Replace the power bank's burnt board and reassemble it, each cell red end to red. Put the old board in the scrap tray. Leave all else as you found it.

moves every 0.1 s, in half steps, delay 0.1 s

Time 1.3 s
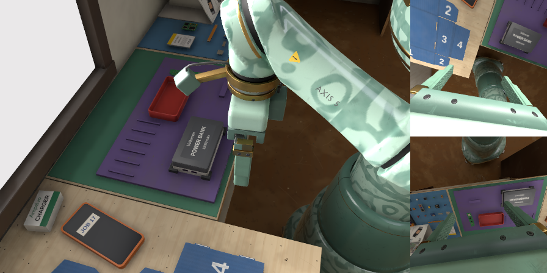C548 R521617427500600500482500402110e554527481 L516616340501600500518500598110e570576296

hold
B499501505
B497505518
B494510536
B490514551
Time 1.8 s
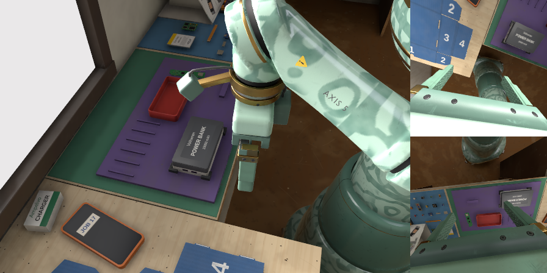C548 R520617423500600500486500401110e553527479 L517616336501600499515500599110e572576294

B488516562
B487517566
B488517566
B489516560
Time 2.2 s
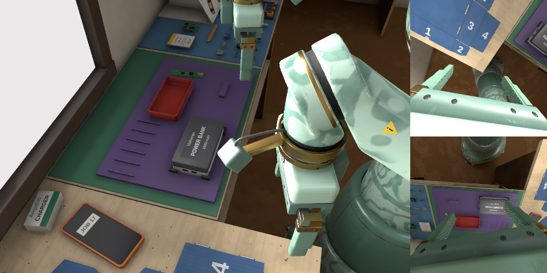C548 R517617395500600500506500400110e537527455 L533616309501600500494500600110e596576278

B491513549
L500500500 B494508533
B497504515
hold
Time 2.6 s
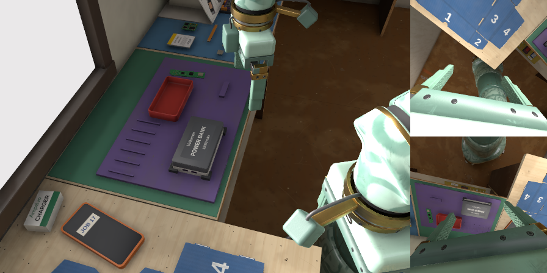C548 R518617380500600501517501401110e531527443 L542616296501600501484500599110e607576273

hold
hold
hold
R503498499
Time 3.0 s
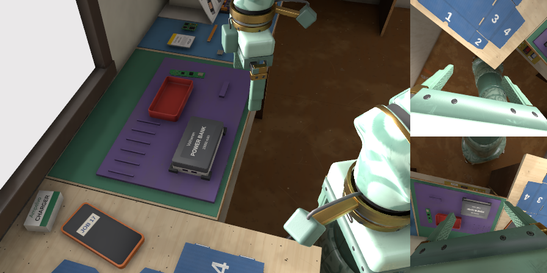C548 R518617381500600500516500401110e531527442 L542616297501600500484500599110e608576273

hold
hold
hold
hold
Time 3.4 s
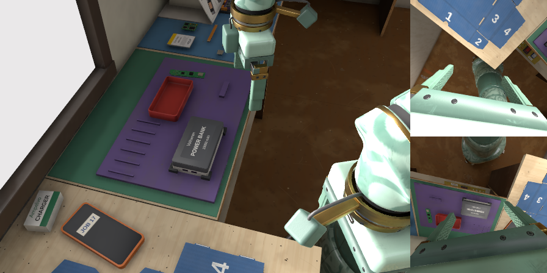C548 R518617381500600500516500401110e531527442 L542616297501600500484500599110e608576273

E499499
E484493
E456480
E421465
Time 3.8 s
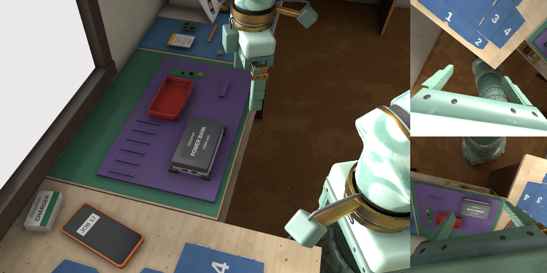C548 R518617381500600500516500401110e531527442 L542616297501600500484500599110e608576273

E393452
E380447
E386449
E409459
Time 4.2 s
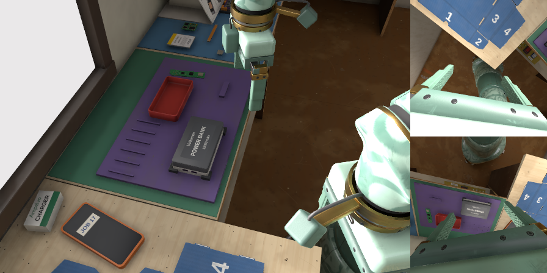C548 R518617380500600500516500401110e531527442 L542616297501600500484500599110e608576273

E445475
hold
hold
hold
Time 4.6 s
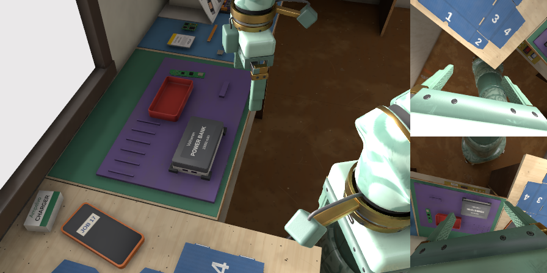C548 R518617380500600500516500401110e531527442 L542616297501600500484500599110e608576273

hold
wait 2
R491500505500502500487
R479500511500508500500
R468502517500520500500
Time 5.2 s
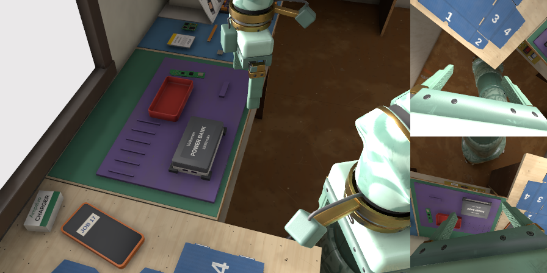C548 R516617382500600500514500401097e531527443 L542616297501600500484500599110e608576273

R465506520500534500500
R463512521500548500500
R464518519500558500500
R468524517500564500500
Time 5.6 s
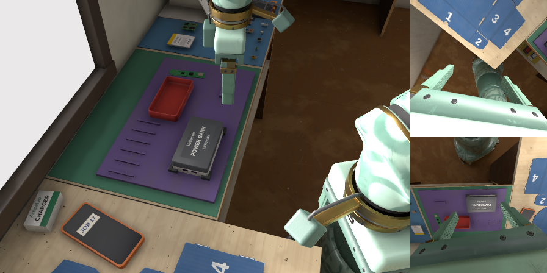C548 R508620386501600500481500402097e532530444 L542616297501600500484500599110e608576273

R475526513500564500500
R480526511501564502500
R482528510501566502500
R485528507500566500500
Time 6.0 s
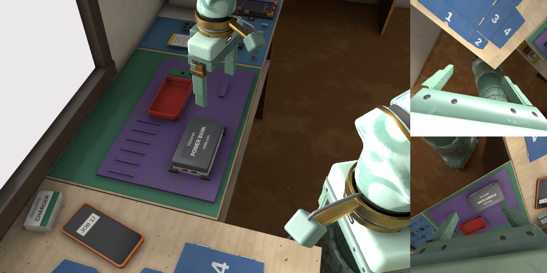C548 R503626388500600501438501422097e534535443 L542616297501600500484500599110e608576273

R487530506500566500500
R489532506500566500500
R491532505501564502500
R493534504501566502500
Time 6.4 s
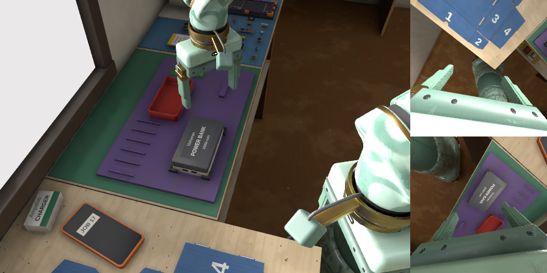C548 R501632390501600500408501460097e537541441 L542616297501600500484500599110e608576273

R495536504500566500500
R494540502498562501500
R494540502498558501500
R497540503500550500500
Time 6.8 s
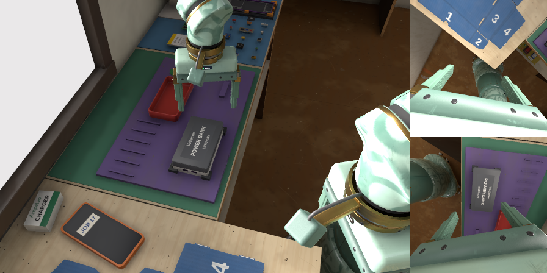C548 R499641390501600500400501506097e540548437 L542616297501600500484500599110e608576273

R499538503501538502500
R500532500501526502500
R500528500500516500500
R497520499
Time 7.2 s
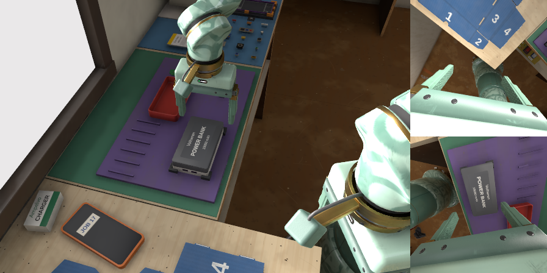C548 R499648391501600500404501527097e542553432 L542616297501600500484500599110e608576273

R500512500
R502504499501500502500
hold
R500500500500500500500
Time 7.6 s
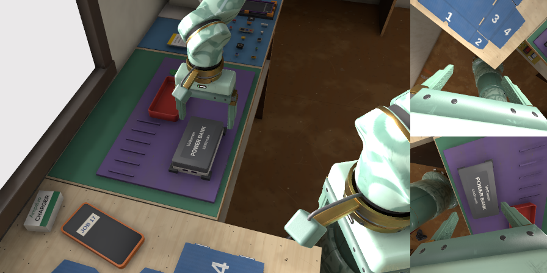C548 R499650390500600500404500528097e542554431 L542616297501600500484500599110e608576273

hold
hold
hold
L499500504
L496506512503502501500
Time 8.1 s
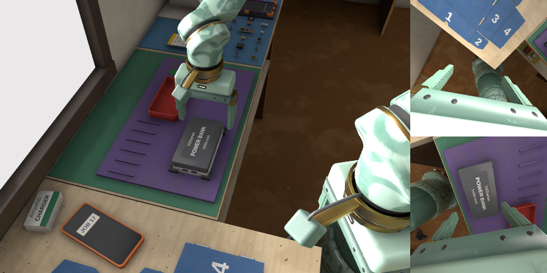C548 R499650391500600500404500528097e542554431 L542616297501600500484500599110e608576273

L490512527505506503500e491500503
L484518539508508504500e484498503
L477524550510510505500e480498509
L471530563511514507500e477498512
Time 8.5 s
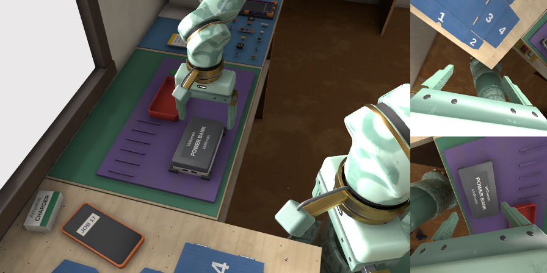C548 R499650390500600500404500528097e542554431 L540619302500600503487497599110e606576274

L465534571510518511500e473498513
L459536577511520515500e471496514
L454538581511524521500e470494517
L446540584509528527500e468494517
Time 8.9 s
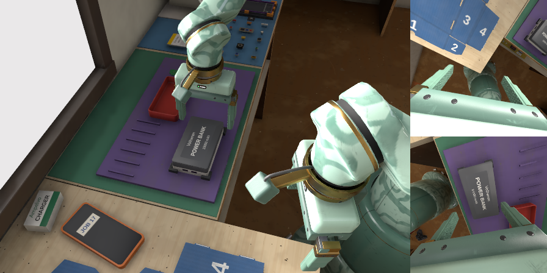C548 R499650391500600500404500528097e542554431 L533626316494599511500489599110e600576277

L443540582506534532500e466494518
L441538581505538539500e466492518
L439532576500542544500e466488518
L440526573497546547500e464486519
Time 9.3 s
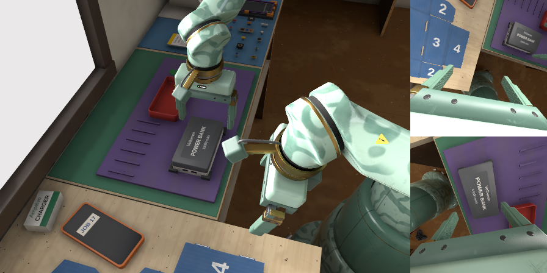C548 R499650391500600500404500528097e542554431 L519636336473594520530488595110e591574282

L443520568495550548500e464486519
L448514564493552549500e466486518
L454508558491552549500e469486515
L461502553491554549500e471486514
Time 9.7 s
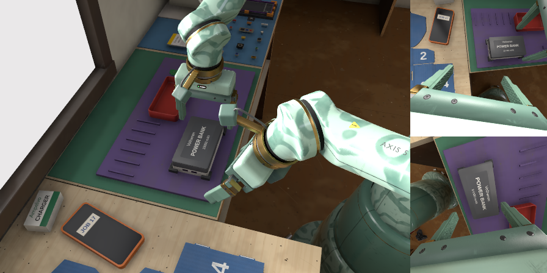C548 R499650391500600500404500528097e542554431 L507640350452582530563508577110e583570287

L469498546491554547500e473486513
L480496541491550541500e477486512
L486496534489544537500e479486511
L491494529490540533500e482488510
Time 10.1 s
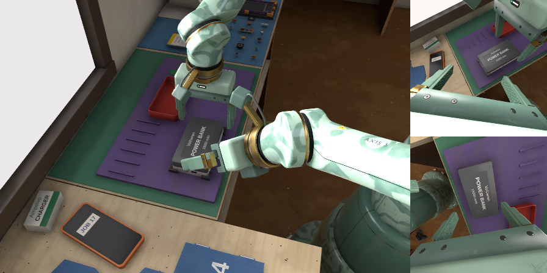C548 R499650391500600500404500528097e542554431 L502640358442569544579533552110e579568289

L495494523494534525500e485490507
L499496517494526519500e489492506
L501496510496516514500e492494503
L502498506498510507500e496496501
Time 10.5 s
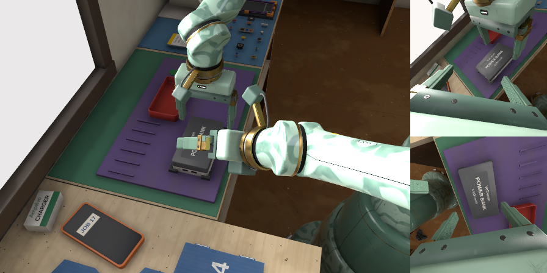C548 R499650390500600500404500528097e542554431 L500639363442560554581552529110e575566291

hold
L500498500
hold
hold
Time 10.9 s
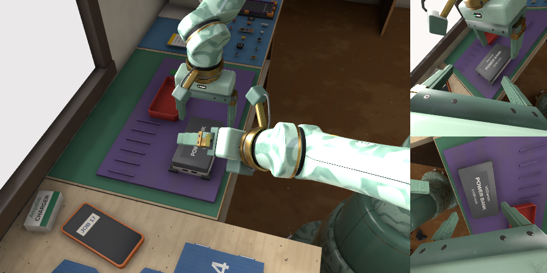C548 R499650391500600500404500528097e542554431 L500639364442559557580554525110e575566291

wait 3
R500498500e501508510 L500498500e499506492
Re498510513 Le498510488
R503498501e496510514 Le497512486
Re494506515 Le497512486
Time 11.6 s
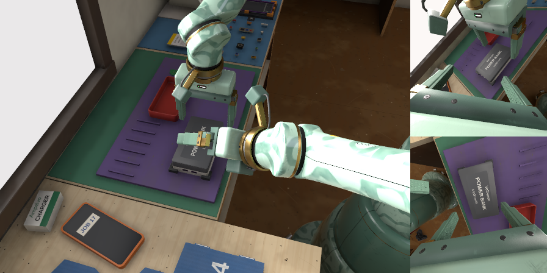C548 R499650390500600500404500528097e542555432 L500639364442559556580554525110e575567290

Re494510515 Le497514484
Re492512515 Le496518482
Re491512518 L502498499e497518480
R500498500e491512518 Le495520480
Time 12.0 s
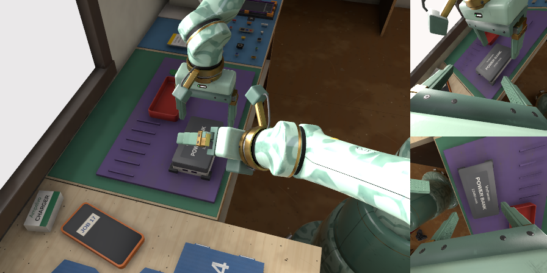C548 R499650391500600500404500528097e541558437 L500639364442559556580554525110e574571285

Re491514518 Le495520479
Re492516520 Le493522479
Re490516520 Le493524479
Re490518520 Le493526479
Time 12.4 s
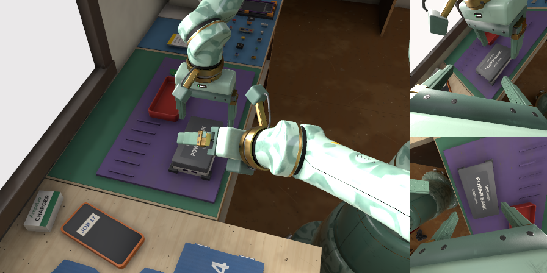C548 R499650391500600500404500528097e539561441 L500639364442559556580554525110e573576281

Re490520520 Le491528480
Re490520520 Le490528478
R500498500e489520518 Le490528478
Re489520518 Le489528480
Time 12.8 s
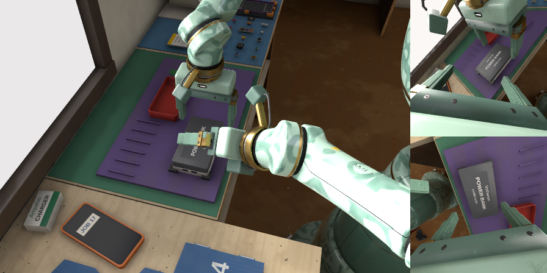C548 R499650390500600500404500528097e537564444 L500639364442559556580554525110e571580278

Re489520516 L501498502e489528480
Re489520516 Le490530482
Re489520516 Le490530482
Re489522516 L502498499e488530483
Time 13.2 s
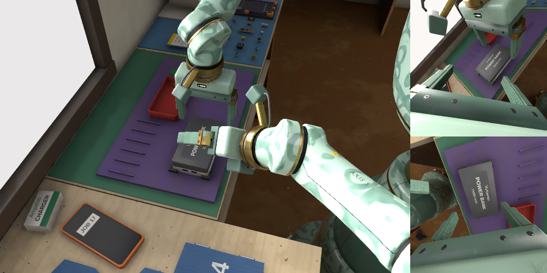C548 R499650391500600500404500528097e534569449 L500639364442559556580554525110e568588273

Re490522514 Le488530483
Re490522514 Le487530486
Re490522514 Le487528486
Re489520512 Le485528488
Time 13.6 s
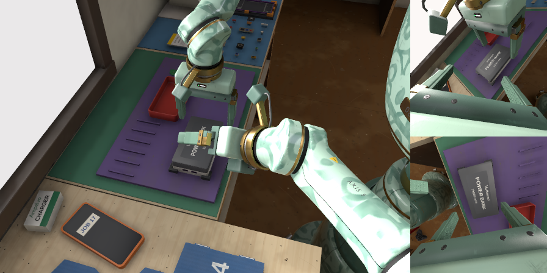C548 R499649390500600500404500528097e532574452 L500639364442559556580554525110e566594270

Re489520512 Le485528488
R503500501e489522512 Le485530488
Re489522512 Le484530489
Re489522510 Le484530491
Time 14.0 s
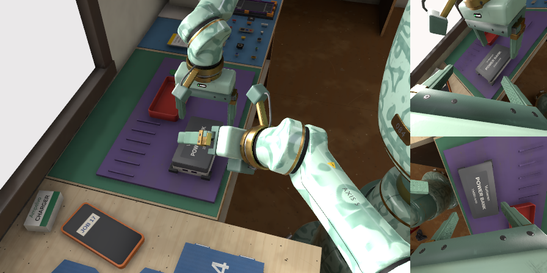C548 R499650391500600500404500528097e530579454 L500639364442559556580554525110e562601267

Re488522508 Le484530491
Re488522508 Le482528491
Re488524508 L502502499e482528491
Re487524506 Le483528493
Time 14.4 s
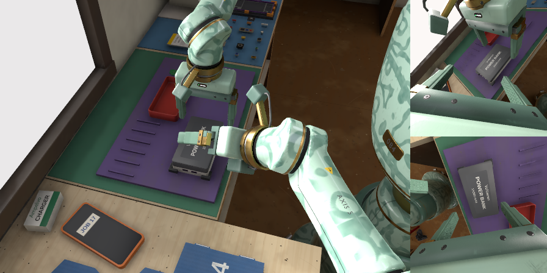C548 R499650391500600500404500528097e527584456 L500638364442559557580554525110e559607265

Re487522506 Le481528494
Re487522506 L501498502e479528494
Re487524506 Le479528494
Re487522504 Le478528497
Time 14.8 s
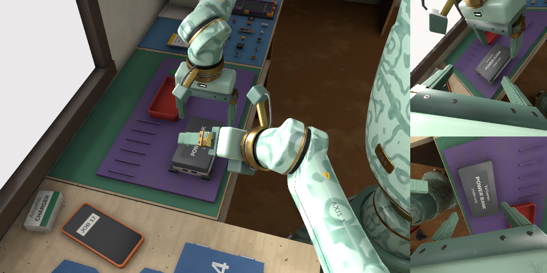C548 R499650391500600500404500528097e525589458 L500639364442559556580554525110e554613264

R500500500e489518504 Le480524496
Re491518503 Le482520498
Re492516503 L500500500e487516498
Re492512503 Le489516498
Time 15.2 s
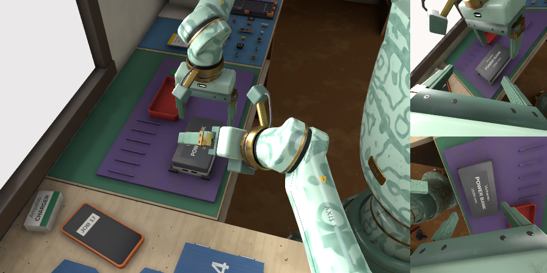C548 R499650390500600500404500528097e523592459 L500639364442559556580554525110e551617264

Re492512503 Le489514498
R500502500e494510502 L502502499e489512499
Re494508502 Le491510499
hold
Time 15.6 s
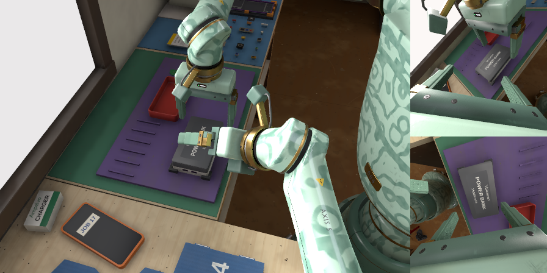C548 R499650390500600500404500528097e521594459 L500639364442559556580554525110e548620263

Re498506501 Le496506499
L501500502
hold
hold
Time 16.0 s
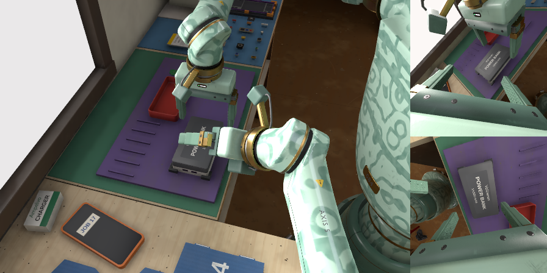C548 R499650390500600500404500528097e521595459 L500639364442559556580554525110e548620264

hold
R499504498 L499512503
R494508496 L496522506503502501500
R490514491 L494532513508506504500
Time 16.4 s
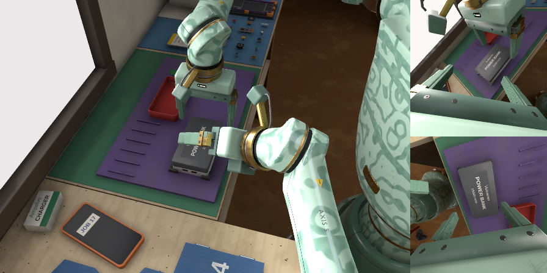C548 R499650390500600500404500528097e521595459 L500640365442559557580554525110e548622264

R487518486 L492538515515510506500
R486526484501498502500 L489542518519512506500
R487532486 L487544519521514506500
R490534489 L487542519519514506500
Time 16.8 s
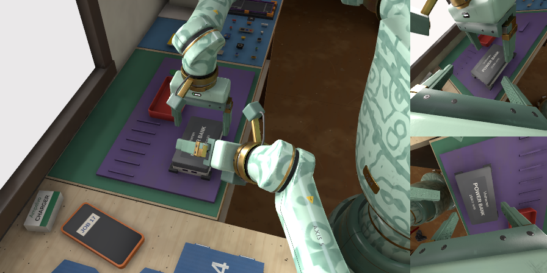C548 R496655387500600500404500527097e519598455 L498649368445550567580555525110e553629264

R494532496 L485536518517512507500
R497526499500500500500 L482528517512508504500
R502520499 L479522513507506502500
R502514499 L477512508504502501500
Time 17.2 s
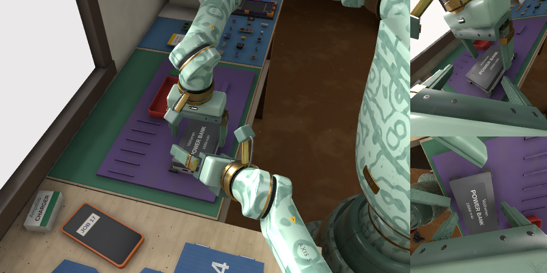C548 R495661386500600500404500527097e519600454 L495655372449541575580555525110e555631265

R500510500 L479504507
L479498507
R500504500500500500460 L471498508
R500504500500500500460 L470502506
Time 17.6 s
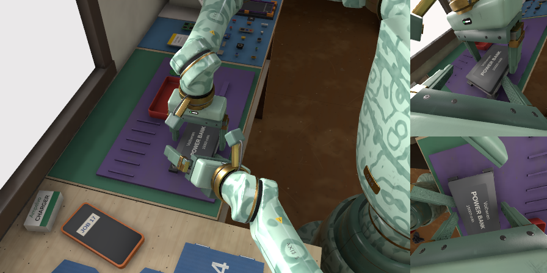C548 R495663386500600500404500527097e519602454 L492657373451541577582553523110e551628267

R499504503500500500460 L472504505
R503502501499500498490 L474504505
R503502501499500498490
R503502501499500498490
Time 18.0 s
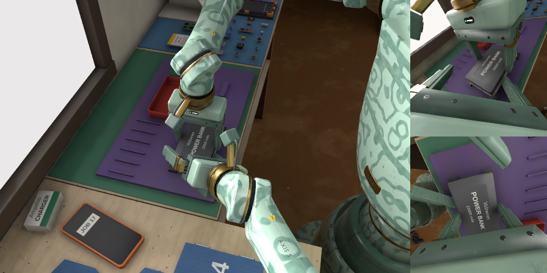C548 R494663386499600500404499527079e519602454 L491658373454542578583551522110e549626266

hold
hold
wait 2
R508500499 L470506506
R512498498 L468508506
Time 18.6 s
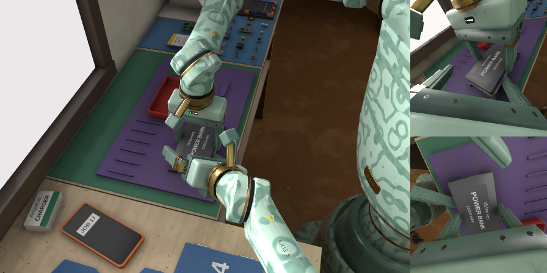C548 R494663386499600500404499527079e519602454 L491658373454542578584550522110e549626266

R512494498 L467508507
R510490499
R510490499
R508488499
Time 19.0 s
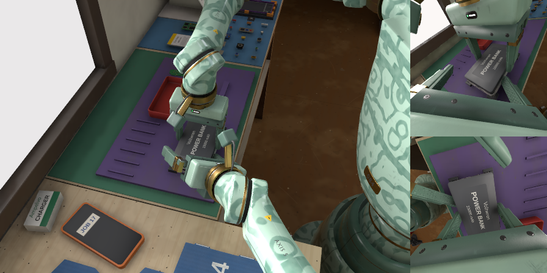C548 R495662386497600501404497528079e519601454 L491658373455542579584549521110e548624266

hold
R506496498
hold
hold
R504488501 L480502503
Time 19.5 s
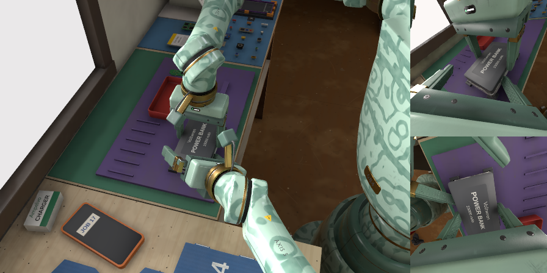C548 R495661386498600501404498529079e519601454 L491658373455542579584549521110e548624266

R506476506 L493496498
R506472530 L507492496
R514474554 L517490494499494511494
R523482579 L514494497499498504500
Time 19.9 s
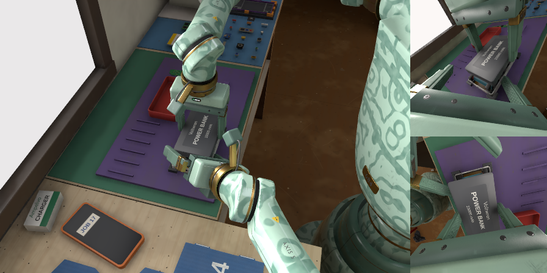C548 R496656390500600500404500528079e520598457 L492657373451541577582553523110e551628266

R526490597 L505504503499502498500
R527500605 L496510508497510491500
R529508604 L499514509494516483500
R528516600 L501512510492520477500
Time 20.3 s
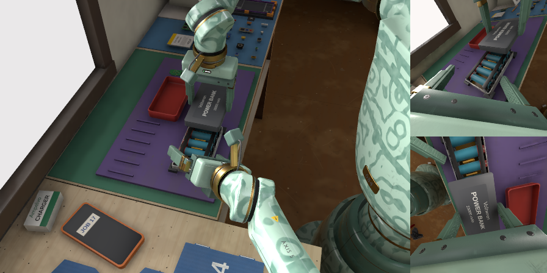C548 R503655413500600500404500527079e536595477 L493659374459545579586549517104e547622266

R526522595 L502514506492520475500e427362527
R520526571 L492510496490514478500e450398527
R514528546 L492508494492512482500
R508528531 L503504501494516483500
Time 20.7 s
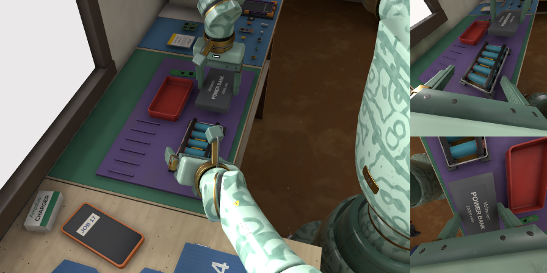C548 R507661429500600500404500527079e548594487 L492661374476555580594535504104e538604270

R505528521 L506506504494518481500
R504530511 L503510503492520477500
R501526504 L501510504493522473500
R502516499 L501510504493522473500
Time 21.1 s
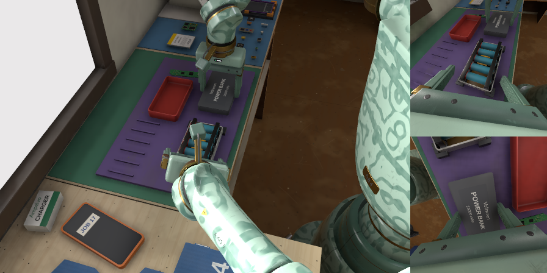C548 R508667432500600500404500527079e550595487 L493663375497561579597519489104e537611276

R502506499 L502508506492522477500
R502506499 L502510506493518479500
L499508503495514485500
L496508501496510489500
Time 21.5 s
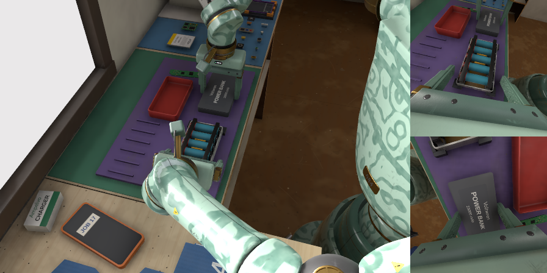C548 R508667432499600500404499527079e550595487 L493665376516564576597505476104e536612285

L497506503e500514525
L497506503499502496500e503514516
Le501508508
hold
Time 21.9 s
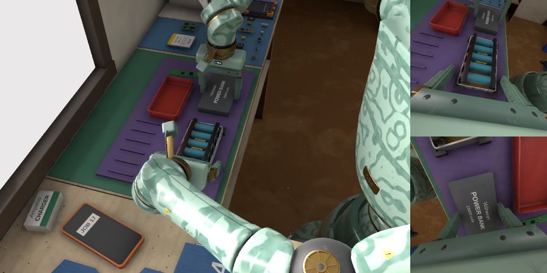C548 R508667432500600500404500527079e550595488 L492666376522564574596500472104e535614291

hold
L500500500498500501460
L500500500498500501460
L500500500500500500460
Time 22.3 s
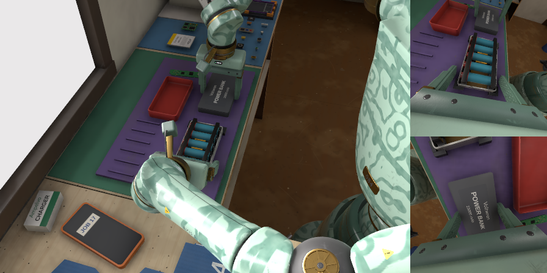C548 R508667432500600500404499527079e550595487 L492666376522564573596500472079e535614291

L498500501500500500490
L498500501501500502490
L498500501501500502490
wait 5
R500504500500500500515
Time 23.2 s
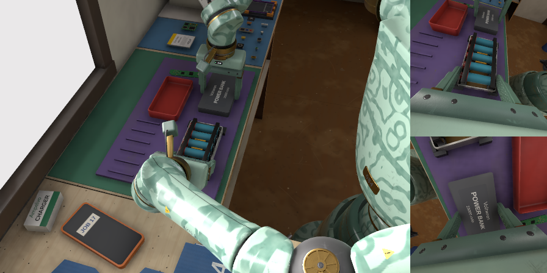C548 R508667432499600500404499527079e550595487 L492666376522564574596500472079e535614291

R500502500500500500518
R500498500
R500494500
R500486500
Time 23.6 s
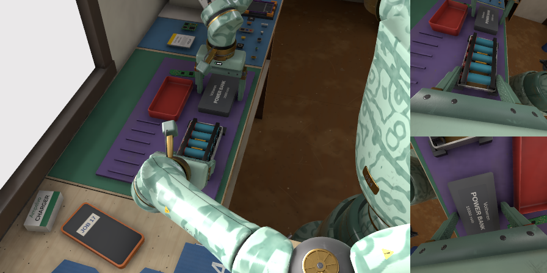C548 R508667432500600500404500527097e550595488 L492666376522564574596500472079e535614291

R499474498
R500462494
R499454485
R494454458
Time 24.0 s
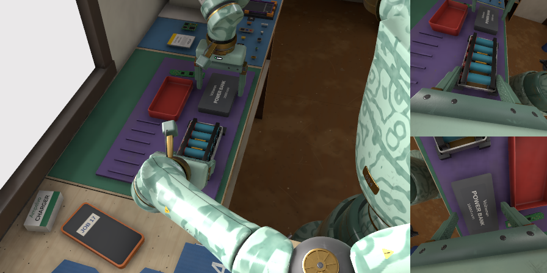C548 R508661431499600500404499527097e550594488 L492666376522564573596500472079e535614291

R491462429500500500460
R486474410502500499460 L498504501
R486482401499500498460 L498508501
R484490398499500498465 L498512501
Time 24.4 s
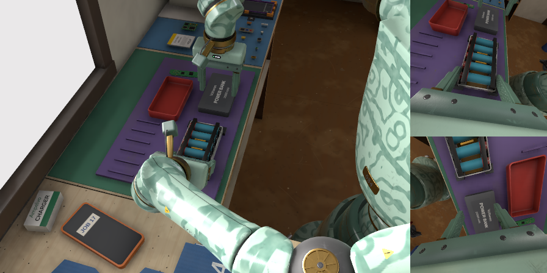C548 R505654415500600501404499527057e536595477 L492666376522564574596500472079e535614291

R484494398 L498514501
R485500400 L498516501
R486504403
R488508420
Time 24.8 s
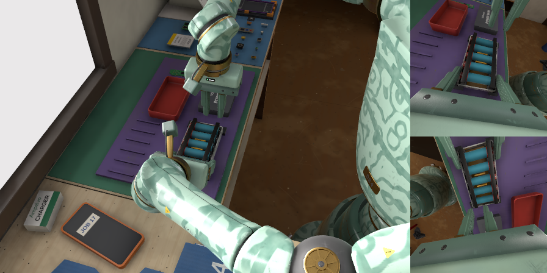C548 R503653396500600501404500527022e525597464 L492666376522564574596500472079e535614292

R489512436
R492514458
R494516477
R495512491
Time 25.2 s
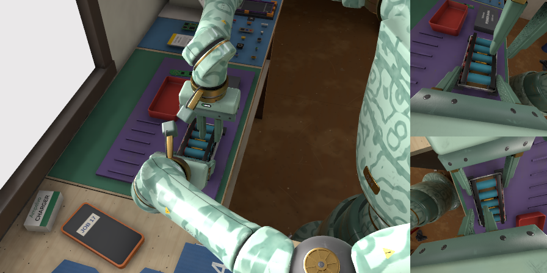C548 R501655381500600501404500527022e517600451 L492666376522564574596500472079e535614292

R497508499
hold
hold
hold
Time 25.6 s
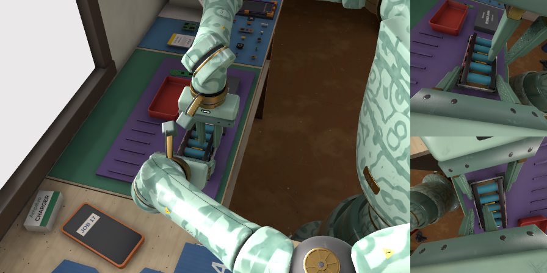C548 R501657381500600500404500527022e517600451 L492666376522564574596500472079e535614292

hold
hold
R496502501
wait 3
R496510501
R496518501
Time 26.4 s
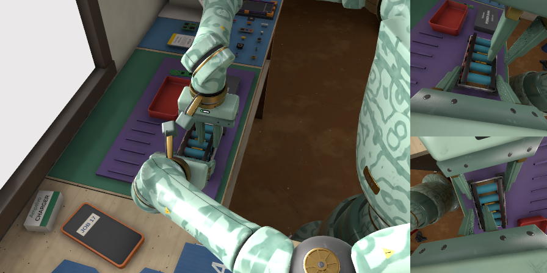C548 R500657381500600500404500527022e517601451 L492666376522564574596500472079e535615292

R496524501
R496522501
R498516501
R500510500
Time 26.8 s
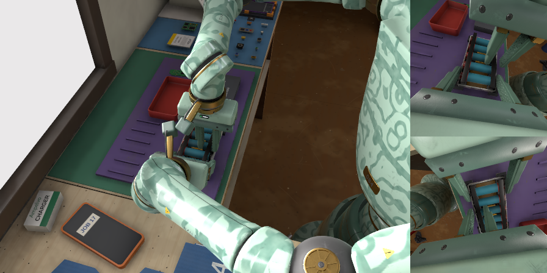C548 R500662381500600500404500527022e518603451 L492666376522564574596500472079e535615291

R498506501
hold
R498504501500502500479
hold
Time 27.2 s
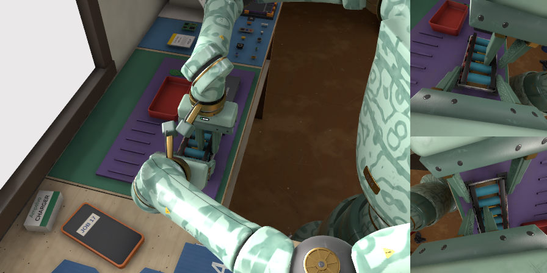C548 R500662381500600500404500528020e518603451 L492666376522564574596500472079e535615292

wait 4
R498498501
R498494501
R498488501
R498482501
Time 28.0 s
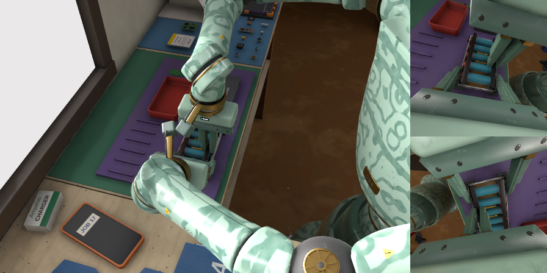C548 R500662381500600500404500528008e518603451 L492666376522564574596500472079e535615291

R498484501
R498484501
R499478504
R501474515
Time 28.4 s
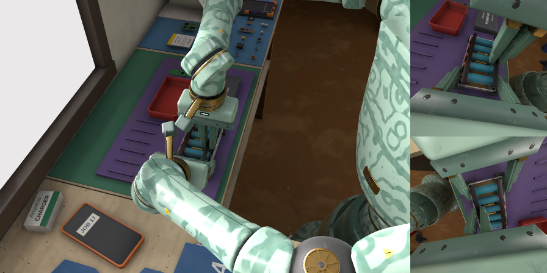C548 R500658381500600500404500528008e517601451 L492666376522564574596500472079e535615291

R507476540
R515482564
R521490586
R523498598
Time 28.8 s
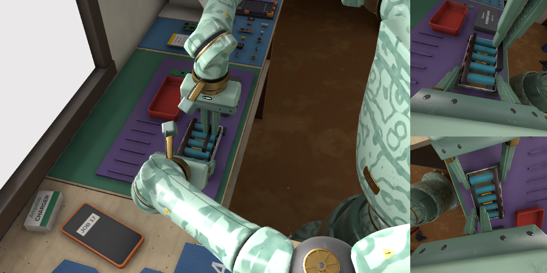C548 R503653391499600500404499528008e523597463 L492666376522564574596500472079e535615291

R523504600
R525506599
R524510595
R521518592
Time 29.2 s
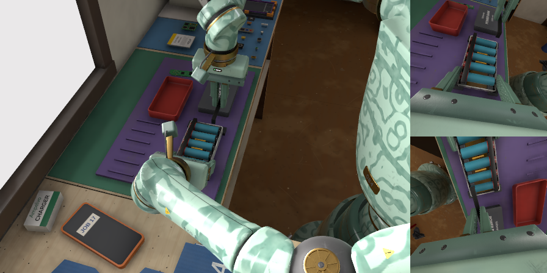C548 R507653409500600500404500528008e535595476 L492666376522564574596500472079e535615291

R517524576
R513528557
R506532532
R500530513
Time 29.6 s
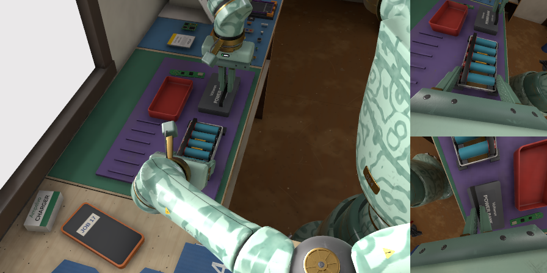C548 R512658426500600500404500528008e549594487 L492666376522564574596500472079e535615291

R499522503
R497512499
hold
hold
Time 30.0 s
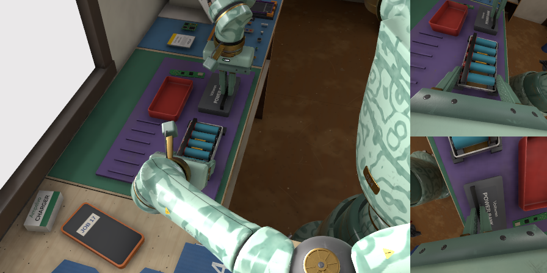C548 R512662427500600500404500528008e550595487 L492666376522564574596500472079e535615292

R497502499500498500511
R497502499500498500514
R498500501500500500500
hold
hold
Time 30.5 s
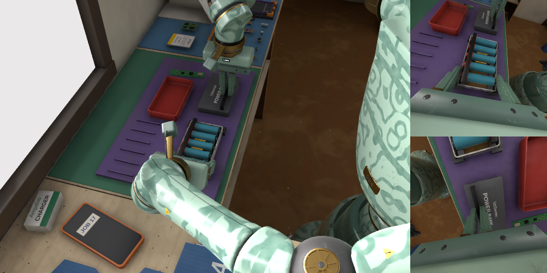C548 R512662427500600500404500527012e550595487 L492666376522564574596500472079e535615292

R497500499
R497490499
R496478493
R482474472
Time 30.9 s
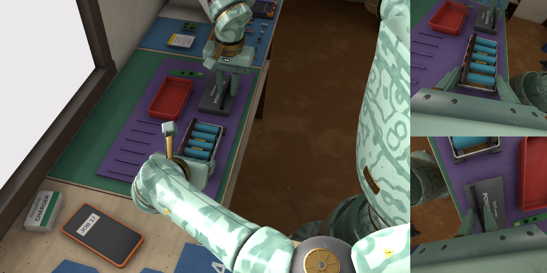C548 R512661427500600500404500528022e550595487 L492666376522564574596500472079e535615291

R467476446
R453482423
R445488411
R443494407
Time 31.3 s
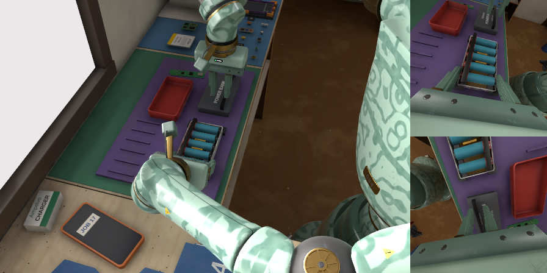C548 R505656415500600501404500528022e535596476 L492666376522564574596500472079e535615291

R445498407
R445504407
R447508412
R454512427498500501500
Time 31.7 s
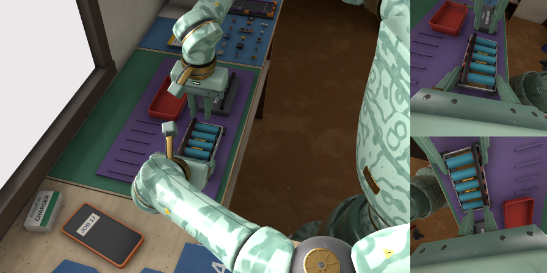C548 R494655397500600501404500528022e523598463 L492666376522564574596500472079e535615292

R464518445
R478526467
R490532489
R496526501
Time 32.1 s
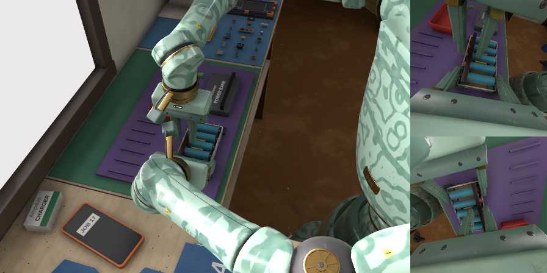C548 R487660385500600501404500528022e517601450 L492666376522564574596500472079e535615292

R499514503
R498506501
hold
R500502500500500500478
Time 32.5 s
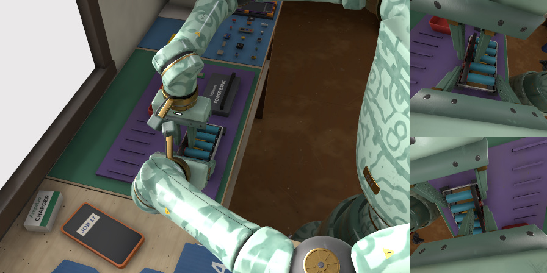C548 R487662385500600500404500528022e517602450 L492666376522564574596500472079e535615292

hold
R498504501
R498504501
hold
hold
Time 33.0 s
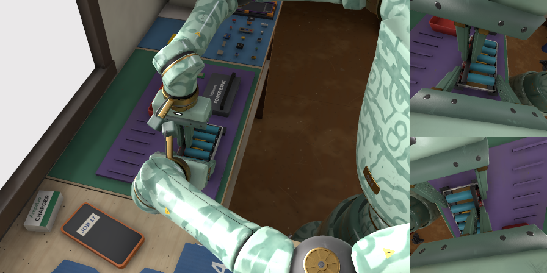C548 R487662385500600500404500528008e517602450 L492666376522564574596500472079e535615292

R498498501
R498494501
R498488501
R498486501
R498486501
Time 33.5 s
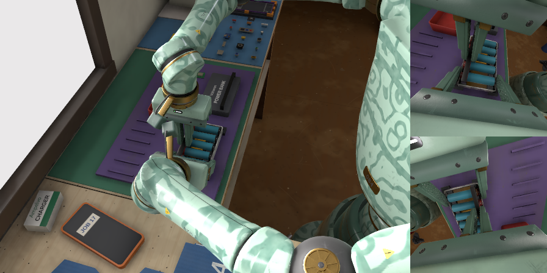C548 R487660385500600500404500528008e517601450 L492666376522564574596500472079e535615291

R499484503
R500478506
R503472514
R510476537
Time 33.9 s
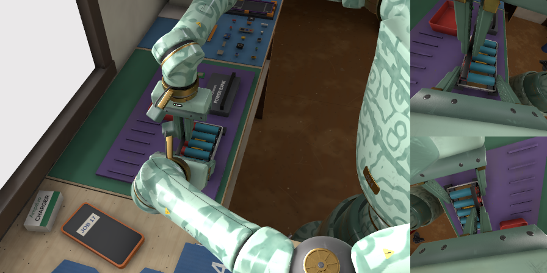C548 R487656385500600500404499528008e517599451 L492666376522564574596500472079e535615292

R519484563
R526492584
R530496593
R533502597
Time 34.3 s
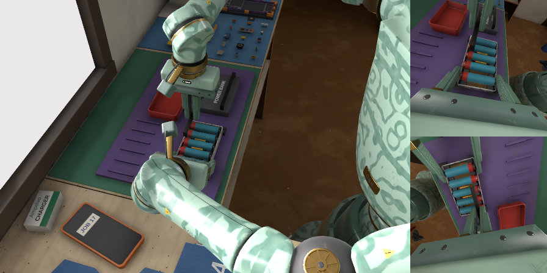C548 R492653399499600500404499528008e523596462 L492666376522564574596500472079e535615291

R533506599
R531512597501498497500
R529518592
R524526576
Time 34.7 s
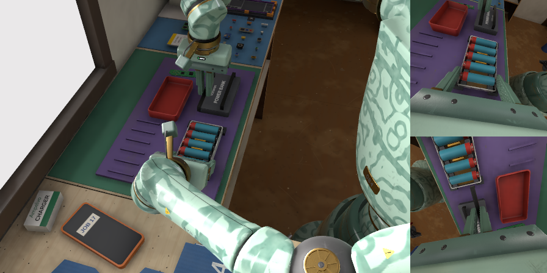C548 R500655422500600500404500527008e541594481 L492666376522564574596500472079e535615291

R517530556500500500500
R508532531
R502528512
R499520503
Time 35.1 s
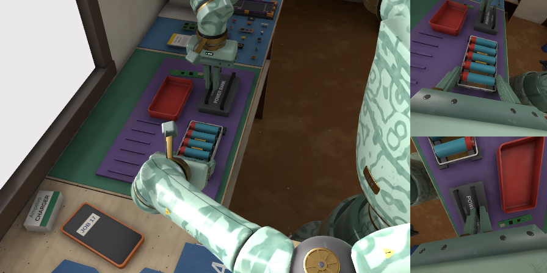C548 R503661430500600500404500527008e547595486 L492666376522564574596500472079e535615291

R498514501
hold
hold
R498502501500500500511
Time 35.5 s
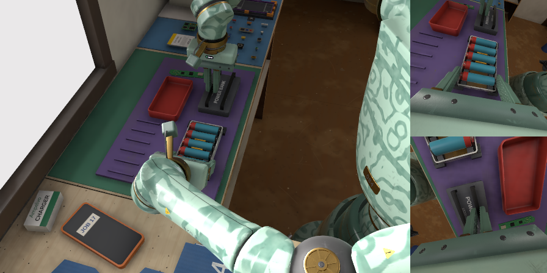C548 R503662430500600500404500527008e547595486 L492666376522564574596500472079e535615292

R498500501500500500514
hold
R497498499
R497490499
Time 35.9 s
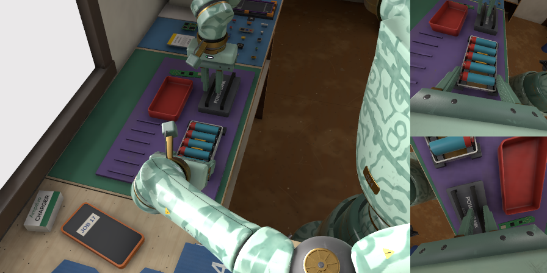C548 R503662430500600500404500527022e547595486 L492666376522564574596500472079e535615292

R498480494
R496474476
R492474450500500500540
R487480424500502500540
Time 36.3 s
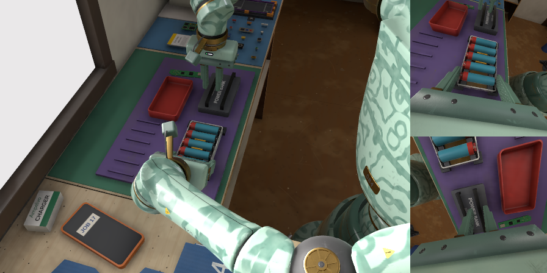C548 R502657425500600500404500527022e543594483 L492666376522564574596500472079e535615292

R486490408500502500540
R484500404500500500520
R485510412500500500500
R489520430
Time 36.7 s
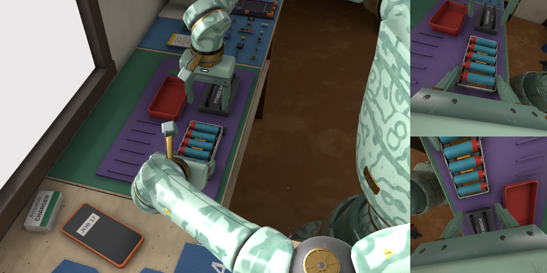C548 R499656405499600501404499528071e529598470 L492666376522564574596500472079e535615292

R493528449
R495530474
R497530492
R498522501
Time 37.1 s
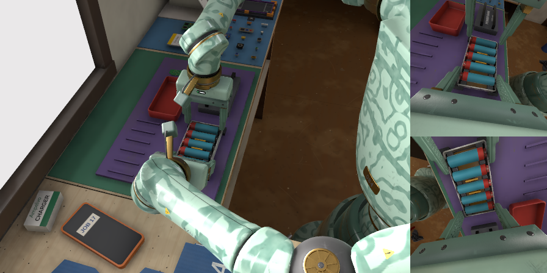C548 R498662398500600501404499528071e526601465 L492666376522564574596500472079e535615291

R498512501
R498506501
hold
hold
R498502501500500500460
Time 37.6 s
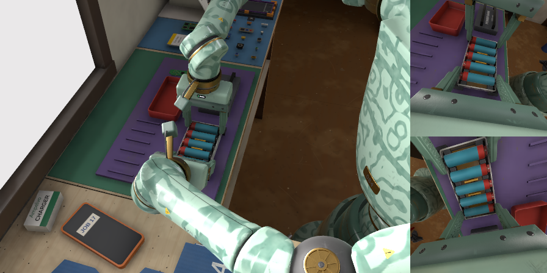C548 R498663398500600500404499528071e526602465 L492666376522564574596500472079e535615292

R498504501500500500460
R498504501500500500460
R498504501500500500490
R498504501500500500490
R498504501500500500490
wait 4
R498498501
R498494501
R498488501
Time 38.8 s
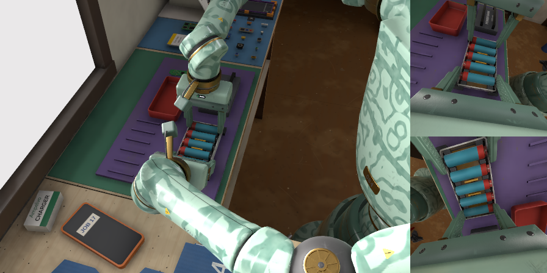C548 R498663398500600500404500528064e526602465 L492666376522563574596500472079e535615291

R498480501
R498470501
R492464501
R468464506
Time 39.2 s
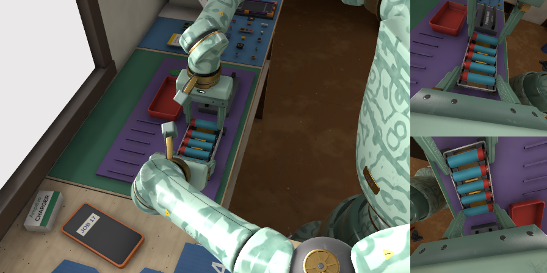C548 R498658398499600500404499528064e525599465 L492666376522563574596500472079e535615292

R440474510
R416490514
R400502517
R394512519500500500500
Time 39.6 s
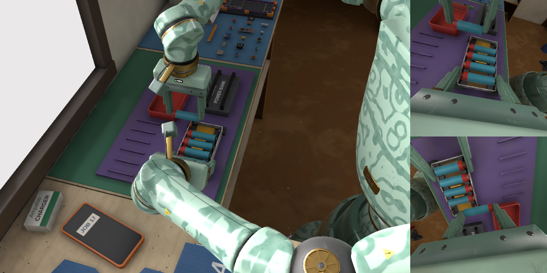C548 R482655401500600500404500528064e522596461 L492666376522563574596500472079e535615291

R396520516
R414532514
R438542510
R465544508
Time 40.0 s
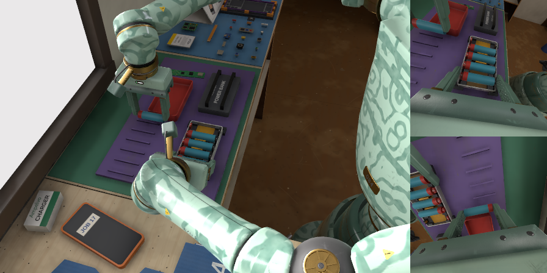C548 R464660404501600500404501528064e517598452 L492666376522563574596500472079e535615291

R484538503
R496526501
R498514501
hold
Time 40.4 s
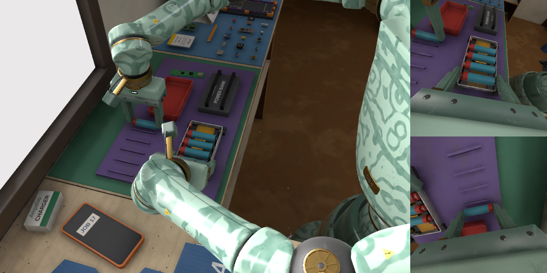C548 R462666404500600500404500528064e517601450 L492666376522563574596500472079e535615292

R498506501
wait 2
R498504501500500500510
R498502501500500500507
R500500500
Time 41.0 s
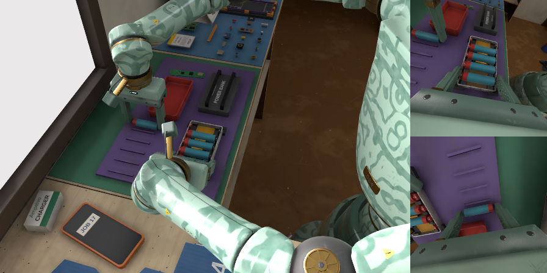C548 R462666404500600500404500528071e517601450 L492666376522563574596500472079e535615291

R500498500
R500488500
R504476499
R527464491
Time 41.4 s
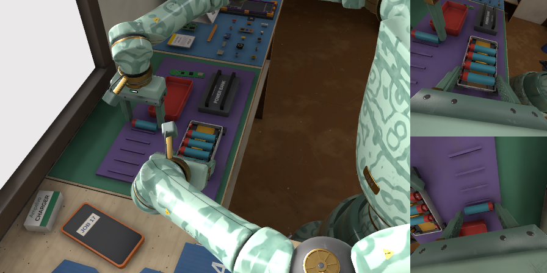C548 R463663404500600500404499528071e517599451 L492666376522563574596500472079e535615291

R553460482
R578468474
R593480469
R600494466
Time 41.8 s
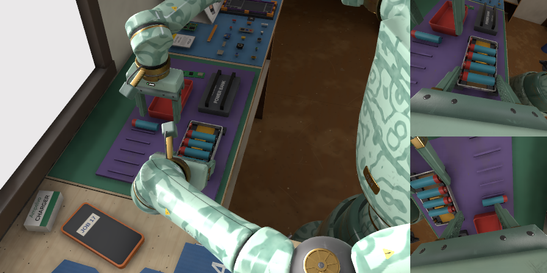C548 R478656399499600500404499528071e520596457 L492666376522563574596500472079e535615292

R594506466
R581516471
R559524480
R534532488
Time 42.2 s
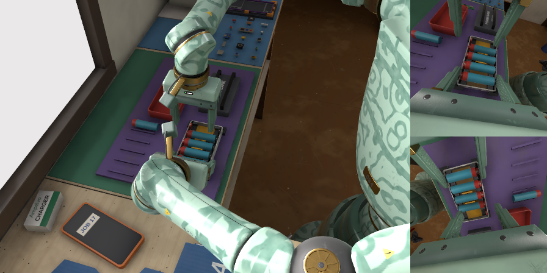C548 R495658393499600500404499528071e522599460 L492666376522563574596500472079e535615292

R511534496
R500526500
R498514501
hold
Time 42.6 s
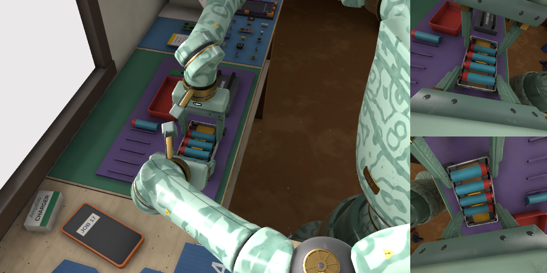C548 R496663392500600500404499528071e522602459 L492666376522563574596500472079e535615291

hold
R498504501500500500460
R498504501500500500460
R498504501500500500460
R498504501500500500490
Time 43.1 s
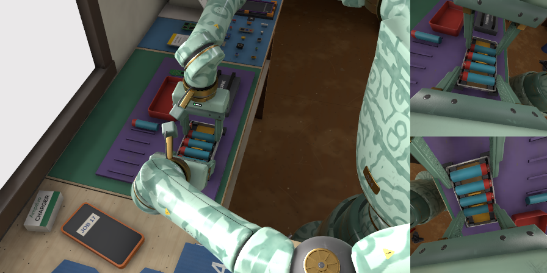C548 R496663392500600500404500528064e522602459 L492666376522563574596500472079e535615292

R498504501500500500490
R498504501500500500490
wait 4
R498498501
R498494501
R498488501
R498480501
R497470499
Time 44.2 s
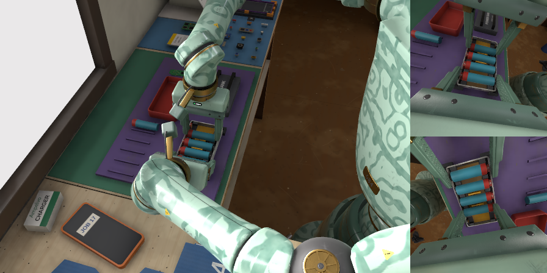C548 R496663392500600500404500528064e522602459 L492666376522563574596500472079e535615291

R492464501
R468468505
R439478508
R415488510
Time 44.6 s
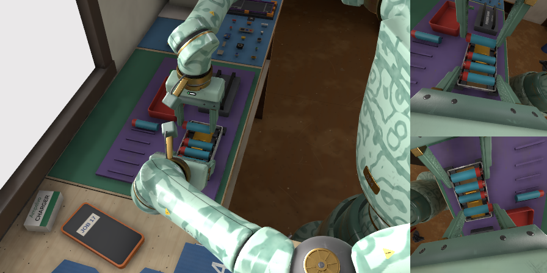C548 R492656393500600500404500528064e521598459 L492666376522563574596500472079e535615292

R401498512
R395510514
R399520513
R415532510
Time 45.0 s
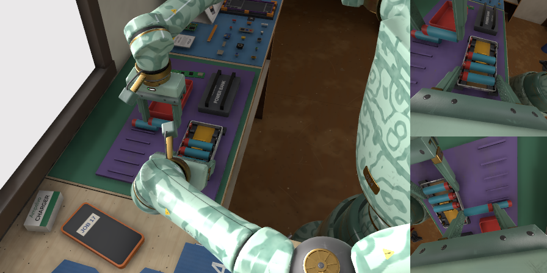C548 R469656396501600500404501528064e516596450 L492666376522563574596500472079e535615291

R435542507
R463542504
R484538503
R496526501
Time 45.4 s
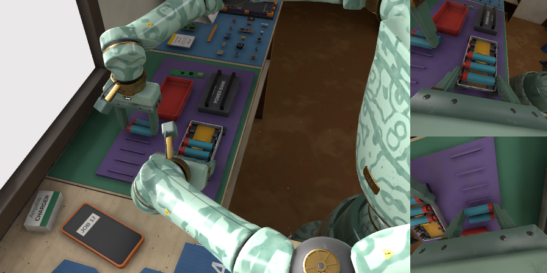C548 R460664397500600500404500528064e514599443 L492666376522563574596500472079e535615291

R500516500
hold
R500506500
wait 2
R500504500500500500510
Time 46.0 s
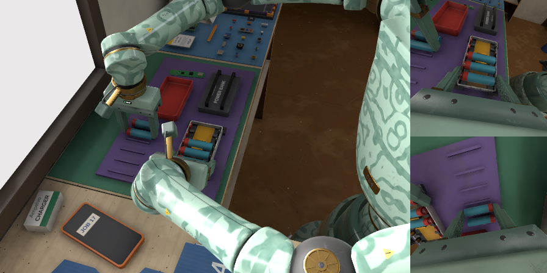C548 R460666397500600500404500528064e514600443 L492666376522563574596500472079e535615292

R500502500500500500507
hold
R498498501
R500488500
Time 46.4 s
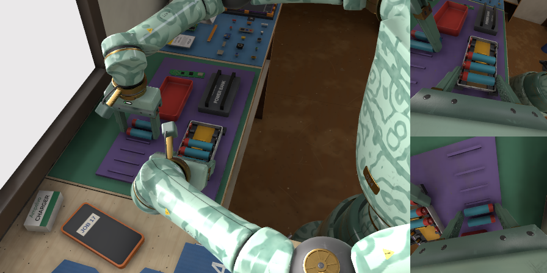C548 R460665397500600500404499528071e514600443 L492666376522563574596500472079e535615291

R504476499
R527464493
R554460484
R579466478
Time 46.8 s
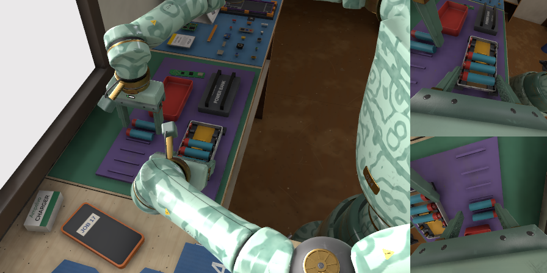C548 R464660395499600500404499528071e515598445 L492666376522563574596500472079e535615291

R596480472
R599494469e513510525
R597504469e512518517
R580516475
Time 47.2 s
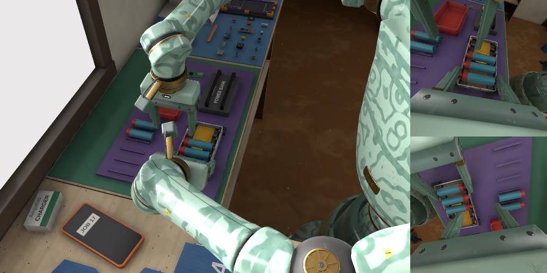C548 R486656389499600500404499528071e518598453 L492666376522563574596500472079e535615292

R559524482
R534532488
R511532496
R502526499
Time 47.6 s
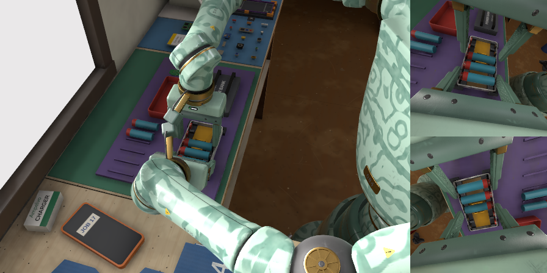C548 R495662386499600500404499528071e519602454 L492666376522563574596500472079e535615292

R498516501
hold
hold
hold
R498504501500500500460
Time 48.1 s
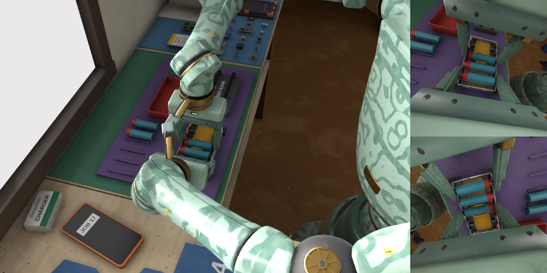C548 R495663386500600500404500528071e519602453 L492666376522563574596500472079e535615292

R498504501500500500460
R498504501500500500490
R498504501500500500490
R498504501500500500490
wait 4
R498500501
R498494501
R498488501
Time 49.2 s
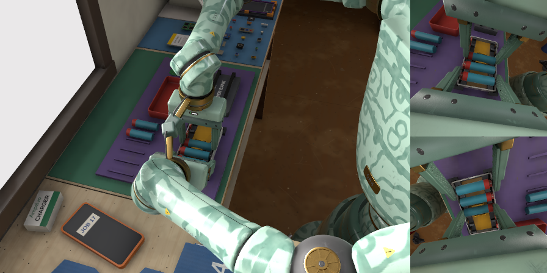C548 R494663386500600500404500528064e519602454 L492666376522563574596500472079e535615292

R498480501
R498470501
R492464501
R467464503
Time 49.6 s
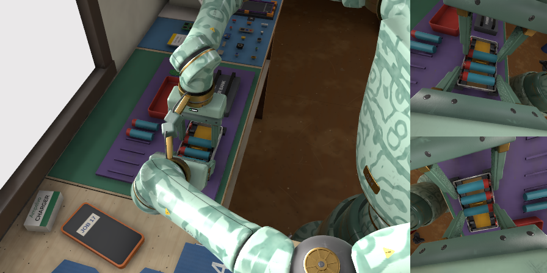C548 R494659386499600500404499528064e519599454 L492666376522563574596500472079e536615292

R441474505
R413490506
R399502509
R393512509
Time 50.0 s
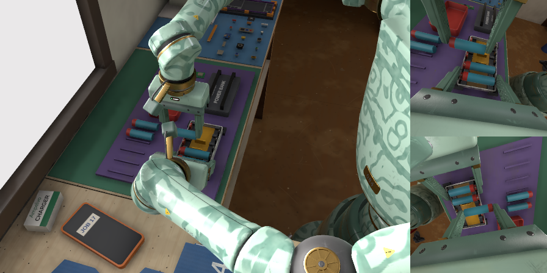C548 R480655387500600500404500528064e516596448 L492666376522563574596500472079e535615292

R397520507
R411532507
R434540505
R463542504
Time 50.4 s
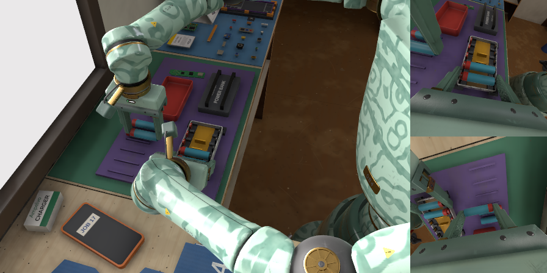C548 R461659389500600500404500528064e512597437 L492666376522563574596500472079e535615292

R484538503
R496528501
R498516501
hold
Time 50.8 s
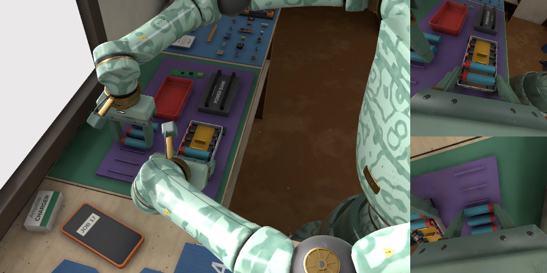C548 R458666389499600500404499528064e512600435 L492666376522563574596500472079e535615292

hold
R500504500499500498510
R500502500499500498507
hold
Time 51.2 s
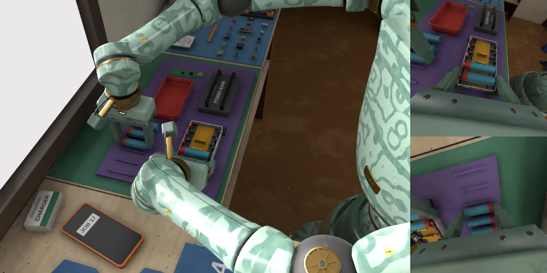C548 R458666389500600500404500528074e512600435 L492666376522563574596500472079e535615292

R498498501
R498486501
R504474499
R528464495498500501500
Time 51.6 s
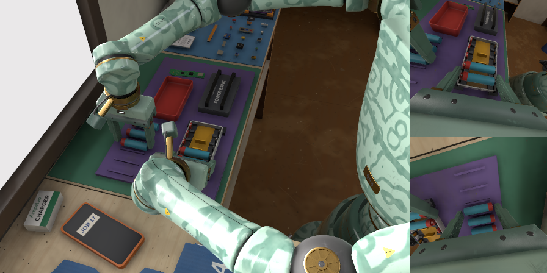C548 R458664389500600500404500528071e512600435 L492666376522563574596500472079e535615292

R556460490494500502500
R581468483491500503500
R596480478486500503500e528516569
R602494478484500503500
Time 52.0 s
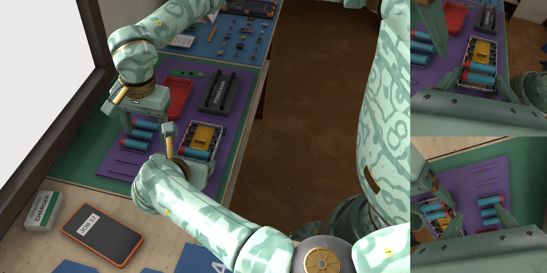C548 R468657387498600496404499528071e515597445 L492666376522563574596500472079e536615292

R599504479484500503500
R581516483490500501500
R563524485493500498500
R533530493
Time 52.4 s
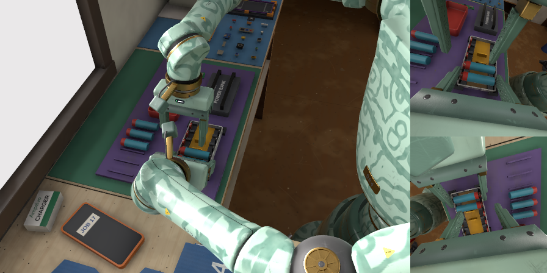C548 R490658382495599486404499528071e521603456 L492666376522563574596500472079e535615292

R512534498
R502526499
R500516500
hold
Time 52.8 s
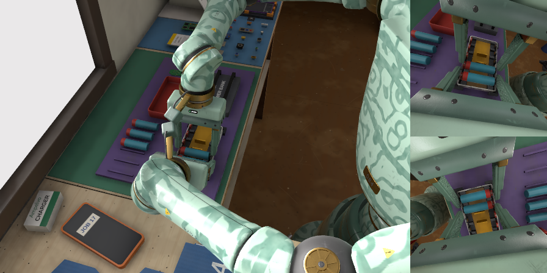C548 R493663381496599485404500528071e522606456 L492666376522563574596500472079e535615292

hold
R498502501500500500460
R498502501500500500460
R497502499500500500460
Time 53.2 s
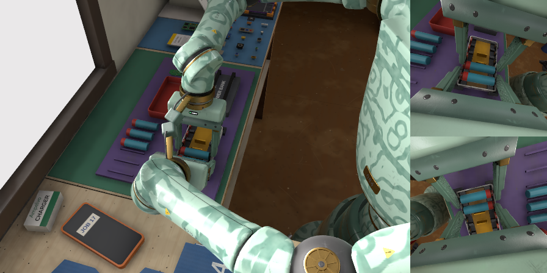C548 R493664381495599485404500528064e522606457 L492666376522563574596500472079e535615292

R498504501500500500490
R498504501500500500490
R498504501500500500490
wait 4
R498498501
R498494501
R498488501
R497480499
R497468499
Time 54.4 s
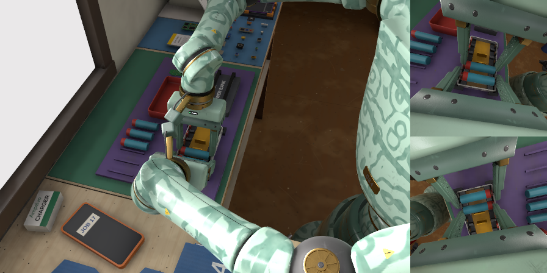C548 R493663381495599486404500528064e521605456 L492666376522563574596500472079e535615292

R492460501
R467464509
R439476514
R413486512 L498512501
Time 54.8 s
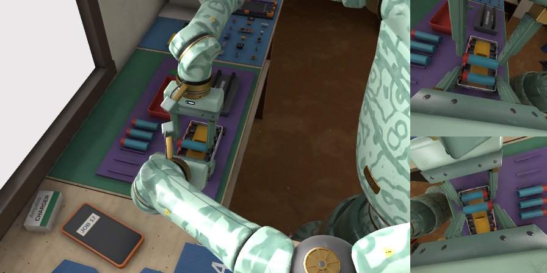C548 R488655382495599485404499528064e520601456 L492666376522563574596500472079e535615292

R396494512 L498508501
R390506506 L498506501
R392518501 L498502501
R412534496
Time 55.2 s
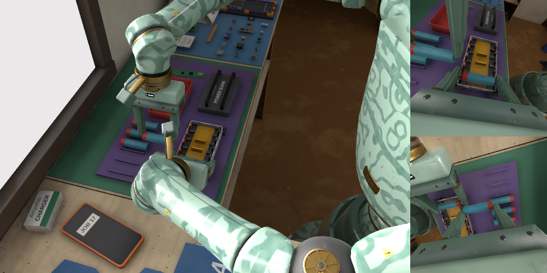C548 R467655384496599485404501528064e515599445 L492666376522563574596500472079e535615291

R437546494
R467548496
R489540498
R498528501
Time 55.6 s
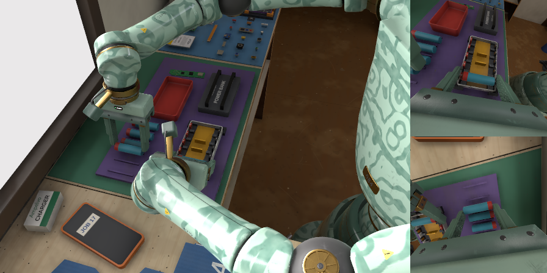C548 R456664383496599485404500528064e513603437 L492666376522563574596500472079e535615291

R500514500
R500506500
hold
hold
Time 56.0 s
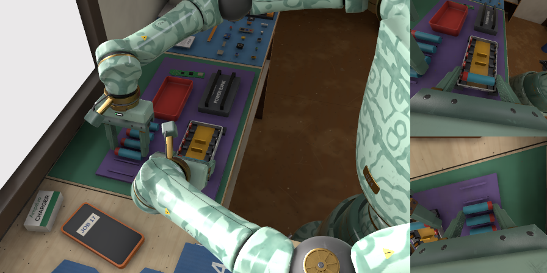C548 R456666383495599485404500528064e513604437 L492666376522563574596500472079e535615292

R500504500500500500510 L498502501498500501517
R501502502500500500507 L498502501498500501521
hold
R502496499 L502498499
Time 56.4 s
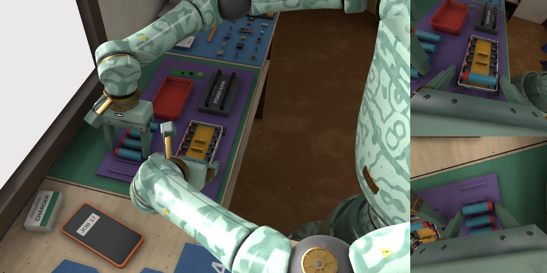C548 R455666383495599485404500528071e513604437 L492667376522564574596500472100e535615292

R504488499 L503494497
R504480501 L499492492
R511468509 L498486488
R524458515 L497482484
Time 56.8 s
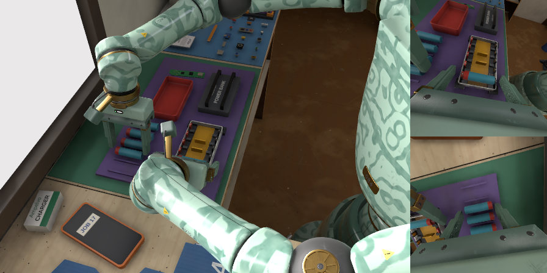C548 R457662383495599485404500528071e514602439 L491665375522564574596500472100e535614290

R549460519 L495480480
R570468519 L494480477e504504482
R582480506 L494482475
R587490489 L495488474500500500460
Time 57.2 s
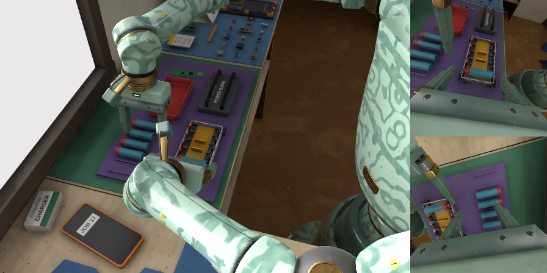C548 R469655387495599485404499528071e517599451 L490661370522564574596500472100e536613286

R587498475 L495492479500500500460
R581504464e506518504 L497498484500500500460
R568512458 L497506492500500500460
R555518458 L499512496500500500461
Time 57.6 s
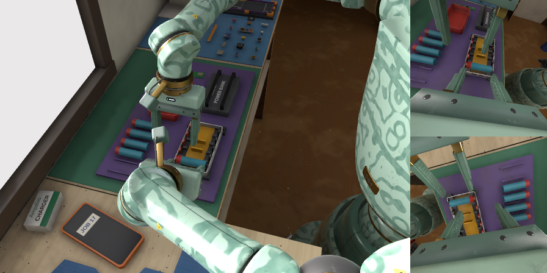C548 R486656380495599485404499528071e519602454 L489661366521564574596500472026e536613285

R536524469 L502514499
R521528480 L503514503
R509528490 L502514506
R503522497 L503514508
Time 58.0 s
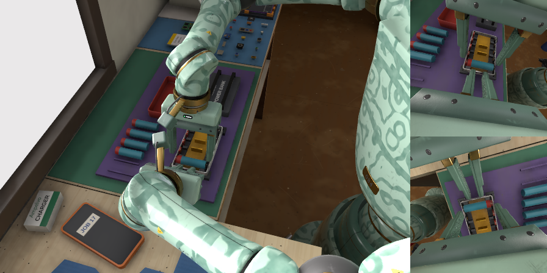C548 R491661375495599485404500528071e518605451 L489664367522564574596500472016e536614285

R500514500 L503514508
R502508499500500500460 L503514508
R502502499500500500460 L503512508
R500502500500500500460 L504510507
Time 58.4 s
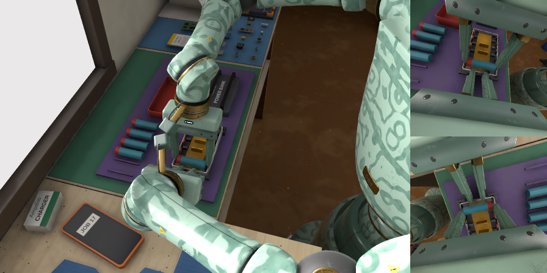C548 R491663375495599485404500528064e519607451 L489666368521564574596500472016e536616287

R500502500500500500490 L504512507
R500502500500500500490
R500502500500500500490
L504512505498500501500
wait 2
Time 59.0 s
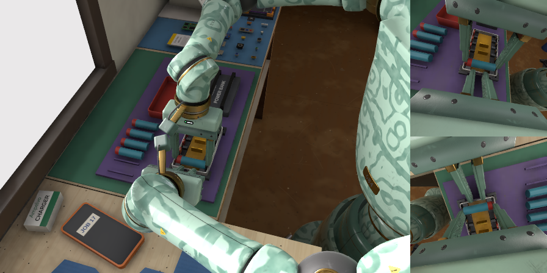C548 R491664375495599485404500528064e519607451 L490666368521563575596500472016e537617287

R500498500
R500494500
R500488500
R500480500
R498466501
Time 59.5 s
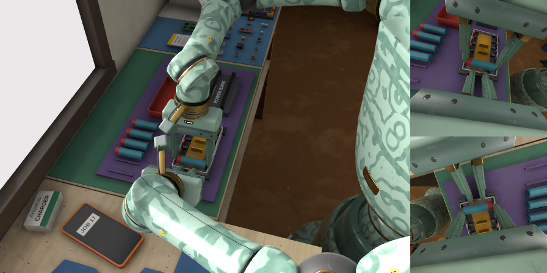C548 R491663375496599486404500528064e518606450 L490666368521563575596500472016e537617287

R492458501 L504510505
R466464501 L503504501
R439476502 L501496497
R414486502 L500486487
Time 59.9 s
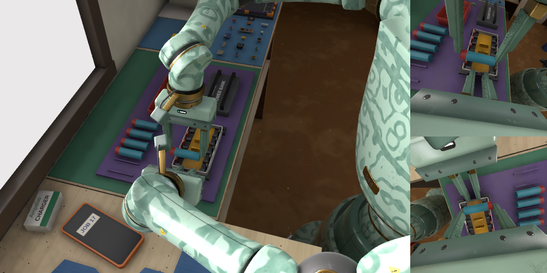C548 R484655375496599485404500528064e517602449 L490666368521564574596500472016e537616287

R401496500 L499474473
R396508499 L499464454
R399518501 L500458439
R411530500 L500460432e509474444
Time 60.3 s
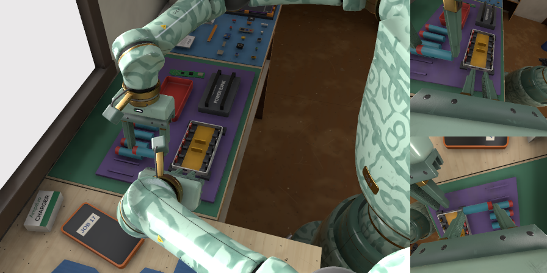C548 R463657375496599485404501528064e513600437 L489660359521564574596500473016e537613278

R434540499 L502464436
R462542500 L503474446
R486536503 L503482459
R499526503 L504488473
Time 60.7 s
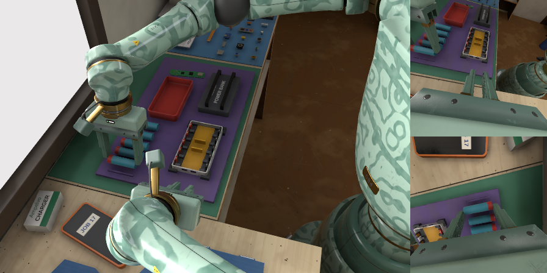C548 R453664375496599485404500528064e512603429 L489654347521564574596500473016e540610269

R502514499 L503492484
R502506499 L501496491
hold
hold
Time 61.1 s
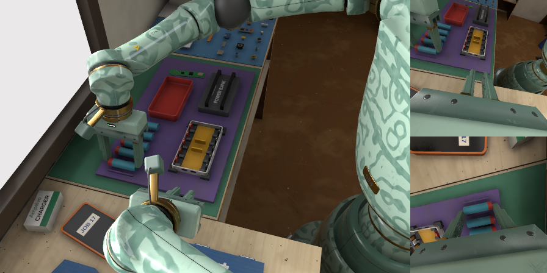C548 R453666375496599485404500528064e512603428 L489653345521564574596500472016e540609268

hold
R502504499
R502502499500500500510
R502502499500500500504
R502500499
R502498499500500500504
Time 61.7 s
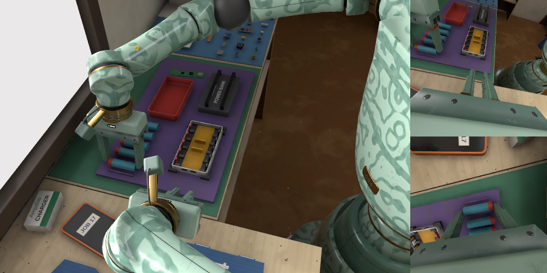C548 R453666375496599485404500528068e512603429 L489653345521564574596500472016e540609268

R500496500
R502488499
R505476503
R524466509502500499500
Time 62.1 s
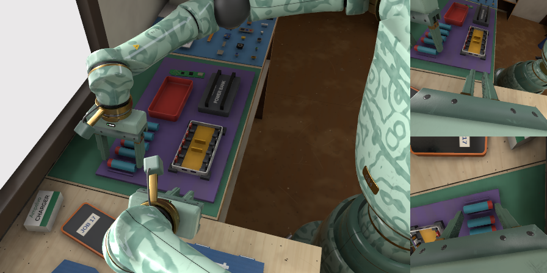C548 R454663375496599485404500528071e512602429 L489653345521564574596500472016e540609268

R548462517504500499463
R574468526508500497500
R591478531509500497500e517494570
R600488534511500496500
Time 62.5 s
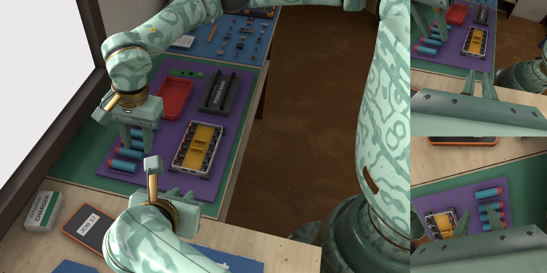C548 R467657380496599490404499528034e514599442 L489653345521564574596500472016e540609268

R601496536513500496500
R600504534513500496500
R593512532511500494500
R576520525507500496500
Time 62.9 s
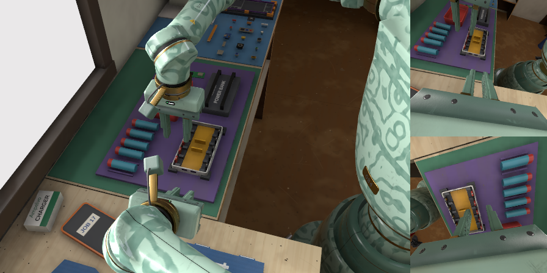C548 R488658386498600498404499528034e518599453 L489653345521564574596500472016e540609268

R557526519505500496500
R533530510
R512528504
R503520501
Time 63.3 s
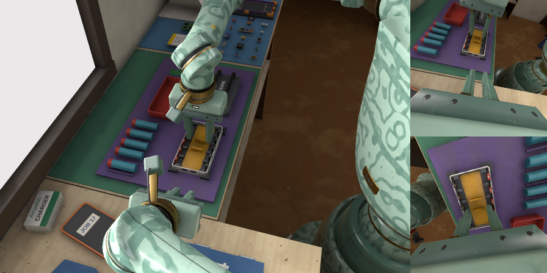C548 R495663389500600500404500528034e520601457 L489653345521564574596500472016e540609268

R500512500
hold
hold
hold
R502502499500500500466
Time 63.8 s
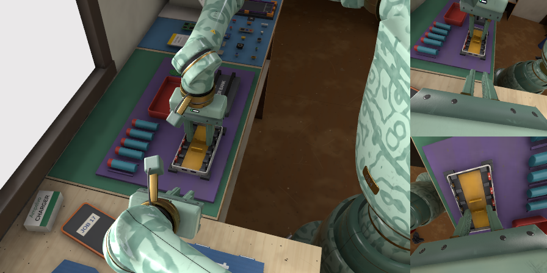C548 R495665389500600500404500528034e520602456 L489653345521564574596500472016e540609268

hold
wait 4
R503498501
R501492502
R500478500
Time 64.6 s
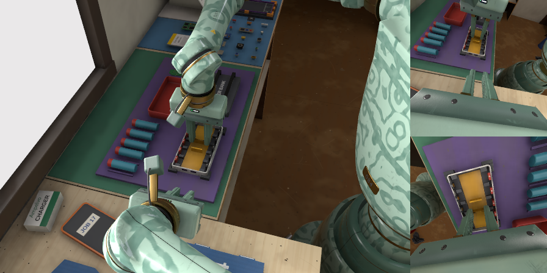C548 R495665389500600500404500528025e520602456 L489653345521564574596500472016e540609268

R496464499
R474458505
R451462510
R428482512
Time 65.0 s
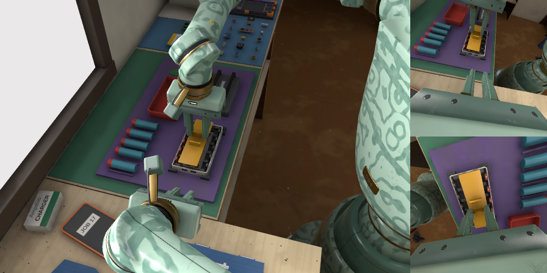C548 R491657390500600500404500528025e519597456 L489653345521564574596500472016e540609268

R418504513
R436528511
R462544507
R485546505
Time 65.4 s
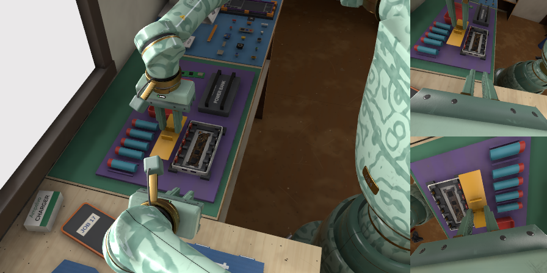C548 R477660392501600500404501528025e517599451 L489653345521564574596500472016e540609268

R496536501
R500522500
R500512500
hold
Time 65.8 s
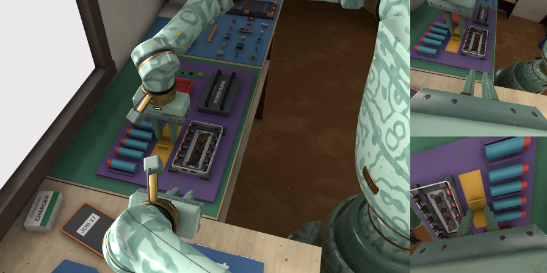C548 R476666393500600500404500528025e517601451 L489653345521564574596500472016e540609268

R503506501
hold
hold
R503504501500500500510
R503502501500500500509
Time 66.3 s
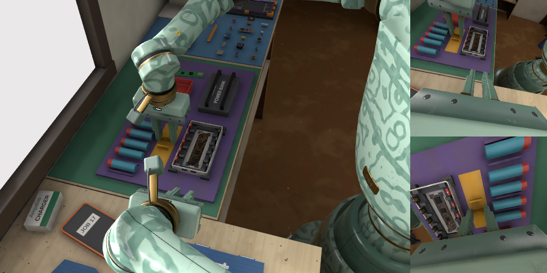C548 R476666393500600500404500528025e517601451 L489653345521564574596500472016e540609268

R500500500
R500494500
R502484499
R506476498
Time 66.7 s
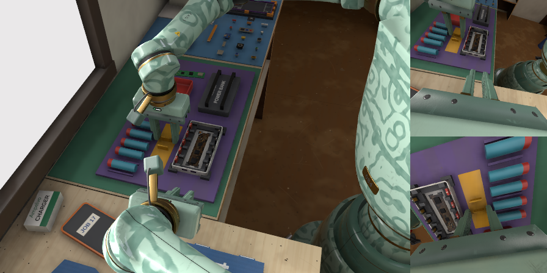C548 R476666393500600500404500528034e517601451 L489653345521564574596500472016e540609268

R522470490
R544468479500500500484
R563480468
R574496462
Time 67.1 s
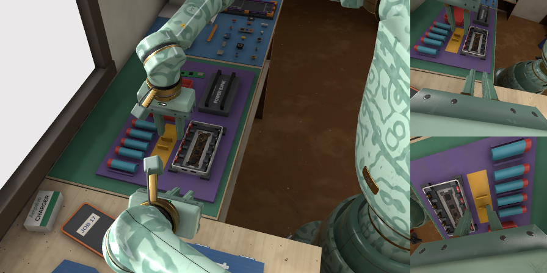C548 R482660390500600500404500528018e518599452 L489653345521564574596500472016e540609268

R563514468
R544526479e502526493
R521532489e504528492
R507532496
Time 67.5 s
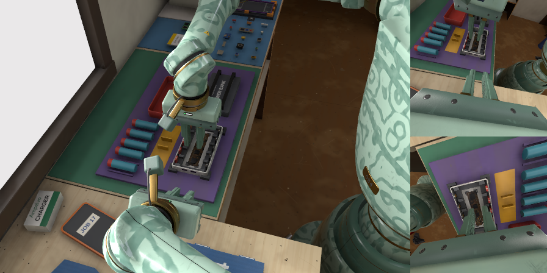C548 R493664384500600500404500528018e518603451 L489653345521564574596500472016e540609268

R500522500
R500512500
hold
R503502501500500500482
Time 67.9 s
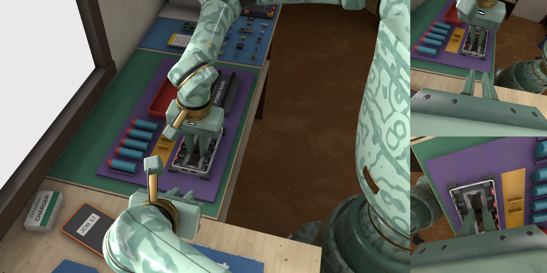C548 R493668383500600500404500528018e518605451 L489653345521564574596500472016e540609268

hold
R501504502
hold
hold
hold
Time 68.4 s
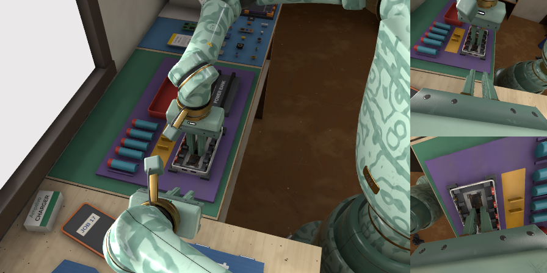C548 R494668383500600500404500528010e518605451 L489653345521564574596500472016e540609268

R501500502
R501494502
R500478500
R501464502
R496458514
R487458532
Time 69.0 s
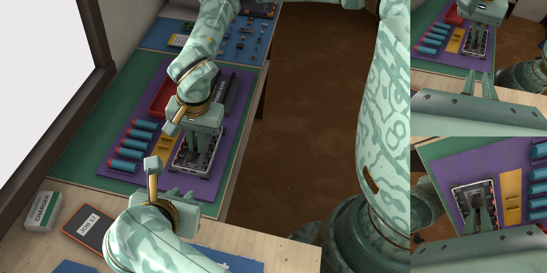C548 R493663384500600500404500528010e518601452 L489653345521564574596500472016e540609268

R475466557
R466476579
R460484594
R460492594500498500500
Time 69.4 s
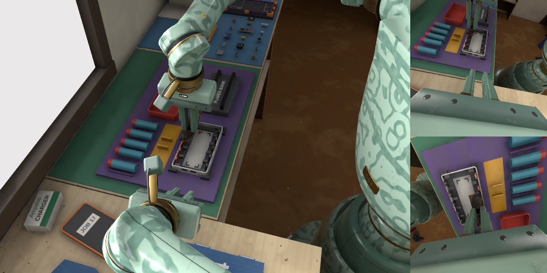C548 R488657395500600500404500528010e521597459 L489653345521564574596500472016e540609268

R460498594
R462504589
R467508577
R474512561
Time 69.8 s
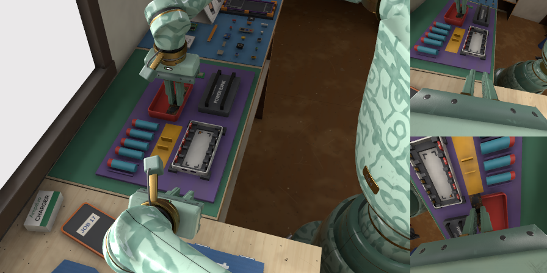C548 R480656415500600499404500527010e528595469 L489653345521564574596500472016e540609268

R484514541
R491514522
R497510510
R501506502
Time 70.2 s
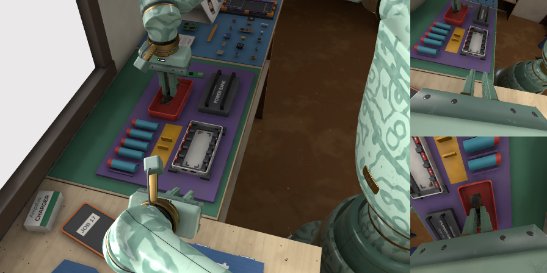C548 R476660424500600500404500527010e530595471 L489653345521564574596500472016e540609268

hold
hold
R500500500
hold
R502502499
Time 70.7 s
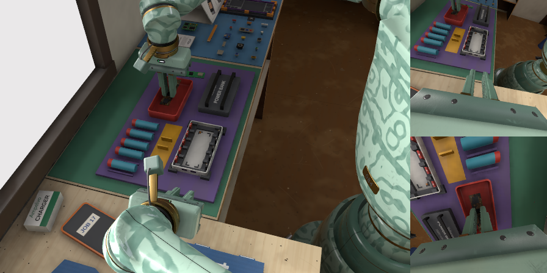C548 R476660424500600500404500527010e530596471 L489653345521564574596500472016e540609268

R503510501
R503522501
R501528502
R501530502
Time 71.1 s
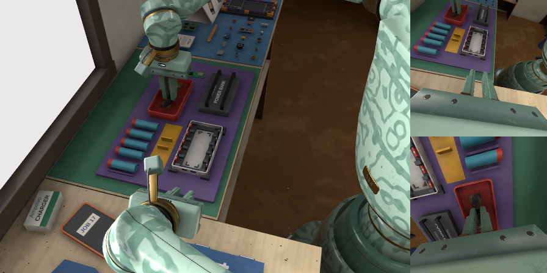C548 R476664425500600500404500527010e530597471 L489653345521564574596500472016e540609268

R502522499
R502510499501500502500
R502504499
hold
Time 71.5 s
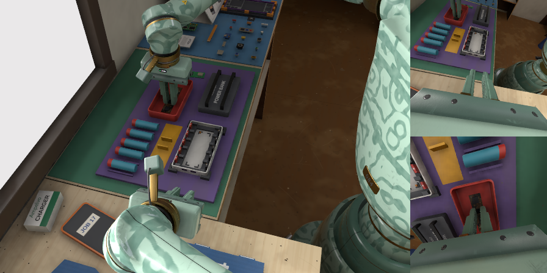C548 R476667425499600500404499527010e530599471 L489653345521564574596500472016e540609268

hold
R502502499500500500510
R502500499500500500508
hold
R500498500
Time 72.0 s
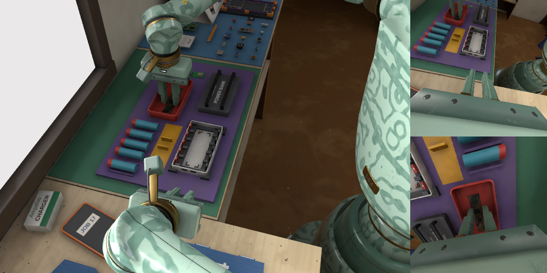C548 R476667425500600500404500527018e530599471 L489653345521564574596500472016e540609268

R500488500
R501474502
R504460505500498500500
R506456513500492500500
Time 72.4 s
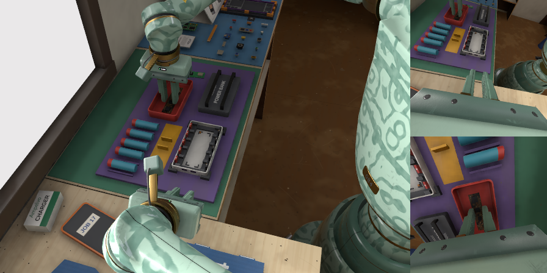C548 R476664425500600500404500527018e530596472 L489653345521564574596500472016e540609268

R510464524500476500500
R514476535500460500503
R516486541500446500500
R518492540500438500500
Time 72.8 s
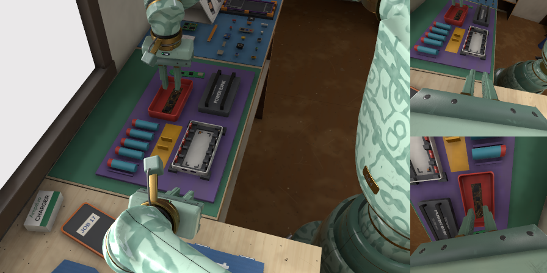C548 R478657431499600500400499506021e535593477 L489653345521564574596500472016e540609268

R517494537502434499500
R515496533502434499500
R513498532500436500500
R513500532500436500500
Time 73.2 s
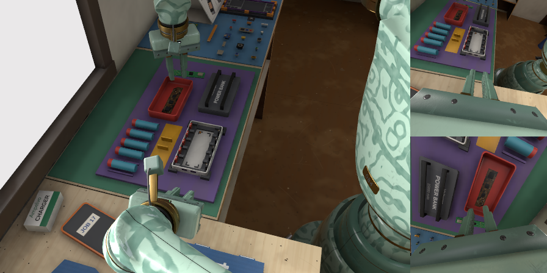C548 R481656438500600500409500459021e540591481 L489653345521564574596500472016e540609268

R513502532500434500500
R513504533500434500500
R513504533500434500500
R515506533500436500500
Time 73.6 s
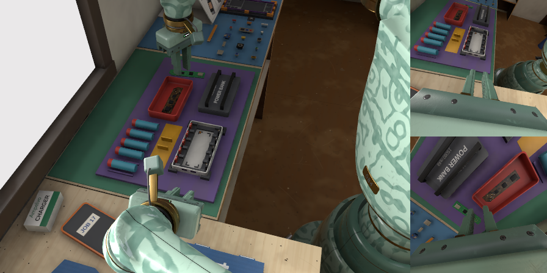C548 R484657445500600500438500421021e545590484 L489653345521564574596500472016e540609268

R516510535500442500500
R513514533500450500500
R512518530500462500500
R510522524502474499500
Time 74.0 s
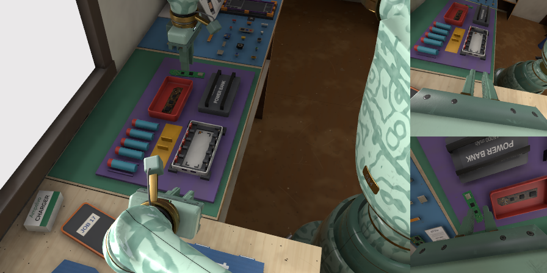C548 R487660452500600499474499403021e549590487 L489653345521564574596500472016e540609268

R507520515502486499500
R504516505500494500500
R503510501
R500506500
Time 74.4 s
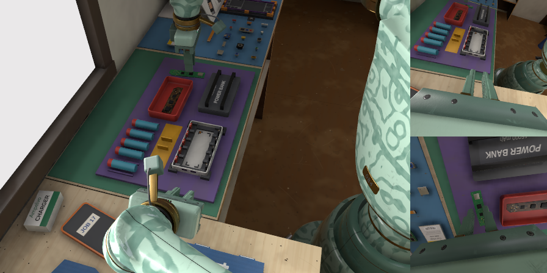C548 R488664455500600500484500401021e550591488 L489653345521564574596500472016e540609268

hold
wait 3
R502498499
R504496499
hold
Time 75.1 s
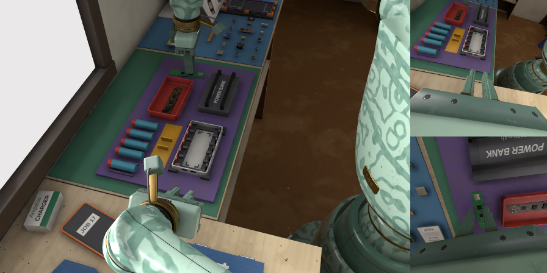C548 R488665455500600500484500401021e550591487 L489653345521564574596500472016e540609268

R502498499
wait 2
R501506497
R501514497
R501518497
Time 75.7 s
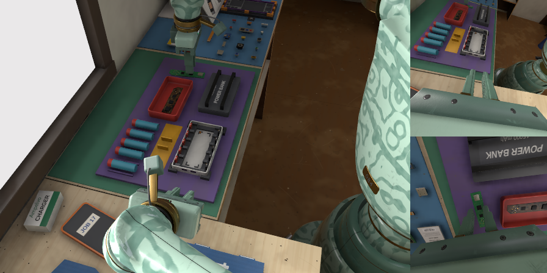C548 R488665455500600500484500401021e550591487 L489653345521564574596500472016e540609268

R502518499
R502512499
R502506499
R500504500
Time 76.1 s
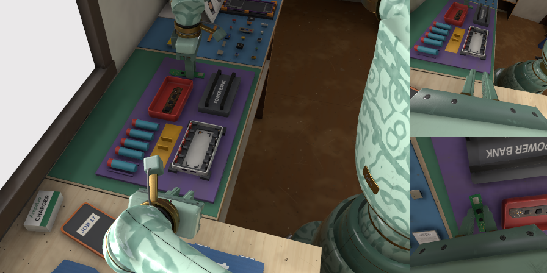C548 R488668454500600500483500401021e549592487 L489653345521564574596500472016e540609268

hold
R500504500500500500479
hold
hold
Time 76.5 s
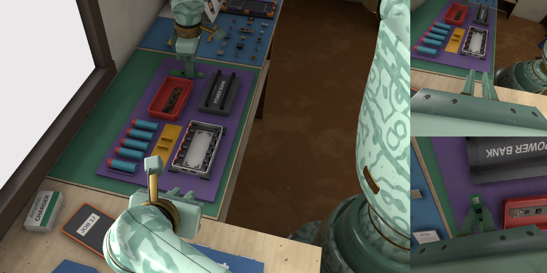C548 R488668454500600500483500401010e549592487 L489653345521564574596500472016e540609268

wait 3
R500490500
R502476499
R502460493
R504454482501504502500
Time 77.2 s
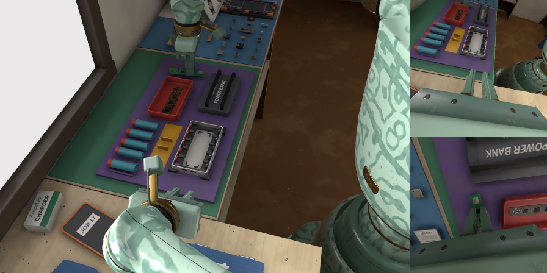C548 R488665454500600500483500401010e550591488 L489653345521564574596500472016e540609268

R505462458500514500500
R507472432500526500500
R509482415499542498500
R510488412499556498500
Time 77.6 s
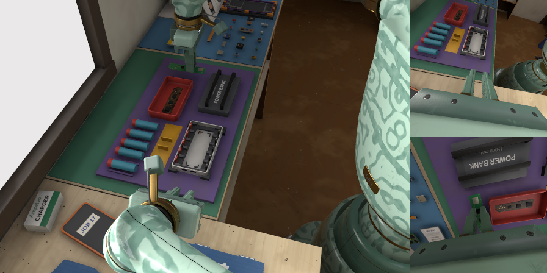C548 R489658443500600500470500405010e546590485 L489653345521564574596500472016e540609268

R510492416500562500500
R509494421500566500500
R509494425498568501500e462504469
R507496428498570501500
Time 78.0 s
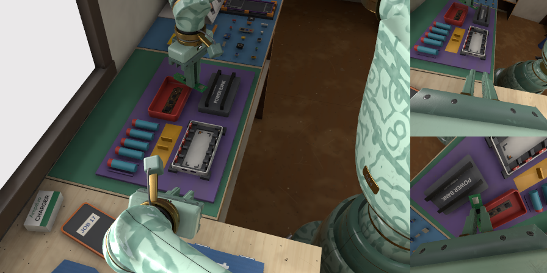C548 R491656426500600501430500428010e537592479 L489653345521564574596500472016e540609268

R508498430500570500500
R508500430500568500500
R509502427500568500500
R509502425498568501500
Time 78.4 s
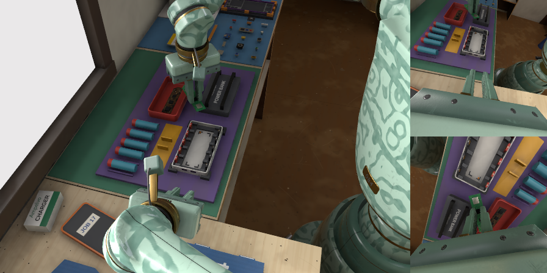C548 R492656411500600501404500471010e529595470 L489653345521564574596500472016e540609268

R507504422498564501500
R509506421500556500500
R509510425500544500500
R509512432498532501500
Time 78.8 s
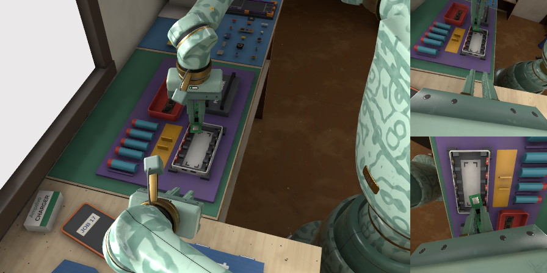C548 R494657396500600501401500511010e523598462 L489653345521564574596500472016e540609268

R505514447498520501500
R504516461500510500500
R503514478500504500500
R502510493
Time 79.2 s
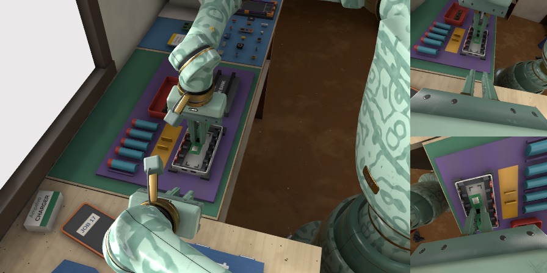C548 R495661384500600501404500527010e518603451 L489653345521564574596500472016e540609268

hold
R501502502
hold
hold
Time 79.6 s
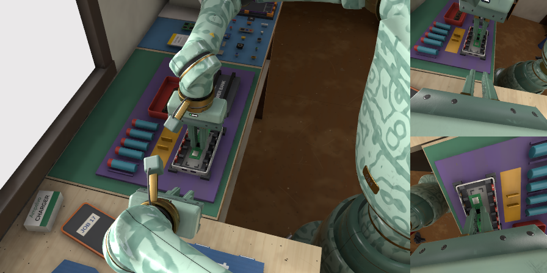C548 R495662383500600500404500528010e518603451 L489653345521564574596500472016e540609268

hold
R500512500495500485500
R500524500491500473500
R500524500492502475500
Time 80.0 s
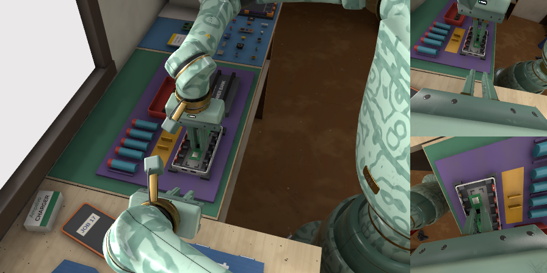C548 R495665383510599497404510528010e518605451 L489653345521564574596500472016e540609268

R498516501496500487500
R494508500498500494500
R489504499
R491500499
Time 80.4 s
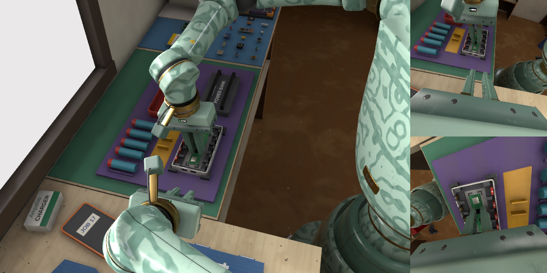C548 R493667383517598495406518528010e518606449 L489653345521564574596500472016e540609268

R495500497501500504500
R497500497502500512500
R497502497505500520500
R497502499506502523500
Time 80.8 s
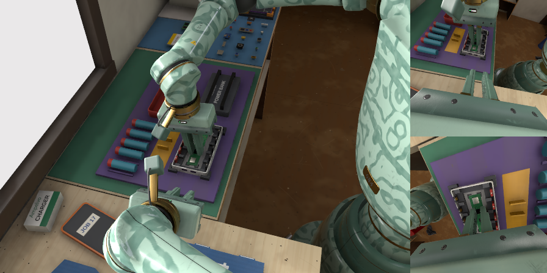C548 R493667383512599497405513527010e518606449 L489653345521564574596500472016e540609268

R500502500505502521500
R501502502503500514500
R503502503502500506500
hold
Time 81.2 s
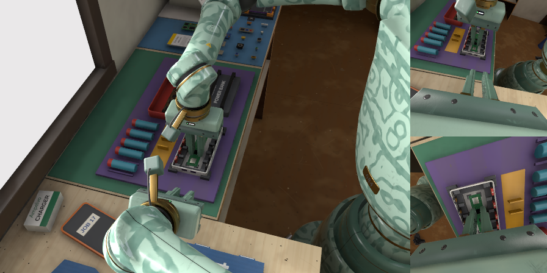C548 R493668383500600500404500528010e519606450 L489653345521564574596500472016e540609268

hold
R503500501500500500510
R503500501500500500505
R503500501
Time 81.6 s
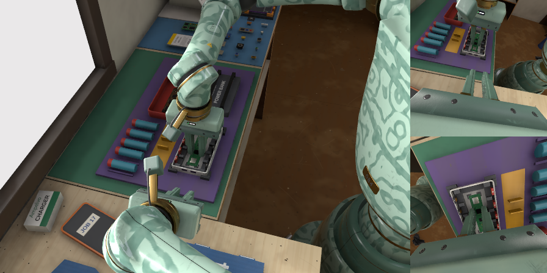C548 R493668383500600500404500528015e519606451 L489653345521564574596500472016e540609268

hold
R503500501500500500503
hold
R502496499
R500484500
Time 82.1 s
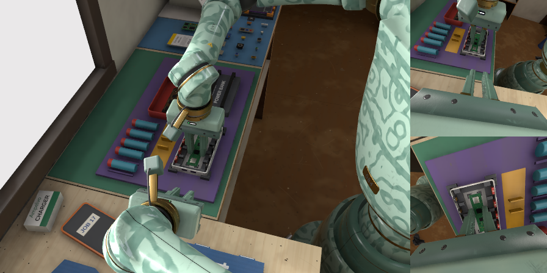C548 R494668383500600500404500528018e519606451 L489653345521564574596500472016e540609268

R498470501
R491454505
R479448511
R450458527
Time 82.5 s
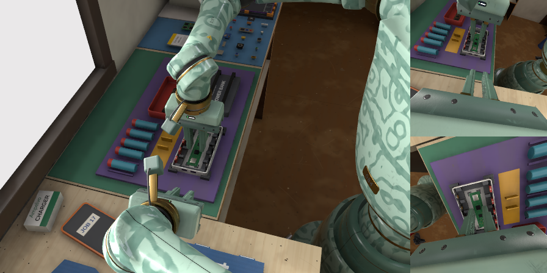C548 R492661384500600500404500528018e518601452 L489653345521564574596500472016e540609268

R429478539500498500518
R431504538
R444520529
R470526517
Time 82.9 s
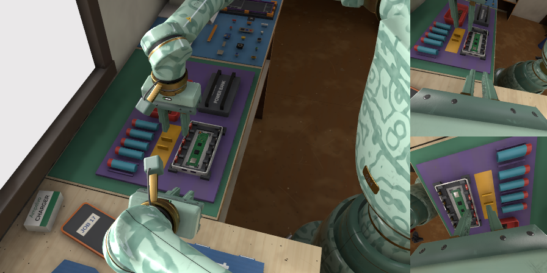C548 R479658391500600500404500527036e518599452 L489653345521564574596500472016e540609268

R487522506
R498514501
R500506500
hold
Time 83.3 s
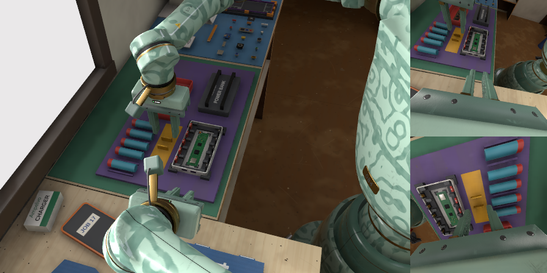C548 R476662393500600500404500527036e518600451 L489653345521564574596500472016e540609268

hold
R502500499
hold
R502502499
R502510499
R502518499
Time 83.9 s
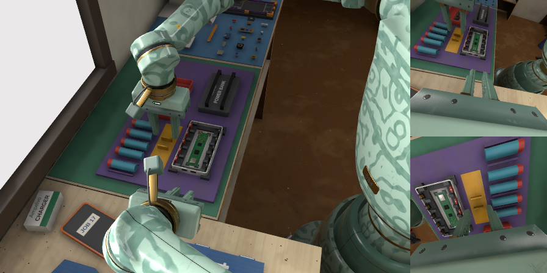C548 R476663393500600500404500527036e518601451 L489653345521564574596500472016e540609268

R501518502
R501512502
hold
hold
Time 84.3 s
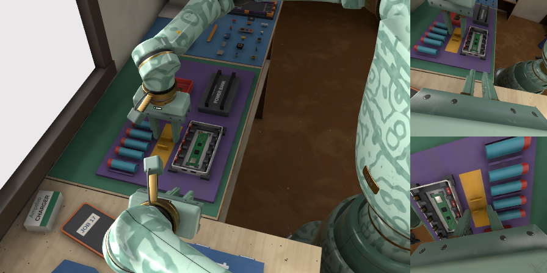C548 R476666393500600500404500527036e518602451 L489653345521564574596500472016e540609268

R500498500500500500464
hold
R502500499
hold
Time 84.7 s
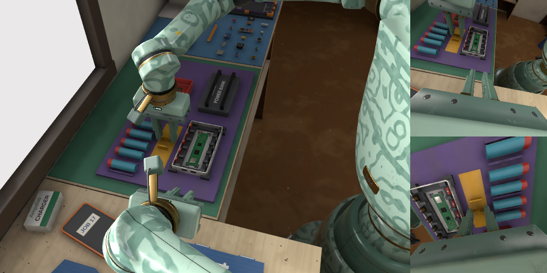C548 R476666393500600500404500527025e518602451 L489653345521564574596500472016e540609268

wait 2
R502484499
R504470501
R518460498
R538460493
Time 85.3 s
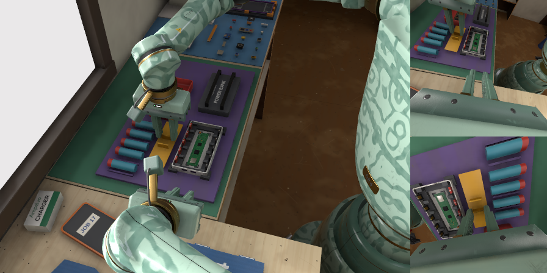C548 R477663393500600500404500527025e518600452 L489653345521564574596500472016e540609268

R564472489
R582486487
R576500487
R556508490
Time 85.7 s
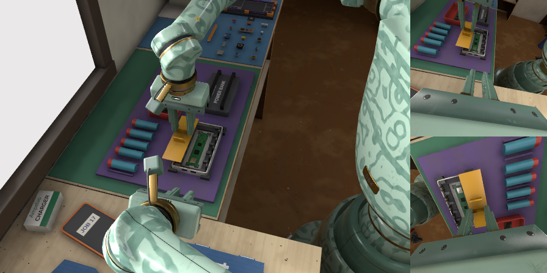C548 R488658390499600500404499527025e520599456 L489653345521564574596500472016e540609268

R532512494
R514512497
hold
R502502499
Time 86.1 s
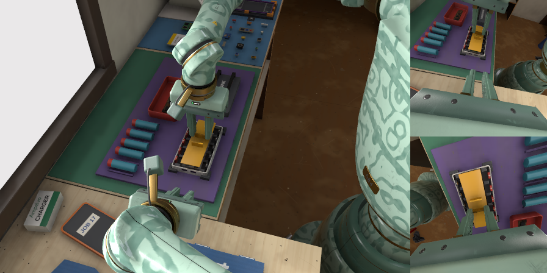C548 R496660389500600500404500527025e521601457 L489653345521564574596500472016e540609268

R500500500
hold
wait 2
R501504502496500489500
R499510503493500479500e501516496
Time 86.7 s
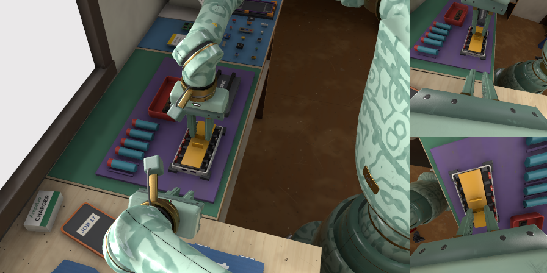C548 R496660389501600500404501527025e521601457 L489653345521564574596500472016e540609268

R498510501493500479500
R498508501495500485500
R496504501499500496500
R494506502502500506500
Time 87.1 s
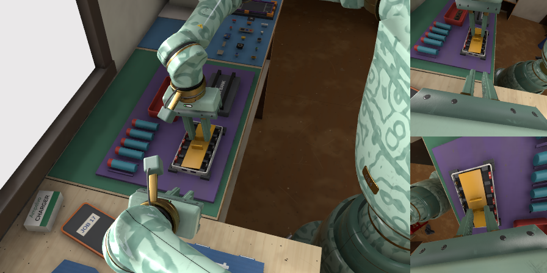C548 R495662389514599496405514527025e521603456 L489653345521564574596500472016e540609268

R498508501506500517500
R500510500508500525500
R504508501506500519500
R506504500501500508500
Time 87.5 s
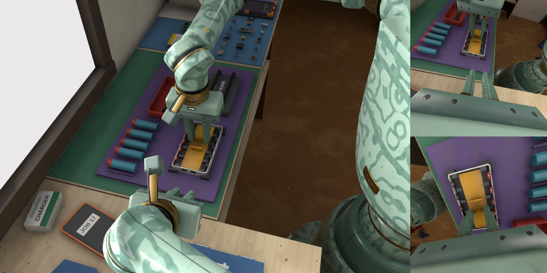C548 R495664389502600500404501527025e521603456 L489653345521564574596500472016e540609268

R504502499
hold
R500500500
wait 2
R500500500500500500510
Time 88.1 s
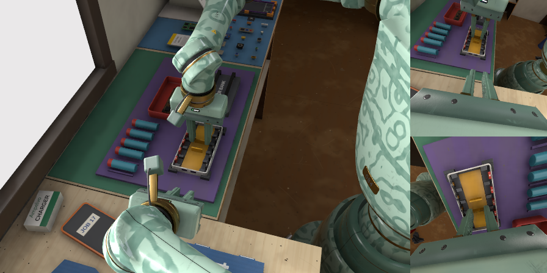C548 R495665389500600500404500527025e521604457 L489653345521564574596500472016e540609268

R500500500500500500506
hold
hold
R502500499500500500503
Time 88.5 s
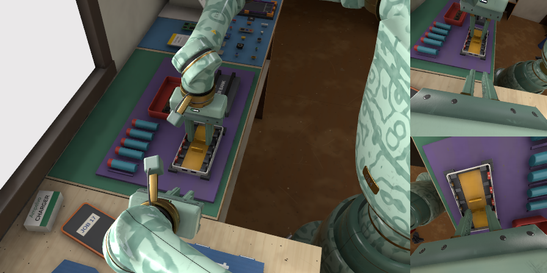C548 R495665389500600500404500527031e521604457 L489653345521564574596500472016e540609268

hold
R502494499
R502482499
R488470496
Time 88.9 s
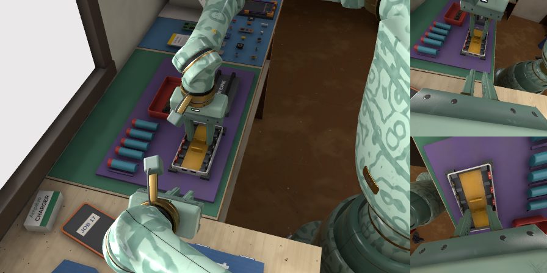C548 R495663389500600500404500527034e521603457 L489653345521564574596500472016e540609268

R465466489
R440468478500500500540
R418476469500500500540
R406484464500500500527
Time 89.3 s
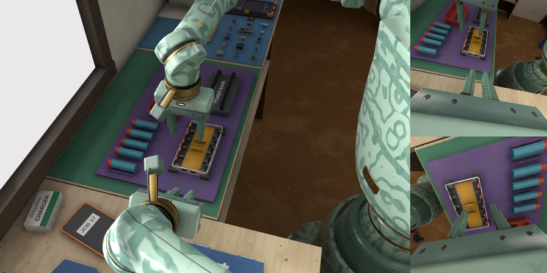C548 R484657385500600500404500527074e516599449 L489653345521564574596500472016e540609268

R401490464
R403496463
R408504466
R420510470
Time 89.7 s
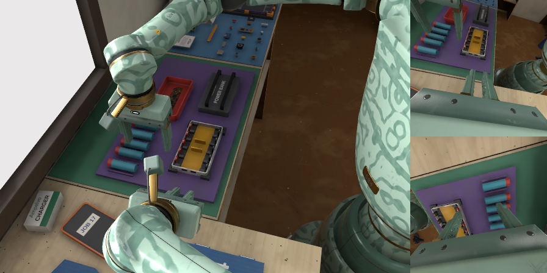C548 R466656378501600500404501527078e512597436 L489653345521564574596500472016e540609268

R437514477
R459516484
R478516493
R490512497
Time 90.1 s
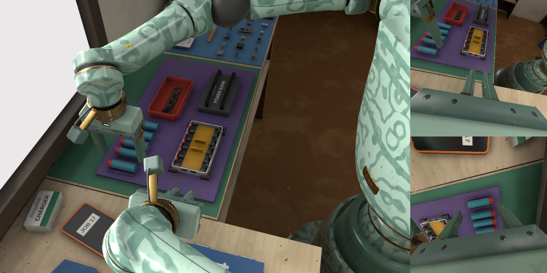C548 R454660374501600500404501528078e510597418 L489653345521564574596500472016e540609268

R497508499
hold
hold
hold
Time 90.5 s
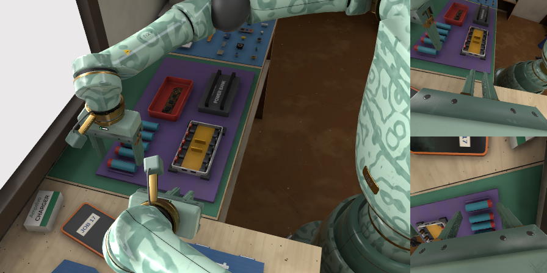C548 R453661374500600500404500527078e510598418 L489653345521564574596500472016e540609268

R499506498
R499514496500502500500
R499516496
R500516500
R502512499
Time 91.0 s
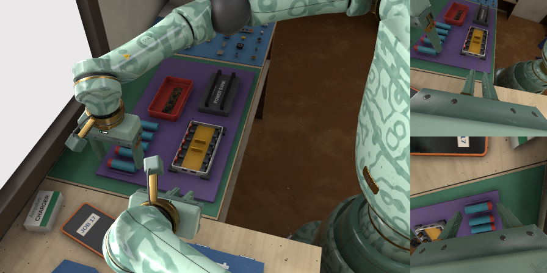C548 R453664373500600500404500528078e510600416 L489653345521564574596500472016e540609268

R502506499
hold
hold
R500500500500500500460
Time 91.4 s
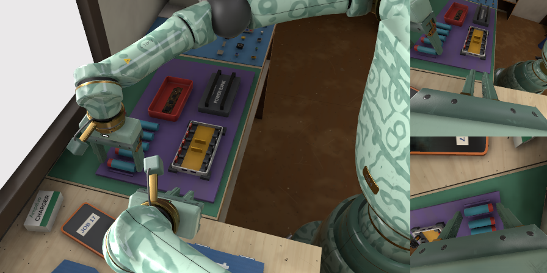C548 R453665373500600500404500528078e511600416 L489653345521564574596500472016e540609268

R500500500500500500460
R502500499500500500460
R502500499500500500490
R503500501500500500490
R503500501500500500490
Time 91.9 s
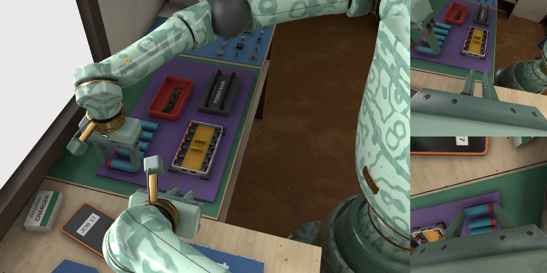C548 R453665373500600500404500528064e511600415 L489653345521564574596500472016e540609268

hold
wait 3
R500486500
R503472501
R513460500
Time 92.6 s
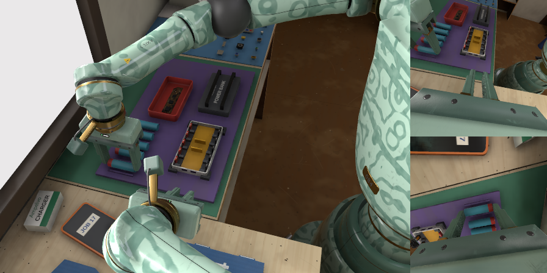C548 R453664373500600500404500528064e510600416 L489653345521564574596500472016e540609268

R530458500
R556462502e503492564
R584472503
R602482503
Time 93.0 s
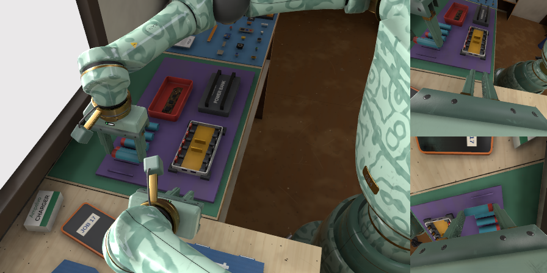C548 R461656373500600500404500528064e511597429 L489653345521564574596500472016e540609268

R609490503
R602500503
R588506504
R564510502
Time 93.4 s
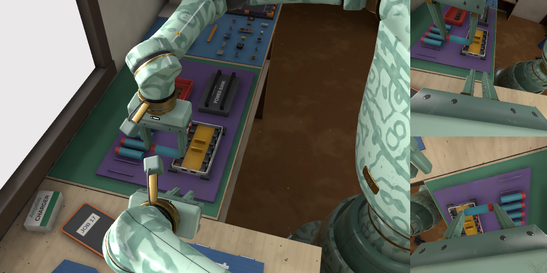C548 R480654374499600500404499528064e513597439 L489653345521564574596500472016e540609268

R544512500
R523512499
R508510499
R504506499
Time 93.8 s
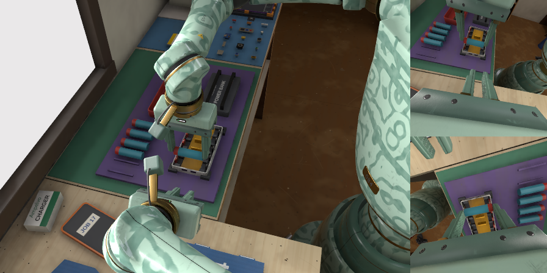C548 R490657374500600500404500528064e514600442 L489653345521564574596500472016e540609268

R502502499
hold
hold
R502508499504500511500
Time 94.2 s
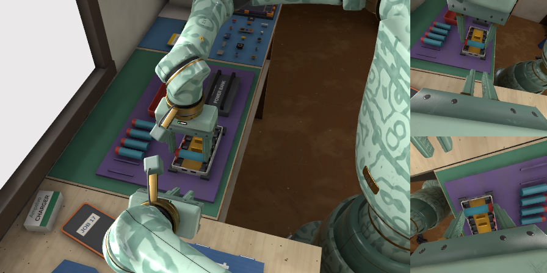C548 R490658374500600500404500528064e514600442 L489653345521564574596500472016e540609268

R505516496505500520500
R509514495503500516500
R509506497501502504500
R506506498499500490500
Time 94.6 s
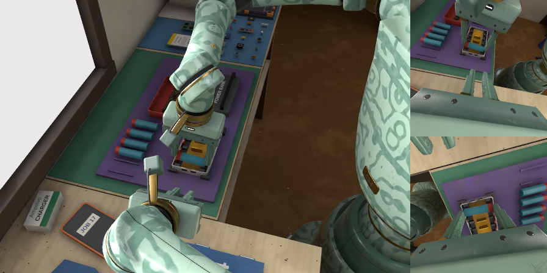C548 R491660373491600502405490528064e514601442 L489653345521564574596500472016e540609268

R502508499496500482500
R501512502496500487500
R499512503
R499516503
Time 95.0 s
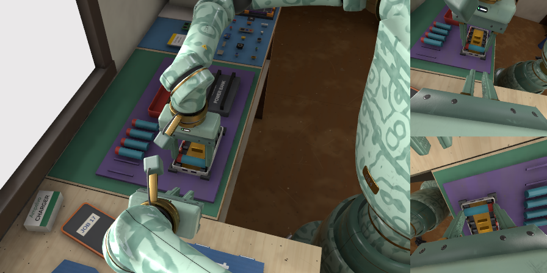C548 R491662373500600500404500529064e514602441 L489653345521564574596500472016e540609268

R499520503
R499518504
R501516504
R501516504
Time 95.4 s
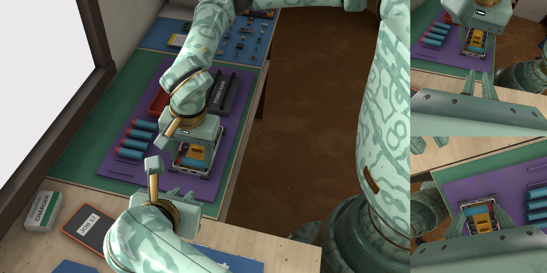C548 R491663373500600500404500529064e515603442 L490653345521564574596500472016e540609268

R501514504
R501508502
R501502502
hold
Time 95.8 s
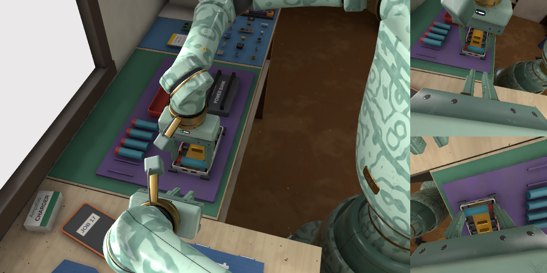C548 R491663373500600500404500529064e514603441 L489653345521564574596500472016e540609268

hold
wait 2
R501500502500500500510
R501500502500500500507
hold
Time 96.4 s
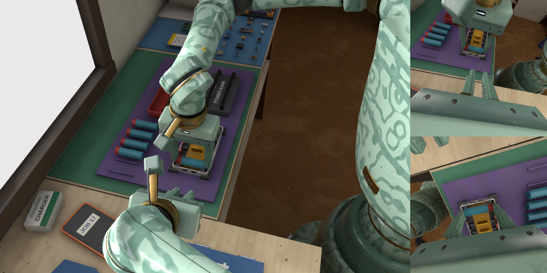C548 R491663373500600500404500529074e514603442 L489653345521564574596500472016e540609268

R500496500
R500486500
R494476502
R471470508
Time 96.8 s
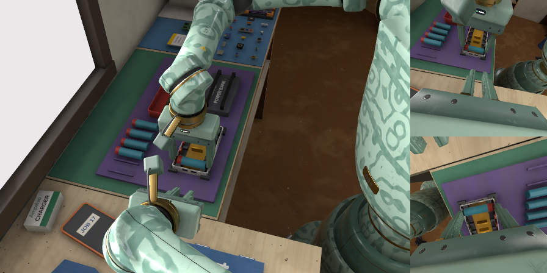C548 R491662373500600500404500529071e514602442 L489653345521564574596500472016e540609268

R445470512502500499507
R419476517e492484482
R404486522500498500500
R400496523
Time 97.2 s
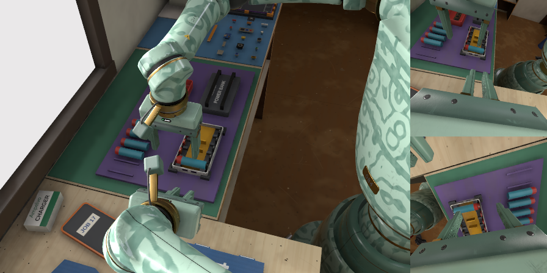C548 R477656376500600500404500529078e512598438 L489653345521564574596500472016e540609268

R406504521
R422512518
R439516514
R463516508
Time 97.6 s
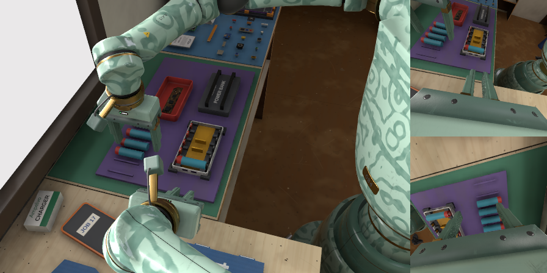C548 R461657380501600500404501528078e511597431 L489653345521564574596500472016e540609268

R484514503
R496510501
R500506500
hold
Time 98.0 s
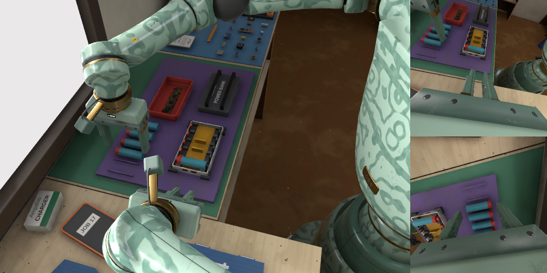C548 R455660382500600500404500528078e511598428 L489653345521564574596500472016e540609268

hold
hold
R501506502
R501514504
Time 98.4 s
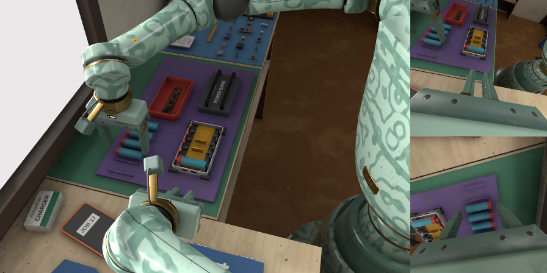C548 R455661382500600500404500528078e511598428 L489653345521564574596500472016e540609268

R503518501
R503516501
R500512500
R500506500
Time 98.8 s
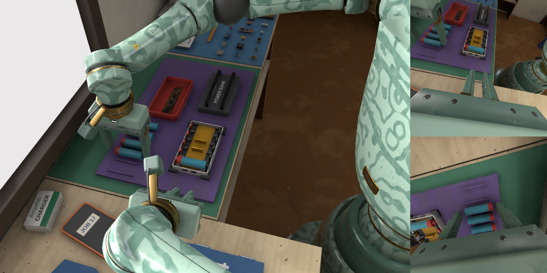C548 R455664382500600500404500528078e511600428 L489653345521564574596500472016e540609268

R502502499
hold
hold
R501498502500500500460
R501500502500500500460
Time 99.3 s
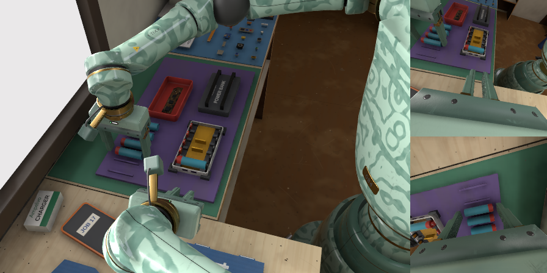C548 R455665382500600500404500528075e511601427 L489653345521564574596500472016e540609268

R502500499500500500460
R502500499500500500490
R502500499500500500490
R500500500500500500490
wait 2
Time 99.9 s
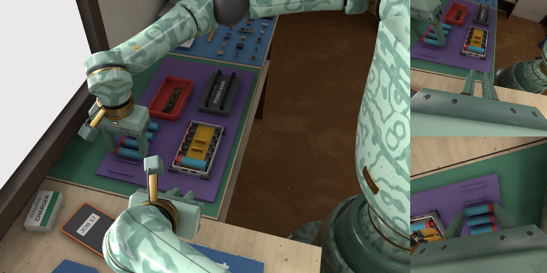C548 R455665382500600500404500528064e511601427 L489653345521564574596500472016e540609268

hold
hold
R502486499
R502472499
R513460500
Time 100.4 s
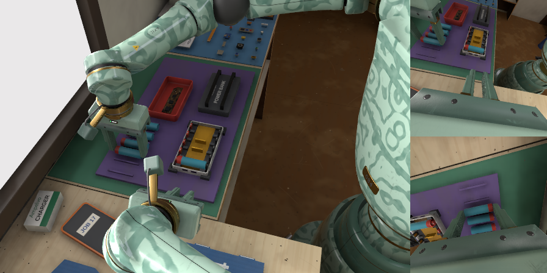C548 R455664382500600500404500528064e511600427 L489653345521564574596500472016e540609268

R527458499
R558462497
R583472495
R602484495
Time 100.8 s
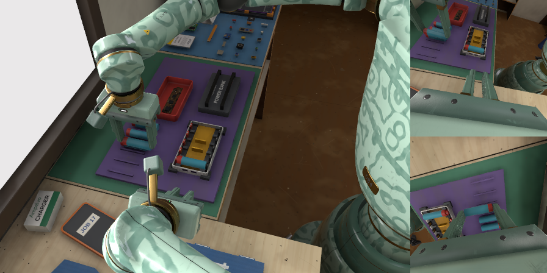C548 R466655381499600500404499528064e512596437 L489653345521564574596500472016e540609268

R606492496e517512551
R600500496
R585506495
R564510495
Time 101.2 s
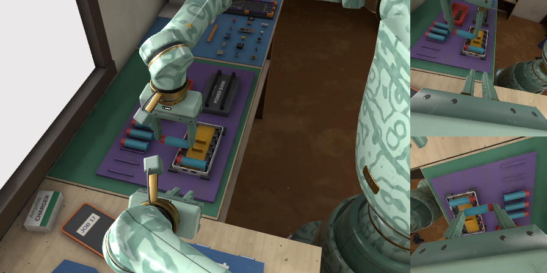C548 R486655380499600500404499528064e515598446 L489653345521564574596500472016e540609268

R541512497
R523512499
R510510499
R502506499
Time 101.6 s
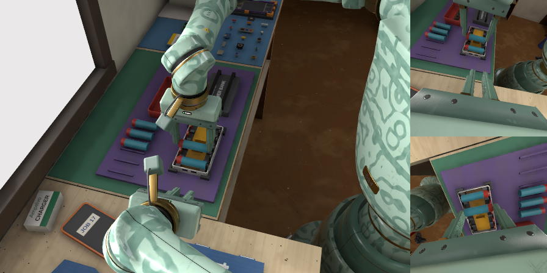C548 R492657380500600500404500528064e516600448 L489653345521564574596500472016e540609268

hold
hold
hold
R502508499501500510500
R504516501505502520500
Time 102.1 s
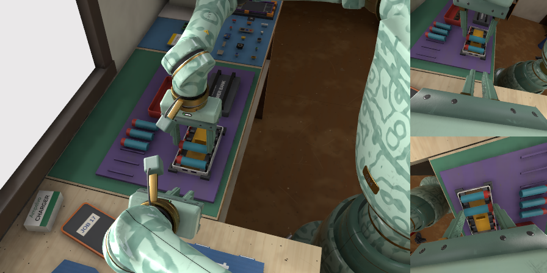C548 R492658380499600500404499528064e516600448 L489653345521564574596500472016e540609268

R508514499505502515500
R510506499501500504500
R506506498497500491500
R503508501494500481500
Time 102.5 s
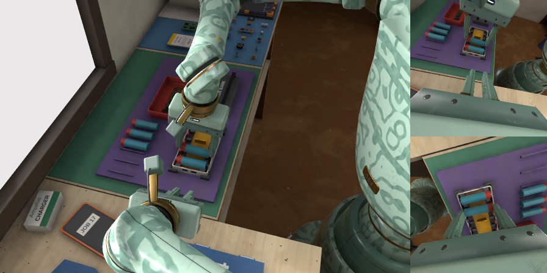C548 R493661379491600503405491528064e516601448 L489653345521564574596500472016e540609268

R501510502
R501512502498500494500
R499516503
R499520503
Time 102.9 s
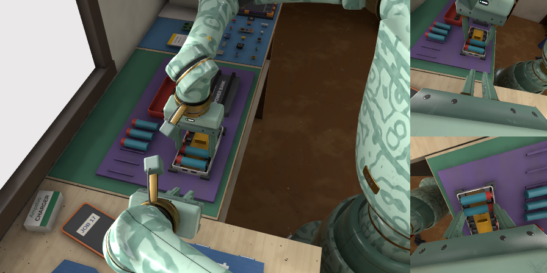C548 R493662380500600499404500529064e517603448 L490653345521564574596500472016e540609268

R499518503
R501518504
hold
hold
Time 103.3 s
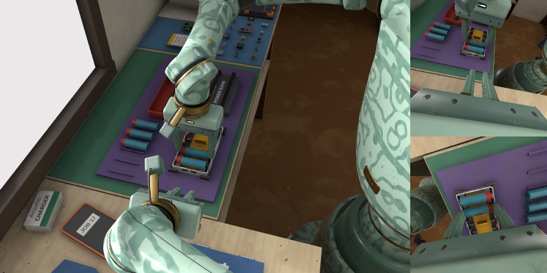C548 R493663380499600499404499528064e517603448 L490653345521564574596500472016e540609268

R501508502
R501502502
hold
hold
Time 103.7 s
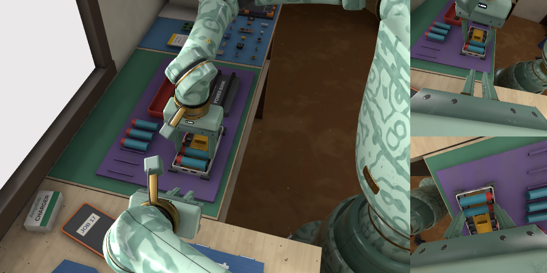C548 R493663380500600499404500528064e517603448 L489653345521564574596500472016e540609268

hold
hold
R501500502502500499510
R500500500502500499507
hold
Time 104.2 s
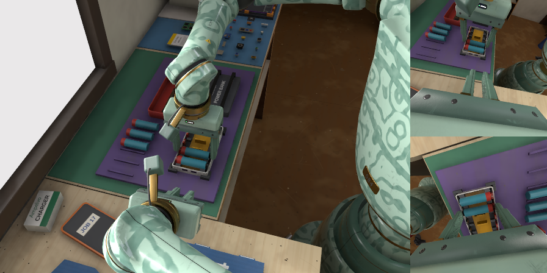C548 R493663380500600500404500528071e517603448 L489653345521564574596500472016e540609268

R502496499
R501486502
R495476504
R473470507
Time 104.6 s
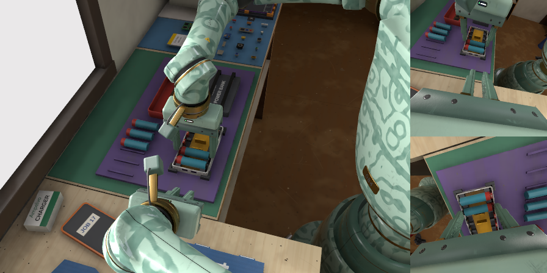C548 R492661380500600500404500528071e516602448 L489653345521564574596500472016e540609268

R446470514500500500507
R420476521
R405486526
R401496527
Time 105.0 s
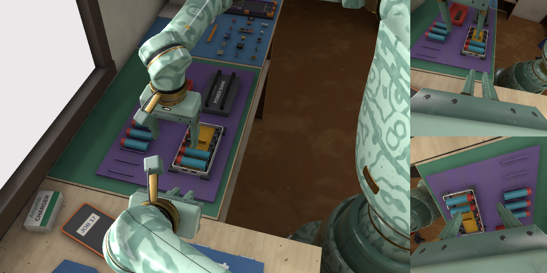C548 R477656384500600500404500528078e515597445 L489653345521564574596500472016e540609268

R405504526
R423510522
R442514515
R465516510
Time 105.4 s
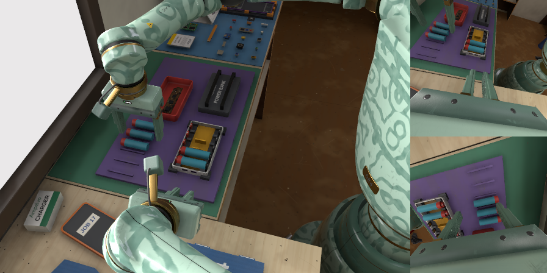C548 R460658389501600500404501528078e512596438 L489653345521564574596500472016e540609268

R484516503
R496512501
R500506500
hold
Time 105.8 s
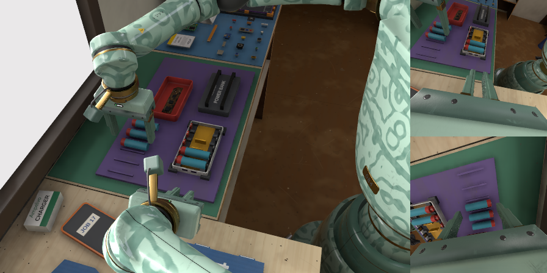C548 R458661389500600500404500528078e512598436 L489653345521564574596500472016e540609268

hold
R501506497
R501514496
R499518496
R499516498
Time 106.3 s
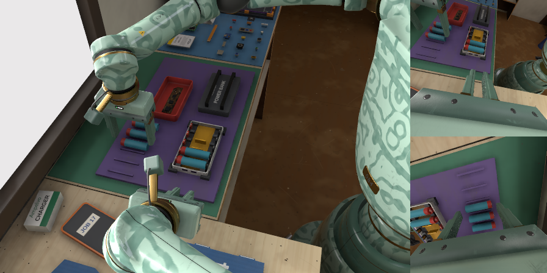C548 R458663389500600500404500528078e512599435 L489653345521564574596500472016e540609268

R502512499
R502506499
R500502500
hold
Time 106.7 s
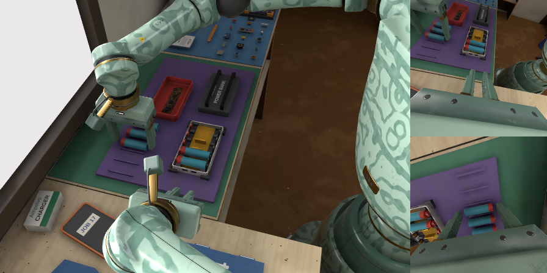C548 R458665388500600500404500528078e512600435 L489653345521564574596500472016e540609268

hold
R503498501498500501460
R503500501498500501460
R501500502500500500460
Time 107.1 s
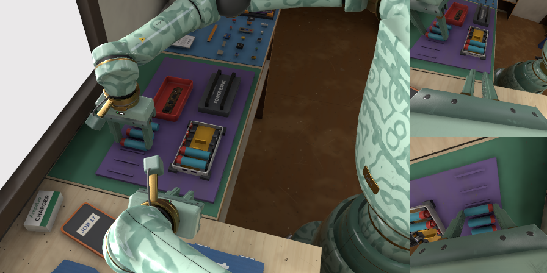C548 R458665389500600499404500528064e512600435 L489653345521564574596500472016e540609268

R502500499500498500490
R502500499500500500490
R502500499500500500490
hold
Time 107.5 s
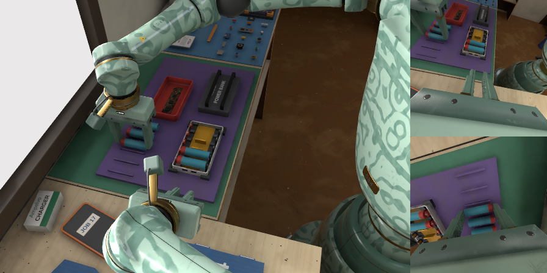C548 R458665388500600500404500528064e512600435 L489653345521564574596500472016e540609268

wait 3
R500488500
R502474499
R513460500
R527456499e503486527
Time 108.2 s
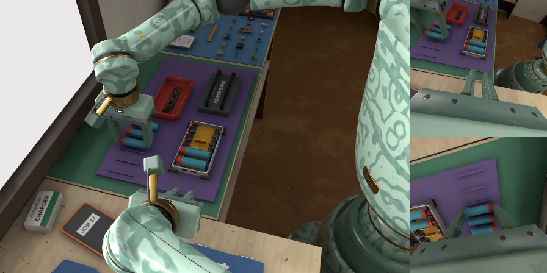C548 R458662388500600500404500528064e512598437 L489653345521564574596500472016e540609268

R556462498
R583472495
R600482496
R606490496
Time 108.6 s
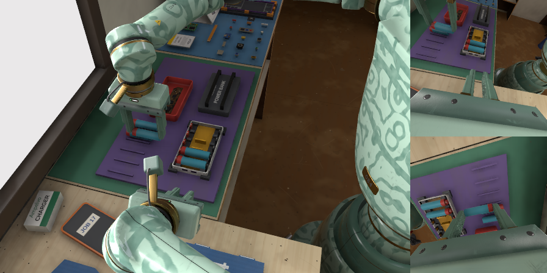C548 R468655388499600500404499528064e514597444 L489653345521564574596500472016e540609268

R598500496
R583506495
R562512496
R544512498
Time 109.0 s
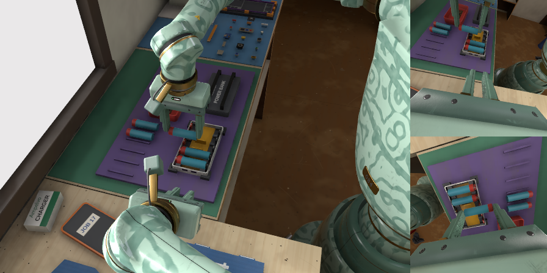C548 R490655386499600500404499528064e518598454 L489653345521564574596500472016e540609268

R523512499
R508510499
R502506499
hold
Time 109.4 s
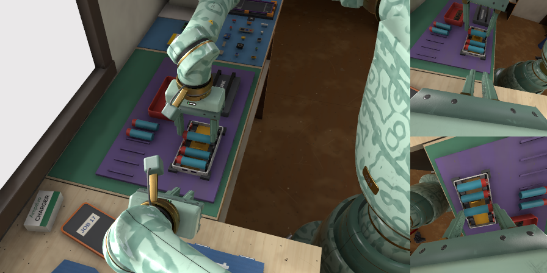C548 R494658386500600500404500528064e519599454 L489653345521564574596500472016e540609268

hold
R504508499503502509500
R505516496506504519500
R509512495505502515500
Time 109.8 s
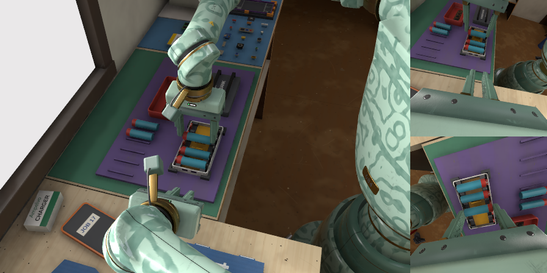C548 R494659386497600500404497528064e519600454 L489653345521564574596500472016e540609268

R509504497501500504500
R506506500497500491500
R504510501494500481500
R503512501495500485500
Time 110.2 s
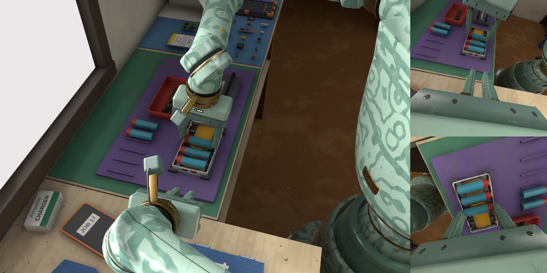C548 R495661386493600502405493529064e519601454 L489653345521564574596500472016e540609268

R501512502
R501516502
R501518504
R501516504
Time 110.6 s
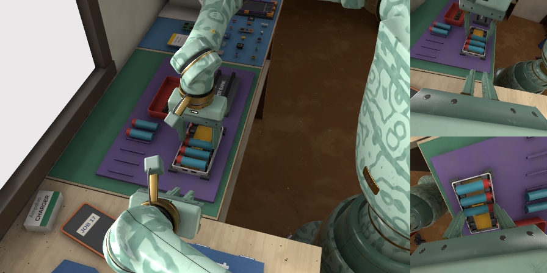C548 R495663386499600500404499529064e519602454 L489653345521564574596500472016e540609268

R501514504
hold
hold
R501508502
R501502502
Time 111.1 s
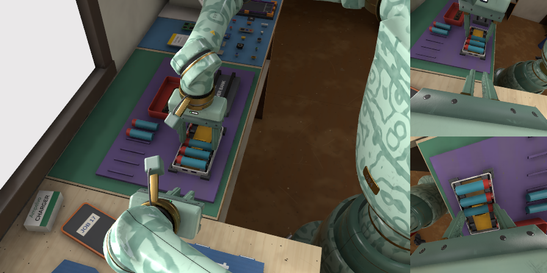C548 R495663386499600499404500529064e519603454 L490653345521564574596500472016e540609268

hold
hold
R500500500
hold
R500502500502502499510
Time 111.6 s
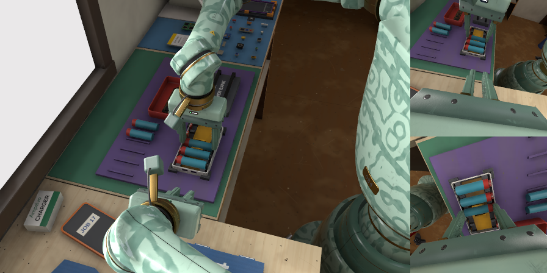C548 R495663386500600500404500529064e519602454 L489653345521564574596500472016e540609268

R501500502500502500504
R501500502500500500500
R502498499500500500503
R502496499
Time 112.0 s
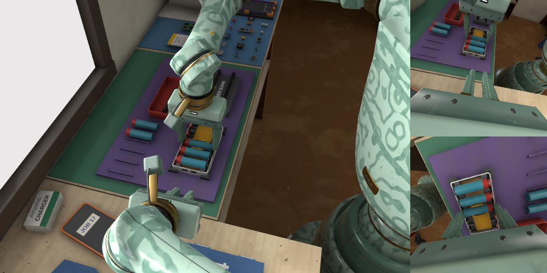C548 R495663386500600500405500530071e519602454 L489653345521564574596500472016e540609268

R500486500
R494476502
R472470510
R447470518500498500507
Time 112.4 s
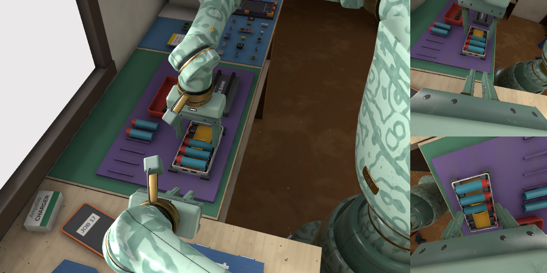C548 R492659387500600500405500530071e519600454 L489653345521564574596500472016e540609268

R422478524
R406488528
R403496531500498500500
R407504530
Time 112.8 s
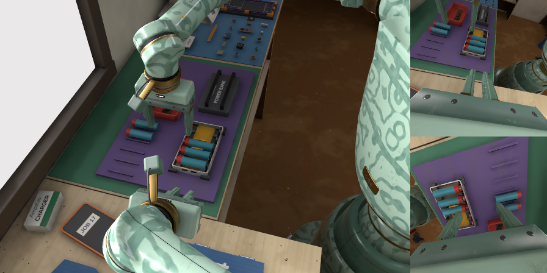C548 R474656392501600500404501529078e516596450 L489653345521564574596500472016e540609268

R422510524
R443514517
R466516512
R483516506
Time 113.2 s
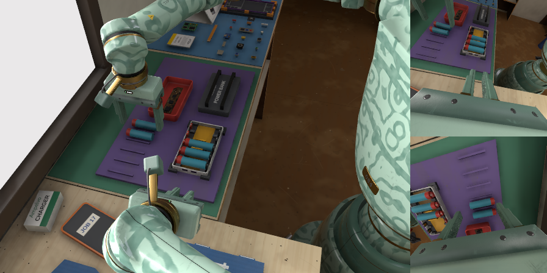C548 R461659397501600500404501528078e514596444 L489653345521564574596500472016e540609268

R496512501
R500506500
hold
hold
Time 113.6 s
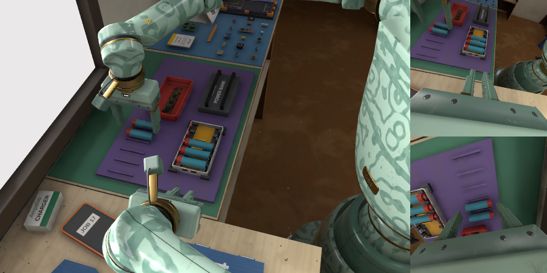C548 R460661397500600500404500528078e514597444 L489653345521564574596500472016e540609268

R499506498
R499514496
R501518496
R501516497
R500512500
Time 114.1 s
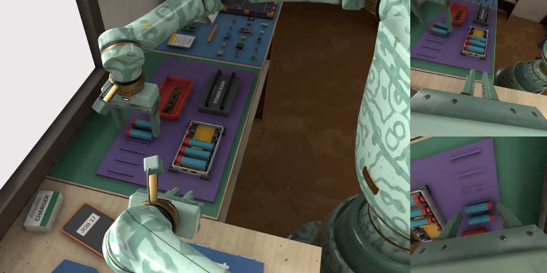C548 R460664396500600500404500528078e514599443 L489653345521564574596500472016e540609268

R500506500
hold
R502500499
R502500499500500500460
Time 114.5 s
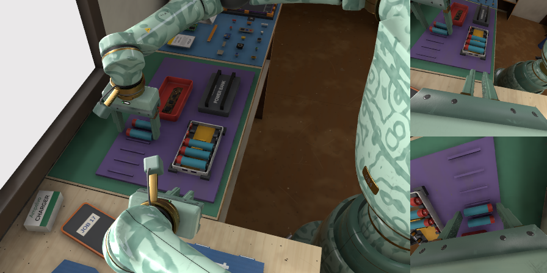C548 R459665396500600500404500528078e514600442 L489653345521564574596500472016e540609268

R502500499500500500460
R500500500500500500460
R501500502500500500490
R503500501500500500490
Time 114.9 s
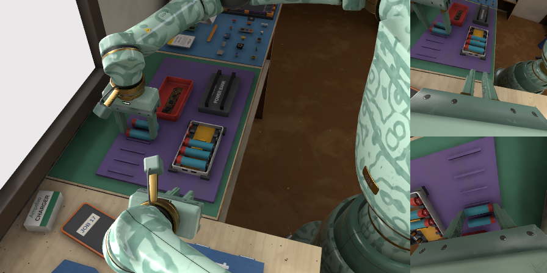C548 R460665396500600500404500528064e514600442 L489653345521564574596500472016e540609268

R503500501500500500490
hold
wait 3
R500486500
R502472499
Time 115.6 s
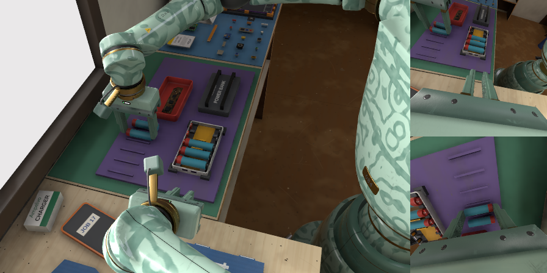C548 R460665396500600500404500528064e514599443 L489653345521564574596500472016e540609268

R512460498e504488513
R527458499
R556462496
R584472493
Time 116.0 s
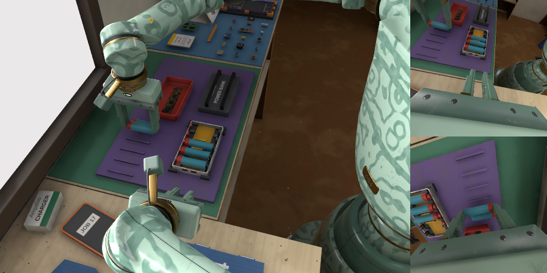C548 R462658396500600500404500528064e515597445 L489653345521564574596500472016e540609268

R602484491
R604492490
R596500491
R584506493
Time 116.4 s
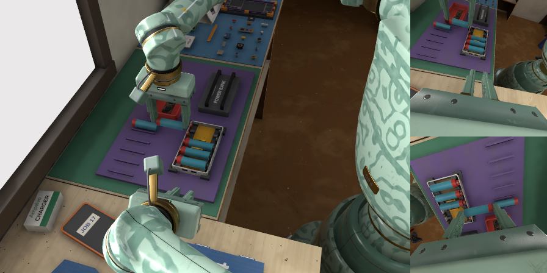C548 R481654394499600500404499528064e519596456 L489653345521564574596500472016e540609268

R561510494
R540512495
R522512497
R508508499500500500500
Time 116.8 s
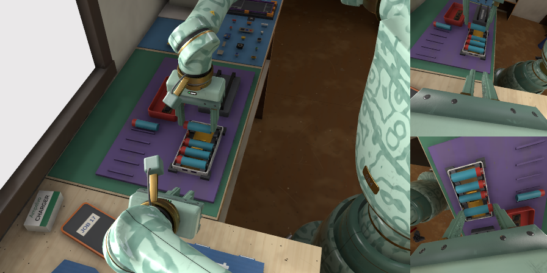C548 R495657392500600500404500528064e522599460 L489653345521564574596500472016e540609268

R503506501
hold
R502500499
hold
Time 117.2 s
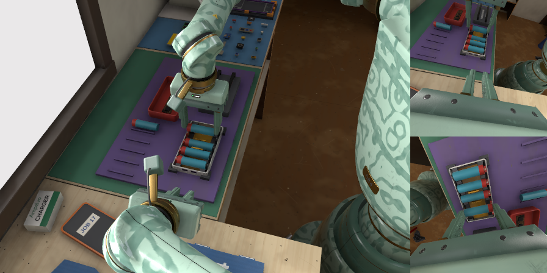C548 R496658392500600500404500528064e522599460 L489653345521564574596500472016e540609268

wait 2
R502508499503502509500
R503516497505502520500
R507512496503500516500
R509504497501500504500
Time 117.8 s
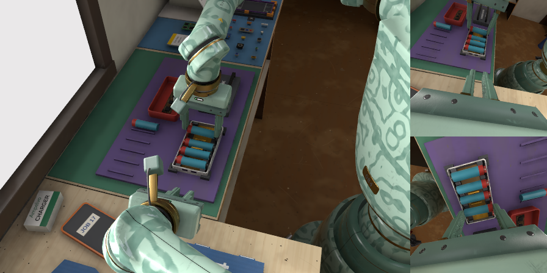C548 R496660392492600502405491529064e522600460 L489653345521564574596500472016e540609268

R506504500499500490500
R504508501495500480500
R503512501495500485500
R501514502
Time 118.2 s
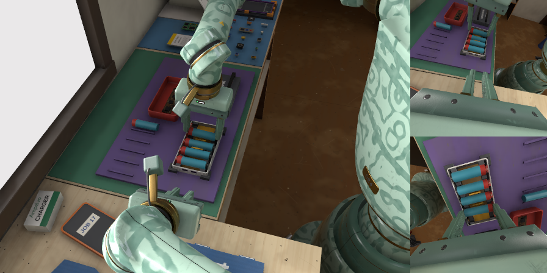C548 R497661392499600500404499529064e522601459 L489653345521564574596500472016e540609268

R501516502
R501518502
R501516504
R501516504
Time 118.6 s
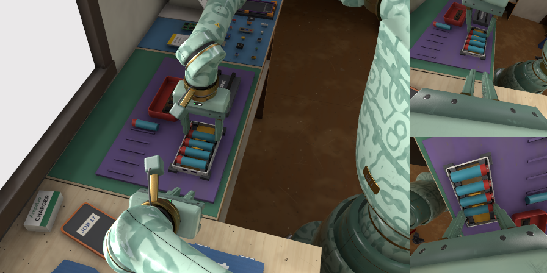C548 R496663392499600500404499529064e522602459 L489653345521564574596500472016e540609268

hold
R501514504
R501508502
R503502501
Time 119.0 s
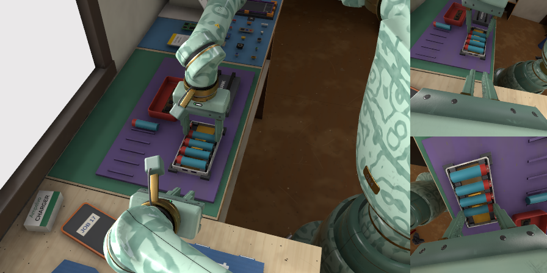C548 R496663392499600499404499529064e522602459 L490653345521564574596500472016e540609268

hold
hold
hold
hold
R500498500500500500500
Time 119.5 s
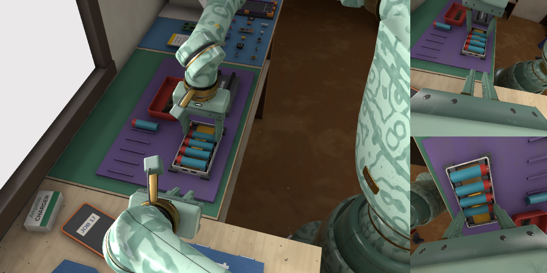C548 R496663392499600500404499529064e522602459 L489653345521564574596500472016e540609268

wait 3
R500500500500500500510
R503500501500500500504
R503500501501500497506
hold
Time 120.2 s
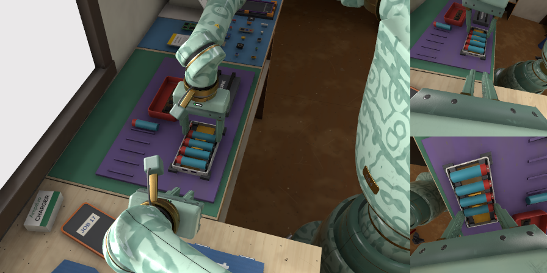C548 R497663392500600500404500529071e522602459 L489653345521564574596500472016e540609268

R500498500
R500488500
R498478501
R477472508
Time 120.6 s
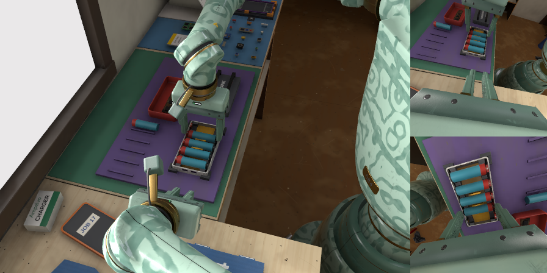C548 R496661392500600500404500529071e522601459 L489653345521564574596500472016e540609268

R451470519500500500507
R425474528
R410484533
R406494534501498502500
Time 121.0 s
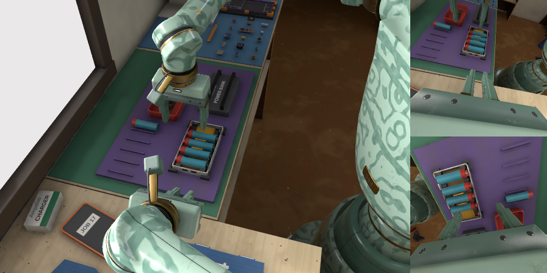C548 R482656397501600500404501529078e520596458 L489653345521564574596500472016e540609268

R406502534
R419510529
R438514523
R462516513
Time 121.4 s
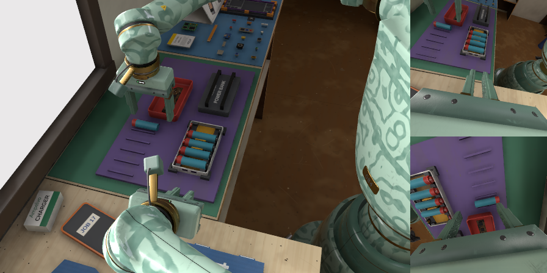C548 R465658404501600500404500528078e517596452 L489653345521564574596500472016e540609268

R481516506
R494512502
R498508501
hold
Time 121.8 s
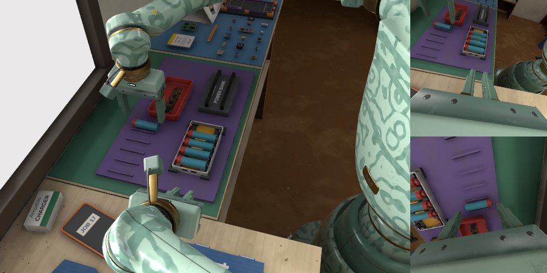C548 R462661405500600500404500528078e517597451 L489653345521564574596500472016e540609268

R502500499
hold
hold
R501506497
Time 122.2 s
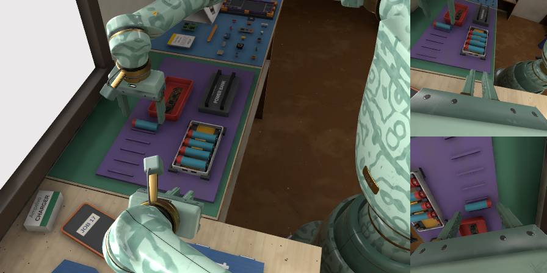C548 R462661404500600500404500528078e517597451 L489653345521564574596500472016e540609268

R501514496
R501516497
R502516499
R502512499
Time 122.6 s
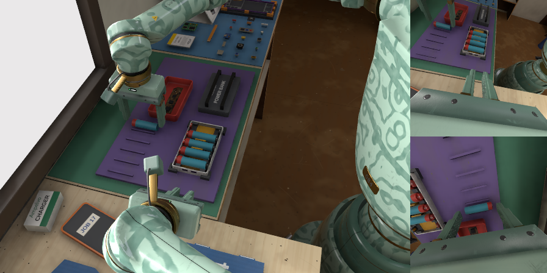C548 R462664404500600500404500528078e517599450 L489653345521564574596500472016e540609268

R502506499
R500502500
R500500500498500501460
R502498499498500501460
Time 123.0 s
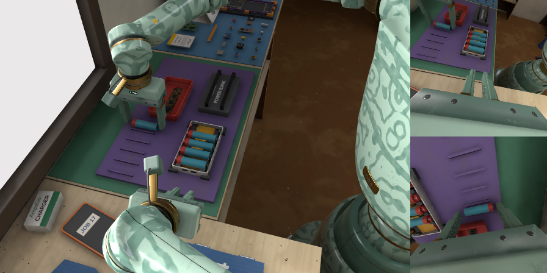C548 R462665404500600500404500528078e517600450 L489653345521564574596500472016e540609268

R502498499500500500460
R500498500500500500490
R500498500500500500490
R502498499500500500490
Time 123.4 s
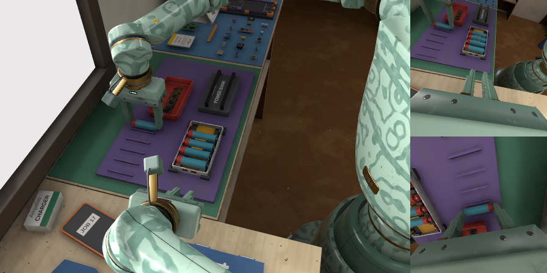C548 R462665404500600500404500528064e517600450 L489653345521564574596500472016e540609268

hold
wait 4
R501486502
R503474501
R512462498
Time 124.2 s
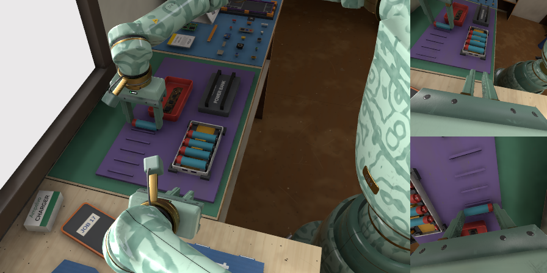C548 R462664404500600500404500528064e517599450 L489653345521564574596500472016e540609268

R527458497
R554462492
R583472489
R599482486
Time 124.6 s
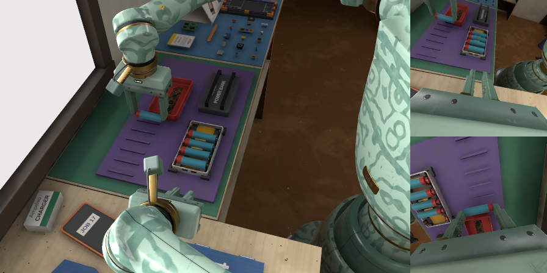C548 R470656402499600500404499528064e520595457 L489653345521564574596500472016e540609268

R603492486
R597500486
R582506487
R560510490
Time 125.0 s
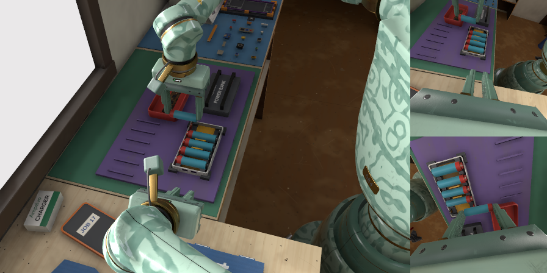C548 R490654400499600500404499528064e524596464 L489653345521564574596500472016e540609268

R540514495
R522512497
R509510497
R502504499
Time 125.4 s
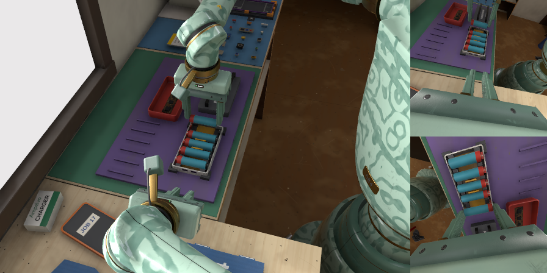C548 R498657398500600500404500528064e525597465 L489653345521564574596500472016e540609268

R500502500
hold
hold
hold
R500508500503500509500
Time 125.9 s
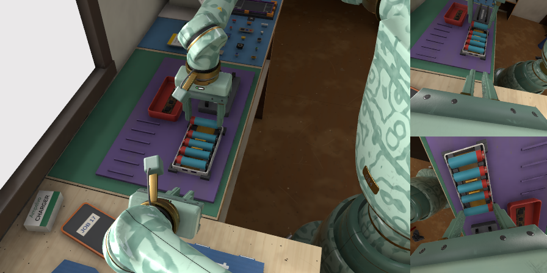C548 R498658398500600500404500528064e525597465 L489653345521564574596500472016e540609268

R503514501506502517500
R508512499505500515500
R510506499501500504500
R506506498497500491500
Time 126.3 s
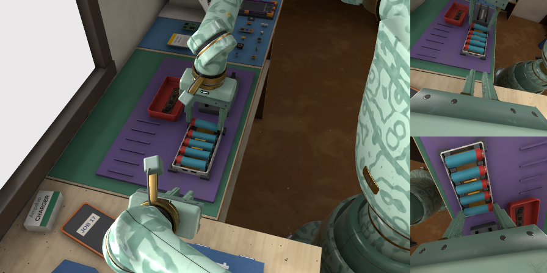C548 R498660398491600503405490528064e525598465 L489653345521564574596500472016e540609268

R502508499494500481500
R501512502495500485500
R501512502
R501514502
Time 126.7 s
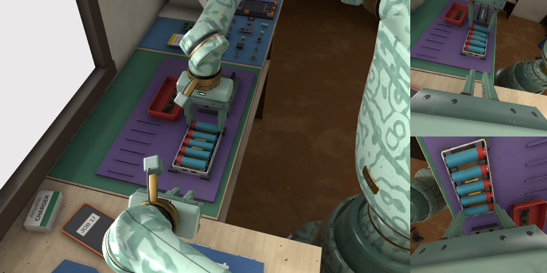C548 R498662398500600500404500529064e526599465 L489653345521564574596500472016e540609268

R501518502
R501518504
R501516504
hold
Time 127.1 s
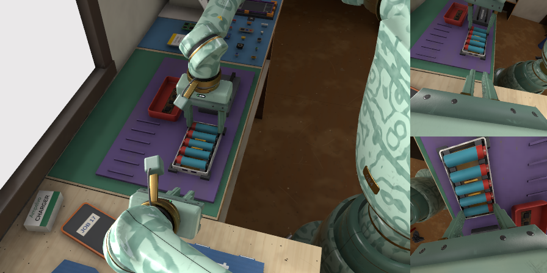C548 R498663398500600499404500529064e526600465 L490653345521564574596500472016e540609268

hold
R501508502
R501502502
R500500500
hold
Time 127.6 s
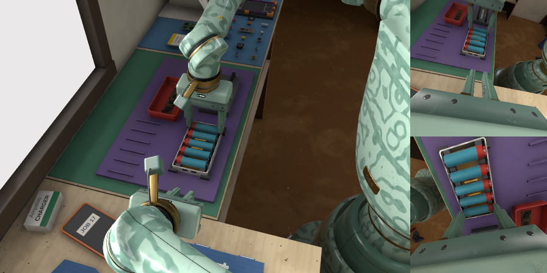C548 R498663398500600499404500529064e526600465 L489653345521564574596500472016e540609268

hold
hold
R501500502500500500510
R501500502500500500504
hold
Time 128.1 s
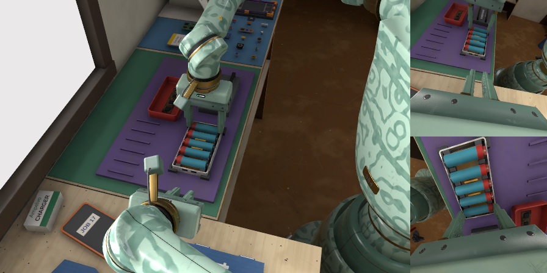C548 R498663398500600500404500529068e526600465 L489653345521564574596500472016e540609268

R502498499500500500503
R502496499
R502488499
R501476504
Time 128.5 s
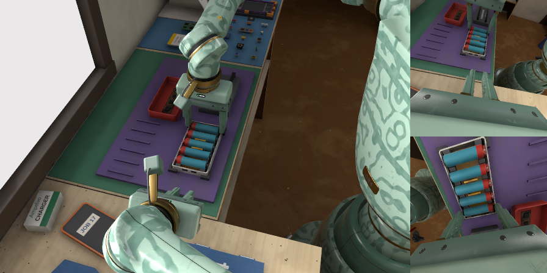C548 R498663398500600500404500529071e526600465 L489653345521564574596500472016e540609268

R504464524
R506458549500500500460
R510464575500498500460
R514476590500496500470
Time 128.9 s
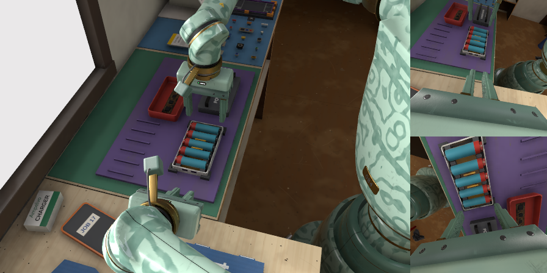C548 R499655405500600499404500528038e531595473 L489653345521564574596500472016e540609268

R513490595
R512500587502498499500
R510510568
R507516551
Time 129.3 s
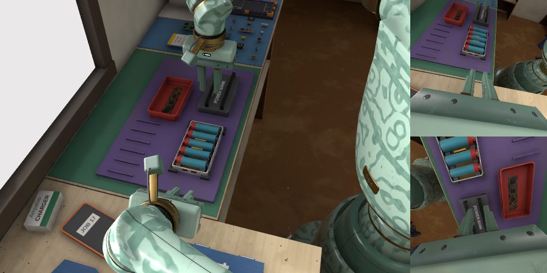C548 R502654424500600500404500526024e544592484 L489653345521564574596500472016e540609268

R504516530
R503514514
R501508504
R502504499
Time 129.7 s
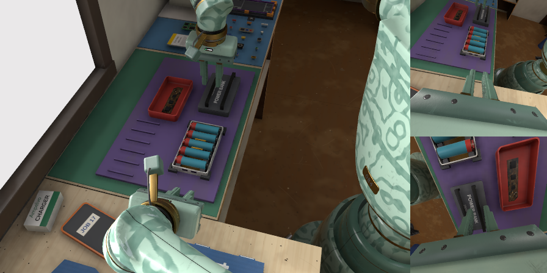C548 R502657430500600500404500526024e547593486 L489653345521564574596500472016e540609268

R502502499
hold
hold
hold
R500510500
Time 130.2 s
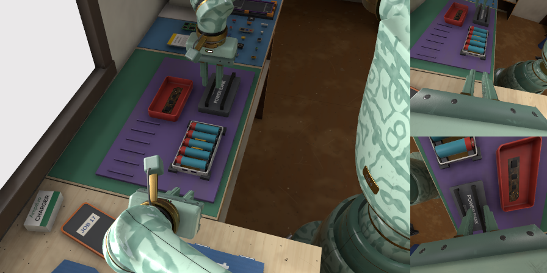C548 R502658430500600500404500526024e547593486 L489653345521564574596500472016e540609268

R502520499
R502520499
R500512500
hold
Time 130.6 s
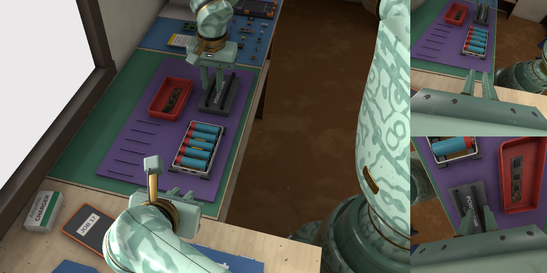C548 R502661430500600500404500526024e547594485 L489653345521564574596500472016e540609268

hold
R502500499500502500476
hold
hold
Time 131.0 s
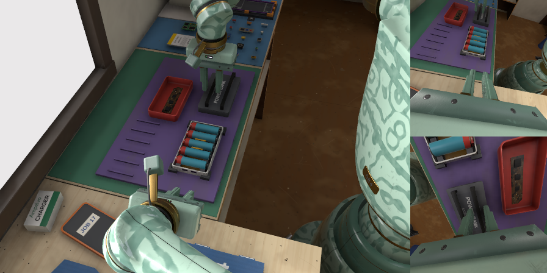C548 R502662430500600500404500527008e547594485 L489653345521564574596500472016e540609268

hold
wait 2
R501486497
R499474490
R488468464
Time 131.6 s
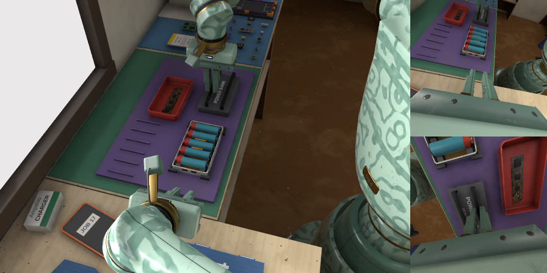C548 R502661430500600500404500527008e547594485 L489653345521564574596500472016e540609268

R478468434
R470474411
R465482398
R466490393
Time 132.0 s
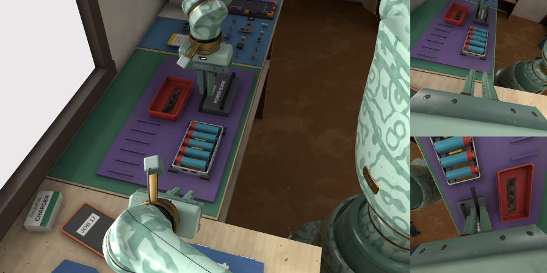C548 R497654415501600500404500527008e532594474 L489653345521564574596500472016e540609268

R467496395
R467502403499502503500
R470506413
R479510433
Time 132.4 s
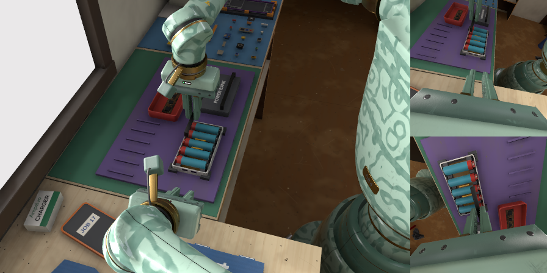C548 R490654393500600501404500528008e519596456 L489653345521564574596500472016e540609268

R486514454
R492514477
R497510492
R499506498
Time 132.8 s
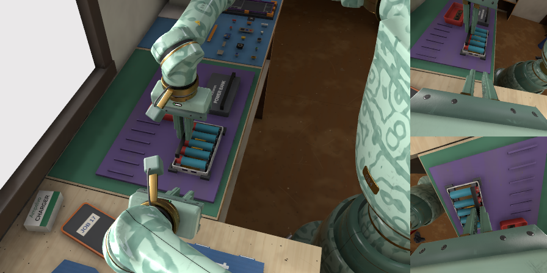C548 R487657385500600500404500528008e517598450 L489653345521564574596500472016e540609268

hold
hold
hold
R503510501
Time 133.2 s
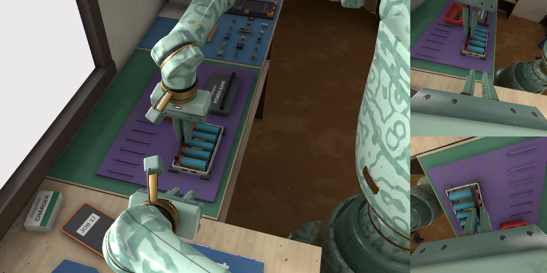C548 R487657384500600500404500528008e517598450 L489653345521564574596500472016e540609268

R503518501
R502520499
R500516500
R501516502
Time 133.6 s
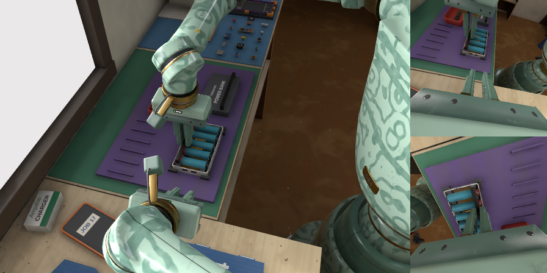C548 R487661384500600500404500528008e517600450 L489653345521564574596500472016e540609268

R501516504
R501518504
R502520506499500498500
R502522506
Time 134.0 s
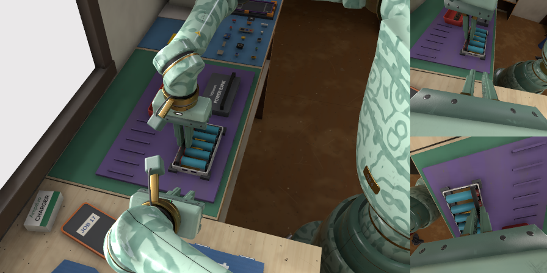C548 R487662384499600499404500528008e517601450 L490653345521564574596500472016e540609268

R502520506
R501512504
R501504502
R503502501
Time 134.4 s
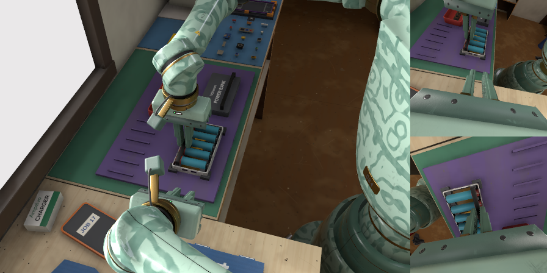C548 R487662384500600499404500528008e517601450 L489653345521564574596500472016e540609268

hold
hold
R501500502502500499511
R501500502502500499514
hold
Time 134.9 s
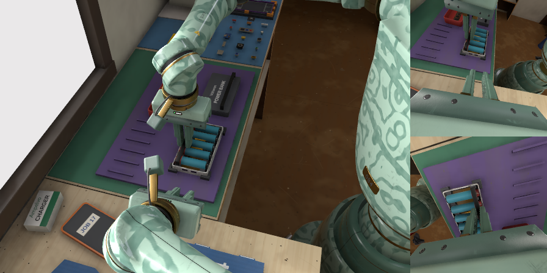C548 R487662385500600500404500528022e517601450 L489653345521564574596500472016e540609268

R502496499
R503486501
R506476506
R518468528
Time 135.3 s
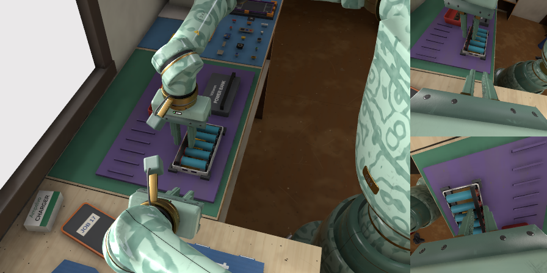C548 R487660385500600500404500528022e517599451 L489653345521564574596500472016e540609268

R530466551500500500503
R542472574
R552480590500500500500
R558490596
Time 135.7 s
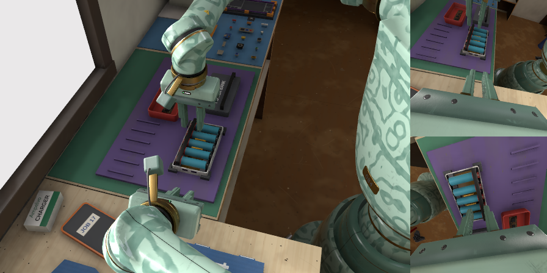C548 R494654397500600500404500528025e525595465 L489653345521564574596500472016e540609268

R557496595
R555502593
R554506590
R545512576
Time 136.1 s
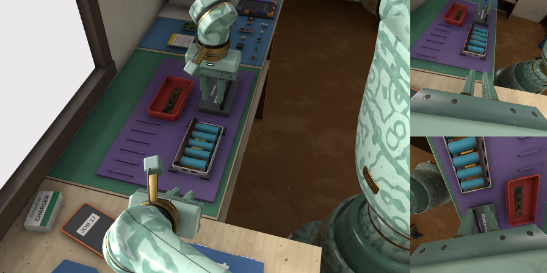C548 R504653414500600499404500528025e537594479 L489653345521564574596500472016e540609268

R534514556
R520516533
R512514517
R504510507
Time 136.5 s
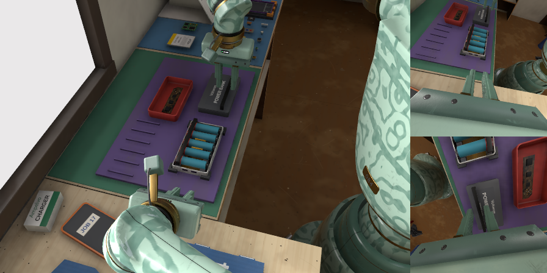C548 R512657427500600500404500528025e550593488 L489653345521564574596500472016e540609268

hold
R500502500
hold
hold
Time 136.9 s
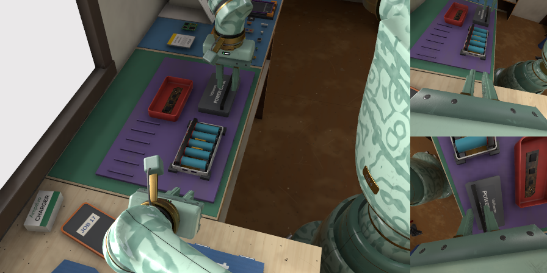C548 R512658427500600500404500528025e550593488 L489653345521564574596500472016e540609268

hold
R500510500500498500500
R500518500
R500518500
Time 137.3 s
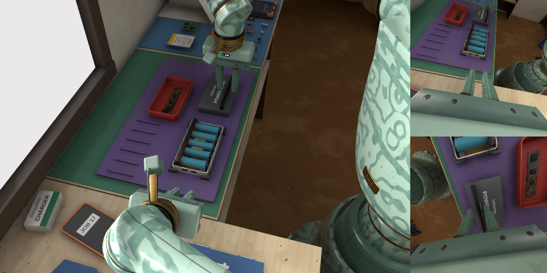C548 R512659427500600500404500527025e550593488 L489653345521564574596500472016e540609268

R502512499
R502506499
hold
hold
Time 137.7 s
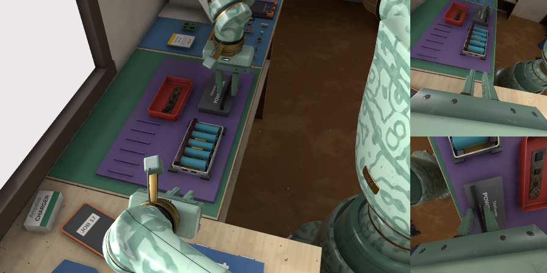C548 R512662427500600500404500527025e550594487 L489653345521564574596500472016e540609268

R502500499500500500475
hold
hold
hold
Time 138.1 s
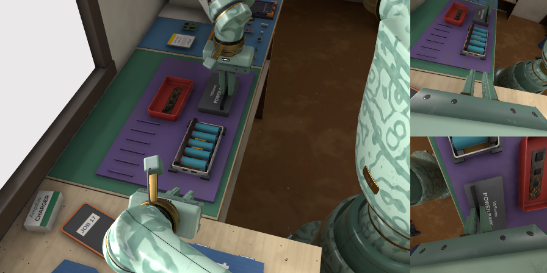C548 R512662427500600500404500527008e550594487 L489653345521564574596500472016e540609268

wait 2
R499486498
R499474490
R491468461
R483468432
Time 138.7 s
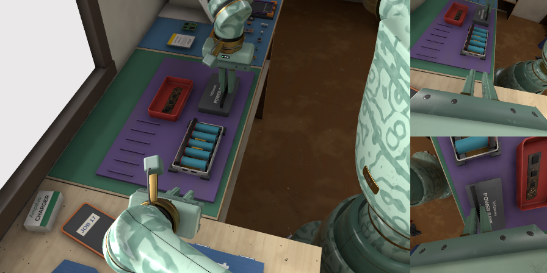C548 R511658424500600500404500527008e547594486 L489653345521564574596500472016e540609268

R478474410
R475482396
R474490391
R474496391
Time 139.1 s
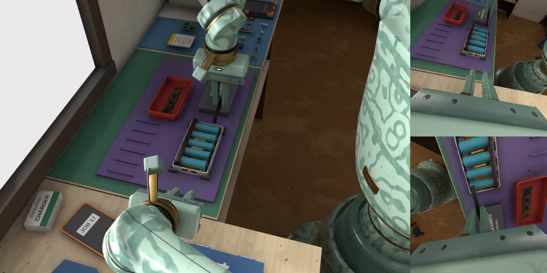C548 R507654406501600500404501527008e534595476 L489653345521564574596500472016e540609268

R476502398499502503500
R480506410
R485510431
R488512453
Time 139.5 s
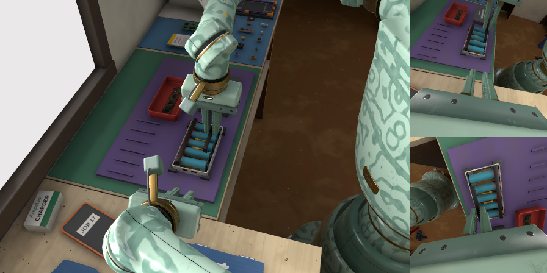C548 R501655384500600500404500528008e518599454 L489653345521564574596500472016e540609268

R494512477
R499510492
R500506500
R501504502
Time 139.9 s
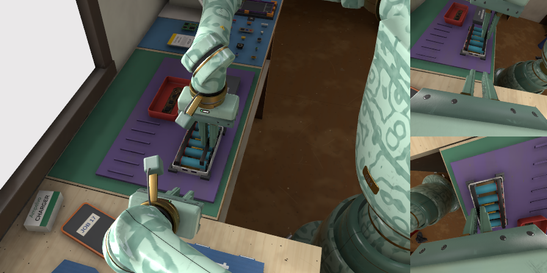C548 R500657381500600500404500528008e517600451 L489653345521564574596500472016e540609268

hold
hold
hold
R503508501
R503518501499502498500
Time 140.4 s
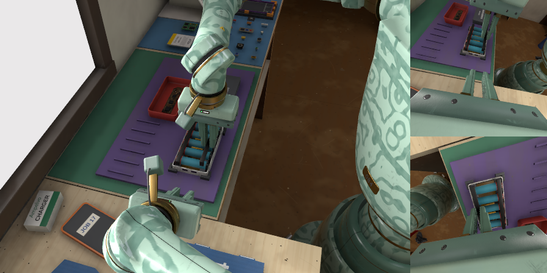C548 R500658381500600500404500528008e517601451 L489653345521564574596500472016e540609268

R501520502
R501516502
R501516502501500502500
R501518504
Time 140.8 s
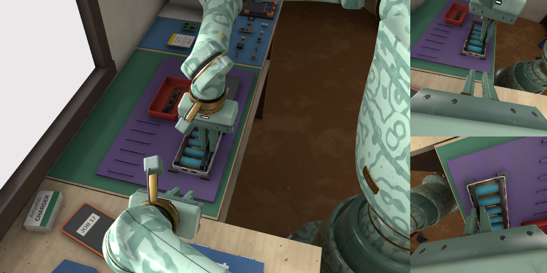C548 R500662381500600500404500529008e518602451 L489653345521564574596500472016e540609268

R501518504
R502520506
hold
hold
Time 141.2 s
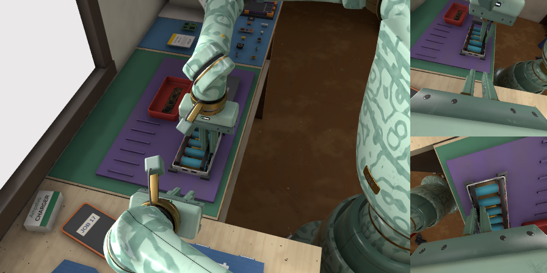C548 R500662381499600499404499529008e518603451 L490653345521564574596500472016e540609268

R501510504
R503502501
hold
R503500501
hold
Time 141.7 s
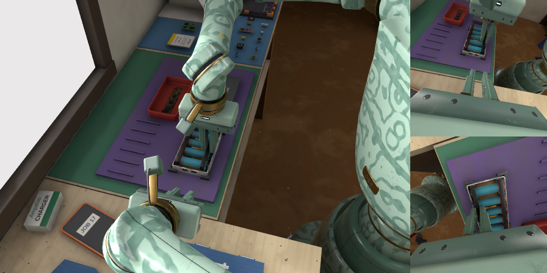C548 R500662381499600499404500529008e518603451 L489653345521564574596500472016e540609268

hold
R503500501502500499511
hold
hold
hold
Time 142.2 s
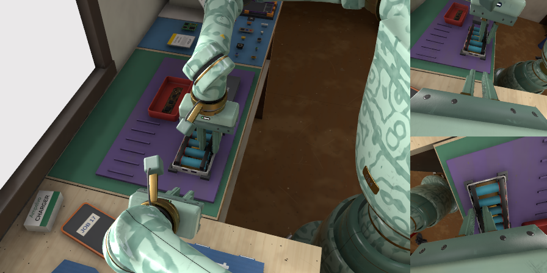C548 R500662381500600500404500529019e518603451 L489653345521564574596500472016e540609268

R500498500502500499503
hold
R501492502
R501482504
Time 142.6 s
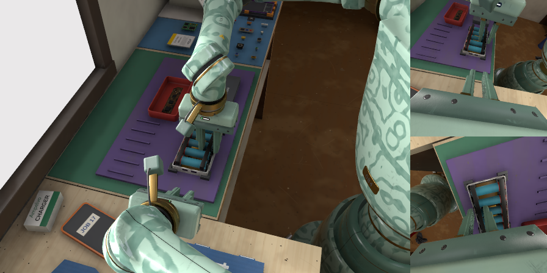C548 R500662381500600501404500529022e518602451 L489653345521564574596500472016e540609268

R503474522
R508474550
R512480578500500500540
R516486598499498498540
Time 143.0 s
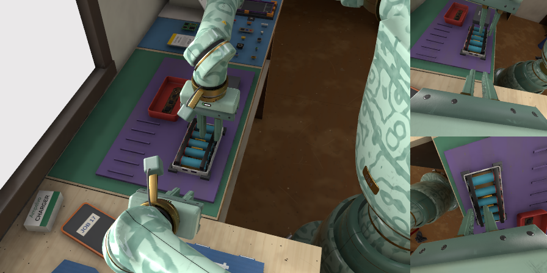C548 R501657388500600500404500529022e520599456 L489653345521564574596500472016e540609268

R518492608500498500540
R516496611500500500539
R516500609
R516504604
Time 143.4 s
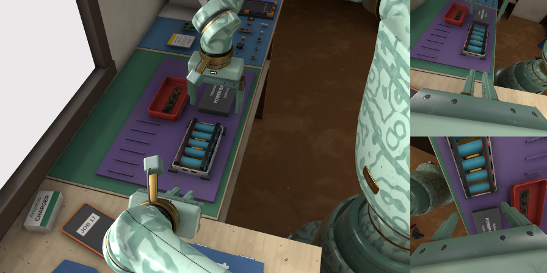C548 R505656411500600500404500528099e533596474 L489653345521564574596500472016e540609268

R515508594502498499500
R513512576
R509514552
R506514530
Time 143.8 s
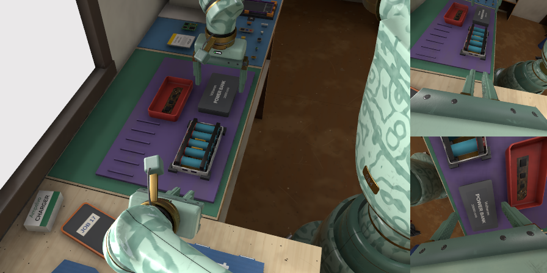C548 R508658429500600500404500527099e548593487 L489653345521564574596500472016e540609268

R502512512
R501508504
R500504500
hold
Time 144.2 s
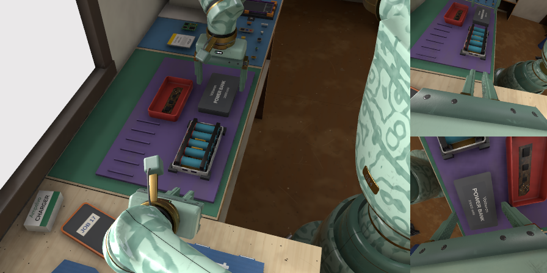C548 R508660432500600500404500527099e551593488 L489653345521564574596500472016e540609268

hold
R500510500
R500520500
R500526500
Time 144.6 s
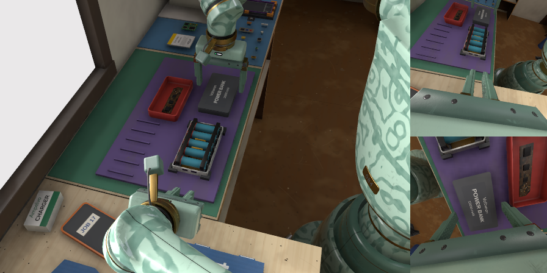C548 R508662432500600500404500527099e551594488 L489653345521564574596500472016e540609268

R500526500498502501500
R502520499
R502512499500500500500
hold
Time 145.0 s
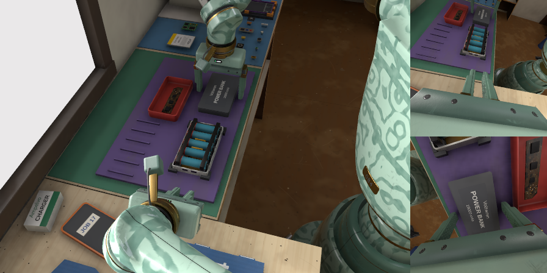C548 R508667432500600500404500528099e551595488 L489653345521564574596500472016e540609268

hold
R502498499500500500460
R502498499500500500460
R500500500500500500460
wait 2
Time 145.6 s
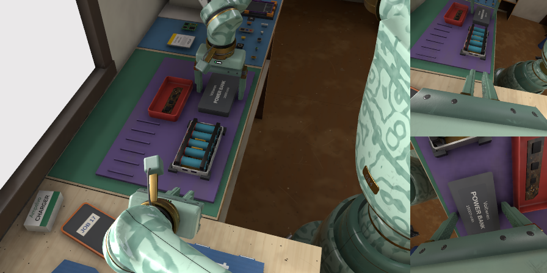C548 R508667432500600500404500528099e550595487 L489653345521564574596500472016e540609268

hold
R502498499500500500460
R502498499500500500490
R502498499500500500490
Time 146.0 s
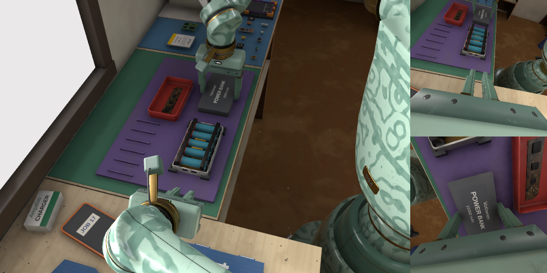C548 R508667432500600500404500528079e550595487 L489653345521564574596500472016e540609268

R500500500500500500490
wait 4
R503488501
R501474497
R496458482
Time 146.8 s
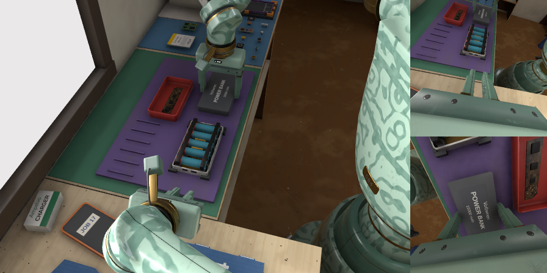C548 R508665432500600500404500528079e551595488 L489653345521564574596500472016e540609268

R489450461
R482454434
R477466415
R474478403
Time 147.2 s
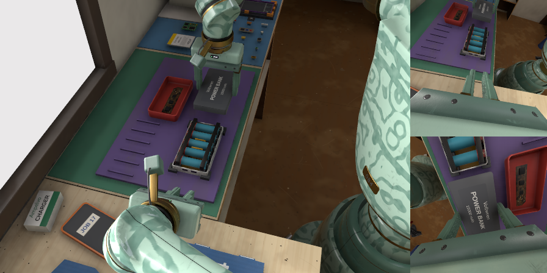C548 R505656421500600500404500528079e544594484 L489653345521564574596500472016e540609268

R473486401
R473494401
R474498403
R477504415
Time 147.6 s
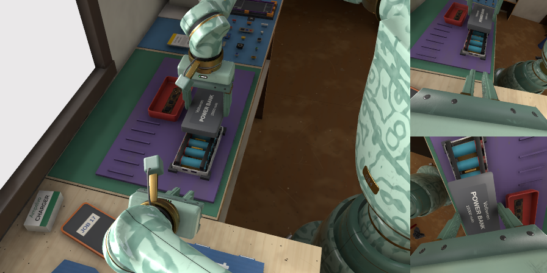C548 R499654401501600500404501528079e528596469 L489653345521564574596500472016e540609268

R482510428
R487514449
R491514467
R497512484
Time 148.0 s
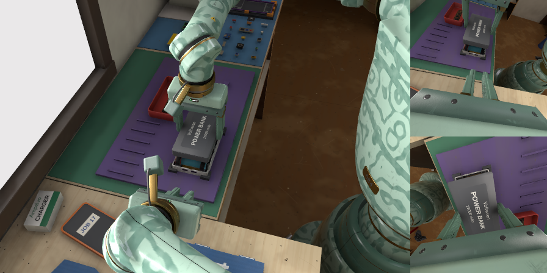C548 R495657386501600500404500528079e519599454 L489653345521564574596500472016e540609268

R501508496
R500504500
hold
R502500499
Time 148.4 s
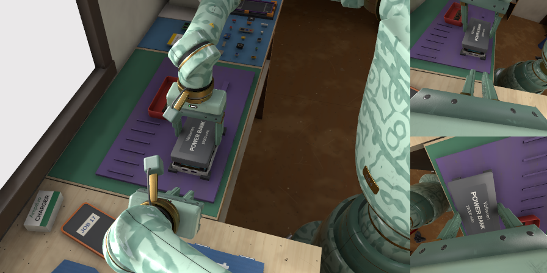C548 R494658385500600500404500528079e519600453 L489653345521564574596500472016e540609268

hold
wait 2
R501506502504500499500
R501512502506500500500
R504510505507500502500
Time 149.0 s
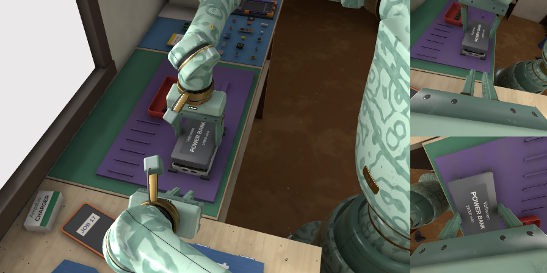C548 R494660386501600502404500528079e518600452 L489653345521564574596500472016e540609268

R506504506504500505500
R505506503498500511500
R504508499496500512500
R501508497496500508500
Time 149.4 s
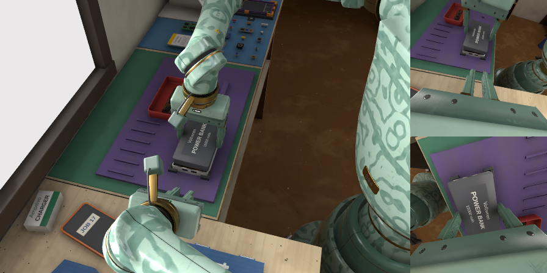C548 R495662386494600503404494528079e519601454 L489653345521564574596500472016e540609268

R499504498
R496502501
R492504503500500500500
R494504502500500494500
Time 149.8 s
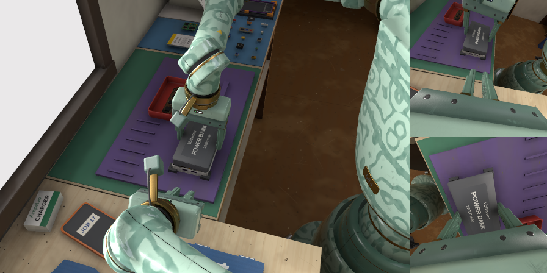C548 R495662386494600501404494528079e519602454 L489653345521564574596500472016e540609268

R498506501498500488500
R502506499497500491500
R504508501
R503512503
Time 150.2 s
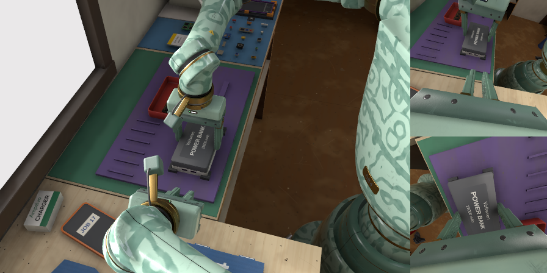C548 R494663386500600500404500528079e519602454 L489653345521564574596500472016e540609268

R503520503
R504524505
R504526505
hold
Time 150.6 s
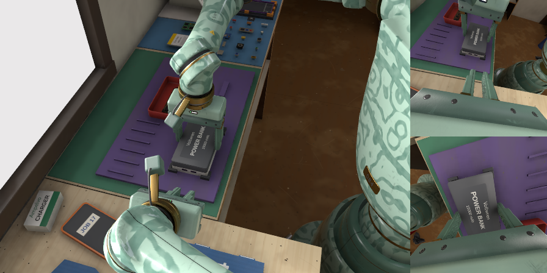C548 R494663386500600499404500528079e520603454 L490653345521564574596500472016e540609268

hold
R503516503
R503506501
R503504501
hold
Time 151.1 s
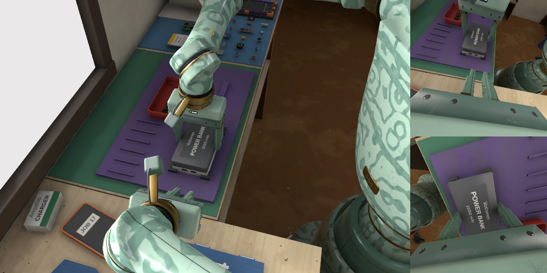C548 R494663386500600499404500528079e519603454 L489653345521564574596500472016e540609268

hold
hold
R503502501502500499515
R503500501502500499518
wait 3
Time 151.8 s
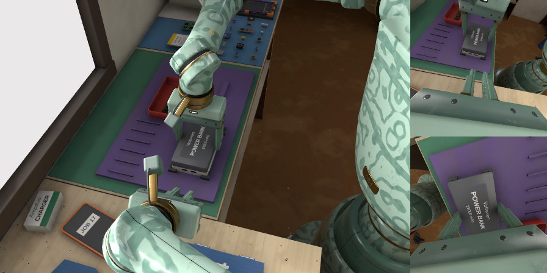C548 R494663386500600499404500528079e519603454 L489653345521564574596500472016e540609268

hold
R502498499
R502496499
R500486500
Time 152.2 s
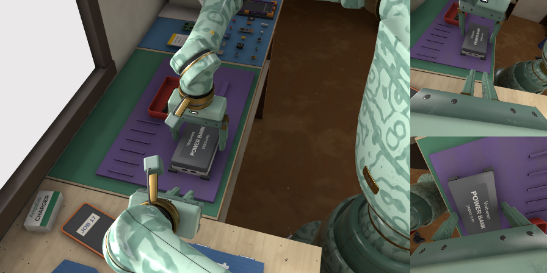C548 R495663386500600500404500528097e519603454 L489653345521564574596500472016e540609268

R501474502
R506452504
R513436513
R527430531
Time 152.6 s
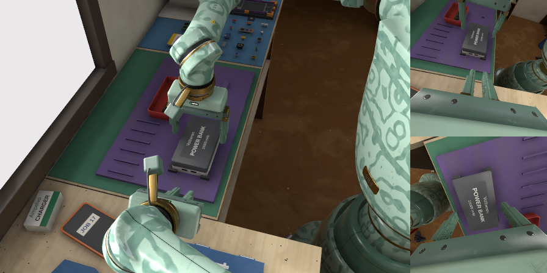C548 R495656387500600500404500528097e519599455 L489653345521564574596500472016e540609268

R541432547500500500513
R549444557
R552456559
R543470551
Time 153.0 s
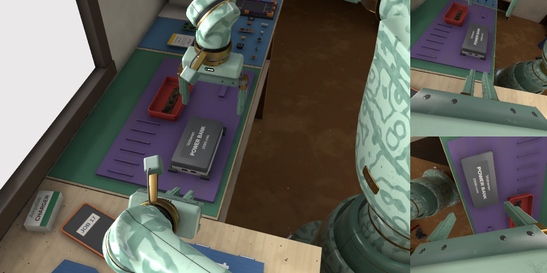C548 R505642398499600500404499528110e526591468 L489653345521564574596500472016e540609268

R534480539
R524488528
R514494516
R506496506
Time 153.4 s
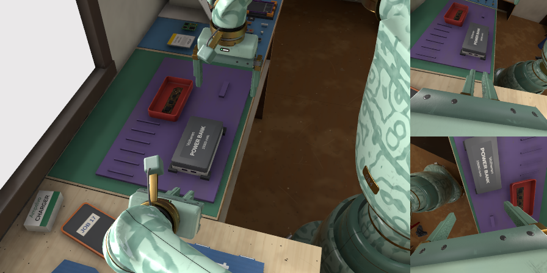C548 R510639405500600500404500528110e532589474 L489653345521564574596500472016e540609268

R503498501
hold
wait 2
L502500499500500500540
L502500499500500500540
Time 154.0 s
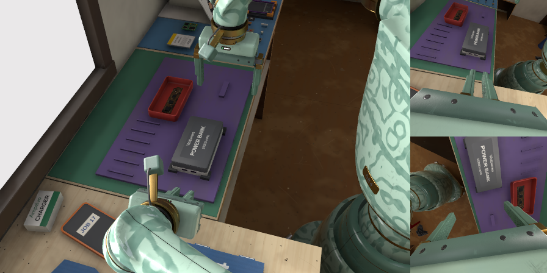C548 R511639405500600500404500528110e532589474 L489653345521564574596500472016e540609268

L500500500500500500540
L501498502500500500540
L501498502500500500540
L502498499500500500525
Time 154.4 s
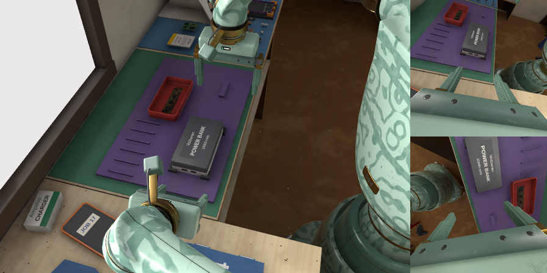C548 R511639405500600500404500528110e532589474 L489653345521564574596500472096e540609268

hold
hold
hold
hold
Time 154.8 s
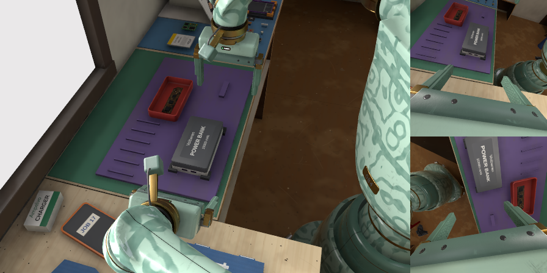C548 R511639405500600500404500528110e532589474 L489653345521564574596500472110e540609268

hold
hold
hold
hold
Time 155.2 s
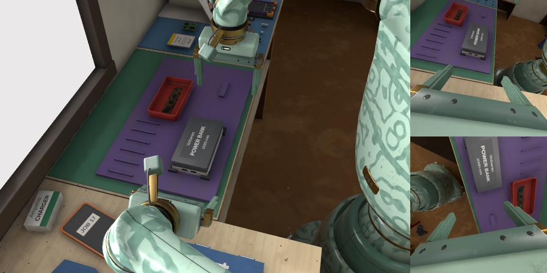C548 R511639405500600500404500528110e532589474 L489653345521564574596500472110e540609268

hold
hold
hold
hold
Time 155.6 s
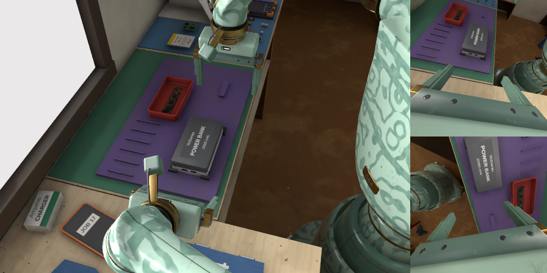C548 R511639405500600500404500528110e532589474 L489653345521564574596500472110e540609268

done
